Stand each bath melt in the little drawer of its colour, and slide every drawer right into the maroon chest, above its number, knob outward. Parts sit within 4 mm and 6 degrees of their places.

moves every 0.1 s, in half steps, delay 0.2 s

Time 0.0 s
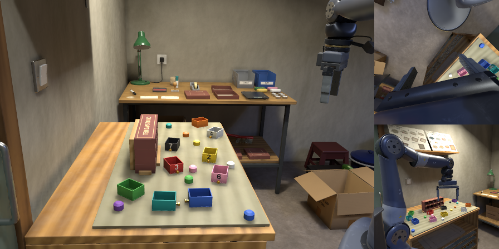C517 R600547474500600501443501418110e611472391

hold
B499495506
B498484521
B496471539
B495461551
B495459553
B496464546
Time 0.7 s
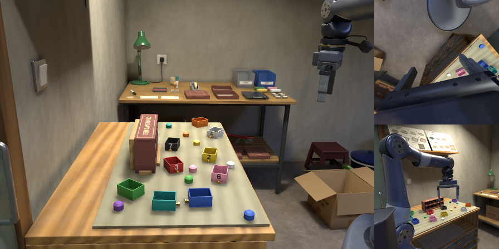C517 R598547477500600501450501414110e614472395

B497477531
B499490514
B501494506
B503487508
B505476516
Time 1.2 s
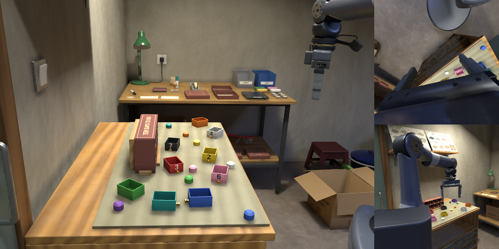C517 R595547485500600500461500408110e622472406

B507466522
B509458528
B511451533
B513446536
B514441540
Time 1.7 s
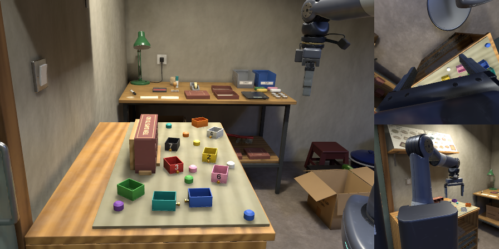C517 R591547498500600501468501405110e624472419

B515438543
B516436544
B516435544
B516435544
B515437543
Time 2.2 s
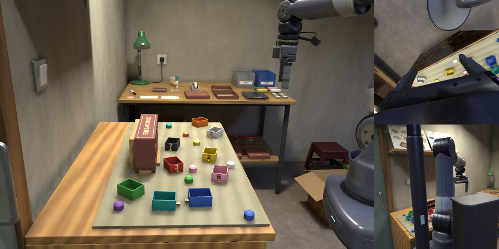C517 R580547523500600501484501401110e625472450

B514440541
B513444538
B511451533
B510459528
B508467523
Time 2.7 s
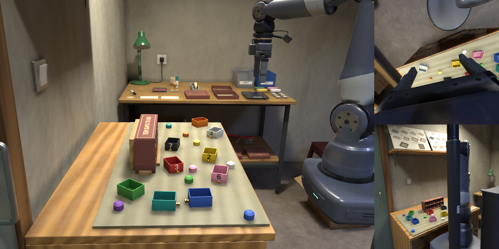C517 R565547547500600500499500400110e620472482

B505476516
B503484510
B501493504
hold
hold
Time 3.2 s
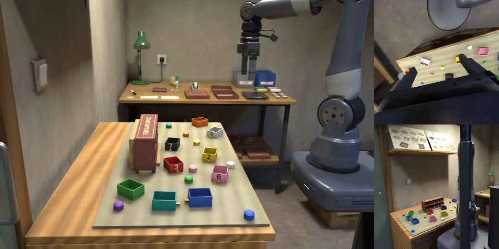C517 R557547556500600500506500400110e616472497

hold
hold
R493506500500502500460
R480514500500504500460
R450536500500510500460
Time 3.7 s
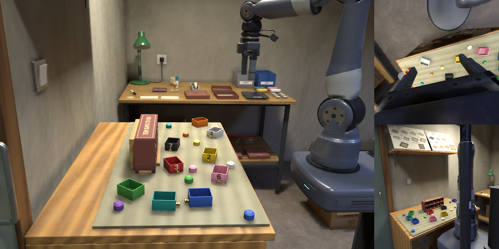C517 R557547556500600501506501400110e616472498

R420558500500518500460
R396578501500524500460
R383588500500526500460
R379592498500526503466
R386592498500526503500
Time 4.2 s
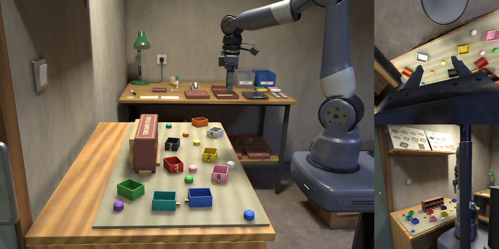C517 R538562556500600500490500400069e604474506

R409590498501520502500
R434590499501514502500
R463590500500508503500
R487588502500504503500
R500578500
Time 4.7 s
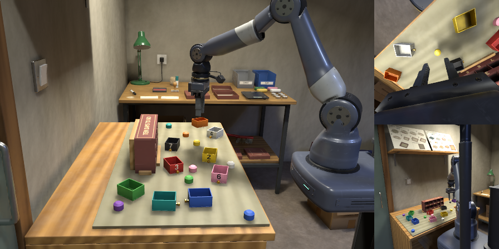C517 R513587555500600500472500404040e578486518

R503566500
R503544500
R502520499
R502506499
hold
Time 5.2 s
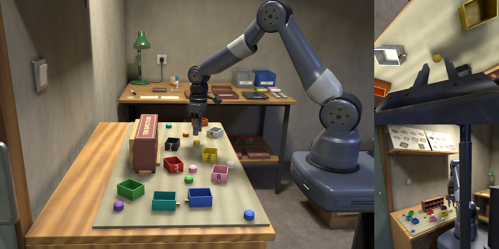C517 R512605556499600500471500404040e570493523

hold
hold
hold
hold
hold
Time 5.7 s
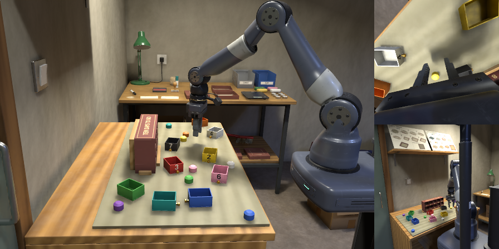C517 R512605556499600500471500404040e569493523

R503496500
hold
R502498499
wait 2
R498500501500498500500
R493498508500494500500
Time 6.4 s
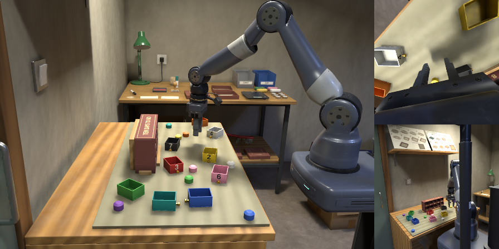C517 R512605556499600500471500404040e570493523

R477498520500488500500
R460500530500480500500
R446500541500472500500
R440500547500468500500
R445500544500470500500
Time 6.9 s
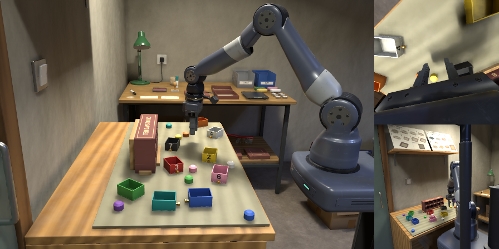C517 R507605559499600500480500402040e566497525

R454500535500476500500
R471498522501486502500
R486498511501492502500
R497498502
R500498500
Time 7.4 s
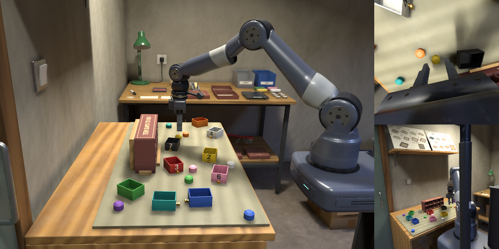C517 R493605570500600500504500400040e558508531

hold
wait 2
R503502500
R503508500
R502522499
R502534499
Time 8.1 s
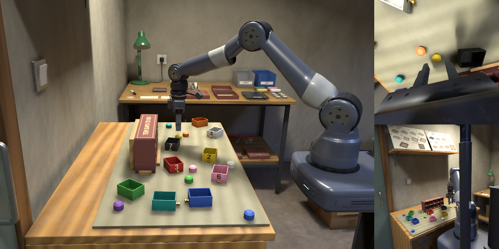C517 R493605570499600500505500400040e558509531

R502538499
R503534500
R502526499
R502512499
hold
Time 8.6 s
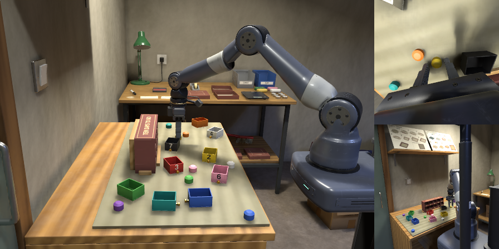C517 R493614570500600500505500400040e556512533

hold
R502498499501500502484
hold
hold
hold
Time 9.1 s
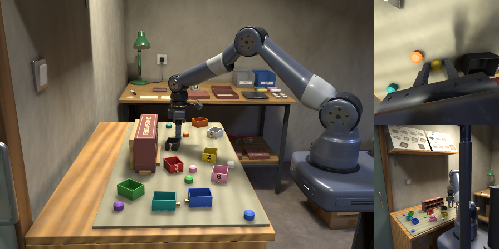C517 R493616570499600500505501400037e555513533

hold
hold
R503490500
R505480496
R512462483500502500500
R522446466500504500500
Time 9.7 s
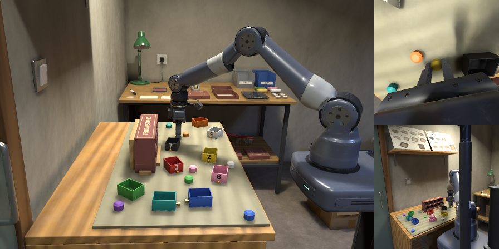C517 R493615570499600501505501400026e556513533

R539450438500508500500
R554466415500512500500
R564482399500514500500
R566494395497516500500
R568498394497516500500
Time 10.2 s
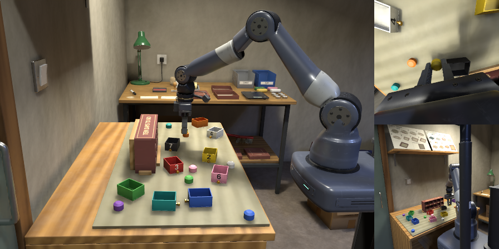C517 R501604557499600501499501400026e563499524

R568498394499516498500
R561498404500514500500
R550500423500510500500
R533500450499506498500
R518498474499504498500
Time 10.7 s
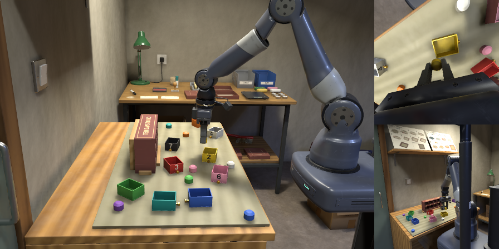C517 R518604529498600501485501401026e575485509

R506498491
hold
hold
hold
hold
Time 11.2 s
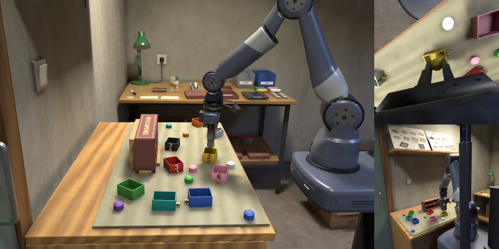C517 R523604522499600501481500402026e578483506

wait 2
R501504502
R501510502498500501500
R501524502
R501536502
R501542502
R501538502
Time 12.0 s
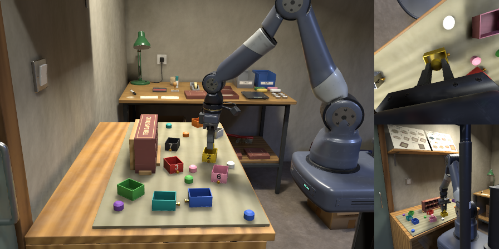C517 R523606522499600500481499402026e576484507

R502528499
R500514500
hold
R501500502500500500505
hold
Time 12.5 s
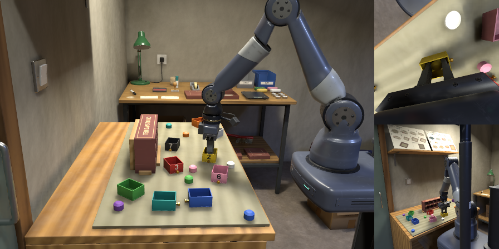C517 R522615522499600500482499402026e571488508

hold
hold
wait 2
R502490499
R502480499
R502464499500504500500
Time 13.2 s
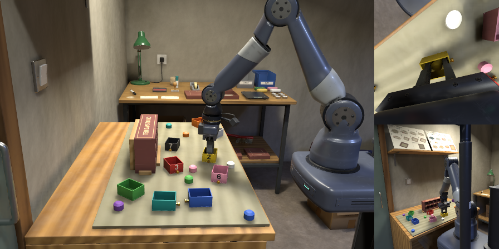C517 R522615522499600500481499402031e570488508

R500454500500514500500
R500462497500536500500
R500482493500556500529
R498494491500570500500
R498498491498582501500
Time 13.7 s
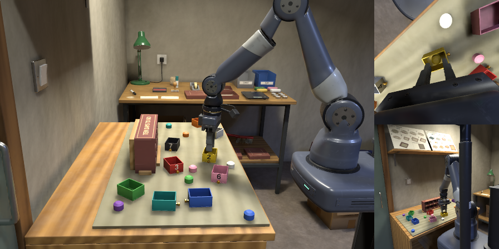C517 R522607522499600500468499405031e576484506

R500498490497588500500
R500498490499586498500
R498500491500588500500
R500500490500586500500
R501500492500576500500
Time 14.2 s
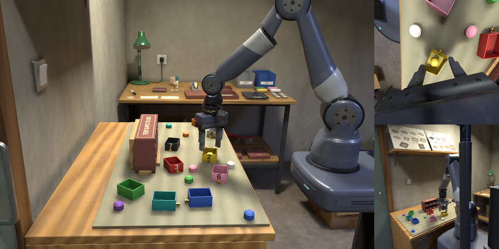C517 R522606519499600500412499452060e577484505

R500500493500564500500
R499498496498542501500
R502498499498520501500
R503500500500508500500
hold
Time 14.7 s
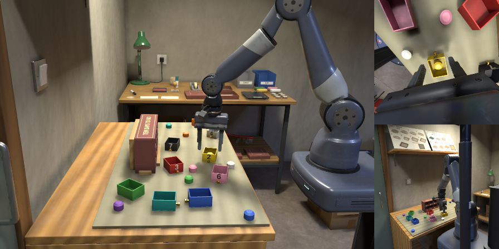C517 R521606517499600500401499514060e576484504

R500498500500500500500
R500498500
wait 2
R501502502
R501506502
R502516499
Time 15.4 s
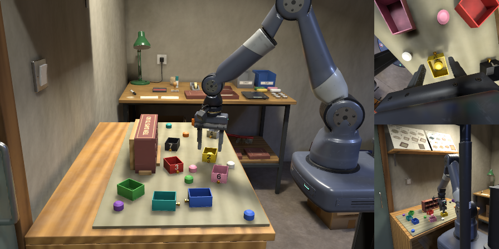C517 R521606517499600500402499518060e576484504

R502526499
R500530500
R501528502
R503520500
R500510500
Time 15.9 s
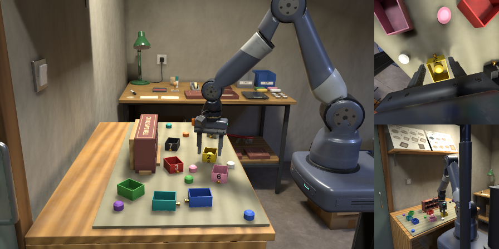C517 R521611517499600500402499518060e573486505

R500502500
hold
R503498500500500500485
hold
hold
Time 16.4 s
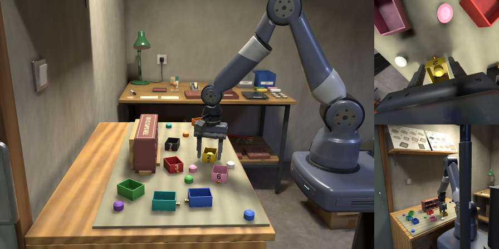C517 R521614517499600500402499518060e571487505

R500500500
hold
hold
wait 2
R498494501500496500500
R494482499500486500500
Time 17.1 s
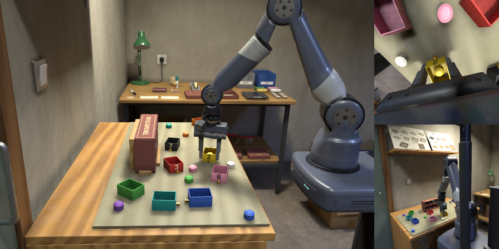C517 R521614517499600500402499518047e571487505

R482460496500466500500
R471438494500446500500
R461426494500428500500
R455424494500416500500
R450442493501412502500
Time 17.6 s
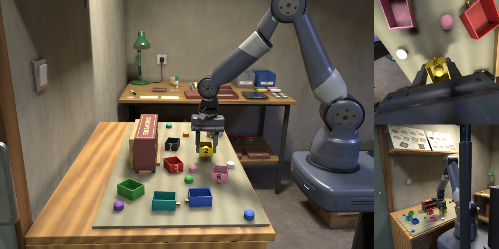C517 R517606516499600500400499493047e574485504

R451466492501414502500
R452486493502414499500
R452496493502412499500
R452500493500412500500
R454498492498416501500
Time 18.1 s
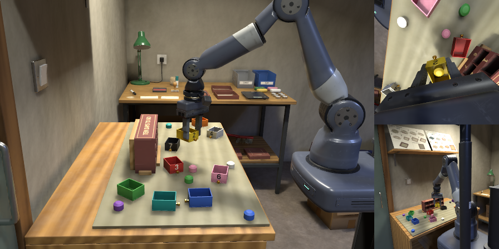C517 R504593514499600500436499423047e573486502

R460498493500432500500
R466500495501448502500
R476500498501470502500
R487498500500490500500
R496498501
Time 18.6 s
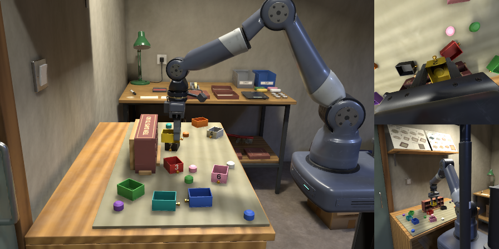C517 R492593512499600500501500400047e565491502

R500500500498500501500
hold
R503498500
hold
hold
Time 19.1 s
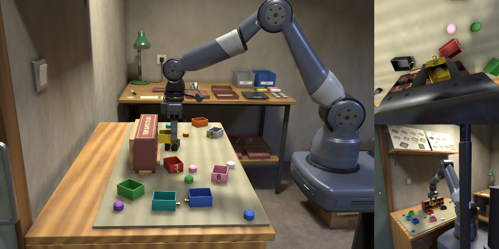C517 R490593512499600500506500400047e563492502

hold
R500498503
R497498502502500499500
R494498502
R490498500
R490498500
R492498499
R492498499
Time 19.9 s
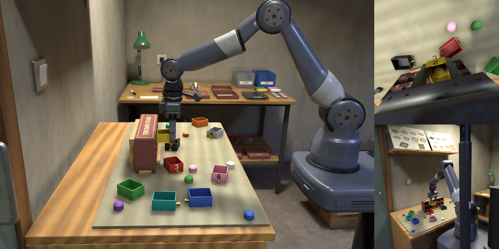C517 R488593512500600500506500400047e562493502

R490498500
R490500500
R490498500
R490498500
R493500500
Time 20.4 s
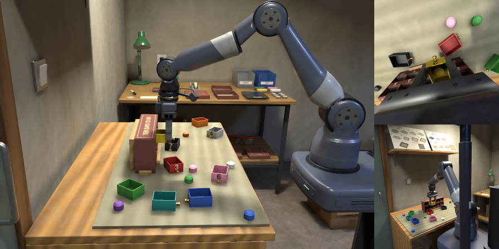C517 R485593512500600500506500400047e560495502

R493500500
R490498500
R490498500
R492498499
R492498499
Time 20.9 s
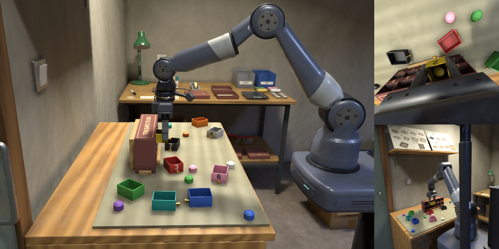C517 R482593512500600500506500400047e558497502

R492498499
R491498502
R491498502
R493498500
hold
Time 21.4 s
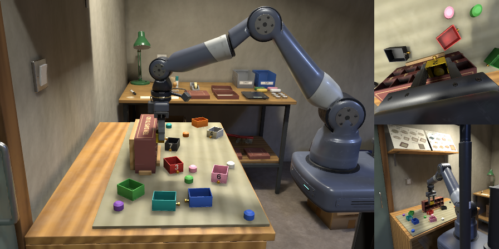C517 R479593512500600500506500400047e556499502

hold
hold
hold
R503498500500500500507
hold
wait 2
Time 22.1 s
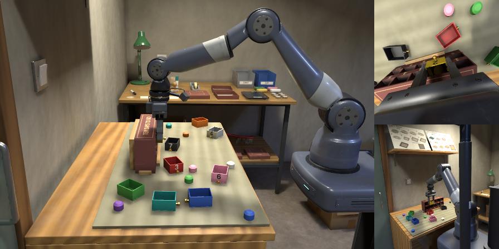C517 R478593512500600500506500400047e555500502

R503500500
R507500502500500503500
R511498502
R523496500501500504500
R531498502500500507500
R527498502
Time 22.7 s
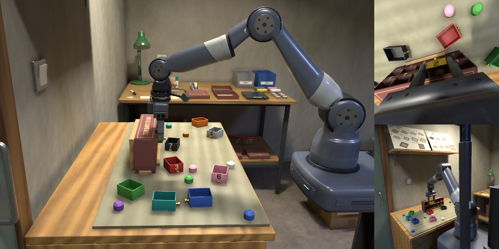C517 R479593512498600500506500400054e556499502

R516498501500500503500
hold
hold
hold
R501500502500498500472
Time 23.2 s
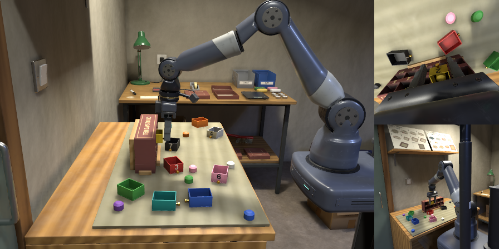C517 R484593512495600500506501400054e561494502

hold
R503498500
hold
hold
hold
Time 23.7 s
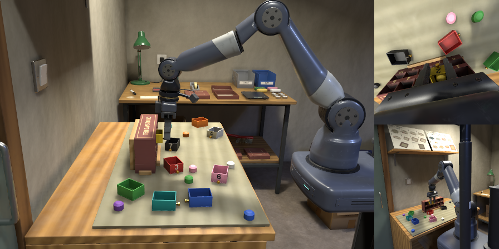C517 R484593512495600500506501400031e561494502

hold
R500498500
R496498501
R490500500
R484500499
R479498498
R480498500
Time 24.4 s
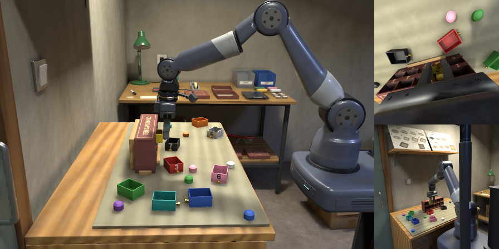C517 R483593512495600500506501400026e560495502

R483500500
R487498500
R494498499
hold
hold
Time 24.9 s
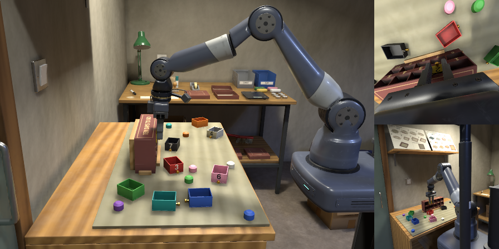C517 R478593512495600500506501400026e557498502

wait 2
R508498501
R518498501500502500500
R535498496500504500500
R549500488500508500514
R558498477499516498500
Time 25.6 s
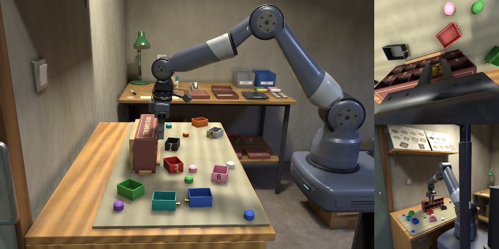C517 R480593512495600500505501400026e558497502

R564502465498524497500
R570514457499528496500
R574528455500528497500
R564540459500526497500
R553546468498522497500
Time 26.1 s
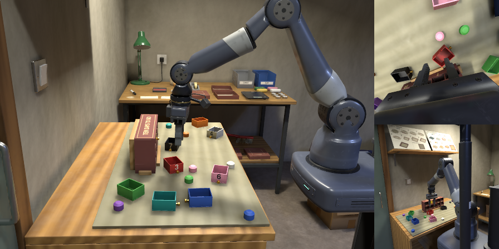C517 R497595503497600501486500401040e567489498

R534536479499514498500
R519520488499506498500
R508508497499502498500
hold
R501498502
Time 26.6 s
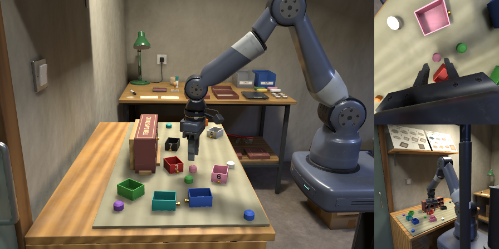C517 R507604496499600500472500404040e569488495

hold
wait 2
R500502500
R500508500
R500522500
R501536502
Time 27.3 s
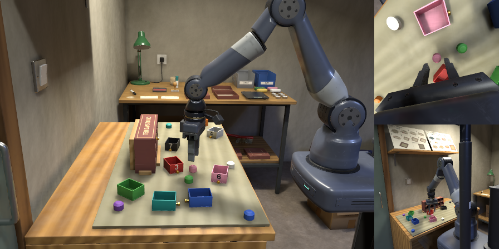C517 R507605496499600500472500404040e568488495

R503542500
R503538500
R501526502
R501514502
hold
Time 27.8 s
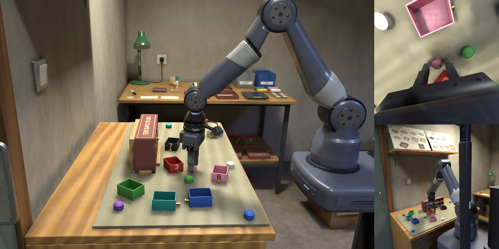C517 R507615496499600500472500404040e563492495

hold
R502498499501500502484
hold
hold
hold
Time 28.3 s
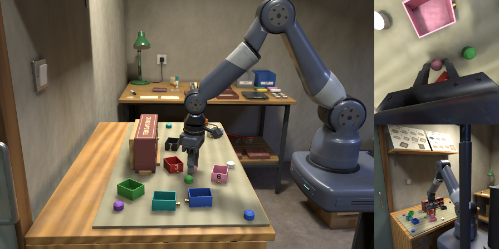C517 R506616496498600501472500404040e562493495

hold
hold
hold
hold
hold
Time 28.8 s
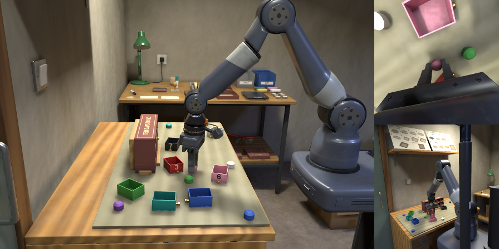C517 R506616496498600501472500404026e562493495

hold
R501492502
R503484500
R514466495
R529452486500496500500
R552452473500494500500
R574462465500492500500
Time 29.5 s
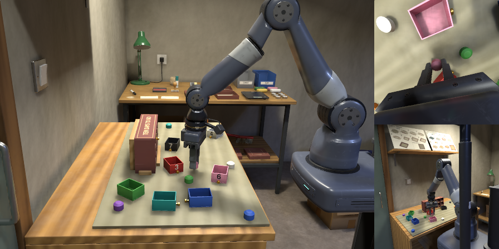C517 R508610495498600501472500404026e565490494

R578478461500490500500
R569492466499492498500
R546498478499496498500
R524498489500498500500
R509500496500498500500
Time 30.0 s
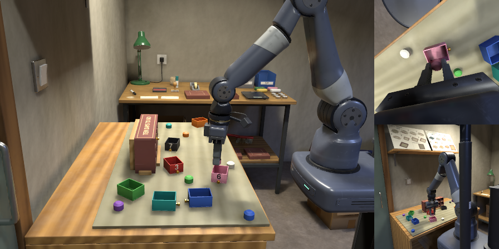C517 R526604486498600500479500402026e581481490

hold
hold
hold
hold
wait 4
R501504502
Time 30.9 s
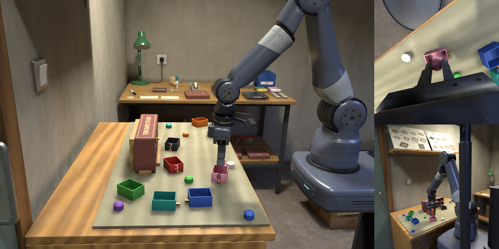C517 R528604485498600500480500402026e582480490

R500510500
R500522500
R500534500
R500540500
R503538500
R503526500
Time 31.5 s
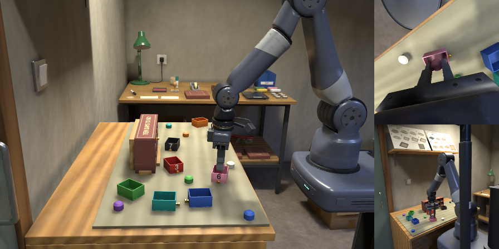C517 R528609485498600500480500402026e578482489

R501514502
hold
R501500502500502500505
hold
hold
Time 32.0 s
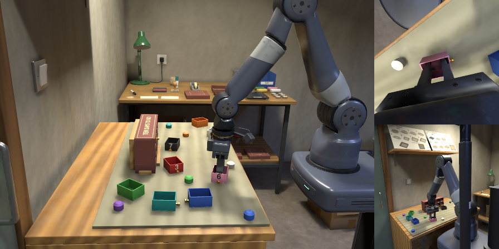C517 R528615485498600500480500402026e573485489

hold
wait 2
R500490500
R500480500
R502464499500504500500
R502454499499514498500
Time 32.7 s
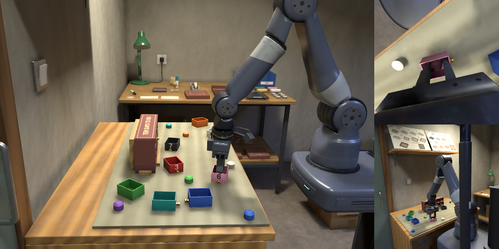C517 R528615485499600501479500402031e574485489

R500464497498536501500
R499480496498556501529
R500492493500572500500
R498498491500580500500
R498500491499586498500
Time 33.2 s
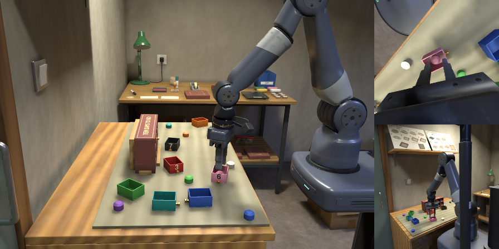C517 R528606484498600500455499411033e581481489

R498500491497586500500
R500500490498586501500
R501500492500586500500
R500498493500576500500
R498498494500564500500
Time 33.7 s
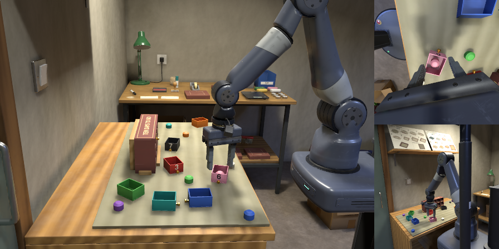C517 R527606481499600500405499470060e580481488

R499500496500542500500
R502500499500522500500
hold
hold
hold
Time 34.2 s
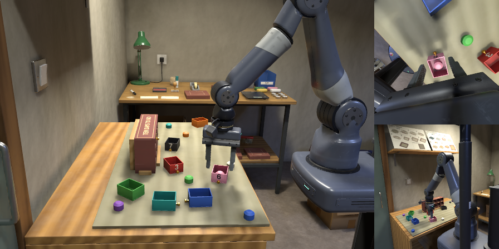C517 R527606479499600500402499520060e580481487

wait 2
R500502500
R500508500
R503516500
R503526500
R500530500
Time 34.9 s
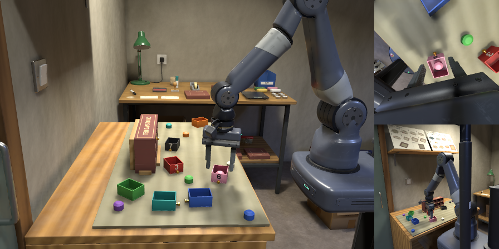C517 R527607479499600500402499520060e579482487

R501528502
R501520502498500501500
R501510502
hold
hold
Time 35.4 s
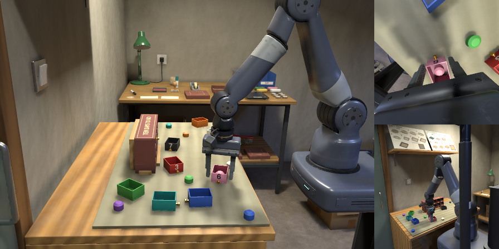C517 R527614479499600500402499520060e574485486

R500500500500500500485
hold
hold
hold
hold
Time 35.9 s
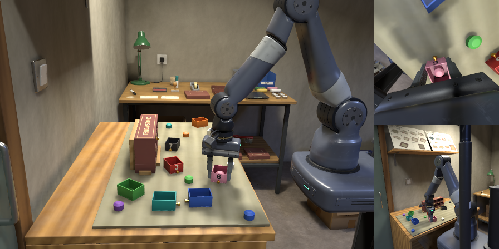C517 R527614479499600500402499520047e573485486

hold
R500492503500496500500
R495480506500488500500
R484464512500472500500
R473454518500454500500
R464460525500438500500
R459474528500430500500
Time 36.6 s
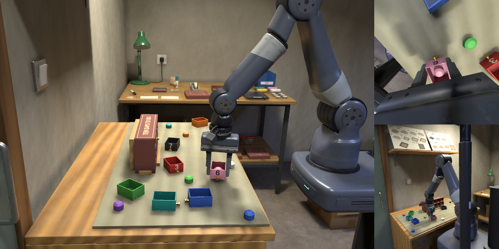C517 R525610480499600500400499509047e576484487

R457490530500426500500
R457496530501422502500
R454500529501422502500
R454500529502422499500
R456500531502422499500
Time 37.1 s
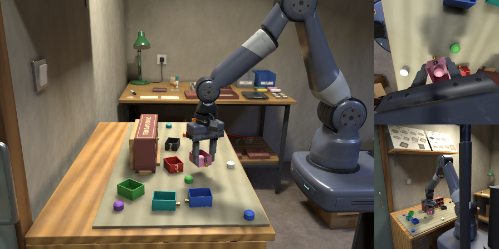C517 R514604488499600500416499446047e573485491

R457498530501424502500
R456498528500426503500
R456500525500430500500
R456500521500442500500
R456500515501458502500
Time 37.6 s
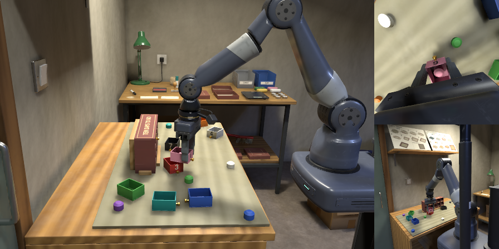C517 R501604496499600500473499404047e565490495

R469498508501478502500
R482498503500492500500
R496498501500498500500
R500498500
hold
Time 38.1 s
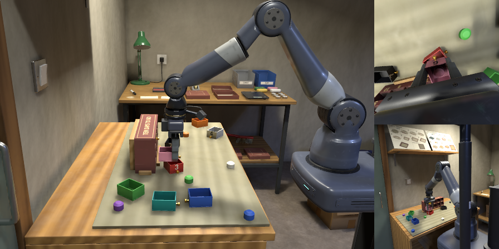C517 R491604499499600500506500400047e559495496

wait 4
R500500500
R498502501
R498504501
R500506500
R500504500
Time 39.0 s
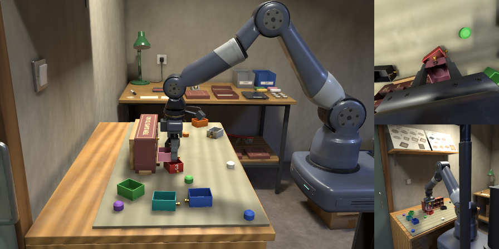C517 R491604499499600500506500400047e559495496

R498502501
R497500500
R494498499
R490498500
R490498500
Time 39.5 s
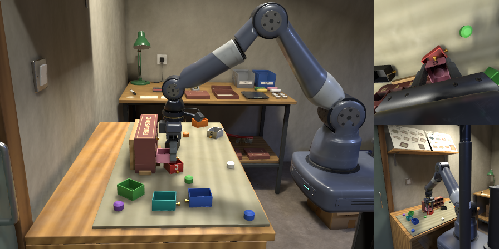C517 R490606499499600500506500400047e558497496

R490498500
R492498499
R490498500
R491500502
R491500502
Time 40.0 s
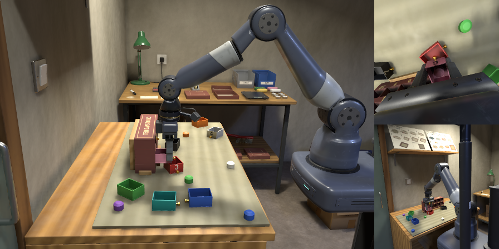C517 R487605499499600500506500400047e556498496

R490498500
R492498499
R492498499
R490498500
R490498500
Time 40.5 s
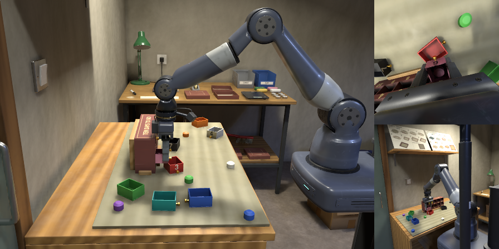C517 R484606498499600500506500400047e555500496

R490498500
R490498500
R493500500
R492500499
R493498500
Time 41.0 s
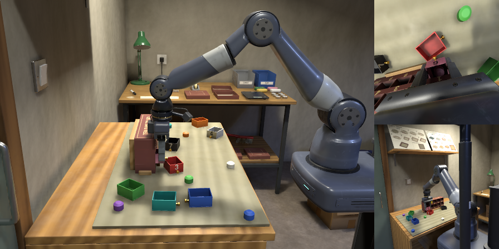C517 R480606498499600500506500400047e553502496

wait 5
R503498500
hold
hold
R503498500500500500507
hold
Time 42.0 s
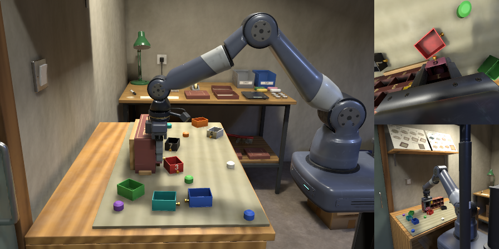C517 R479606498499600500506500400047e552503496

hold
hold
hold
R506498501498500501500
R511498502
R522498503501500504500
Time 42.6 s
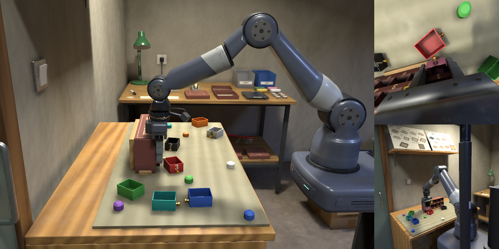C517 R479606498499600500506500400054e552503496

R530498503500500507500
R526496501499500506500
R516498501500500503500
hold
hold
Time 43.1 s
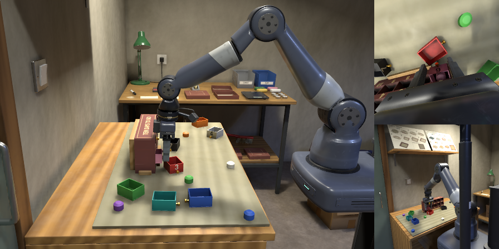C517 R484605498495600500506500400054e556498496

R503498500500500500472
hold
hold
hold
hold
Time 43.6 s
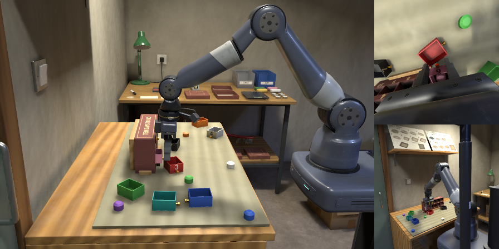C517 R485605498495600500506500400036e557498496

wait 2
R500500500
R497500500
R493498500
R487498500
R483498500
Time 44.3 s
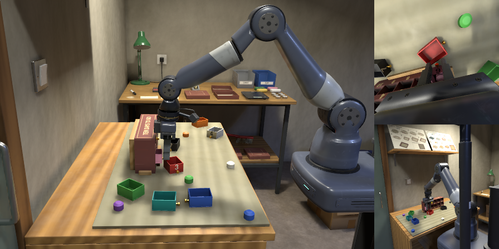C517 R484605498495600500506500400026e556498496

R480498500
R483500500
R486500498
R490498500
R496498501
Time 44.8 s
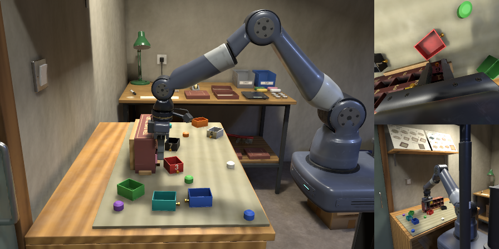C517 R479606498495600500506500400026e554501496

hold
hold
R508498501
R518498504
R530496517500504500500
R538494537500508500514
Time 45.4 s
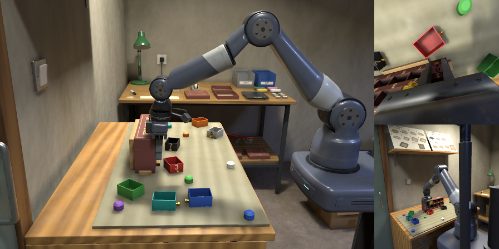C517 R478605498495600500506500400026e553502496

R535494566500516500500
R529496596499524498500
R526498615499528498500
R526498621499530498500
R528498624500530497500
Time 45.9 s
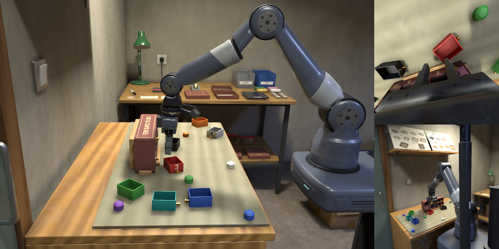C517 R486605512495600500494500400040e558497502

R529498626500530497500
R528500627499530498500
R527500622499530498500
R528498624500532497500
R527498620500530497500
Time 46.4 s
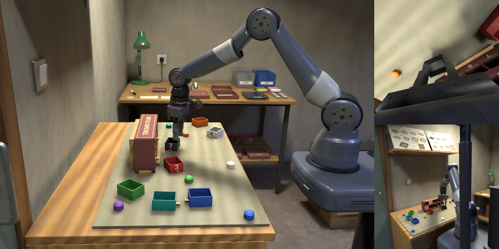C517 R493605546497600500467499406040e560499519

R524500605500526500500
R520500590500522500500
R514498555502514499500
R508498527502506499500
R504500509500502500500
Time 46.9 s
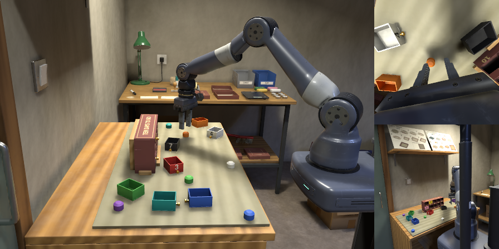C517 R500605576498600499443498418040e562506534

hold
hold
hold
hold
hold
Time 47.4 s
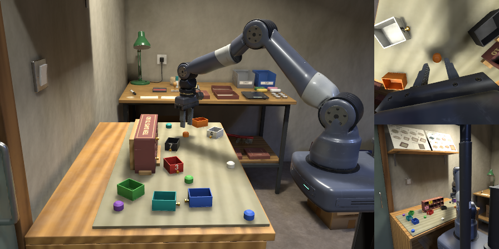C517 R501605580499600499440499420040e562507536

hold
R500498497
hold
R500498497
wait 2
R502502499
R502508499
R502522499503500500500
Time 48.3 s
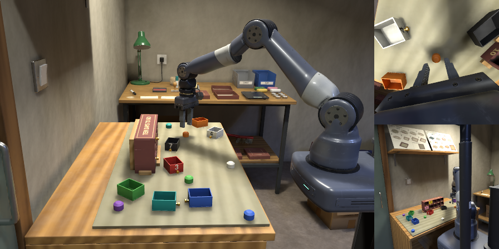C517 R501605580498600499441499420040e562507536

R503534500
R503538500
R502536499
R502526499500502500500
R502514499
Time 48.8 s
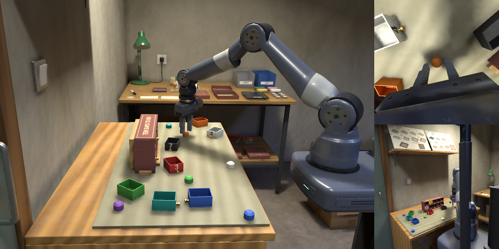C517 R501613580499600501441500420040e561510537

hold
hold
R502498499500500500484
hold
hold
hold
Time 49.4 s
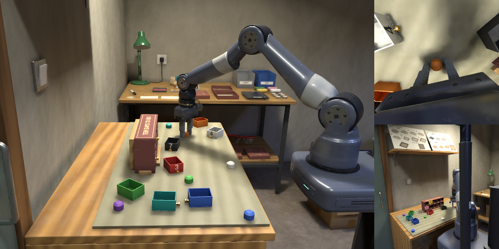C517 R501616580499600500440500420039e559512538

hold
hold
R506488508500502500500
R511476522500506500500
R524458552500514500500
R536446581500522500500
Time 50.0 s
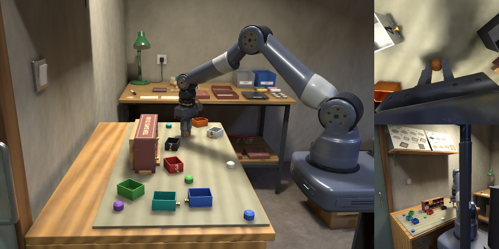C517 R501615580499600500439500420026e560512538

R548454607498530501500
R552470616498532501500
R551486612500530500500
R541496592502526499500
R527500560502518499500
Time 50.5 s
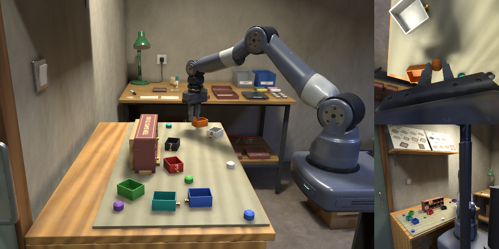C517 R511604604498600500423499436026e567514548

R514500532500510500500
R506498511
hold
hold
hold
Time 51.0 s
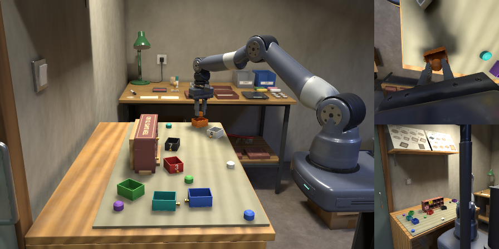C517 R517604619499600500415499448026e570521556

hold
R500502497
R502508496
R502522496
R502534496
R500540497
R500536497
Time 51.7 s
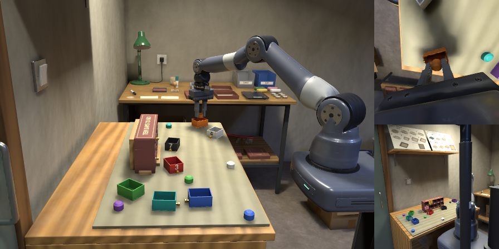C517 R517607618499600500415499448026e569522556

R500526497
R502514499
hold
R502498499502500499505
R502498499
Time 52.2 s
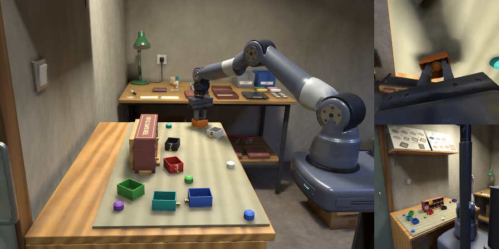C517 R517615618499600500415499448026e568525558

hold
hold
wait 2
R502490499
R502478499501498502500
R502462499501494502500
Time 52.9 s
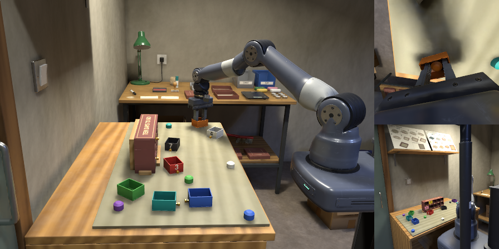C517 R517615618499600500415500448031e568525558

R502452499500486500500
R506464501500466500500
R507480502500444500529
R510492503500428500500
R508496504500420500500
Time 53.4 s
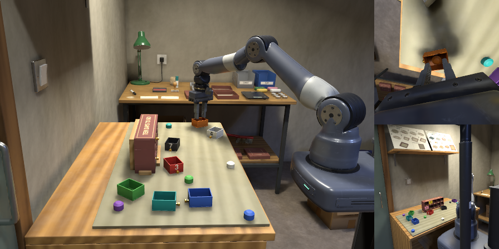C517 R518606618499600501423500436031e569521556

R511498504500414500500
R511500504502412499500
R511500504503414500500
R508498504501414502500
R508498504500424500500
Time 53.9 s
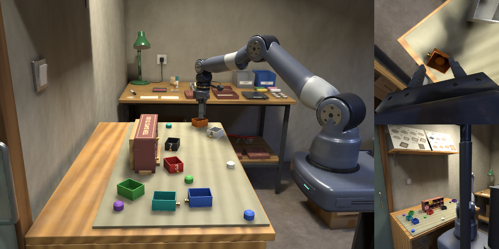C517 R520606620499600500488500401060e571521557

R508498504502438499500
R506498501500458500500
R504498499500478500500
R502498499500492500500
hold
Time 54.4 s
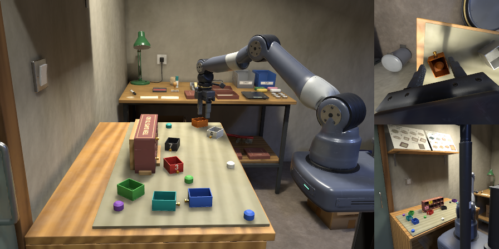C517 R522606621499600500550501413060e571521557

hold
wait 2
R502502499
R503506498
R503516498
R500526497
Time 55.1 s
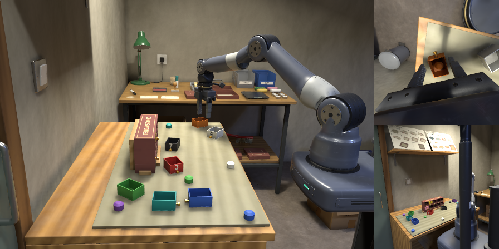C517 R522606621499600500553501415060e571521558

R500530497
R502526499
R502518499
R502510499
hold
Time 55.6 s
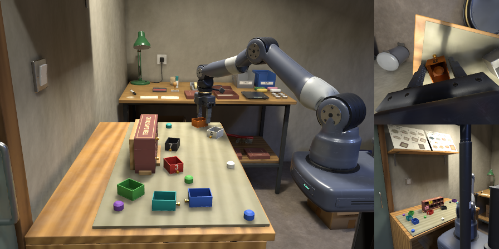C517 R522613621499600500553501415060e571523559

hold
R502496499500500500485
hold
hold
hold
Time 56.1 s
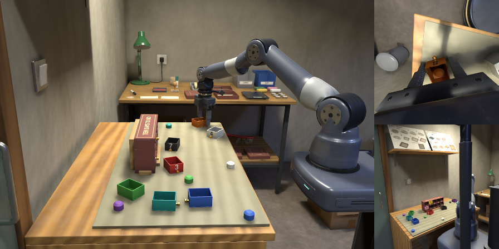C517 R522614621499600500553500415060e571524559

hold
hold
R498492491500502500500
R494482479500504500500
R488462454500506500500
R480446427500510500500
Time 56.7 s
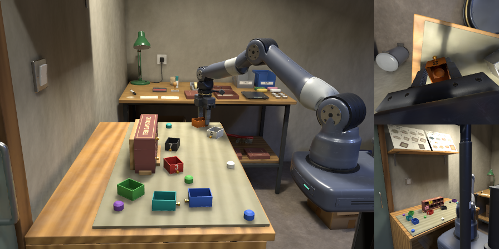C517 R522614621499600500552500415047e570524559

R473446400500514500500
R469460386500516500500
R468476381500518500500
R466490378500518500500
R466496378500518500500
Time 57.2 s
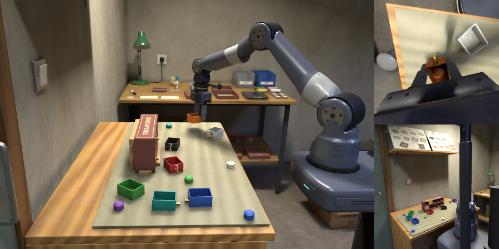C517 R516603599499600500543501410047e570508545

R468498381497518500500
R467498380497518500500
R467498382500518500500
R468498381500518500500
R467498380498518501500
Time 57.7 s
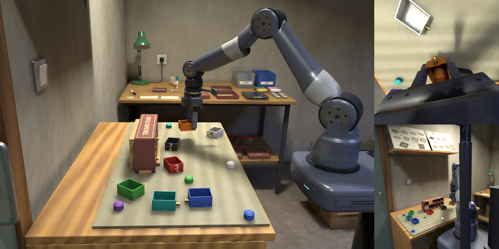C517 R506601566499600500526500404047e567498528

R468500384498516501500
R467504392500516500500
R464512415500514500500
R462520436497510500500
R472516466
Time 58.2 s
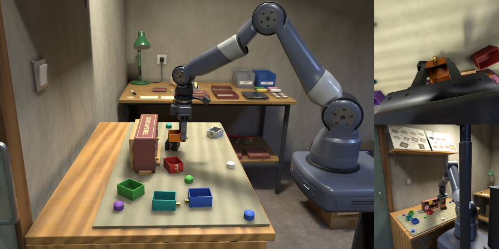C517 R496602534499600501510501401047e563495512

R483508488
R494502499
hold
R501498502501500502500
hold
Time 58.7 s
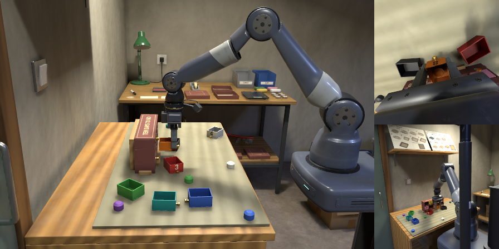C517 R490605525500600500506500400047e557499509

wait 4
R503498500
hold
hold
hold
R501498502
hold
hold
hold
R500500500
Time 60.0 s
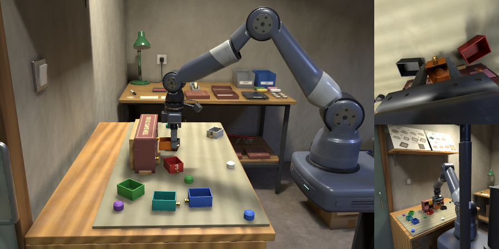C517 R490605525499600500506500400047e558499509

R496500501
R491498502498498501500
R491498502
R493498500
R492498499
R490498500
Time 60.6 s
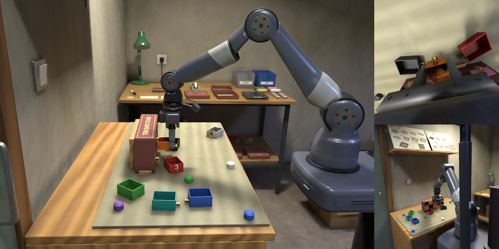C517 R487605526499600499507500400047e557500509

R490500500
R490500500
R492498499
R492498499
R492498499
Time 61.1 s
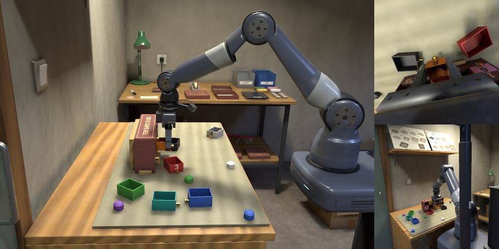C517 R484606526499600499507500400047e555502509

R492498499
R490498500
R490498500
R490498500
R492500499
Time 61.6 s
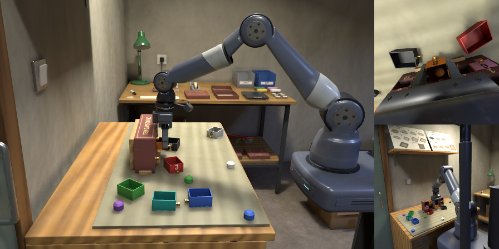C517 R481605525499600499507500400047e553504509

R492500499
R492498499
R490498500
R493498500
hold
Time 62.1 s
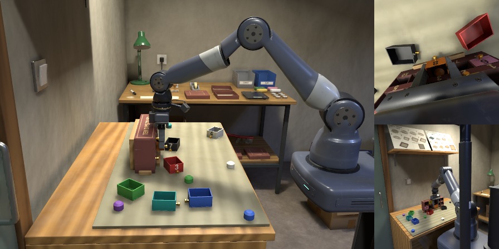C517 R478605525499600499507500400047e551506509

hold
R503498500500500500507
hold
hold
hold
hold
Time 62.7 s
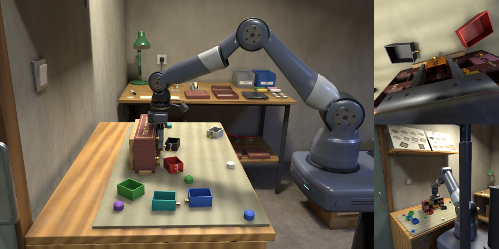C517 R478605525499600499507500400054e551506509

R506498501
R511498502500502503500
R521498502501502504500
R528498501499500506500
R524498499499500506500
R516498501
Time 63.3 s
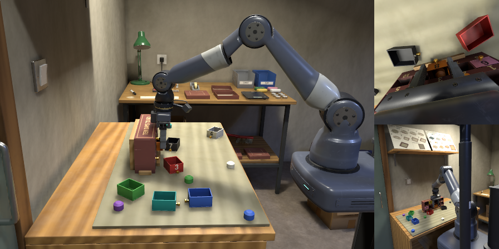C517 R481605525497600500506500400054e553504509

R508498501
hold
hold
R502498499500500500472
hold
hold
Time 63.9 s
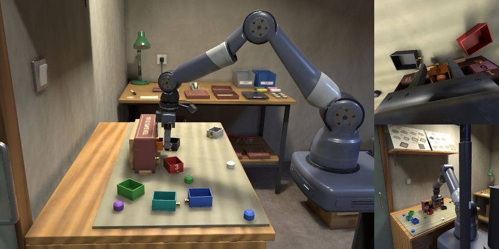C517 R483605525495600499506500400054e555501509

R501498502
hold
hold
hold
R500498500
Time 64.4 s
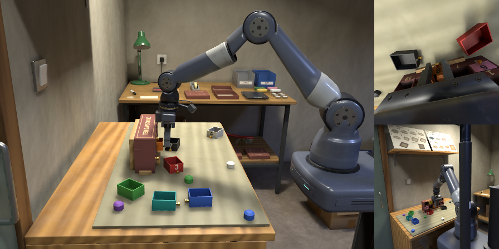C517 R483605525495600499506500400026e555501509

R497498500
R494500499
R489500498
R483498498
R480498500
R483498500
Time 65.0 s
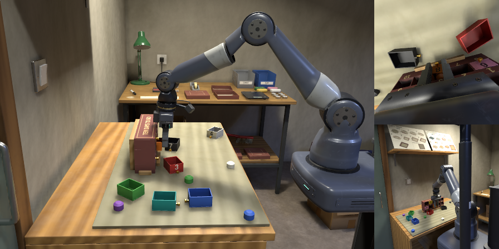C517 R481605525495600499506500400026e554502509

R484498499
R492500499
R497500500
hold
hold
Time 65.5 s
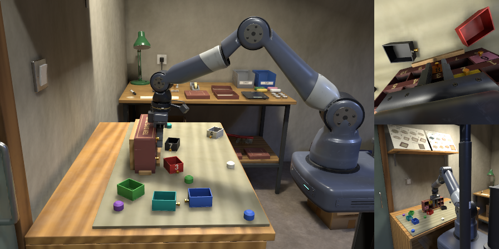C517 R477606525495600499506500400026e551505509

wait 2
R508498501
R519498498
R532496489500496500500
R542494473500492500514
R544494445502484499500
R546496418500474497500
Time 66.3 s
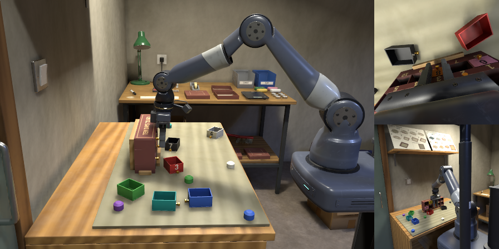C517 R480605524495600499507500400026e554503509

R549498398500468497500
R551498392500466497500
R552498389500464497500
R551498392500466497500
R545498404500470497500
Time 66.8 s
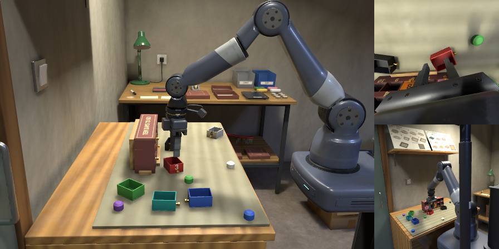C517 R492605501497600499531500405040e561494497

R537498422500476497500
R523498450500484500500
R512498476500492500500
R505500494
hold
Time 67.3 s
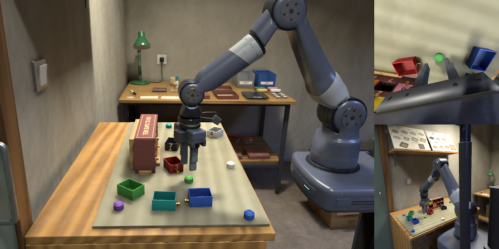C517 R503605478498600500553501416040e566490486

hold
R501498502
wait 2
R501502502498498501500
R501508502
R501522502
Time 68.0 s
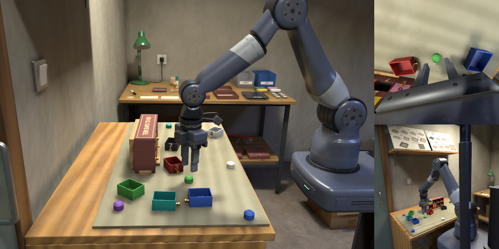C517 R503605477499600500554501416040e566490486

R501534502
R501540502
R501536502
R501526502
R501512502
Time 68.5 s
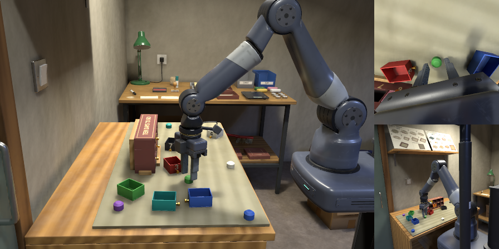C517 R503613477499600499555500417040e563493486

R503504500
hold
hold
R501498502500500500484
hold
hold
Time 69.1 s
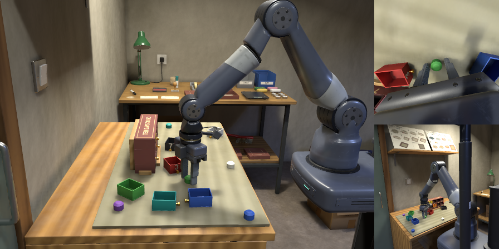C517 R503616477499600499555500416040e560495485

hold
hold
hold
R496490498500498500500
R488478494500496500500
R469460486500492500500
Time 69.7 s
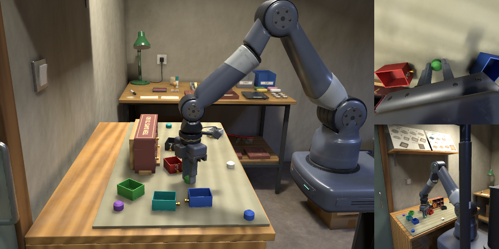C517 R503616477499600500555500417026e560495485

R450446477500488500500
R434452469500484500500
R426470465500480500500
R424488465498480501500
R422496463498480501500
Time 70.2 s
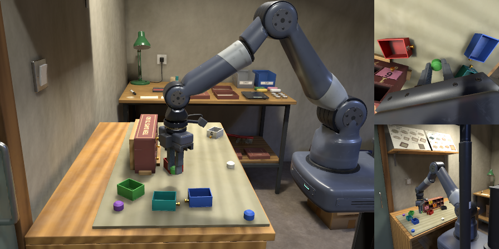C517 R490605471499600500564500423026e559496483

R422498463500480500500
R426500465501482502500
R430500467500482503500
R442498473498484501500
R462498483498490501500
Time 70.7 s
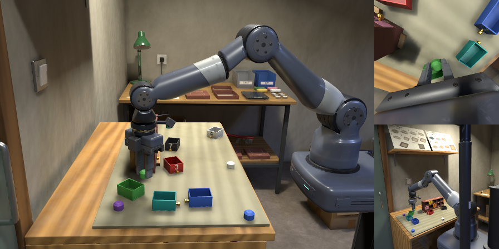C517 R469604461499600500577501436026e547511478

R481498492
hold
R500498500
hold
hold
hold
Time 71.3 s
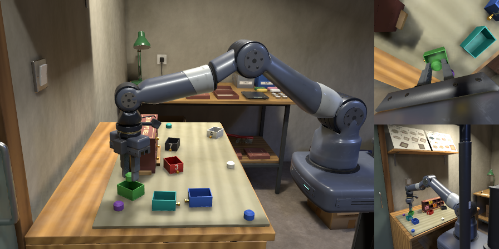C517 R462604457499600499581500441026e541521476

R501498502500498500500
hold
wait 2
R502502503
R502508503
R502522503
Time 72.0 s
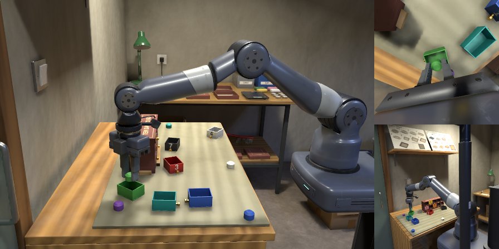C517 R461604457499600499581500442026e541521476

R504534502
R504538502
R503536500
R501526502
R501512502
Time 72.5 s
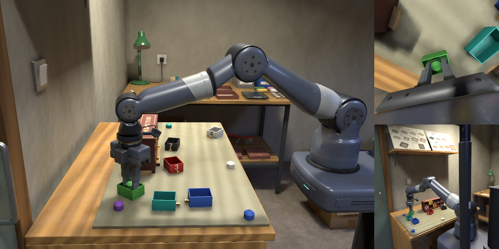C517 R462612457499600499581500442026e540524476

R501504502
R501500502500500500505
hold
hold
hold
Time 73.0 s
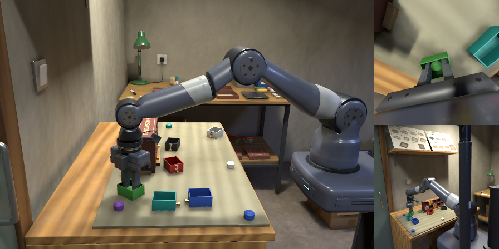C517 R462615457499600499581500442030e539526475

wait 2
R503490500
R503478500
R501462502500494500500
R500452503500486500500
R498462504500466500500
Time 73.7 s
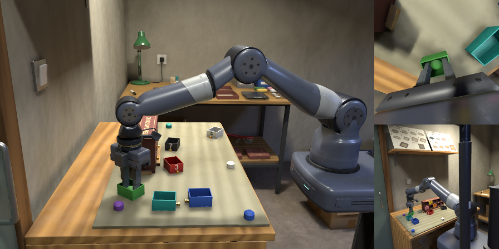C517 R462612457499600499582500442031e540525475

R496480505500444500529
R495492506501428502500
R493496508501420502500
R493498508500414500500
R493500508500412500500
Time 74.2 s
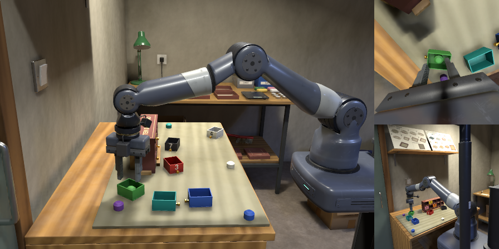C517 R460605458499600499599501486047e540523476

R495500506500412500500
R493498508500414503500
R492498506500424503500
R496498505500438500500
R498498504500458500500
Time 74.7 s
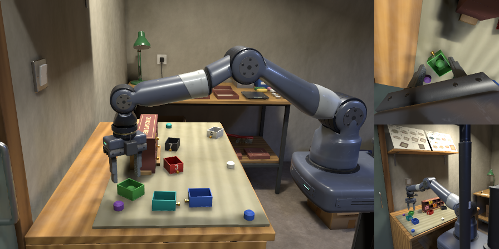C517 R458606460499600499578502563060e539525477

R500498503500478500500
hold
hold
hold
hold
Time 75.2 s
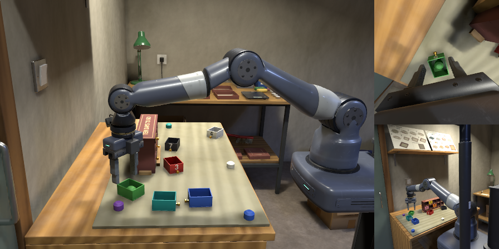C517 R457606460499600499558501581060e538527477

hold
R501502502
R501506502
R504516502
R504524502
R503528500
R501528502
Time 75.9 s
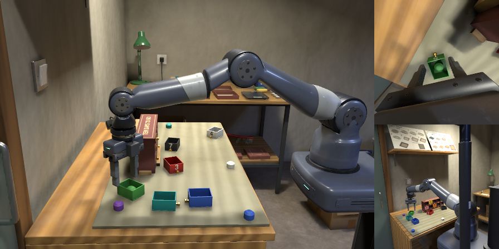C517 R457608460499600499558501581060e538528477

R501520502
R501510502
R501502502
hold
R503498500500500500485
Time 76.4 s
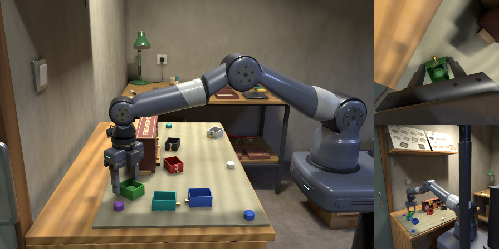C517 R457614460499600499558501581060e537530477

hold
hold
R501498502
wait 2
R512490506500506500500
R527480512500514500500
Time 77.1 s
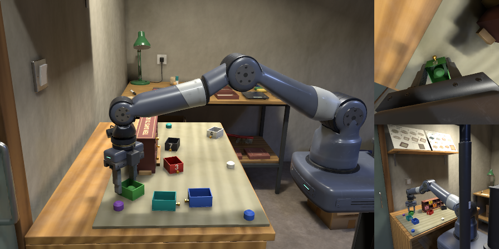C517 R457614460499600499558501581047e537530477

R559456526500530500500
R593432540500548500500
R612418556500564500500
R615422566499572498500
R606444575499576498500
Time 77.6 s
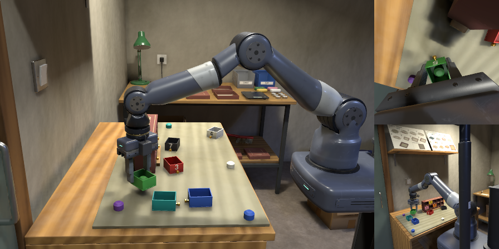C517 R469605466499600499575501566047e546512480

R596468581500576497500
R579486586500576497500
R564494589500576497500
R549498596500576497500
R534498599500576497500
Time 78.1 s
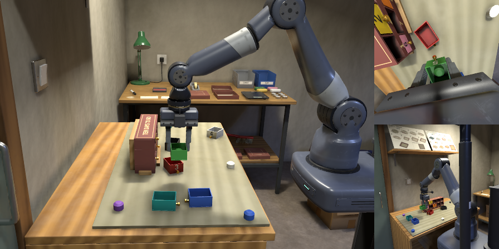C517 R496593486499600499600501502047e568488491

R519498606500576500500
R506500608500574500500
R491500614502576499500
R477500620500576497500
R464500622502574499500
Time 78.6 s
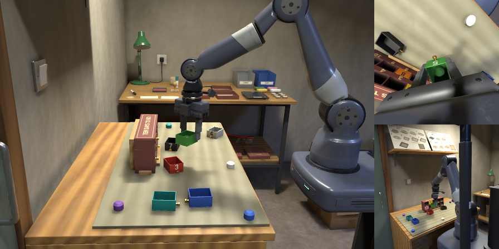C517 R504593514499600499576500435047e573486502

R453500620502570499500
R448500607500560500500
R452500583500546500500
R468498547501526502500
R480498517501510502500
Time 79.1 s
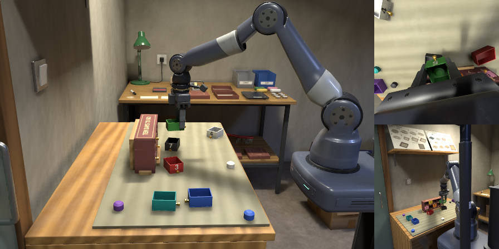C517 R494593546500600499519499402047e563496518

R492498503
hold
hold
hold
hold
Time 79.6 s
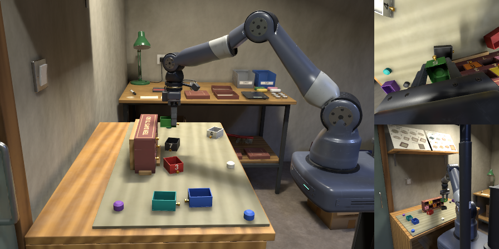C517 R488593552499600499506499400047e560501521

hold
R502498499500502500500
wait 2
R500498500
R497498500501500502500
R492498499
R489498498500502503500
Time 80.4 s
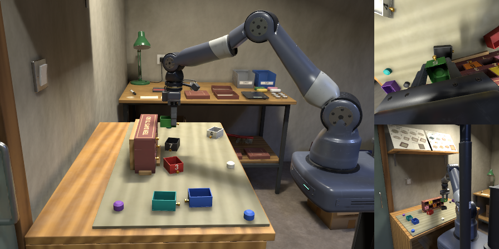C517 R488593552499600499506499400047e560501521

R490498500
R492498499
R492500499
R492500499
R490498500
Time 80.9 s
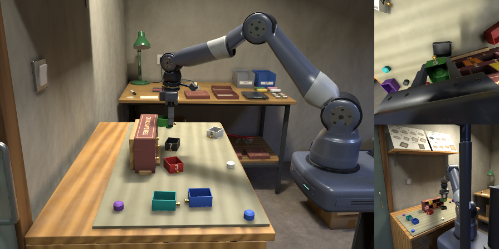C517 R485593552498600499505499400047e558502521

R490498500
R492498499
R492498499
R492498499
R490498500
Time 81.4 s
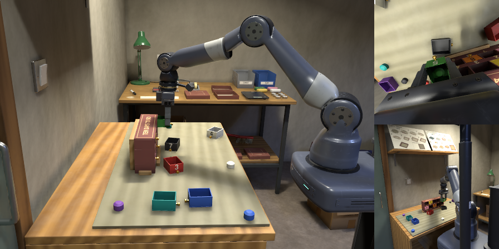C517 R482593552498600499505499400047e556505521

R490498500
R492498499
R492498499
R492498499
R490498500
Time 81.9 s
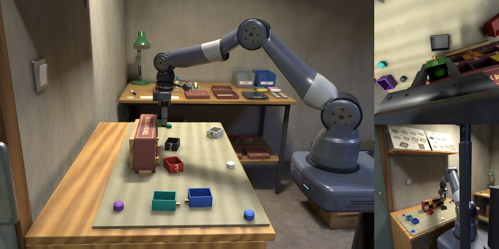C517 R479593552498600499505499400047e554507521

R490498500
R492498499
R496498498
hold
hold
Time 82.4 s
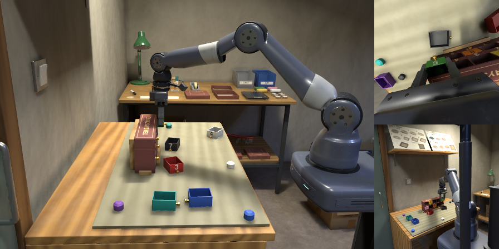C517 R476593552498600499505499400047e552509522

R503498500500500500507
hold
hold
hold
hold
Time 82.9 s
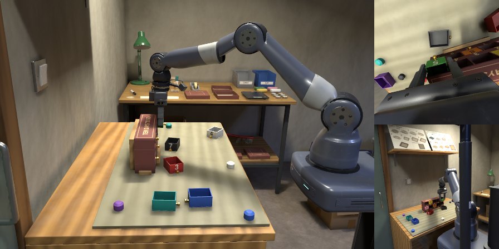C517 R476593552498600499505499400054e552510522

R506498501501500502500
R511498502
R523498500500500503500
R528498501499500506500
R527498502
R518498501
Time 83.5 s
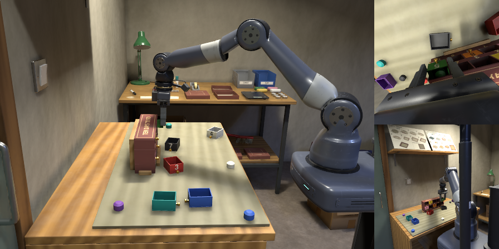C517 R479593552496600499505499400054e554507521

hold
R504498499
R503500500500498500472
hold
hold
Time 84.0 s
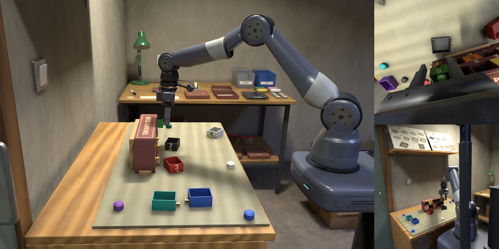C517 R482593552495600499505500400054e557504521

hold
hold
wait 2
R502498499
R499498498
R492498499
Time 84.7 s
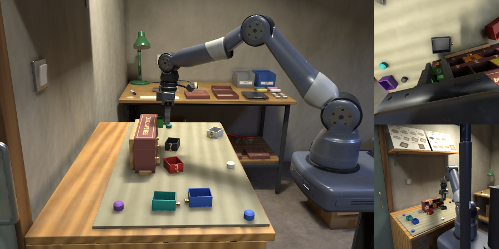C517 R482593552495600499506500400026e557504521

R487498500
R484498499
R482498499
R482498499
R484500499
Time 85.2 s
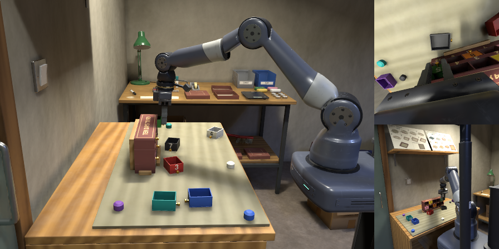C517 R478593552495600499505500400026e555506521

R490498500
R496498498
hold
hold
hold
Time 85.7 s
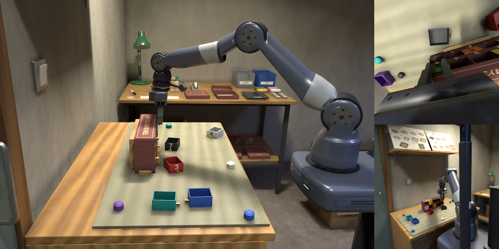C517 R475593552495600499506500400026e553509522

R510498500
R520498500
R535498496
R548498487500500500514
R559498468
R566498455
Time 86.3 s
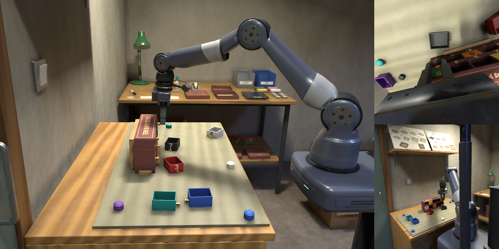C517 R479593551495600499505500400026e555506521

R574496445
R577496440500500497500
R580498437
R579500438
R580498437
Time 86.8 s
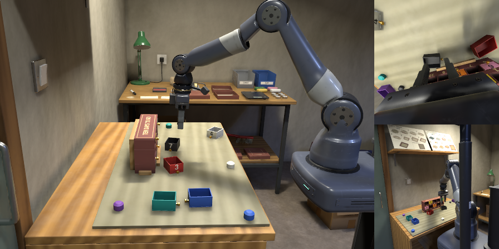C517 R497593539496600500505500400040e568491514

R579498438500500497500
R579498438
R579502438
R577516440498500497500
R574530442
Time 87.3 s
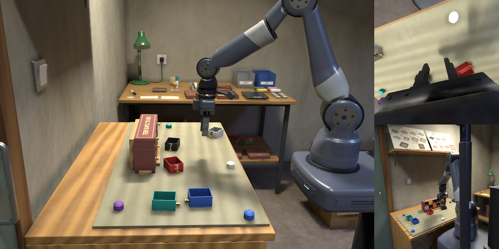C517 R519593522497600500505500400040e583480504

R567542450
R556546458500500497500
R537536472
R516520488
R508508497
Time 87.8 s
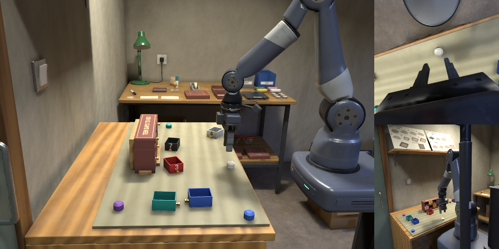C517 R537602507499600500505500400040e590477498

hold
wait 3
R500500500
hold
R498500501
R498500501
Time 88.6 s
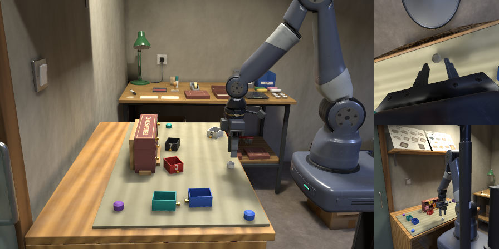C517 R540605505499600500505500400040e589477498

R500500500
hold
hold
R500504500
R501510502
R501524502
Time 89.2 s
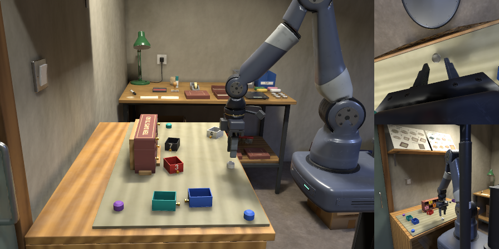C517 R539605505499600500505500400040e588477498

R501536502
R500540500
R500538500
R500528500
R501514502
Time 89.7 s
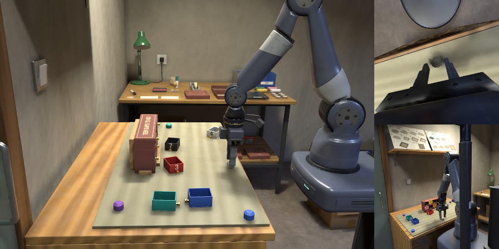C517 R539613505499600500505500400040e582480499

hold
hold
R500500500500500500484
hold
hold
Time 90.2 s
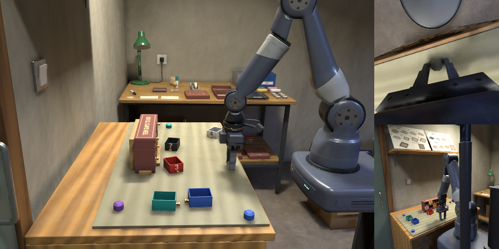C517 R539616505499600500505500400040e578482500

hold
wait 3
R503498500
hold
hold
hold
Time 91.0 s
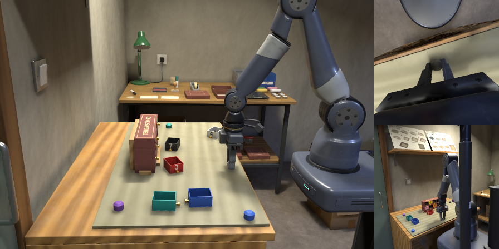C517 R539616505499600500505500400026e578482500

R502492509500502500500
R500482520500504500500
R496464548500512500500
R492448576500518500500
R491452602500524500500
R490466617500528500500
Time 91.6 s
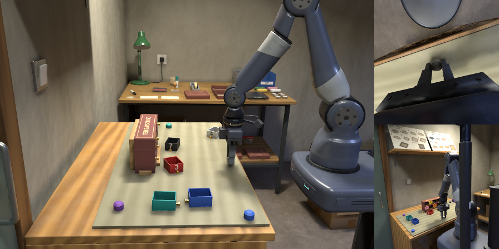C517 R539612510499600500501500400026e582481502

R489482626500532500500
R491496624500532500500
R490500627500532500500
R489500626502530499500
R490502623503530500500
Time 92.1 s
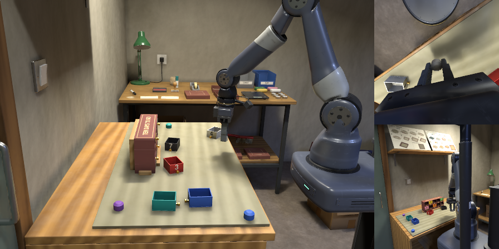C517 R536604541499600499475499403026e585482514

R488502621503530500500
R490502607500526500500
R493502588500522500500
R496500555502514499500
R499498528503508500500
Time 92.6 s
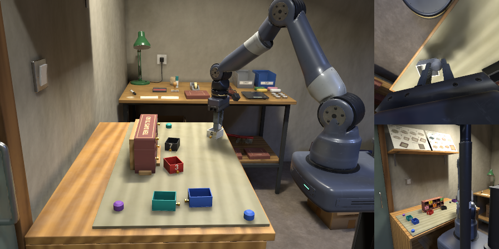C517 R533604575499600499449498414026e581490532

R499500508
hold
hold
hold
R502498499
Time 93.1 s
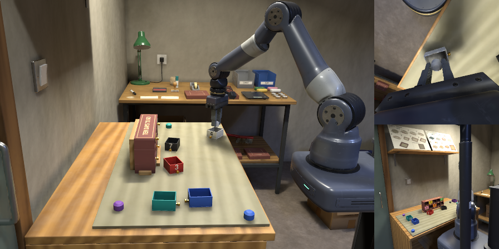C517 R533604583499600500443499418026e580493536

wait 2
R500502497
R500508497
R500522497
R500536497
R499542498
R502538499
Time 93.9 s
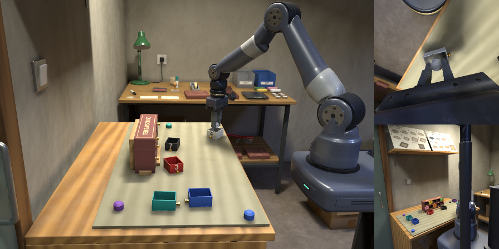C517 R533607583499600500443499418026e579494536

R502526499
R502512499
R502504499
R502500499500500500505
hold
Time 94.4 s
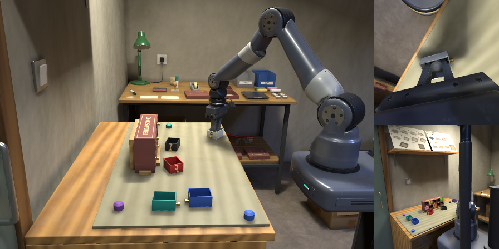C517 R533615583499600500443499418026e576498539

hold
hold
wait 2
R500490500
R500480500
R500464497500504500500
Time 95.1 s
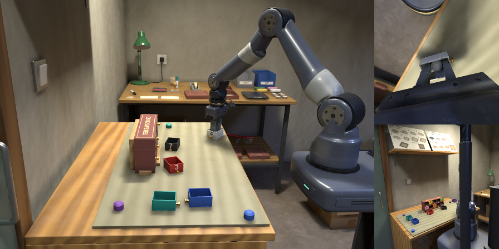C517 R533615582499600500443499418031e576498539

R500454497500514500500
R499462496500534500500
R496480495500556500529
R495494494499572498500
R496498491497582500500
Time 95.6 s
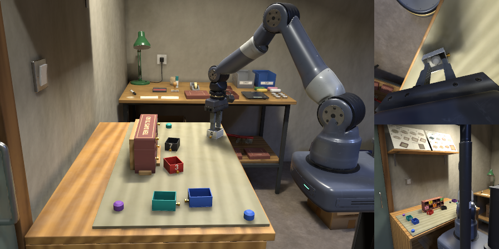C517 R532607582499600500432499426031e579494536

R496498491498586501500
R496498491500586500500
R496498491499588498500
R496500491499586498500
R494500492500576500500
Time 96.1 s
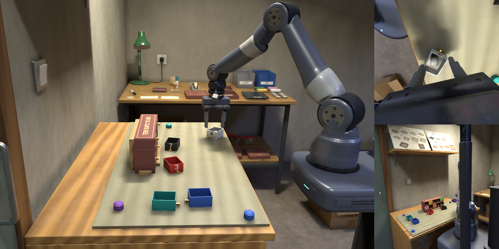C517 R531606580499600500400499493060e578493535

R497498492500564500500
R499498496500542500500
R500500497500522500500
R500500500500508500500
R500498500
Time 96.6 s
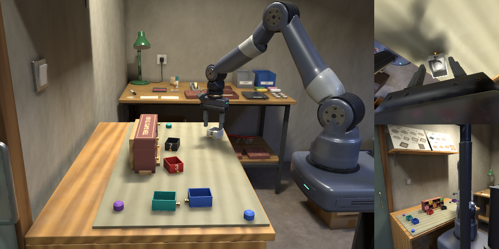C517 R530606578499600500416499554060e578493534

hold
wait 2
R502502499
R502506499
R502516499
R503526500
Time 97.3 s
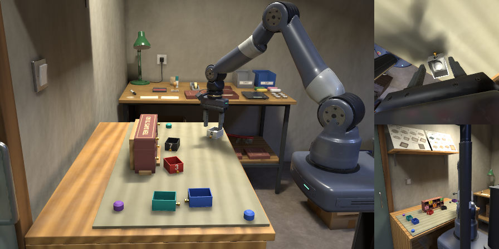C517 R529606578499600500418499557060e577493534

R503530500502500499500
R502526499
R500518497
R502510499
R500502500
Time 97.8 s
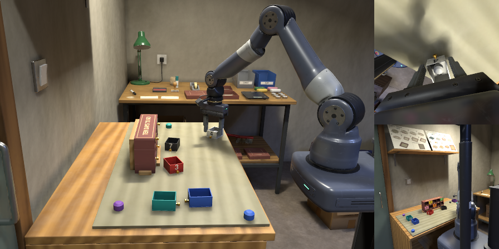C517 R530613578500600500418499557060e575496536

R500500500
R500500500500500500485
hold
R502498499
hold
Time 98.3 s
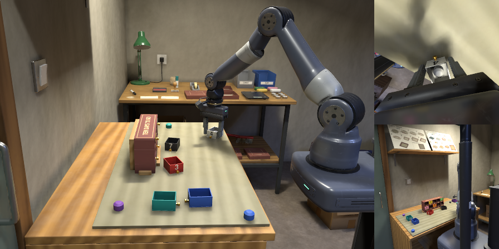C517 R529614578500600500418500557055e574497537

hold
hold
R498492497500494500500
R493480490500484500500
R480456477501464502500
R468434464500442500500
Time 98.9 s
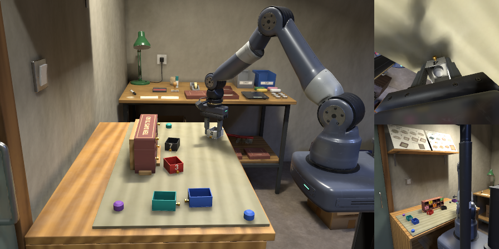C517 R529614578500600500417500556047e574497536

R457422452500424500500
R452424446500414500500
R451444444500410500500
R452470446500410500500
R451488444500408500500
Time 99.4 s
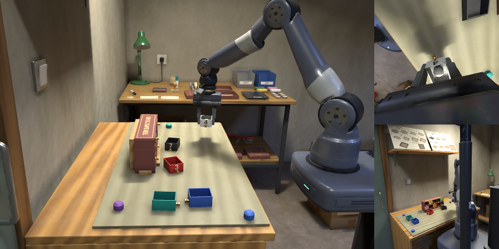C517 R520597568499600501400499501047e576490526

R451496444500410500500
R451500444500410500500
R452500446500410500500
R449500446500410500500
R452498449500414500500
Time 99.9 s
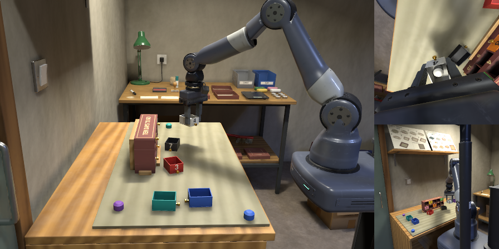C517 R506593553499600501434500425047e571491519

R450498457498428501500
R452498469498448501500
R466500481500470500500
R481500492500490500500
R492498499
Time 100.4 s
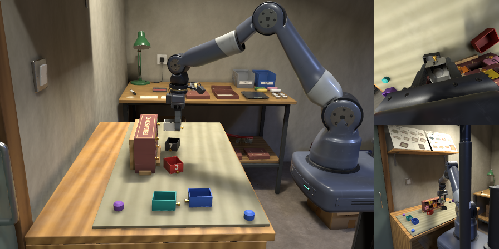C517 R492593540499600500501500400047e563495514

hold
hold
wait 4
R500498500
R497498500
R494500499
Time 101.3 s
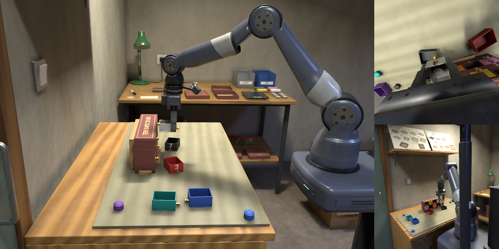C517 R489593539500600500505500400047e561497514

R492500499
R492500499
R492498499
R492498499
R492498499
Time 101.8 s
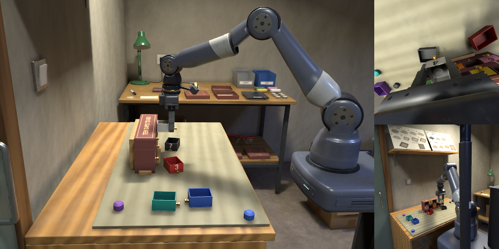C517 R487593539500600500505500400047e559498514

R490498500
R490498500
R492500499
R492498499
R492498499
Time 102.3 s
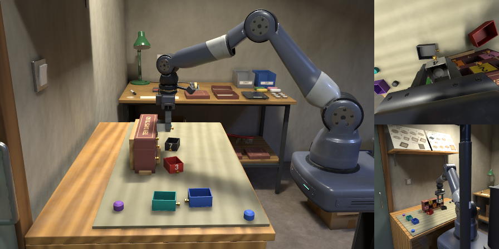C517 R484593539500600500505500400047e557500514

R493498500
R490498500
R490498500
R492500499
R493498500
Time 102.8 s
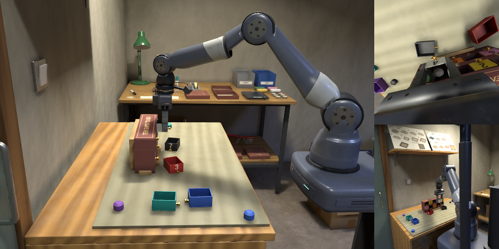C517 R481593538500600500505500400047e556503514

R492498499
R490498500
R493498500
hold
hold
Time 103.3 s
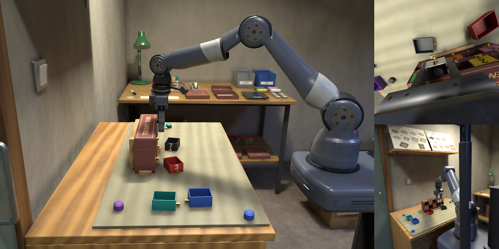C517 R478593538500600500505500400047e554505515

hold
hold
R503498500500500500507
hold
hold
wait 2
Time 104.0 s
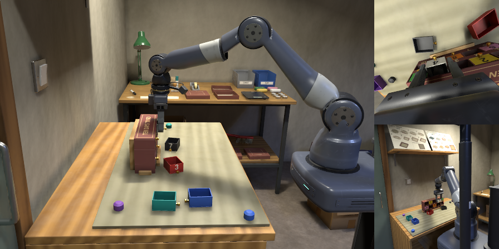C517 R477593538500600500505500400054e553505515

R506498501
R513498500500500503500
R523498500499500506500
R530498503500500507500
R524498502499500506500
R516498501500498503500
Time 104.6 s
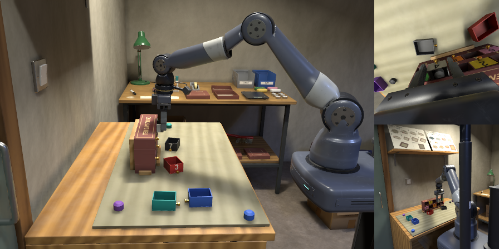C517 R480593539497600500505500400054e556502515

hold
R504498499
R503498500500500500472
hold
hold
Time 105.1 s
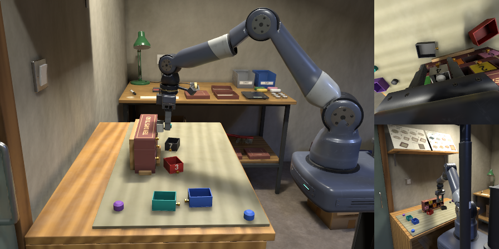C517 R483593539495600500506500400054e559499514

R502500499
hold
hold
hold
R500498500
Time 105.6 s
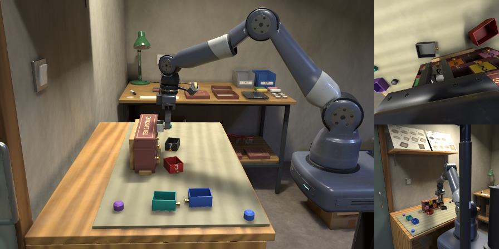C517 R483593539495600500506500400026e559499514

R497498500
R493498500
R487498500
R483498498
R480500497
R482498499
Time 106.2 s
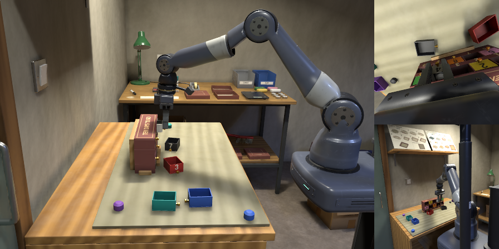C517 R481593539495600500506500400026e558500515

R484498499
R490498500
hold
R500498500
hold
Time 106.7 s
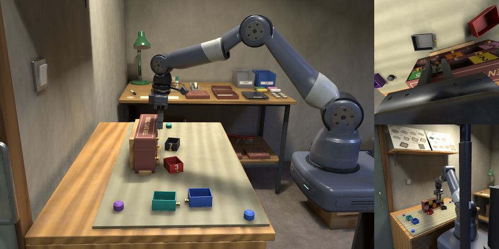C517 R476593538495600500506500400026e554504515

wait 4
R503498500
hold
hold
R511498502
R522498499
R533498488500496500500
R544498472500490500514
R551498444500482500500
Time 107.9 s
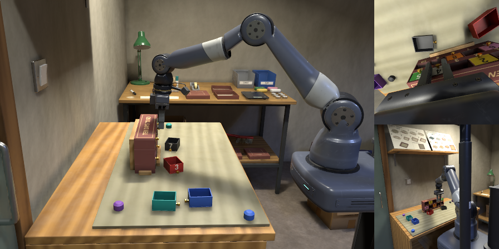C517 R478593538495600500506500400026e556502514

R554496419500474500500
R557496400500468500500
R563498390500466497500
R564498389500464497500
R561498392500464500500
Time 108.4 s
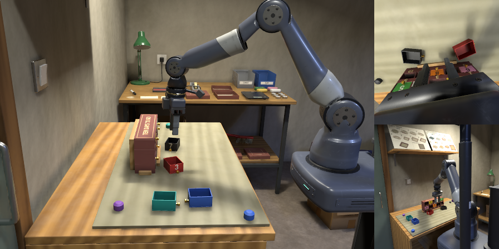C517 R491593521495600499525500403040e565491506

R563498390500464500500
R564498389500464497500
R561498392500464497500
R561500392499464498500
R561500392499466498500
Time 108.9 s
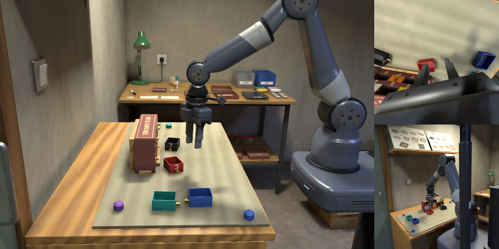C517 R508593491497600499556501417040e577483493

R563498390502466499500
R560498393502464499500
R560502393499464498500
R560516393499466498500
R558528394500466500500
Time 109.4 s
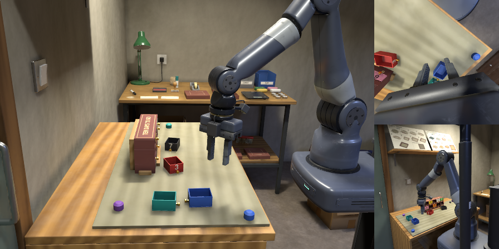C517 R525593460498600500581502441040e587479481

R552542406502470499500
R542548426499476498500
R527538452499484498500
R514522475499492498500
R506508491
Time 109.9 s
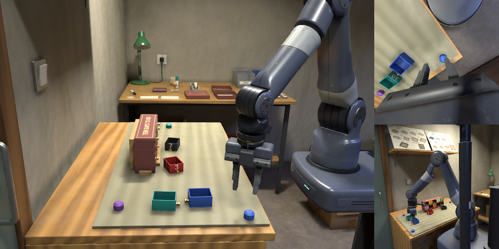C517 R540601434498600500594502467040e587482468

hold
R500500503
hold
hold
R501498502
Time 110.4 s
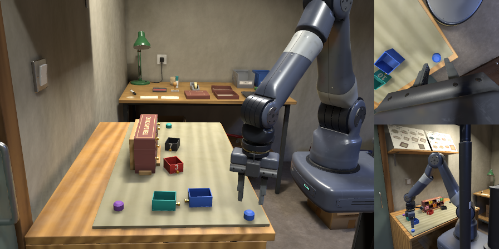C517 R541604430499600500596501471040e586483466

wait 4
R500500503
hold
R500498503
hold
hold
hold
R501504502
R501510502500498500500
R501522502
R503534500
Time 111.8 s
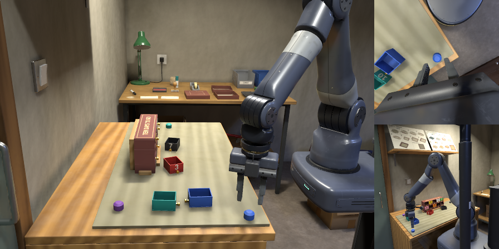C517 R541605430499600500596501471040e586483465

R504542502
R501538502
R500526503
R500514503
hold
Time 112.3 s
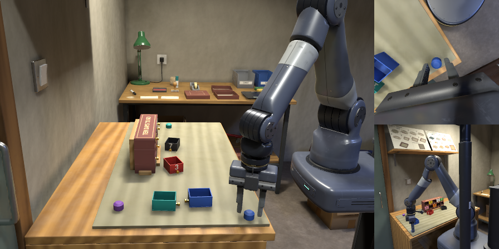C517 R541614430499600500596501471040e581487461

R501500502
R501498502498500501484
hold
R501498502500500500500
hold
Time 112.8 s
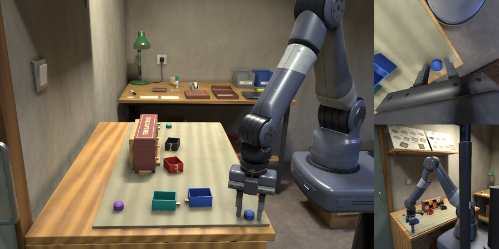C517 R541616430499600500596501471038e580488461

hold
hold
R495492506500498500500
R484482512500494500500
R461464524500486500500
R436450538500478500500
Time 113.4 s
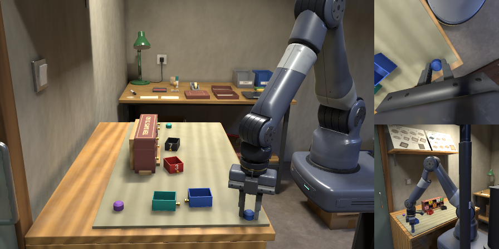C517 R541615430499600500596501472026e580488461

R416452551500470500500
R403464558500464500500
R406482555500466500500
R424494545501472502500
R452498529501482502500
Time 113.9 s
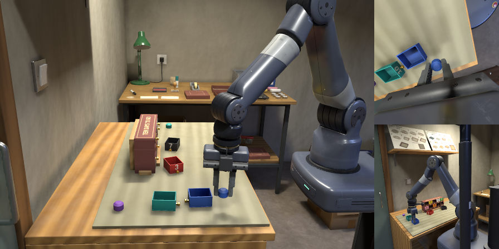C517 R522605441499600500600501495026e576487470

R478500517500492500500
hold
R501498502
R501498502500500503500
R501498502
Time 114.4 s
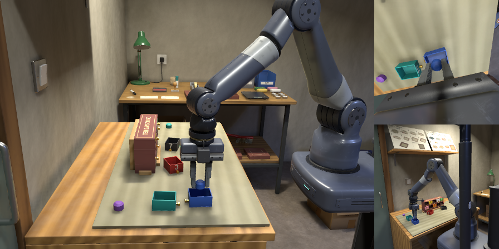C517 R510604448500600500600500509026e570490473

R501498502500500500500
hold
hold
hold
R503504500
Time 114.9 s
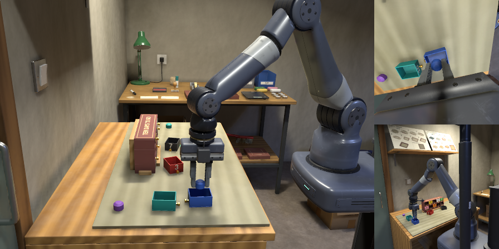C517 R510604448499600500600501509026e570490473

R503510500
R503522500
R503534500
R503540500
R501538502
R501526502
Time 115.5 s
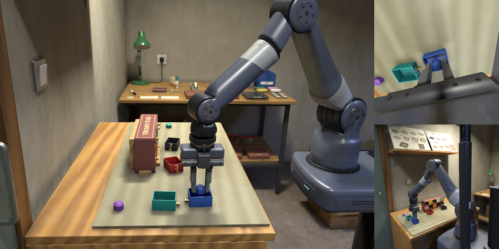C517 R511609448499600500600501509026e567492471

R501512502
R501504502
R501500502500500500505
hold
hold
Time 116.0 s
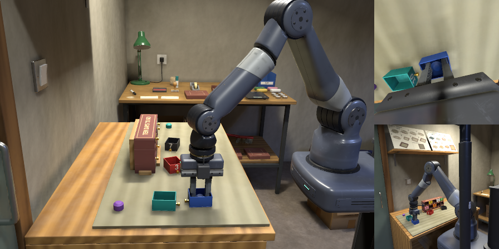C517 R511615448499600500600501509026e564495470

hold
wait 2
R501490502
R501480502
R501464502500494500500
R501454502500486500500
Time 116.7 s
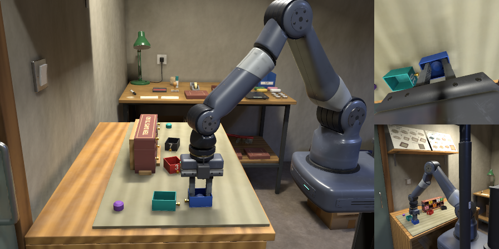C517 R511615448499600500600501509031e565495470

R498462501500466500500
R496480501500446500529
R491492502500430500500
R490496500500418500500
R490498500500414500500
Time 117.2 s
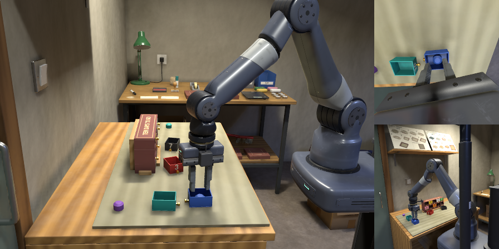C517 R510606448499600500594501534031e568491472

R491500502500414500500
R491500502500412500500
R493498500500414500500
R493498500498424501500
R493498500498434501500
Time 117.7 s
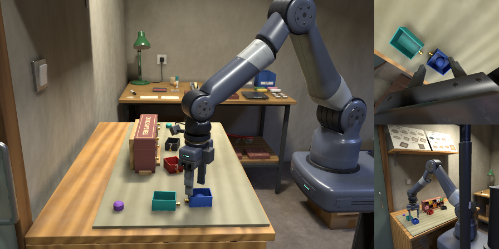C517 R507606448499600500540500591060e567492472

R496498501500458500500
R498498501500478500500
hold
hold
hold
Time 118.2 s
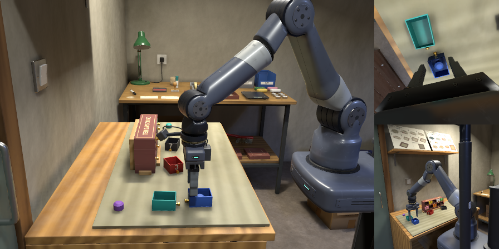C517 R505606447500600499491501600060e566493472

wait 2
R501502502
R502506503
R504516502
R504526502
R501530502
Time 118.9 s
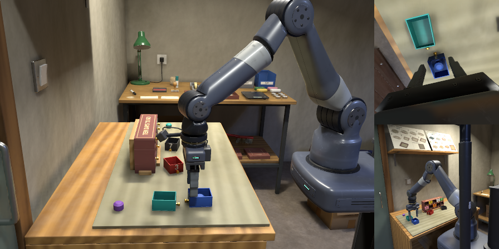C517 R505607447500600499491501600060e565493472

R501528502
R501518502
R501510502
R501502502
hold
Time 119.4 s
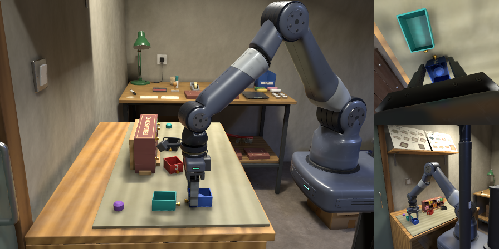C517 R505614447500600499491501600060e562497470

R501498502500500500485
hold
hold
hold
hold
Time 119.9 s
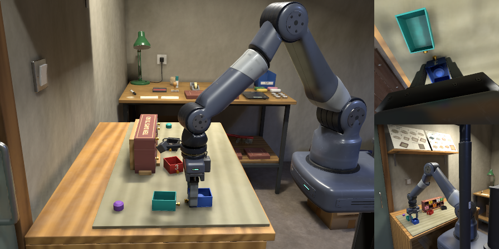C517 R505614447500600499491501600047e562497470

hold
R502492506500506500500
R500480510500514500500
R498458521500534500500
R497436532500556500500
R494424542500574500500
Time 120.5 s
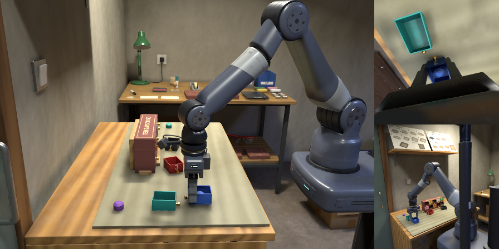C517 R505611449500600499499501600047e563496471

R492424549500584500500
R491444552500586500500
R491464552500588500500
R491484552502588499500
R491494552502590499500
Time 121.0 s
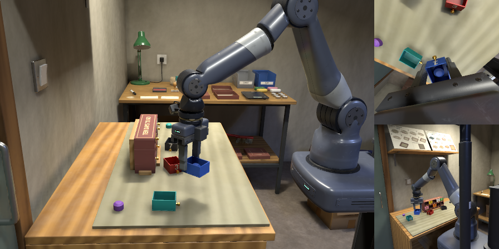C517 R503594461499600499567501574047e570488479

R493500550500588500500
R493500550500590500500
R493498550500588500500
R493498550500586500500
R491498552500590500500
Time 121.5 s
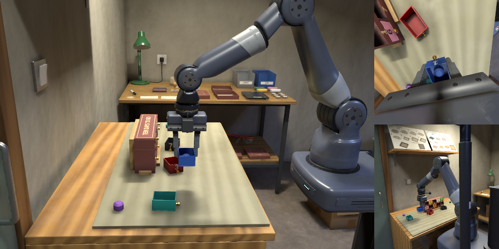C517 R500593475499600500600501499047e570487485

R491500552500590500500
R493500550500588500500
R493498550500590500500
R492498549500588500500
R489498548500584500500
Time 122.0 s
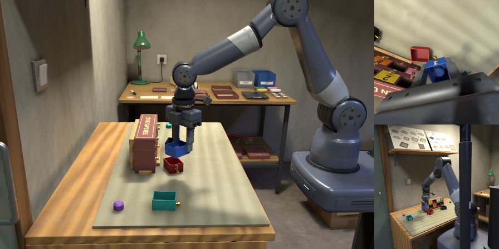C517 R498593489499600500566500425047e569488491

R482498539500566500500
R476500528500550500500
R478500514500528500500
R486498505500512500500
R494498502
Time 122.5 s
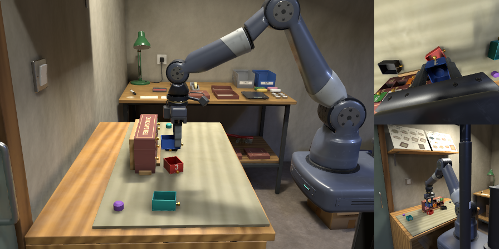C517 R493593499499600500509500400047e566490496

hold
hold
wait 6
R502498499
hold
hold
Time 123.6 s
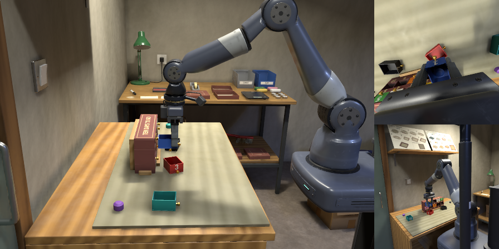C517 R491593499499600500506500400047e564491496

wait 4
R500500500
R497500500
R493498500502500499500
R490498500
R490500500
R492500499
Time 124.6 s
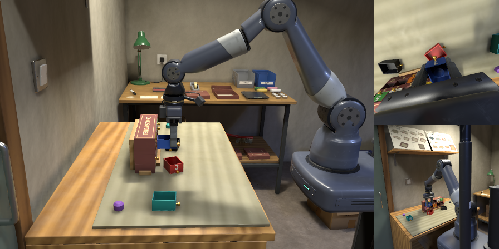C517 R490593499500600500506500400047e563492496

R490498500
R490498500
R493498500
R492498499
R490498500
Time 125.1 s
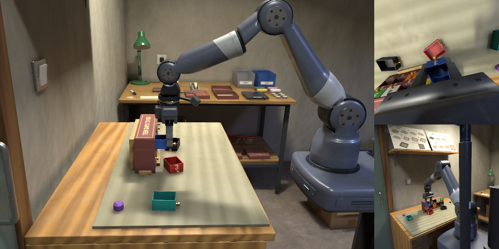C517 R487593499500600500506500400047e561494496

R490500500
R491498502
R491498502
R490498500
R492498499
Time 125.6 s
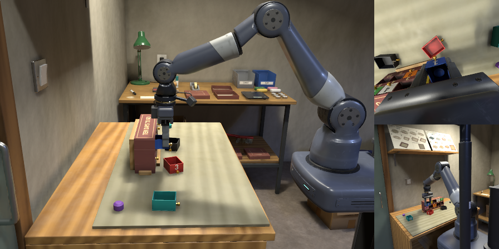C517 R484593498500600500506500400047e559496496

R492498499
R490498500
R490498500
R493500500
R496500501
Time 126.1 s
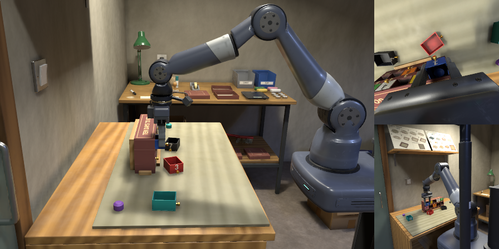C517 R481593498500600500506500400047e557498496

R498498501
hold
hold
R501498502500500500507
hold
hold
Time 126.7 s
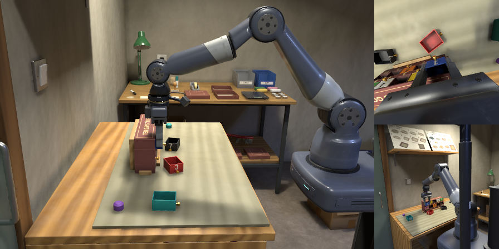C517 R479593498500600500506500400047e556499496

hold
R504498499498500501500
R510498500
R517498502500500503500
R527498502500500507500
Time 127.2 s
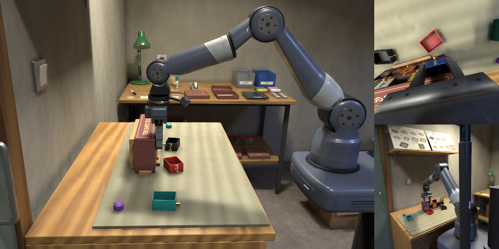C517 R479593498500600500506500400054e556499496

R528498501
R521496502500500503500
R510498503500500503500
hold
hold
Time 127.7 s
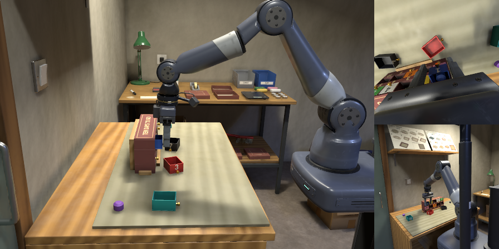C517 R485593498496600500506500400054e561494496

R502498499500500500472
hold
hold
hold
hold
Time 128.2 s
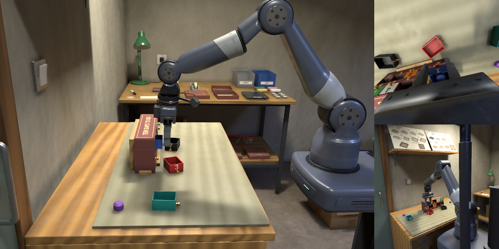C517 R485593498495600500506500400039e561493496

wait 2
R501500502
R498500501
R493498500
R487498500
R483500500
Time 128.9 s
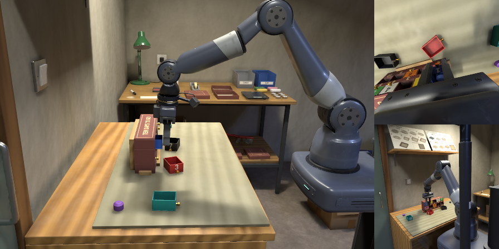C517 R484593498495600500506500400026e561494496

R482500499
R482498499
R484498499
R490498500
hold
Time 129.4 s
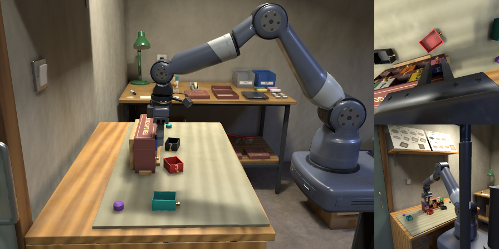C517 R479593498496600500506500400026e558497496

hold
hold
R510498503
R518496504
R525486516498502501500
R526478535498506501514
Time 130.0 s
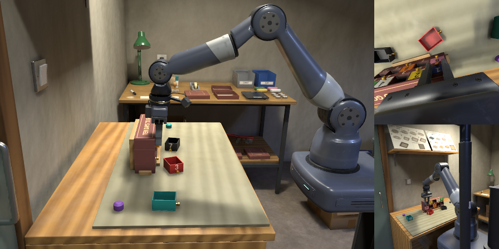C517 R479593498496600500506500400026e557497496

R518480567500512503500
R506486595501518504500
R501492614501520504500
R498496621501522504500
R498500624502522506500
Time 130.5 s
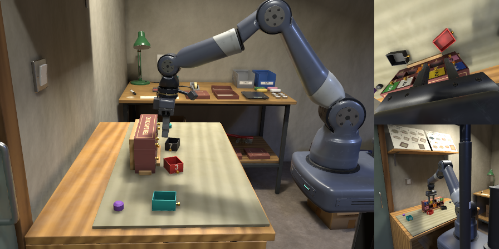C517 R483589512493600500497500400040e562493502

R498500627502524506500
R498500624502524506500
R499500626502522506500
R499498626502522506500
R499500626502524506500
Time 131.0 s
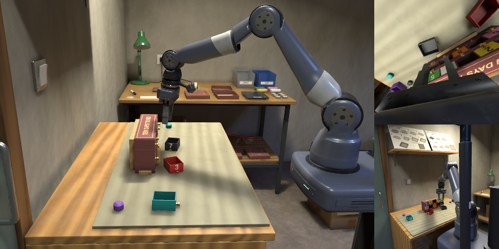C517 R482589546489599502476500403040e561498517

R498504621504524505500
R497512622504522505500
R497530622504522505500
R498550621504522505500
R499558608504520505500
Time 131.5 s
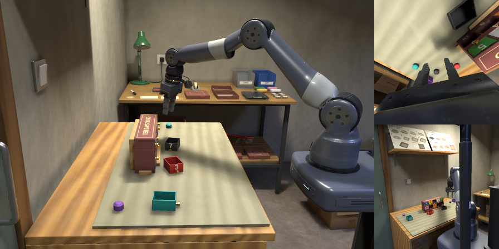C517 R481590580485599507456500410040e559509533

R500556587504516505500
R501538554502510503500
R500520527502506503500
hold
hold
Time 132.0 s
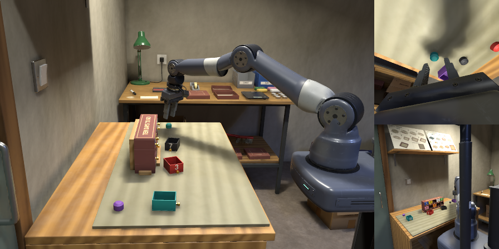C517 R481604607483598511441499419040e555530547

R500498497
hold
R502498499
hold
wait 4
R500496497
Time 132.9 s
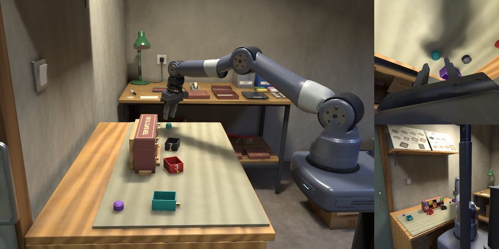C517 R481605608482598512440499420040e555531548

hold
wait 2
R503502500
R503508500
R503522498
R503534498
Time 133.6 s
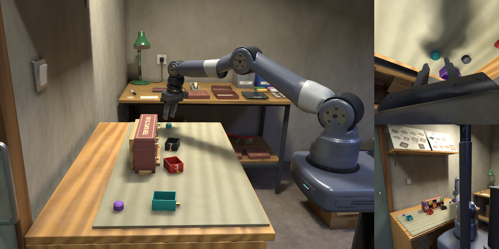C517 R481605608482598512440499420040e555531548

R502538499
R502536499
R502524499
R502512499
R502502499
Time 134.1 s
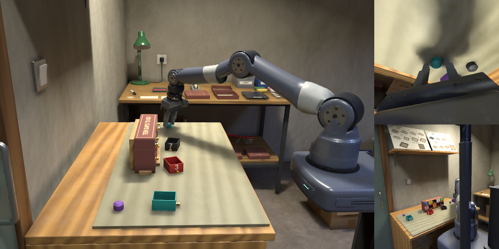C517 R481614608483598512440499420040e554534549

hold
hold
R502496499500500500484
hold
hold
hold
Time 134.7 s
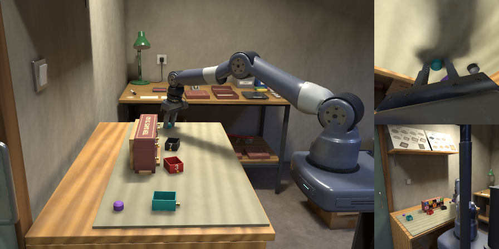C517 R481615608482598512441499420036e554535549

hold
hold
R504492492500498500500
R507480480500492500500
R512460449500482500500
R517444420500470500500
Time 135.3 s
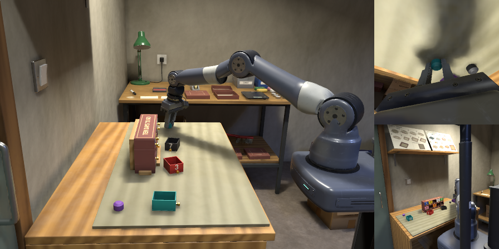C517 R481614607482598512442499419026e554534549

R521448392501458502500
R525466376500452500500
R524484372500452500500
R522494369500450500500
R520498370499450498500
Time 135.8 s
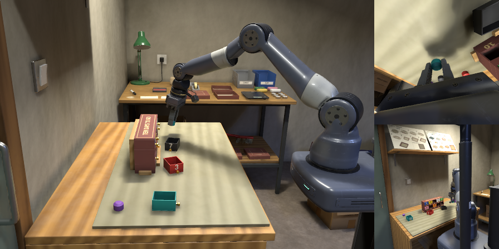C517 R486604581479598506473500404026e560511537

R518498374499452498500
R515498374499452498500
R513498370500450500500
R510500373500452500500
R508500371499450498500
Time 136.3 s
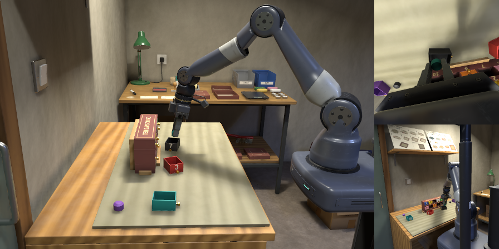C517 R490604546479598497520501402026e564497521

R505498376499452498500
R504498375498452501500
R504498372498452501500
R501498374500452500500
R498498371500450500500
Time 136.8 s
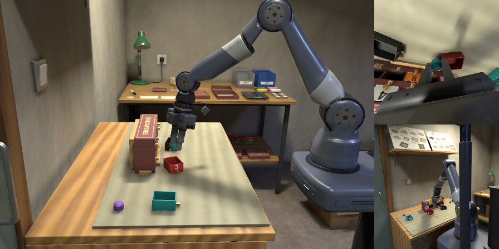C517 R491604510483598488562501421026e565492506

R496500371499450498500
R495500374499452498500
R492498373498452501500
R490498373498450501500
R489498376500452500500
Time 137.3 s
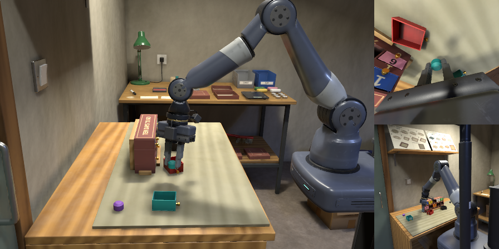C517 R490604475491598482591501458026e562493491

R489498388500456500500
R489498408498464501500
R494500442497478500500
R497498470497488500500
hold
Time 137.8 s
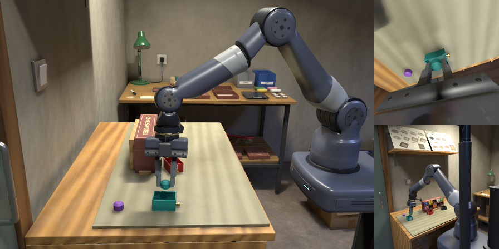C517 R487604445498598480600501497026e557500477

hold
hold
R501498502
hold
hold
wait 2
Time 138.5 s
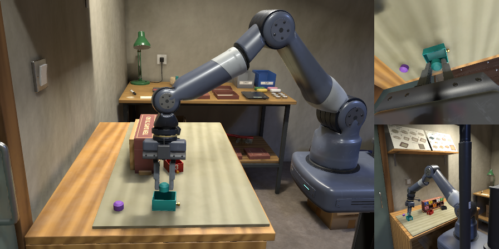C517 R486604442499598479600501500026e556502475

hold
R504498505
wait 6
R501502502
R501508502
R503522500
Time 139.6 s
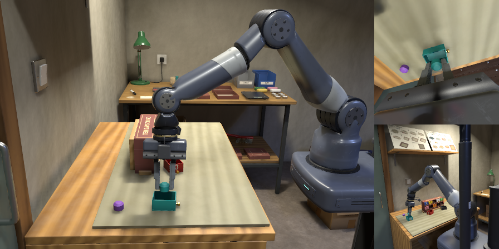C517 R486604443499598479600501500026e556501475

R503534500
R503540500
R503536500
R503526500
R501512502
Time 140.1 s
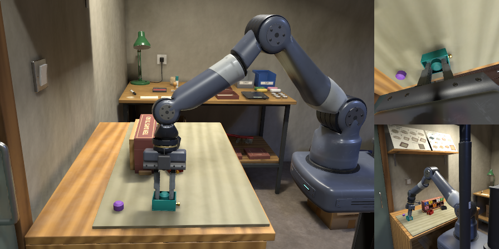C517 R487612443500598479600500500026e553505474

R501504502
R501500502500500500505
hold
hold
hold
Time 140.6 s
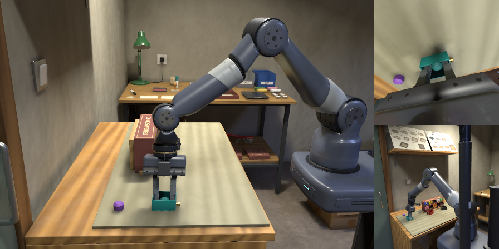C517 R486615443500598479600500500031e552507474

R501492502
R501482502
R504464502501508502500
R504448502503518500500
R506446501504532499500
R507454502506548498529
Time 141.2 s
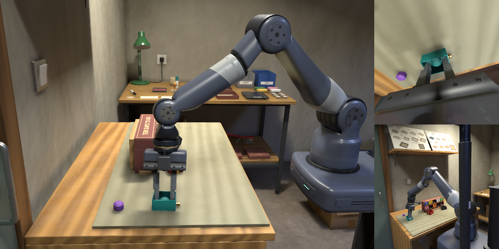C517 R487610443498598480600501495031e553504474

R510472503508562497500
R511488502508568497500
R510496500508572497500
R510498503508572494500
R511498502507570492500
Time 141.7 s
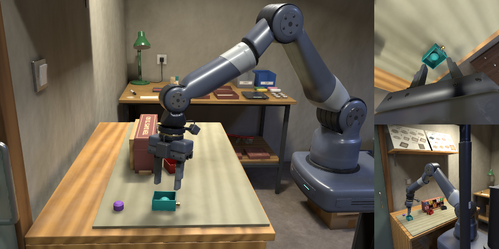C517 R488602443492599488584500446055e560498473

R510498500505572494500
R510500503504572492500
R510500503503568490500
R508508501501560492500
R508514501501548494500
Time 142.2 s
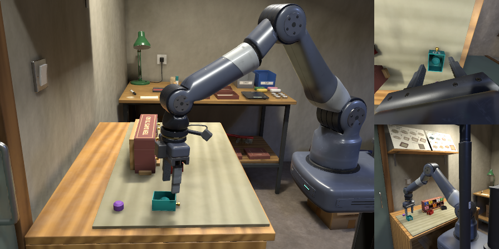C517 R491602443495600498532500405060e561498470

R506516501500530497500
R504514502499516498500
hold
hold
R501498502
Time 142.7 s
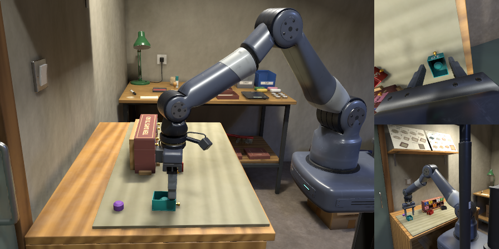C517 R492606443499600500500500400060e558501469

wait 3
R501500502
R501506502
R501516502
R501526502
R501530502
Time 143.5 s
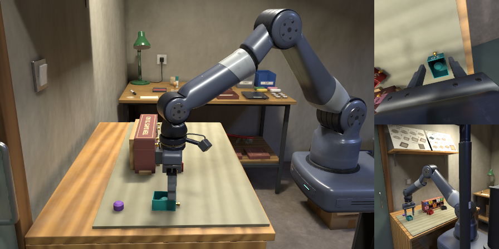C517 R492607443499600499500499400060e558501469

R503528500
R503518500
R501510502
hold
hold
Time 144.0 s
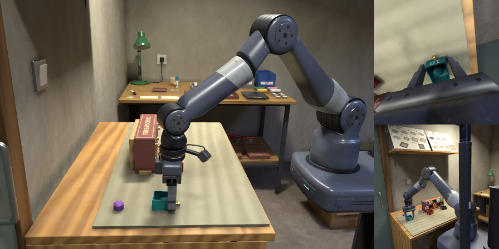C517 R492614443499600500500500400060e555504468

R502498503502500499485
hold
R503498500
hold
hold
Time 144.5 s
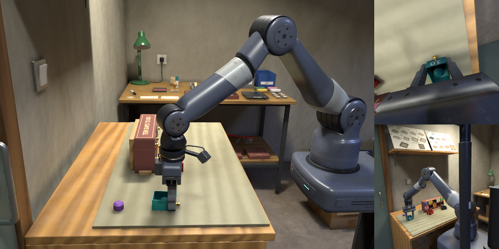C517 R492614443500600500500500400047e555505468

hold
R503490508
R506480521
R513464548
R518454574
R523458600498498501500
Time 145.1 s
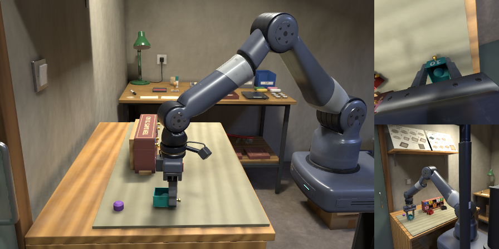C517 R493612446500600500500500400047e556503469

R525472616
R522486623500498500500
R518494621
R513498620502498499500
R510500623
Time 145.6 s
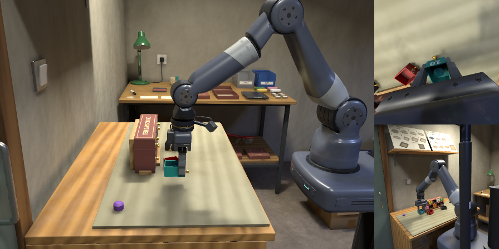C517 R498604475499600499502499400047e563493483

R506500621501498502500
R501498622501496502500
R497498622
R493500620
R488500621500498500500
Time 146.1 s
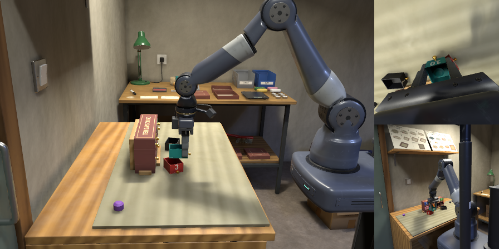C517 R499604508499600500504500400047e565491499

R486500621
R480498617
R476498608503498500500
R469500586
R467500560
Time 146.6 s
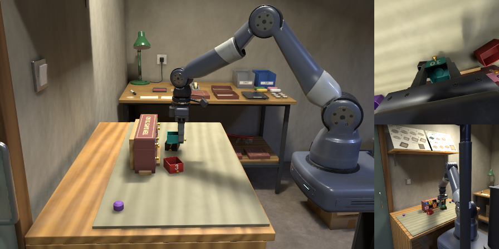C517 R495604541499600499505499400047e561497515

R474498532500500500500
R484498512
hold
hold
R500498497
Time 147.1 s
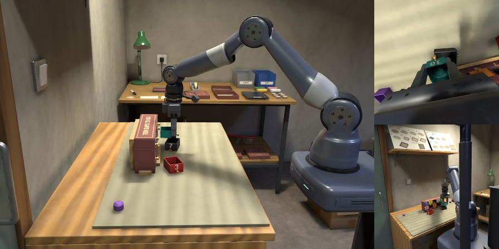C517 R488604553499600500506500400047e556505523

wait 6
R502498499
hold
hold
hold
hold
hold
R502500499
R500502497
R499504498
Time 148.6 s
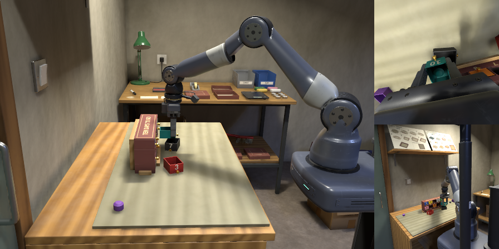C517 R488604552499600500506500400047e556505522

R499504498
R499504498
hold
R497498500
R493498500
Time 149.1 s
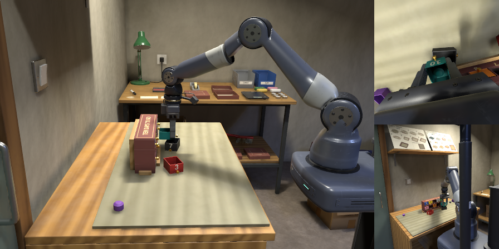C517 R487605552499600500506500400047e555506522

R492498499499500498500
R492498499
R490498500
R490498500
R490498497
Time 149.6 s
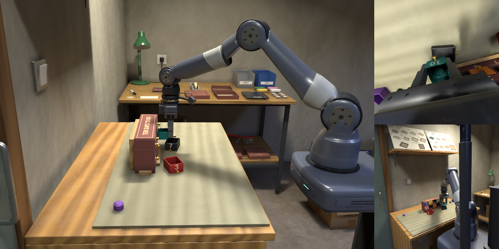C517 R485606552500600499506499400047e554508522

R492500499
R490500500
R490498500
R492496499
R492498499
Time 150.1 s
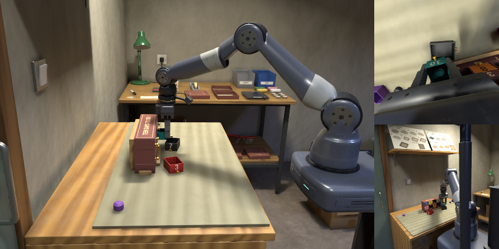C517 R482606552500600499506499400047e552510523

R492500499
R492498499
R492498499
R489498498
R490498500
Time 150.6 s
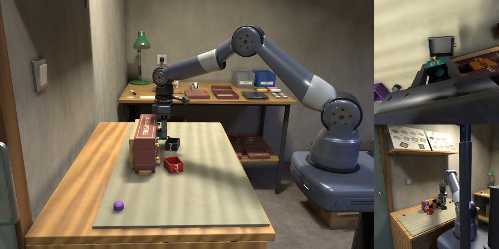C517 R479606552500600499506499400047e550512523

R492498499
R494498499
R497498500
hold
hold
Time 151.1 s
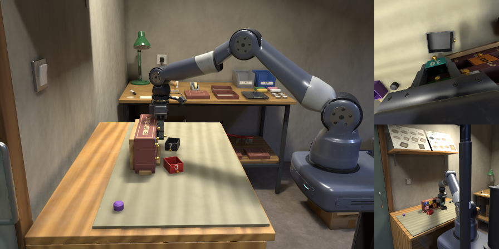C517 R476606551500600499506499400047e549515523

hold
R503498500501500502507
hold
R502498499500500500500
R502498499
R504498499
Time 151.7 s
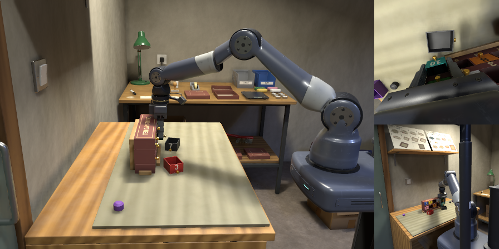C517 R476606551500600500506500400054e549515522

R510498500
R517498502501500504500
R527498502500500507500
R528496501499500506500
R520498500499500506500
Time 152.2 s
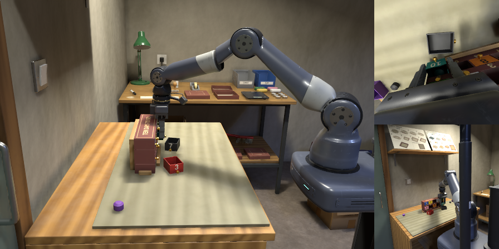C517 R478606552499600500506500400054e550513522

R511498502
R506498501
hold
R502498499500500500472
hold
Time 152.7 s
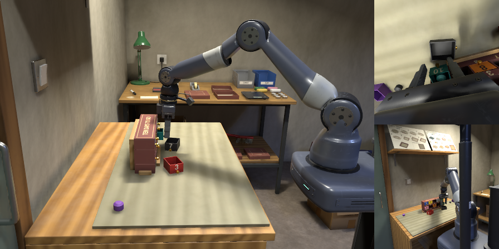C517 R482605552495600500506500400054e554508522

hold
hold
hold
hold
hold
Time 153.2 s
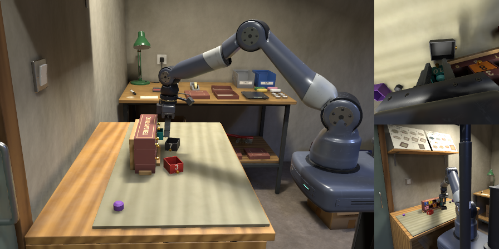C517 R482605552495600500506500400026e554508522

R500500500
R497500500
R493498500
R489498498
R483500498
R480498497
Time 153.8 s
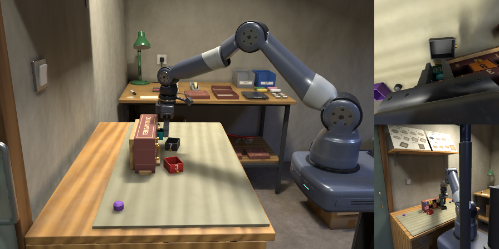C517 R480605552495600500506500400026e553509522

R482498499
R484498499
R492498499
R497498500
R500500500
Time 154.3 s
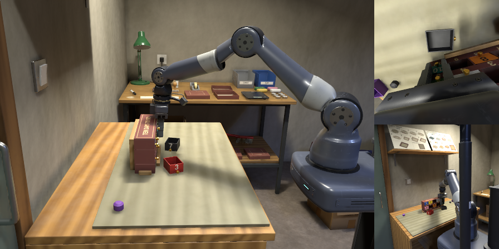C517 R475605551495600500506500400026e550513522

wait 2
R507498500
R516498501
R528498501
R541498502500500500514
R544498502
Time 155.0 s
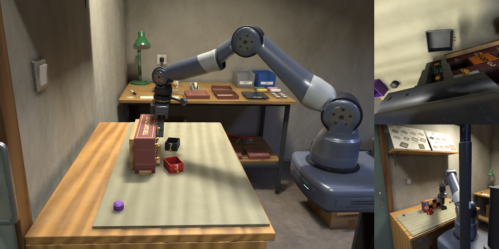C517 R476606552495600500506500400026e551512522

R542496503
R540498503
R533498500
R523498500
R513498500
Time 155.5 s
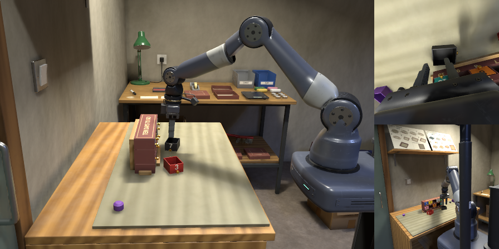C517 R487605552495600500506500400040e557505522

hold
hold
hold
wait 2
B500496500
B501485500
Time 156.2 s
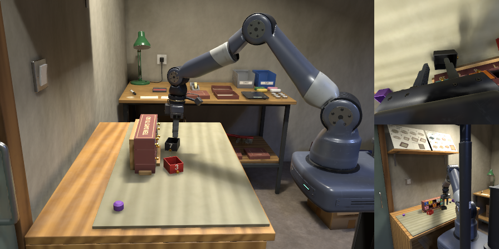C517 R490605552495600500506500400040e558503522

B503471500
B504457500
B505448500
B505444500
B505447500
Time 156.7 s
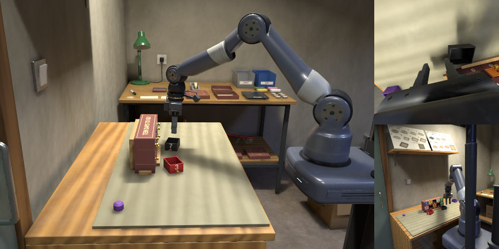C517 R488605566495600500506500400040e557503534

B504453500
B503465500
B502479500
hold
R502498496
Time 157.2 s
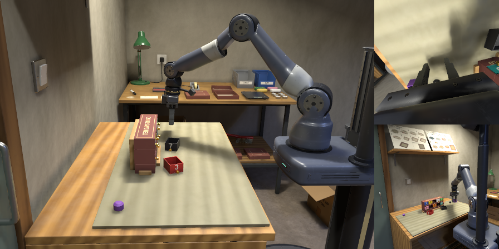C517 R484606592495600499506500400040e553503560

hold
hold
hold
hold
hold
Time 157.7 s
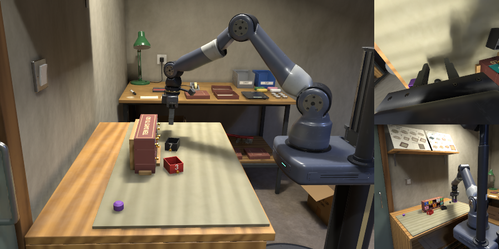C517 R484605592495600500506500400040e553503562

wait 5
R498496497
R491496494500498500500
R475494486500496500500
R458494477500494500500
R444498469500492497500
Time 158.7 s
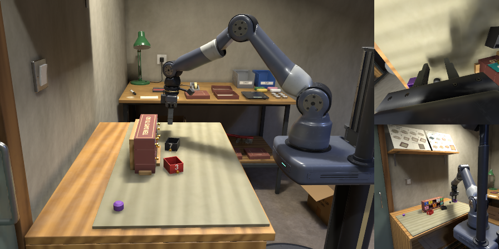C517 R482605591495600500507500400040e552503562

R435500466500490497500
R431500464502490499500
R432498463500490500500
R432498463499490498500
R434498465500490497500
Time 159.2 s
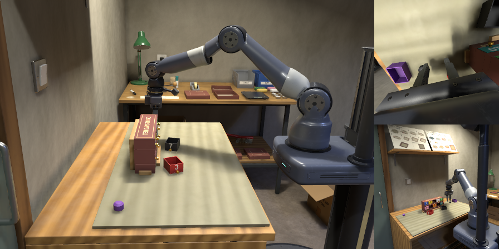C517 R465605582497600500515500401040e543513558

R440500470502492499500
R452498476500494500500
R470498483
R486498491501498502500
R496498498501498502500
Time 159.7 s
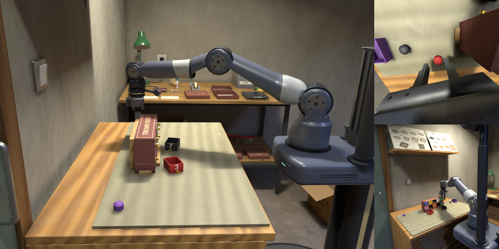C517 R449605574499600500522500403040e532532554

R500498500
hold
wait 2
R503502500
R503508500500502500500
R501520502
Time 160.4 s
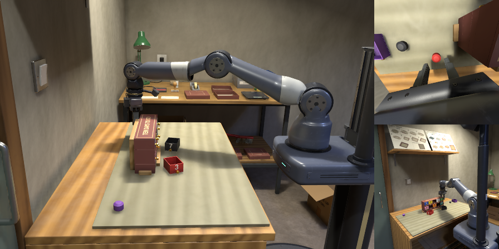C517 R448605573499600500523500403040e530535554

R501532502
R503538500
R503538500
R503526500
R502514499
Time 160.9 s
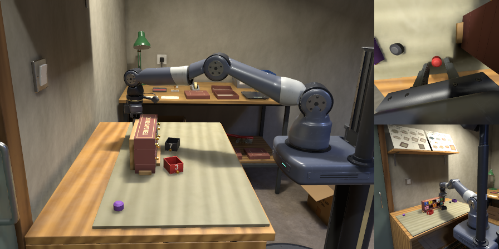C517 R448612574499600500522500403040e530538554

hold
hold
R503498500500502500484
hold
hold
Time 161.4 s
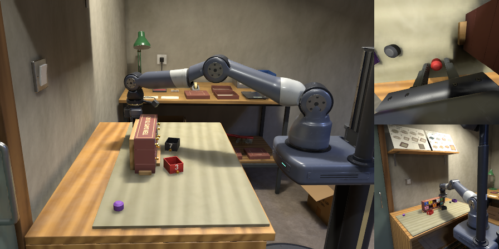C517 R448615573499600500522500403040e529540554

hold
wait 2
R502492499
R502480499
R503456500
R501432502
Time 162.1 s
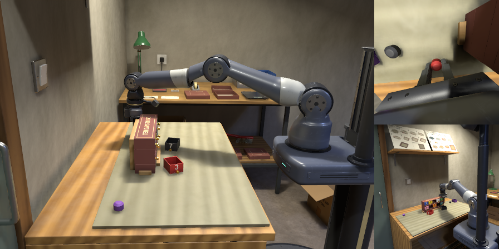C517 R448615573499600500522500402026e529539554

R501414502
R503406498
R514400489500498500500
R526406478
R544426459500496500500
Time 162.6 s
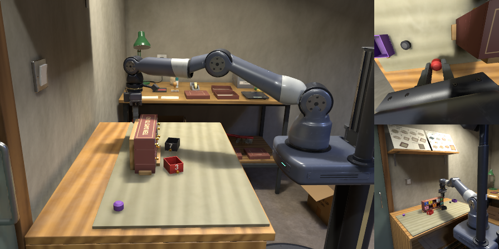C517 R448596573499600500522500402026e531533554

R560450443499494498500
R572468426499494498500
R578484411500494500500
R582494396500492500500
R576502395500492500500
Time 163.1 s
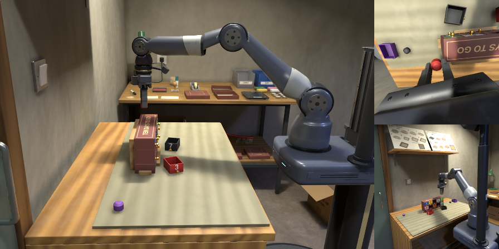C517 R460579561499600500526500403026e543508546

R568514391499492498500
R563532388499492498500
R557556382499492498500
R550574380500492500500
R542582383500492500500
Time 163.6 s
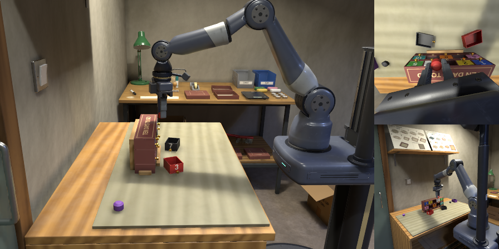C517 R480582531499600500533500406026e559491532

R532574396500492500500
R521554422
R512532453497498500500
R506512481497498500500
R502502496
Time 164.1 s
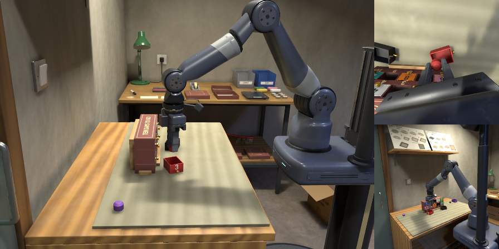C517 R490602502499600501539501408026e557494518

hold
hold
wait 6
R502500503
hold
hold
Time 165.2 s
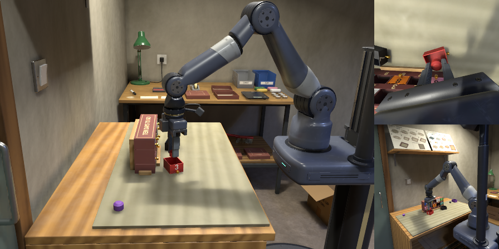C517 R490603499499600499540500408026e556494517

R501498502
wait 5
R501502502
R501508502500498500500
R501522502
R504534502501498502500
R504540502
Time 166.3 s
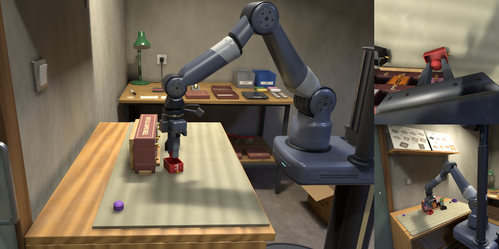C517 R490605499499600500541500409026e556495517

R503538500500500500500
R501526502
R501514502
hold
R501500502500500500505
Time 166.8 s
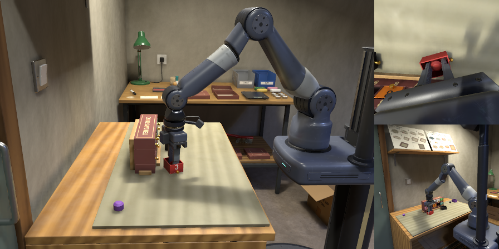C517 R490614499499600500541501409026e552499516

R501498502
hold
hold
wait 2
R501490502
R501478502
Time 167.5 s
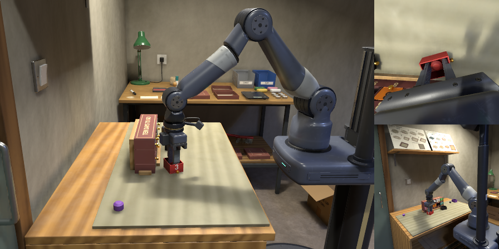C517 R490615499499600500541501409031e551500516

R503462500500506500500
R502454499500514500500
R503464498500534500500
R505480496500556500529
R505492494500572500500
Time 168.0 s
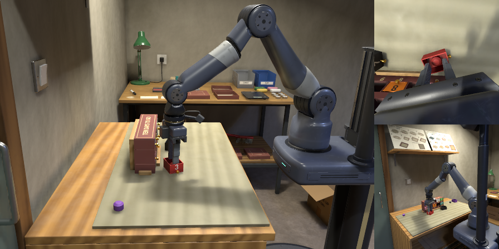C517 R490608499499600500537501407031e554496517

R506496491498582501500
R507498492498584501500
R507500492500588500500
R506500491500586500500
R507498492498586501500
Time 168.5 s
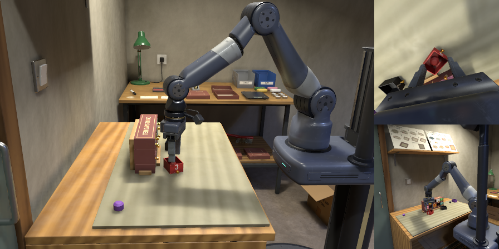C517 R491605497499600500470500405060e556495516

R506498495498578501500
R504498495500564500500
R502498496500542500500
R502498499500520500500
R503498500498508501500
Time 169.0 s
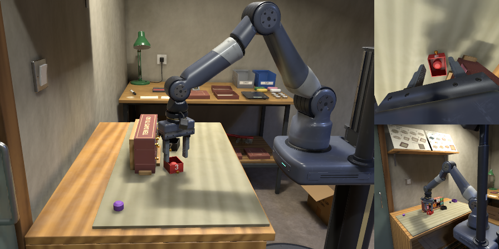C517 R492606495499600500413499450060e557495515

hold
hold
hold
hold
R501502502
R501506502
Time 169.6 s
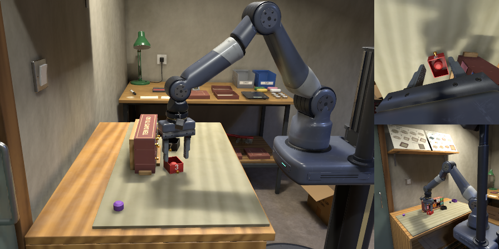C517 R493605494499600500409499459060e557495515

R501516502
R501526502
R501530502
R501528502
R502520503
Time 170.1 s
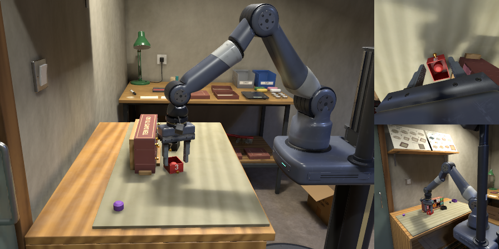C517 R492610494499600500409499459060e555496514

R502510503
hold
hold
R503498500500500500485
hold
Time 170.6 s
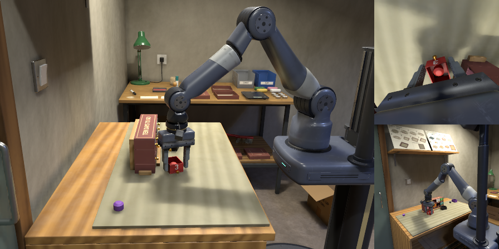C517 R492614495499600500409499459060e553499514

hold
hold
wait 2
R505492506500496500500
R511482512500488500500
R524460525500472500500
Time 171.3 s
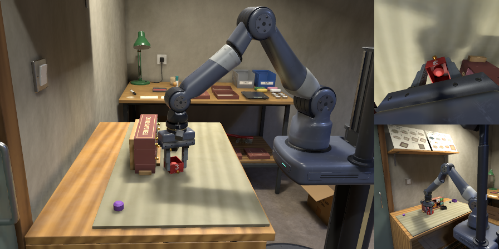C517 R493614495499600500409499459047e553498514

R533438540500456500500
R534424555500442500500
R528424561500432500500
R516440565502428499500
R502464566502426499500
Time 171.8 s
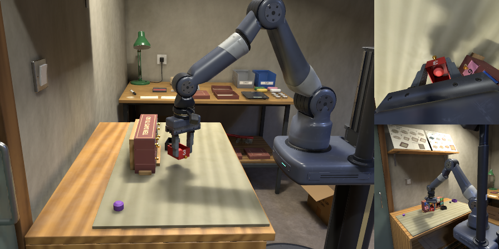C517 R499602503498600500427499432047e562489519

R485484564502428499500
R474494562500432500500
R463500550500446500500
R456500535501460502500
R464500519501476502500
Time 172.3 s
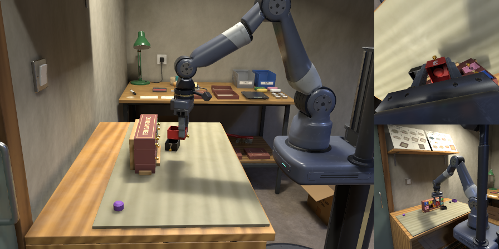C517 R497593520499600500486499401047e567485528

R480498507
hold
R500500500
hold
hold
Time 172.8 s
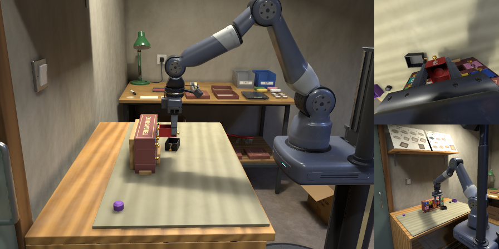C517 R490593525499600500505500400047e562489530

hold
hold
R501498502
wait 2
R500498500
R496498501
R490500500
R490500500
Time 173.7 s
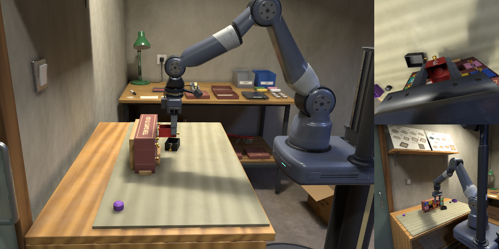C517 R489593525498600500505500400047e562489530

R490498500
R490498500
R491498502
R493498500
R492498499
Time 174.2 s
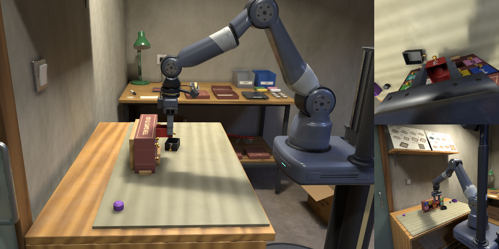C517 R486593525498600500505500400047e559490530

R490498500500500500500
R490498500
R491498502
R490500500
R490500500
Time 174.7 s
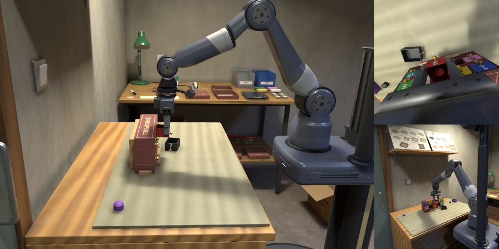C517 R483593525499600500505500400047e557492529

R490498500
R492498499
R493498500
R491498502
R491498502
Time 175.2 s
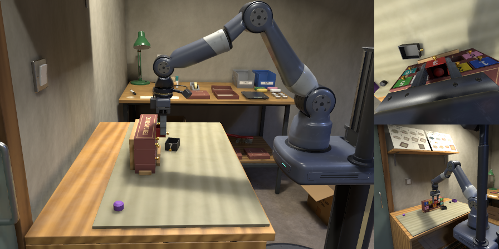C517 R480593525499600500505500400047e555494529

R490498500
R492498499
hold
hold
R501498502500500500507
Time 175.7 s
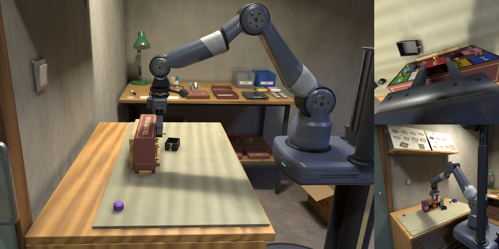C517 R477593524499600500505500400047e553496529

hold
hold
R506498501
R511498502
R520498503500500503500
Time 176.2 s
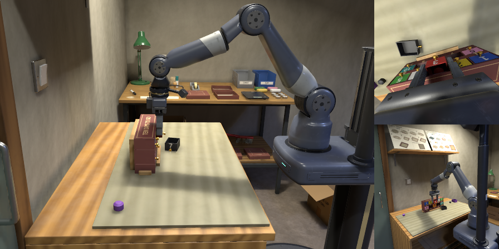C517 R477593524499600500505500400054e553496529

R528500504499498506500
R527498502499498506500
R518498501501500504500
R511498502
R506498501
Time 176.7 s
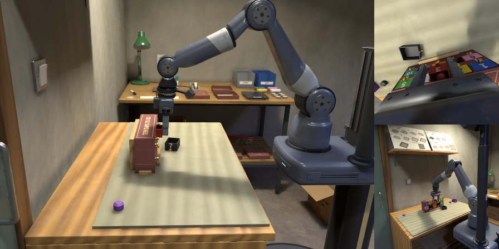C517 R482593525495600500506500400054e557492530

hold
R501498502500500500472
hold
hold
hold
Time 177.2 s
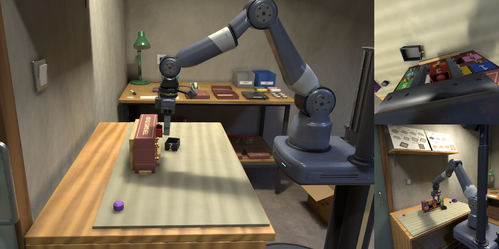C517 R483593525495600500506501400047e559491529

hold
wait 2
R500500500
R497500500
R492498499
R486498501
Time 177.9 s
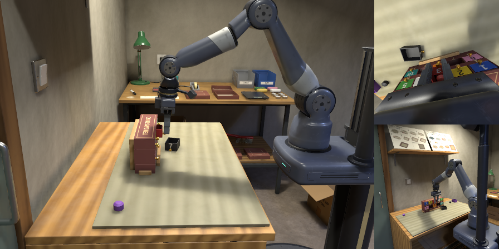C517 R483593525495600500506501400026e558491529

R483500500
R480500500
R482498499
R487498500
R493498500
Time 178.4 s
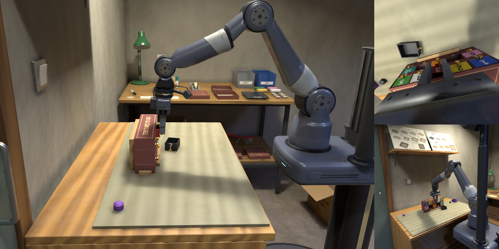C517 R479593525495600500506501400026e555494529

R496498501
hold
hold
R508498501
R519498506
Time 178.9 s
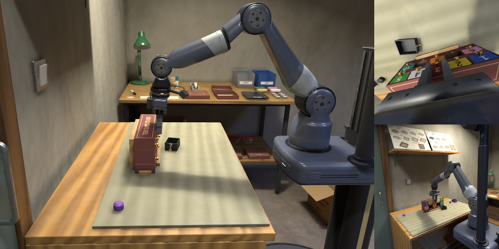C517 R476593524495600500506501400026e554495529

R534498522500502500500
R544498545498506501514
R543498578498512501500
R539498606500518500500
R526500618500520500500
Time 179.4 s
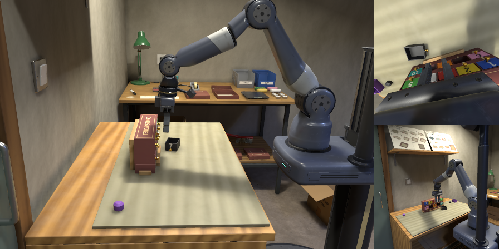C517 R484593531495600500502500400032e558491531

R512500619500522500500
R496500618500524500500
R480498613500522500500
R462498606501522502500
R447502600503522500500
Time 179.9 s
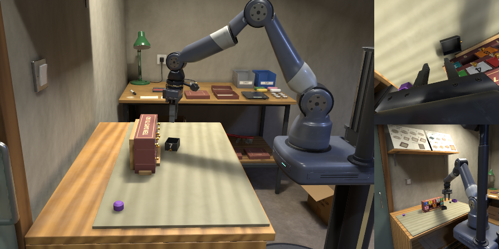C517 R487593563494600500482499402040e561490545

R431514594502522499500
R417528590500522500500
R412542576501520502500
R420550560501516502500
R445540536501510502500
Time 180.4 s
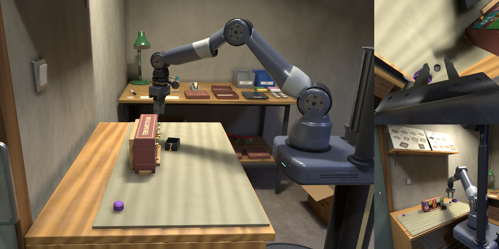C517 R469597590495600502462500408040e548507559

R469524516501506502500
R488508504
hold
hold
hold
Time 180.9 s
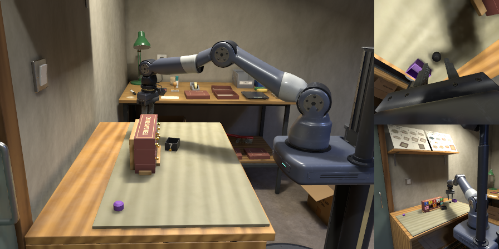C517 R458605597495600502455500411040e537527565

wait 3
R503498498
R502498496
hold
hold
R503498500
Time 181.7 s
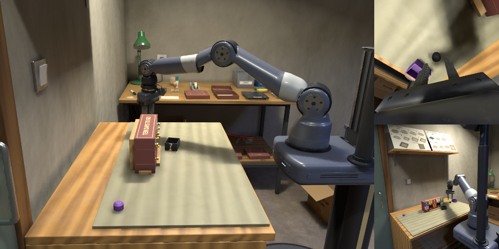C517 R458605597495600503455500410040e537526564

hold
R503500500
R503504500
R504514499
R504528499
R502536499
R502540499501502502500
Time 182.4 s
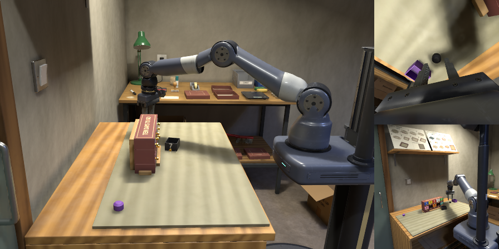C517 R458607597495600503455500410040e537527565

R502532499
R503518500
R503508500
hold
R500498500
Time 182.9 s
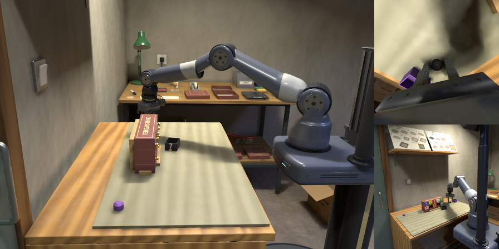C517 R458616597494600503455500411040e536530565

R500498500500500500484
hold
hold
hold
hold
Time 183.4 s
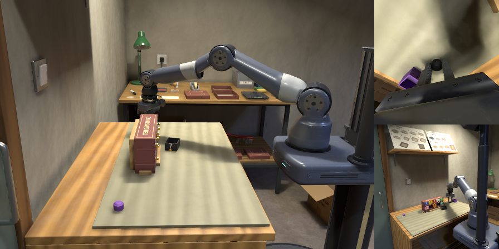C517 R458616597494600503455500411026e536530565

hold
R509490496500498500500
R519478488
R540458470498494501500
R561446452500488500500
R575450434500486500500
R577466420500484500500
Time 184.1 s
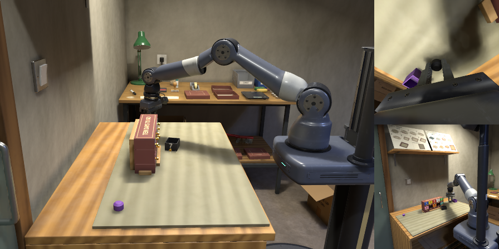C517 R462611594494600502457500410026e539522563

R572482409499482498500
R564494405499484498500
R552500399499484498500
R539498396500484500500
R527498400500484500500
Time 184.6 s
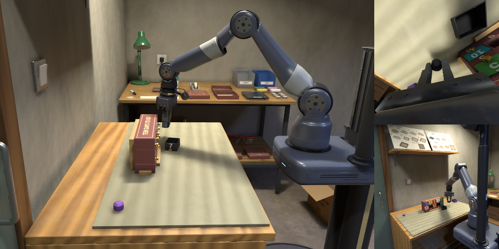C517 R481604571494600502471500404026e553498551

R519498416499488498500
R511500444499492498500
R504500472
R503500490
hold
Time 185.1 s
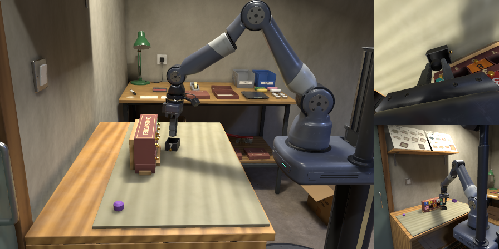C517 R488604548494600501483500401026e557492540

hold
hold
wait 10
R501502502
R500508500500498500500
R500522500
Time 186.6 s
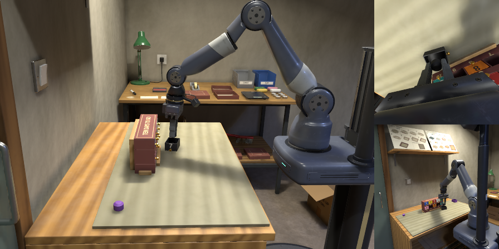C517 R488604546494600501483500401026e557492539

R501534502
R501540502
R501538502
R503526500
R503514500
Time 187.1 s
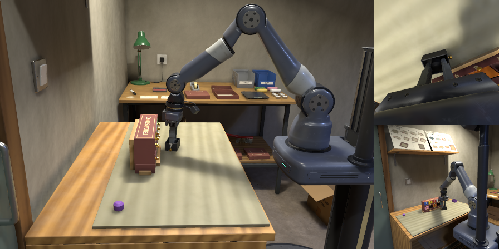C517 R488612546494600501484500401026e553496539

hold
R500500500500500500505
hold
hold
hold
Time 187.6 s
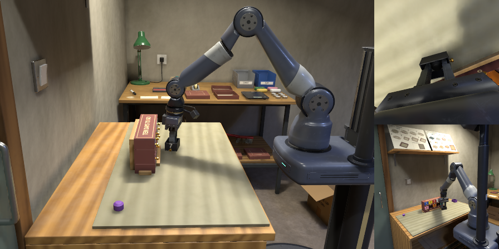C517 R488615546494600501484500401031e551498540

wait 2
R504498499
R507498500
R512498499
R517498500
R523498498
R525498496
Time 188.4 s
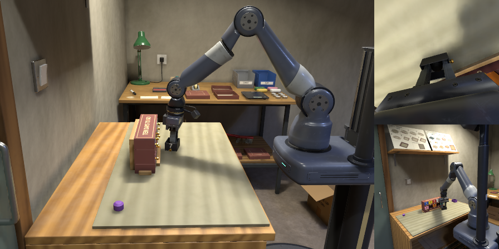C517 R489615546494600501484500401031e552497540

R523500498
R519500498
R513498498
hold
R498500501
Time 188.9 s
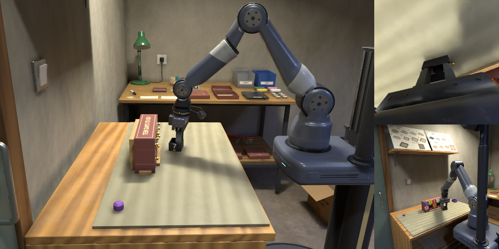C517 R494615545494600501484500401031e555494539

R494500502
hold
hold
R501498502
hold
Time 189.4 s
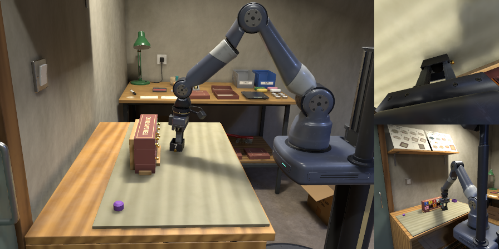C517 R494615545494600501484500401031e554495539

hold
R500490500
R500480500
R502464499500506500500
R502454499500514500500
R500462497500534500500
R499480496499556498529
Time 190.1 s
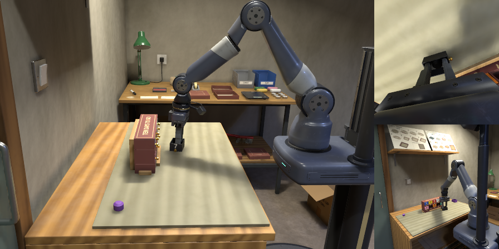C517 R494610545494600501481500402031e557493539

R497492492499572498500
R498498491498582497500
R498500491496586498500
R497500492497586500500
R497498492497586500500
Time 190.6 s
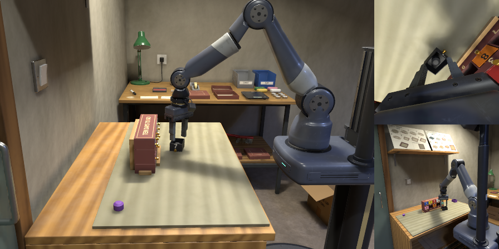C517 R493606543497600502428499431057e558491537

R497498490497586500500
R498498491497576500500
R498500494497564500500
R500500497497542500500
R502500499498522501500
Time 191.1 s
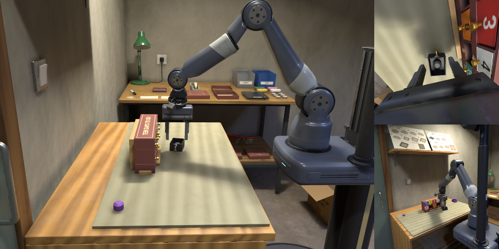C517 R492605541499600501400499501060e557492537

hold
hold
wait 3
R502500499
R502506499
R502516499
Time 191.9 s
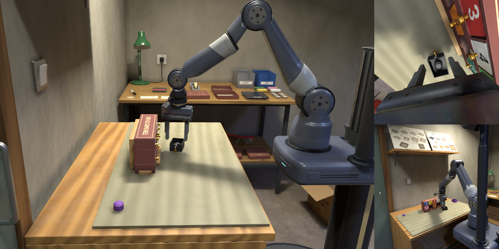C517 R492606540498600500401498516060e557492537

R500526500502498499500
R500530500
R501528502500500500500
R503518500
R503508500
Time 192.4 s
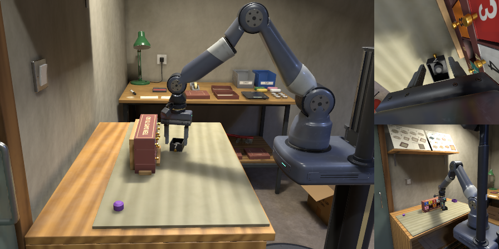C517 R491611540499600501401499515060e554495536

R503502500
R501500502
R501500502500500500485
hold
hold
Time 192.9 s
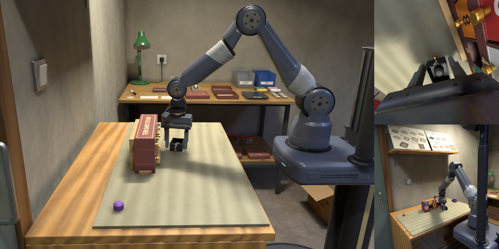C517 R491614540499600501401499515060e552496537

hold
hold
hold
R502490496500494500500
R502478493500486500500
R504464482500468500500
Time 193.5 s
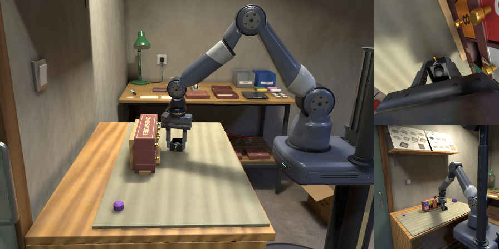C517 R492614540499600501401499514047e552496537

R506456471500446500500
R506466461500428500500
R505484456500418500500
R507494452500414500500
R508498454500414500500
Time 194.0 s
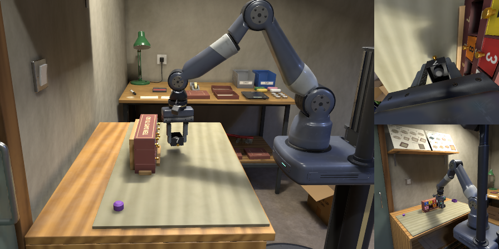C517 R492605533499600501405499468047e557492533

R507498452500412500500
R507498452500412500500
R505498454500414500500
R503498458500418500500
R494498465499434498500
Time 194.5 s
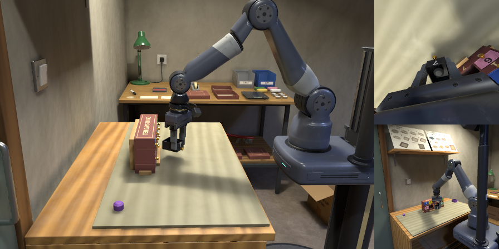C517 R494605519499600500460500408047e558492527

R484500475499452498500
R484500485500474500500
R488498494500490500500
R494498499
hold
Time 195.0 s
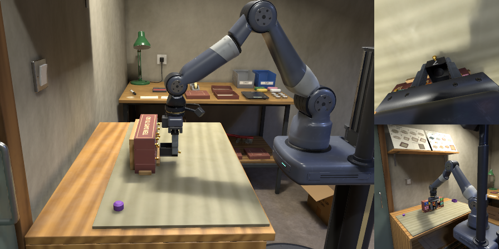C517 R491605512499600500505500400047e556494523

hold
hold
R501498502
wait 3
R497500502
R494500502
R494500502
R494498502
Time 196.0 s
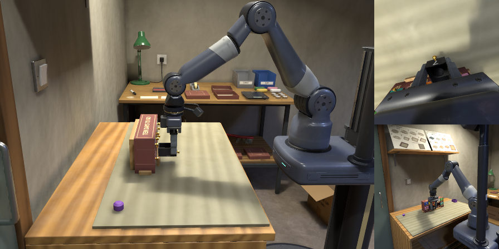C517 R490605512500600500505500400047e555494523

R493498500
R490498500
R490498500
R491498502
R491498502
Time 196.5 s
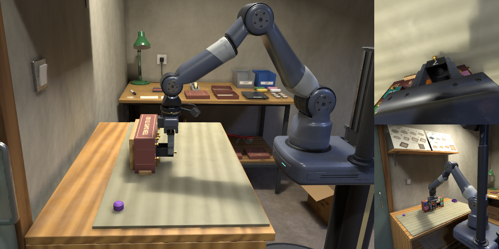C517 R487605512500600500505500400047e554496523

R490498500
R490498500
R493498500
R491500502
R490500500
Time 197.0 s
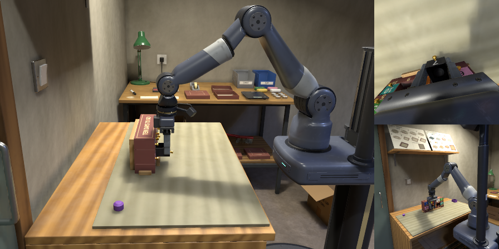C517 R484605511500600500505500400047e552497523

R490498500
R490498500
R490498500
R491498502
R491498502
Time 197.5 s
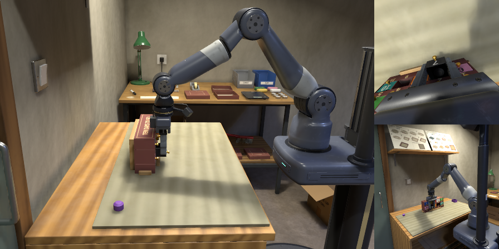C517 R481605511500600500505500400047e550499523

R491498502
R493498500
R494498499
R497498500
hold
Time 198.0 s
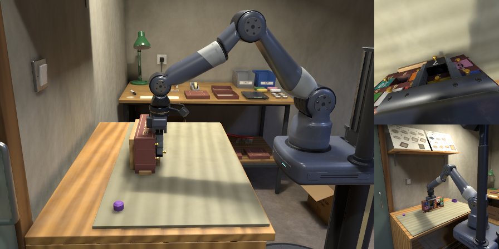C517 R478605511500600500505500400047e549501523

hold
R501498502500500500507
hold
hold
hold
R504498502
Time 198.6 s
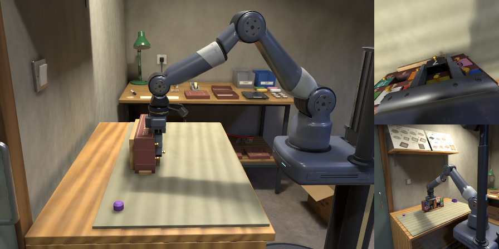C517 R478605511500600500505500400054e548501522

R508498501500500503500
R517498502
R527498502501500504500
R530498503499500506500
R521498502
R512498503500500503500
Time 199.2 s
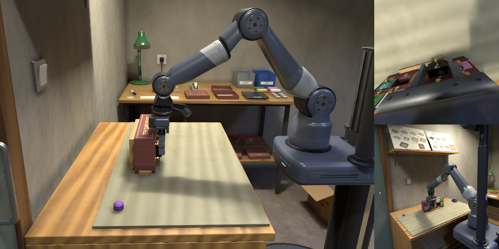C517 R481605511497600500505500400054e551499523

hold
R503498500
hold
R501500502500500500472
hold
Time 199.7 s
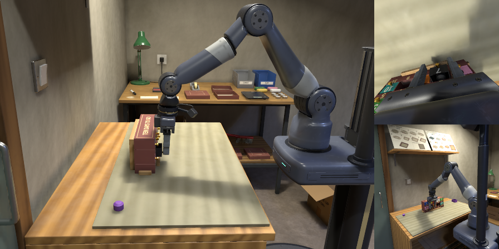C517 R483605511495600500506500400054e553496523

hold
hold
R503498500
hold
R501498502
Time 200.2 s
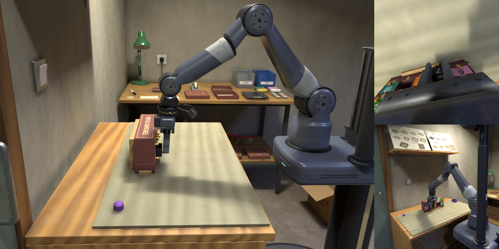C517 R483605512495600500506500400026e553496523

hold
R496498501
R490498500
R484500499
R480498500500500500500
R480498500
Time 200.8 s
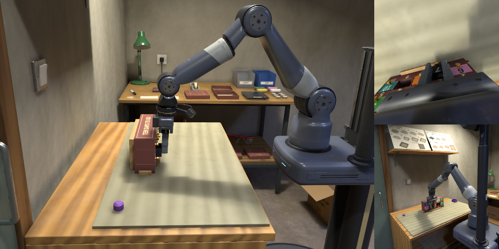C517 R482605511495600500506500400026e553497523

R483498500
R487498500
R493500500
hold
hold
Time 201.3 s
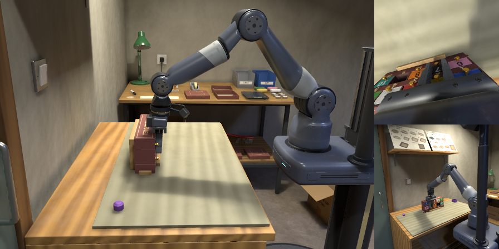C517 R477605511495600500505500400026e550500522

R507500502
R519498498
R534496482500498500500
R543494458500496503514
R542494423499492506500
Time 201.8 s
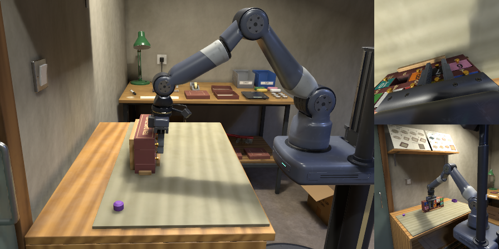C517 R479605510495600500506500400026e550499522

R534496395499488506500
R522498379499484506500
R509498378499484506500
R491500382498486507500
R476500388498486507500
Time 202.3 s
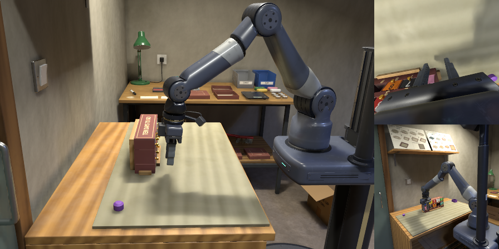C517 R488604485490600499516501401040e557496512

R460498393498484507500
R446498401496484508500
R428500404496486508500
R416498411498486507500
R420498430498488507500
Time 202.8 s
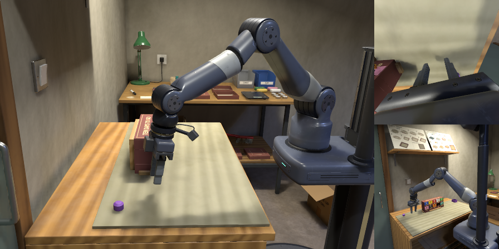C517 R477605455484599496530500405040e552507497

R430498450496490505500
R442498463496492505500
R460498477
R479496488500498503500
R490496497
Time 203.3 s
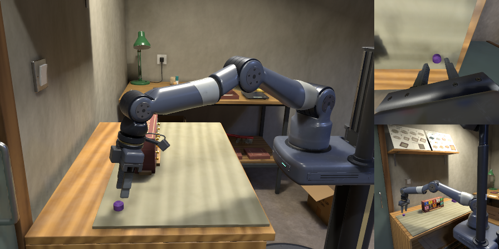C517 R458605438481598493539501408040e541533488

hold
hold
hold
hold
hold
hold
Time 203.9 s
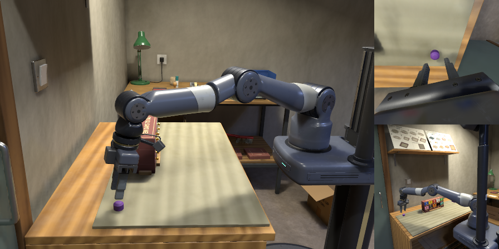C517 R456605437480598493539501408040e539541486

R502496503
hold
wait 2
R504502505
R504508505
R504520505
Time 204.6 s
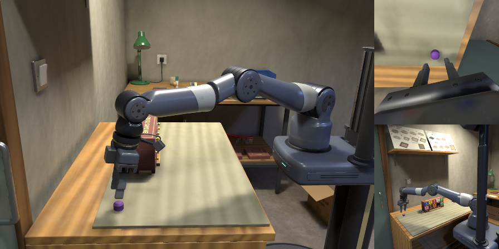C517 R456605437480598492539501408040e540541486

R504534505
R504538505
R502534503
R502522503
R502512503
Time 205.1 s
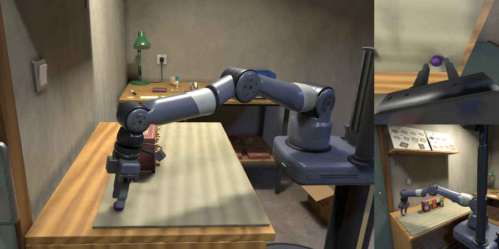C517 R456612438480598493539501408040e539541487

R501502502
hold
hold
R503498500500500500484
hold
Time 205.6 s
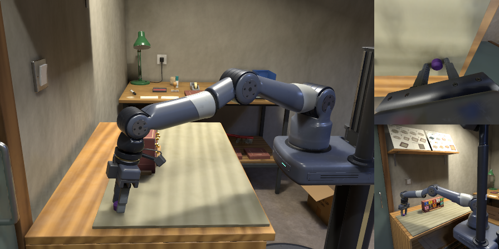C517 R456615438480598493539501408040e539542486

hold
hold
hold
hold
R503492510498502501500
R502482523498506501500
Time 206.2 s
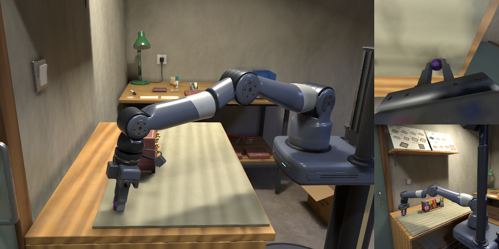C517 R457615438480598493539501408026e539543486

R501460552500516500500
R501438582500526500500
R503418608500532500500
R506406621500538500500
R505404626500540500500
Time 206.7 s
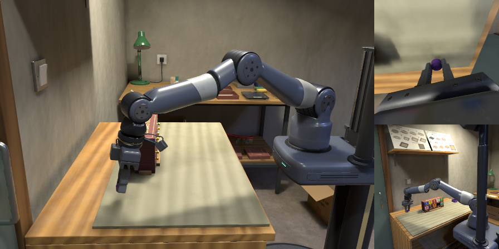C517 R456605452479598495525501403026e541529492

R503408628500540500500
R503422628500542497500
R503438628500542497500
R503464628500540500500
R503482630501540502500
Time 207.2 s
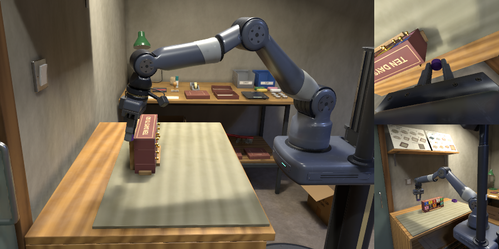C517 R457582486479598503487500401026e547506509

R503494628500540500500
R503496628500542500500
R505498626500540500500
R505498626500540500500
R502498626500540500500
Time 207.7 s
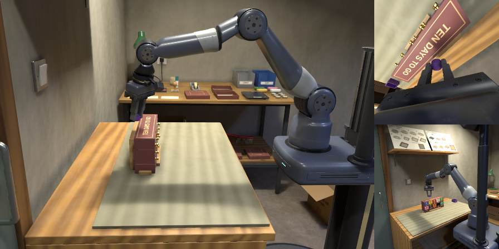C517 R458579521481598510450499414026e550500524

R503498628502542499500
R503498628503540500500
R505500626501540502500
R503502628500540500500
R502508626500540500500
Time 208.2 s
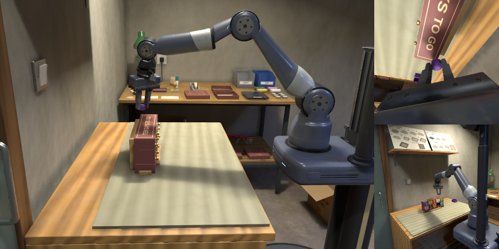C517 R458579556487598517421500439026e548501538

R504528625500540500500
R505550626500540500500
R503570628501542502500
R504578625501540502500
R503572608500534500500
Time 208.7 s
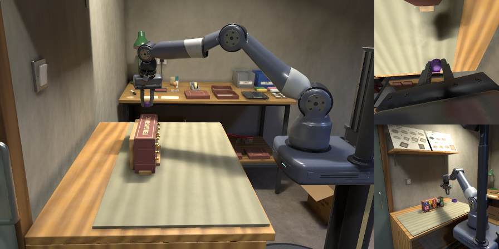C517 R459587591494598520404499474026e542511554

R503562590500528500500
R503540560503520500500
R502516529503510500500
R500504507
hold
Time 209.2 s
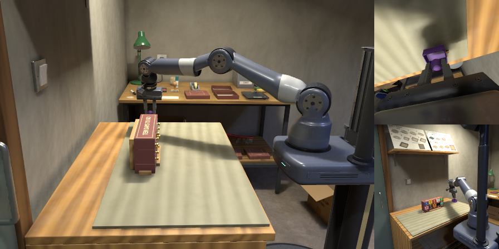C517 R459603615500598521400500500026e536534568

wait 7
R502498499
hold
hold
R503498498
hold
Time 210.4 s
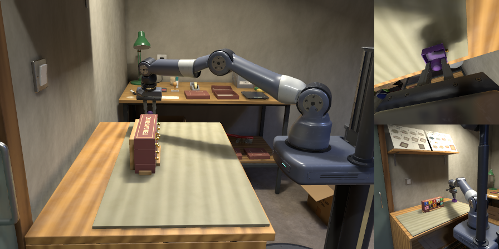C517 R459604616500598521400500501026e536535569

R502498499
hold
hold
hold
R502502499
R503508498
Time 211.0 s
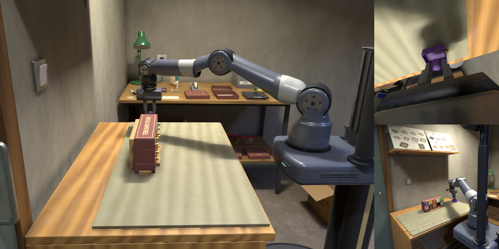C517 R459604615500598521400500501026e536535569

R503520498
R503532498
R503540498
R502536499
R503524500
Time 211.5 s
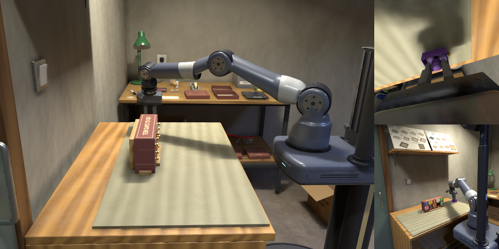C517 R459610615500598521400500501026e535536569

R503514500
hold
R502498499500500500505
hold
hold
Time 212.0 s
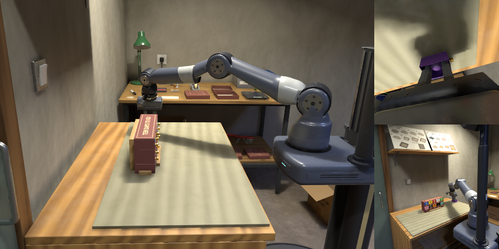C517 R459615615500598521400500501026e535539569

hold
hold
hold
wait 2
R503492500
R503482500
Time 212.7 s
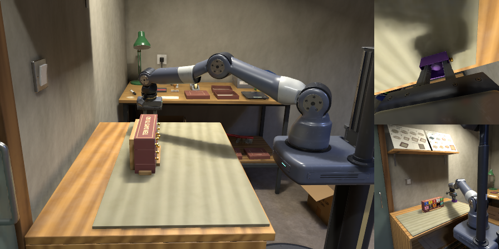C517 R459615615500598521400500501031e535539569

R502466499
R500454497498504501500
R500462490498516501500
R498478481496530501529
R498490467493548500500
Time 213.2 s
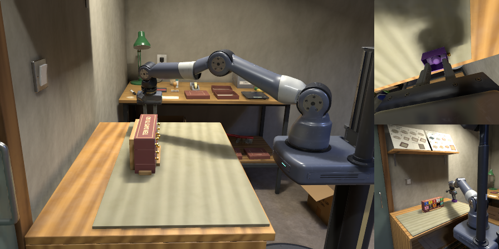C517 R459607615500598521400499504031e535536569

R496496458491566502500
R497498452491576504500
R497500450492578506500
R496498448492580506500
R496498448492580509500
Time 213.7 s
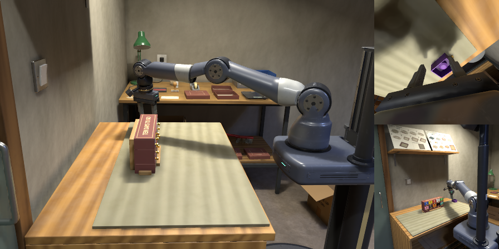C517 R458605605506599511417499556060e533543567

R496498451494580509500
R497496452496578511500
R496500455497570510500
R498496464498556507500
R499498478498536504500
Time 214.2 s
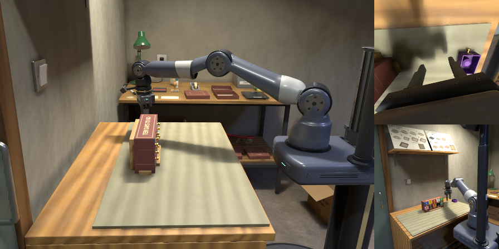C517 R456605591502600501477499597060e533535563

R500498490500518503500
hold
hold
hold
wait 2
B500496500
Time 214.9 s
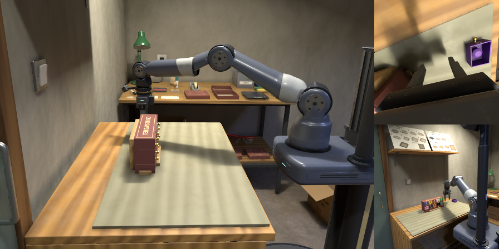C517 R455605587500600500500500600060e534530560

B500484500
B500468500
R502500506498502501500 B500455500
B500450500
R502498499500500500500 B500452500
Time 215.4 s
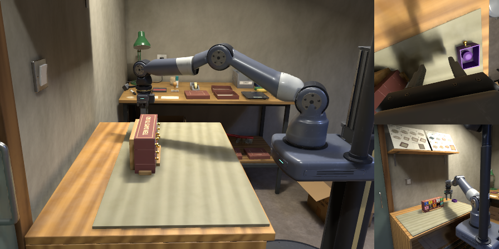C517 R455605596500600501500499600060e534530567

R502498499 B500463500
B500478500
hold
hold
hold
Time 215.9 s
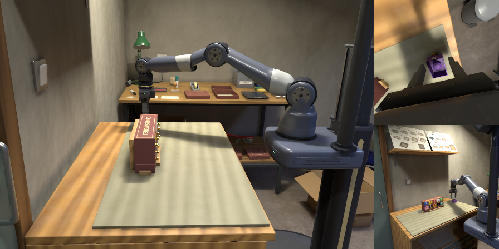C517 R454605616500600500501500600060e533530589

hold
hold
hold
hold
hold
hold
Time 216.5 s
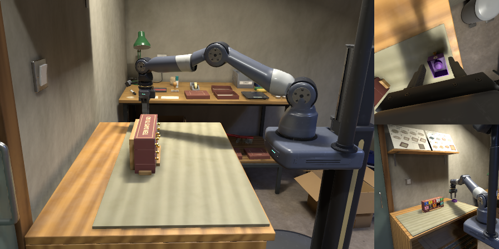C517 R454605615500600500501500600060e533530589

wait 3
R503502500
R504506499
R503516498
R503524498
R504532499
R503530500
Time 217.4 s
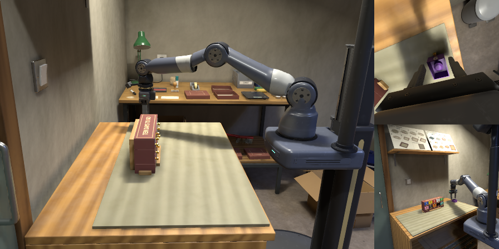C517 R454608615500600500501500600060e533530589

R503520500
R500508500
R500502500
hold
R502498499500500500485
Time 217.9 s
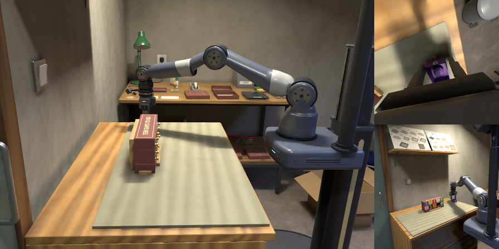C517 R454614615500600500501500600060e532533589

hold
hold
R503498500
hold
hold
hold
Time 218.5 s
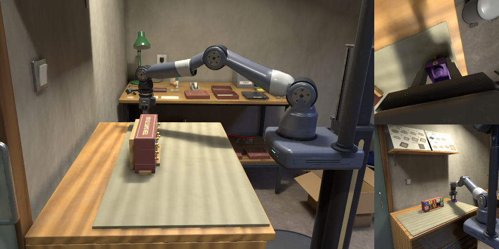C517 R454614615500600500501500600047e532533589

R508488497500494500500
R518478491500486500500
R538464481500466500500
R560456470500444500500
R574464459500426500500
R578482451500416500500
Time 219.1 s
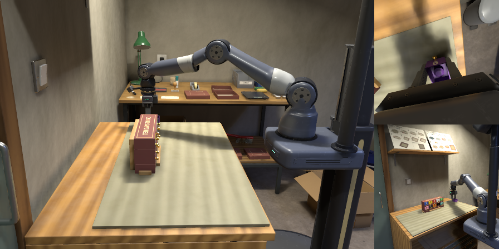C517 R458610613500600500487500599047e535525588

R576494445499412498500
R574498442499410498500
R566500438500410500500
R559498436500410500500
R552498433499410498500
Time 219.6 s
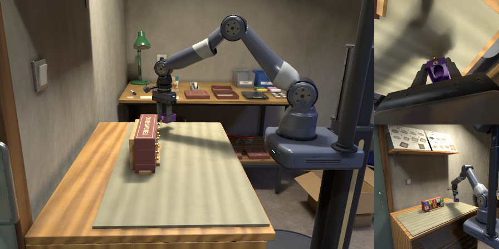C517 R478605599500600500421499561047e548502580

R547498430499410498500
R539498428499412498500
R532498423500410500500
R526498421500412500500
R520498417499412498500
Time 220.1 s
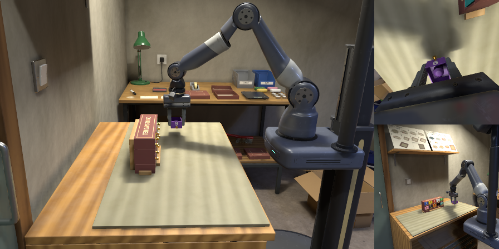C517 R491605580500600500402500480047e556493571

R512500413499410498500
R507500410500410500500
R500498407500412500500
R493498410500416500500
R481500424499432498500
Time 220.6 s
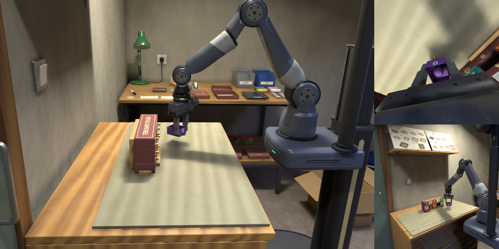C517 R496605557500600501450500413047e558490559

R472500443499450498500
R475498466498470501500
R483498488498488501500
hold
hold
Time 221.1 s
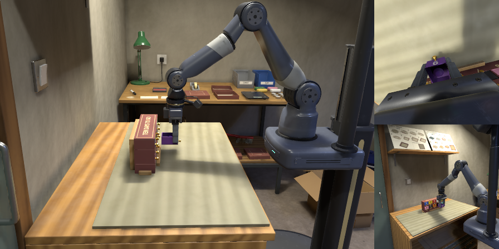C517 R490605539500600501505501400047e555493551

hold
R501498502
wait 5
R502500503
hold
hold
hold
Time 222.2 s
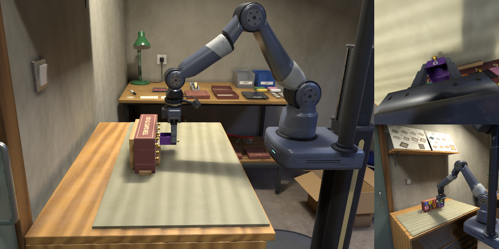C517 R489605538500600500505500400047e554494551

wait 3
R498498501
R494498499500502500500
R492498499
R490498497
R490498500
R490498500
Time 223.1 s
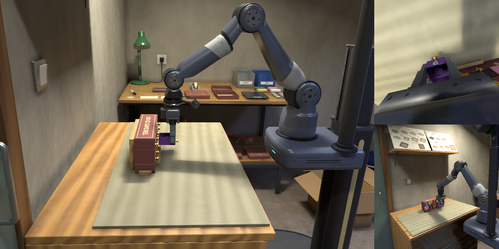C517 R488605538500600500505500400047e553495550

R491498502
R491498502
R490498500
R490498500
R490498500
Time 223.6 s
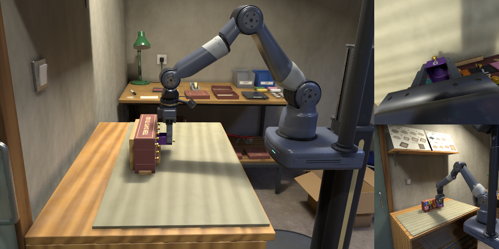C517 R485605538500600500504500400047e552496550

R490498500
R490500500
R490500500
R491498502
R491498502
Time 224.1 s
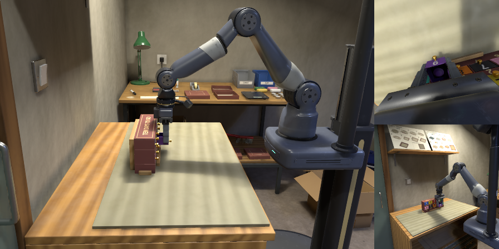C517 R482605538500600500504500400047e550498550

R491498502
R491498502
R490498500
R490498500
R493498500
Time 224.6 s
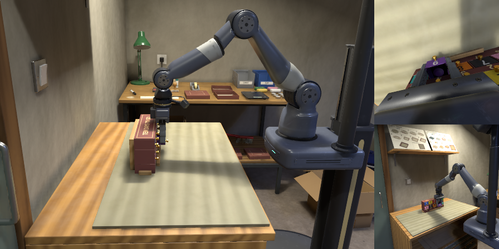C517 R479605538500600500504500400047e548500550

hold
hold
R501498502500500500507
hold
hold
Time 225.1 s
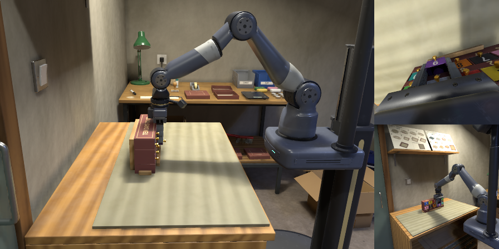C517 R477605538500600500504500400047e547501550

hold
hold
R506498501
R511498502500500503500
R520498503
R527498502499500506500
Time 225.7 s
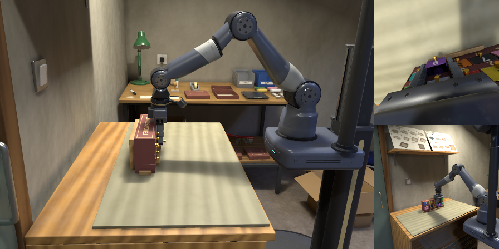C517 R477605538500600500504500400054e547501550

R526498501499500506500
R518498501
R511498502500500503500
R504498502
hold
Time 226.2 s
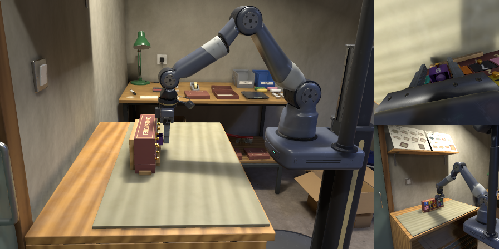C517 R482605538496600500504500400054e551497550

R501500502500500500472
hold
hold
hold
hold
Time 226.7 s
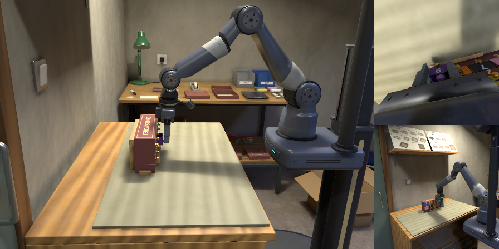C517 R482605538495600500505500400040e552496550

hold
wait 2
R498498501
R494498502
R488498501
R484498499
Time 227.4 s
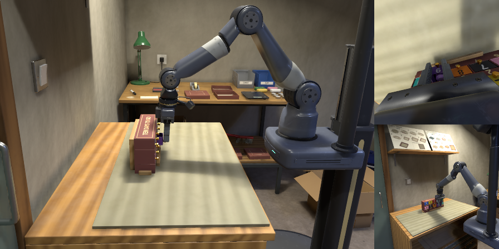C517 R482605538495600500505500400026e552496550

R482498499
R481498502
R484500502
R487498500
R494498499
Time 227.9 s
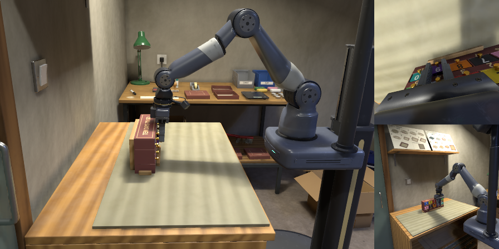C517 R477605538495600500504500400026e549499550

R498498501
hold
R501500502500500500500
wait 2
R506498501
R514498502
R526492501500500503500
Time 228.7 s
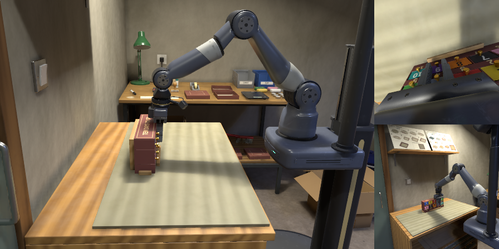C517 R476605538495600500505500400026e548500550

R537480500500500507500
R542458496499500516500
R540438490499500526540
R540420487498500534540
R541410484498500537540
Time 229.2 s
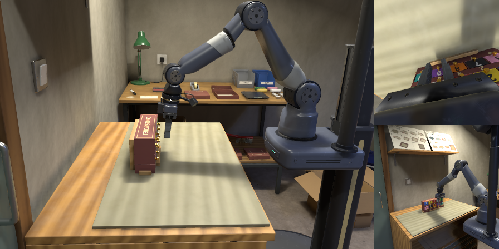C517 R484599537487599500505500400026e556493550

R542408486498500537540
R544410485498500537533
R539422486498500534500
R532440489499500528500
R520464493500500520500
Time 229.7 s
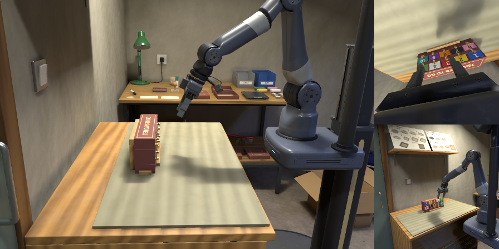C517 R495575532453588498505500400070e586476553

R510482497498500511500
R504494499
hold
hold
hold
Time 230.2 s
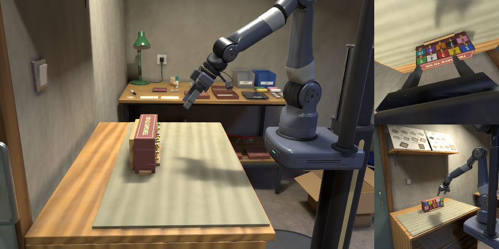C517 R499568531442582497505500400080e598473556

hold
hold
hold
hold
hold
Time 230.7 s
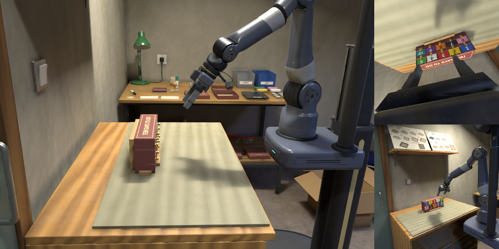C517 R499568531442582497505500400080e598473556

hold
hold
hold
hold
hold
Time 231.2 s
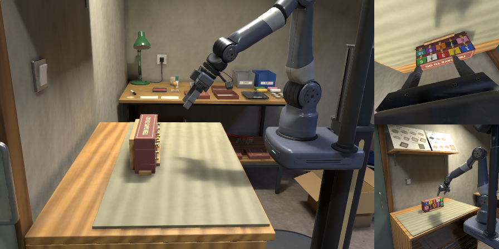C517 R499568531442582497505500400080e598473556

done
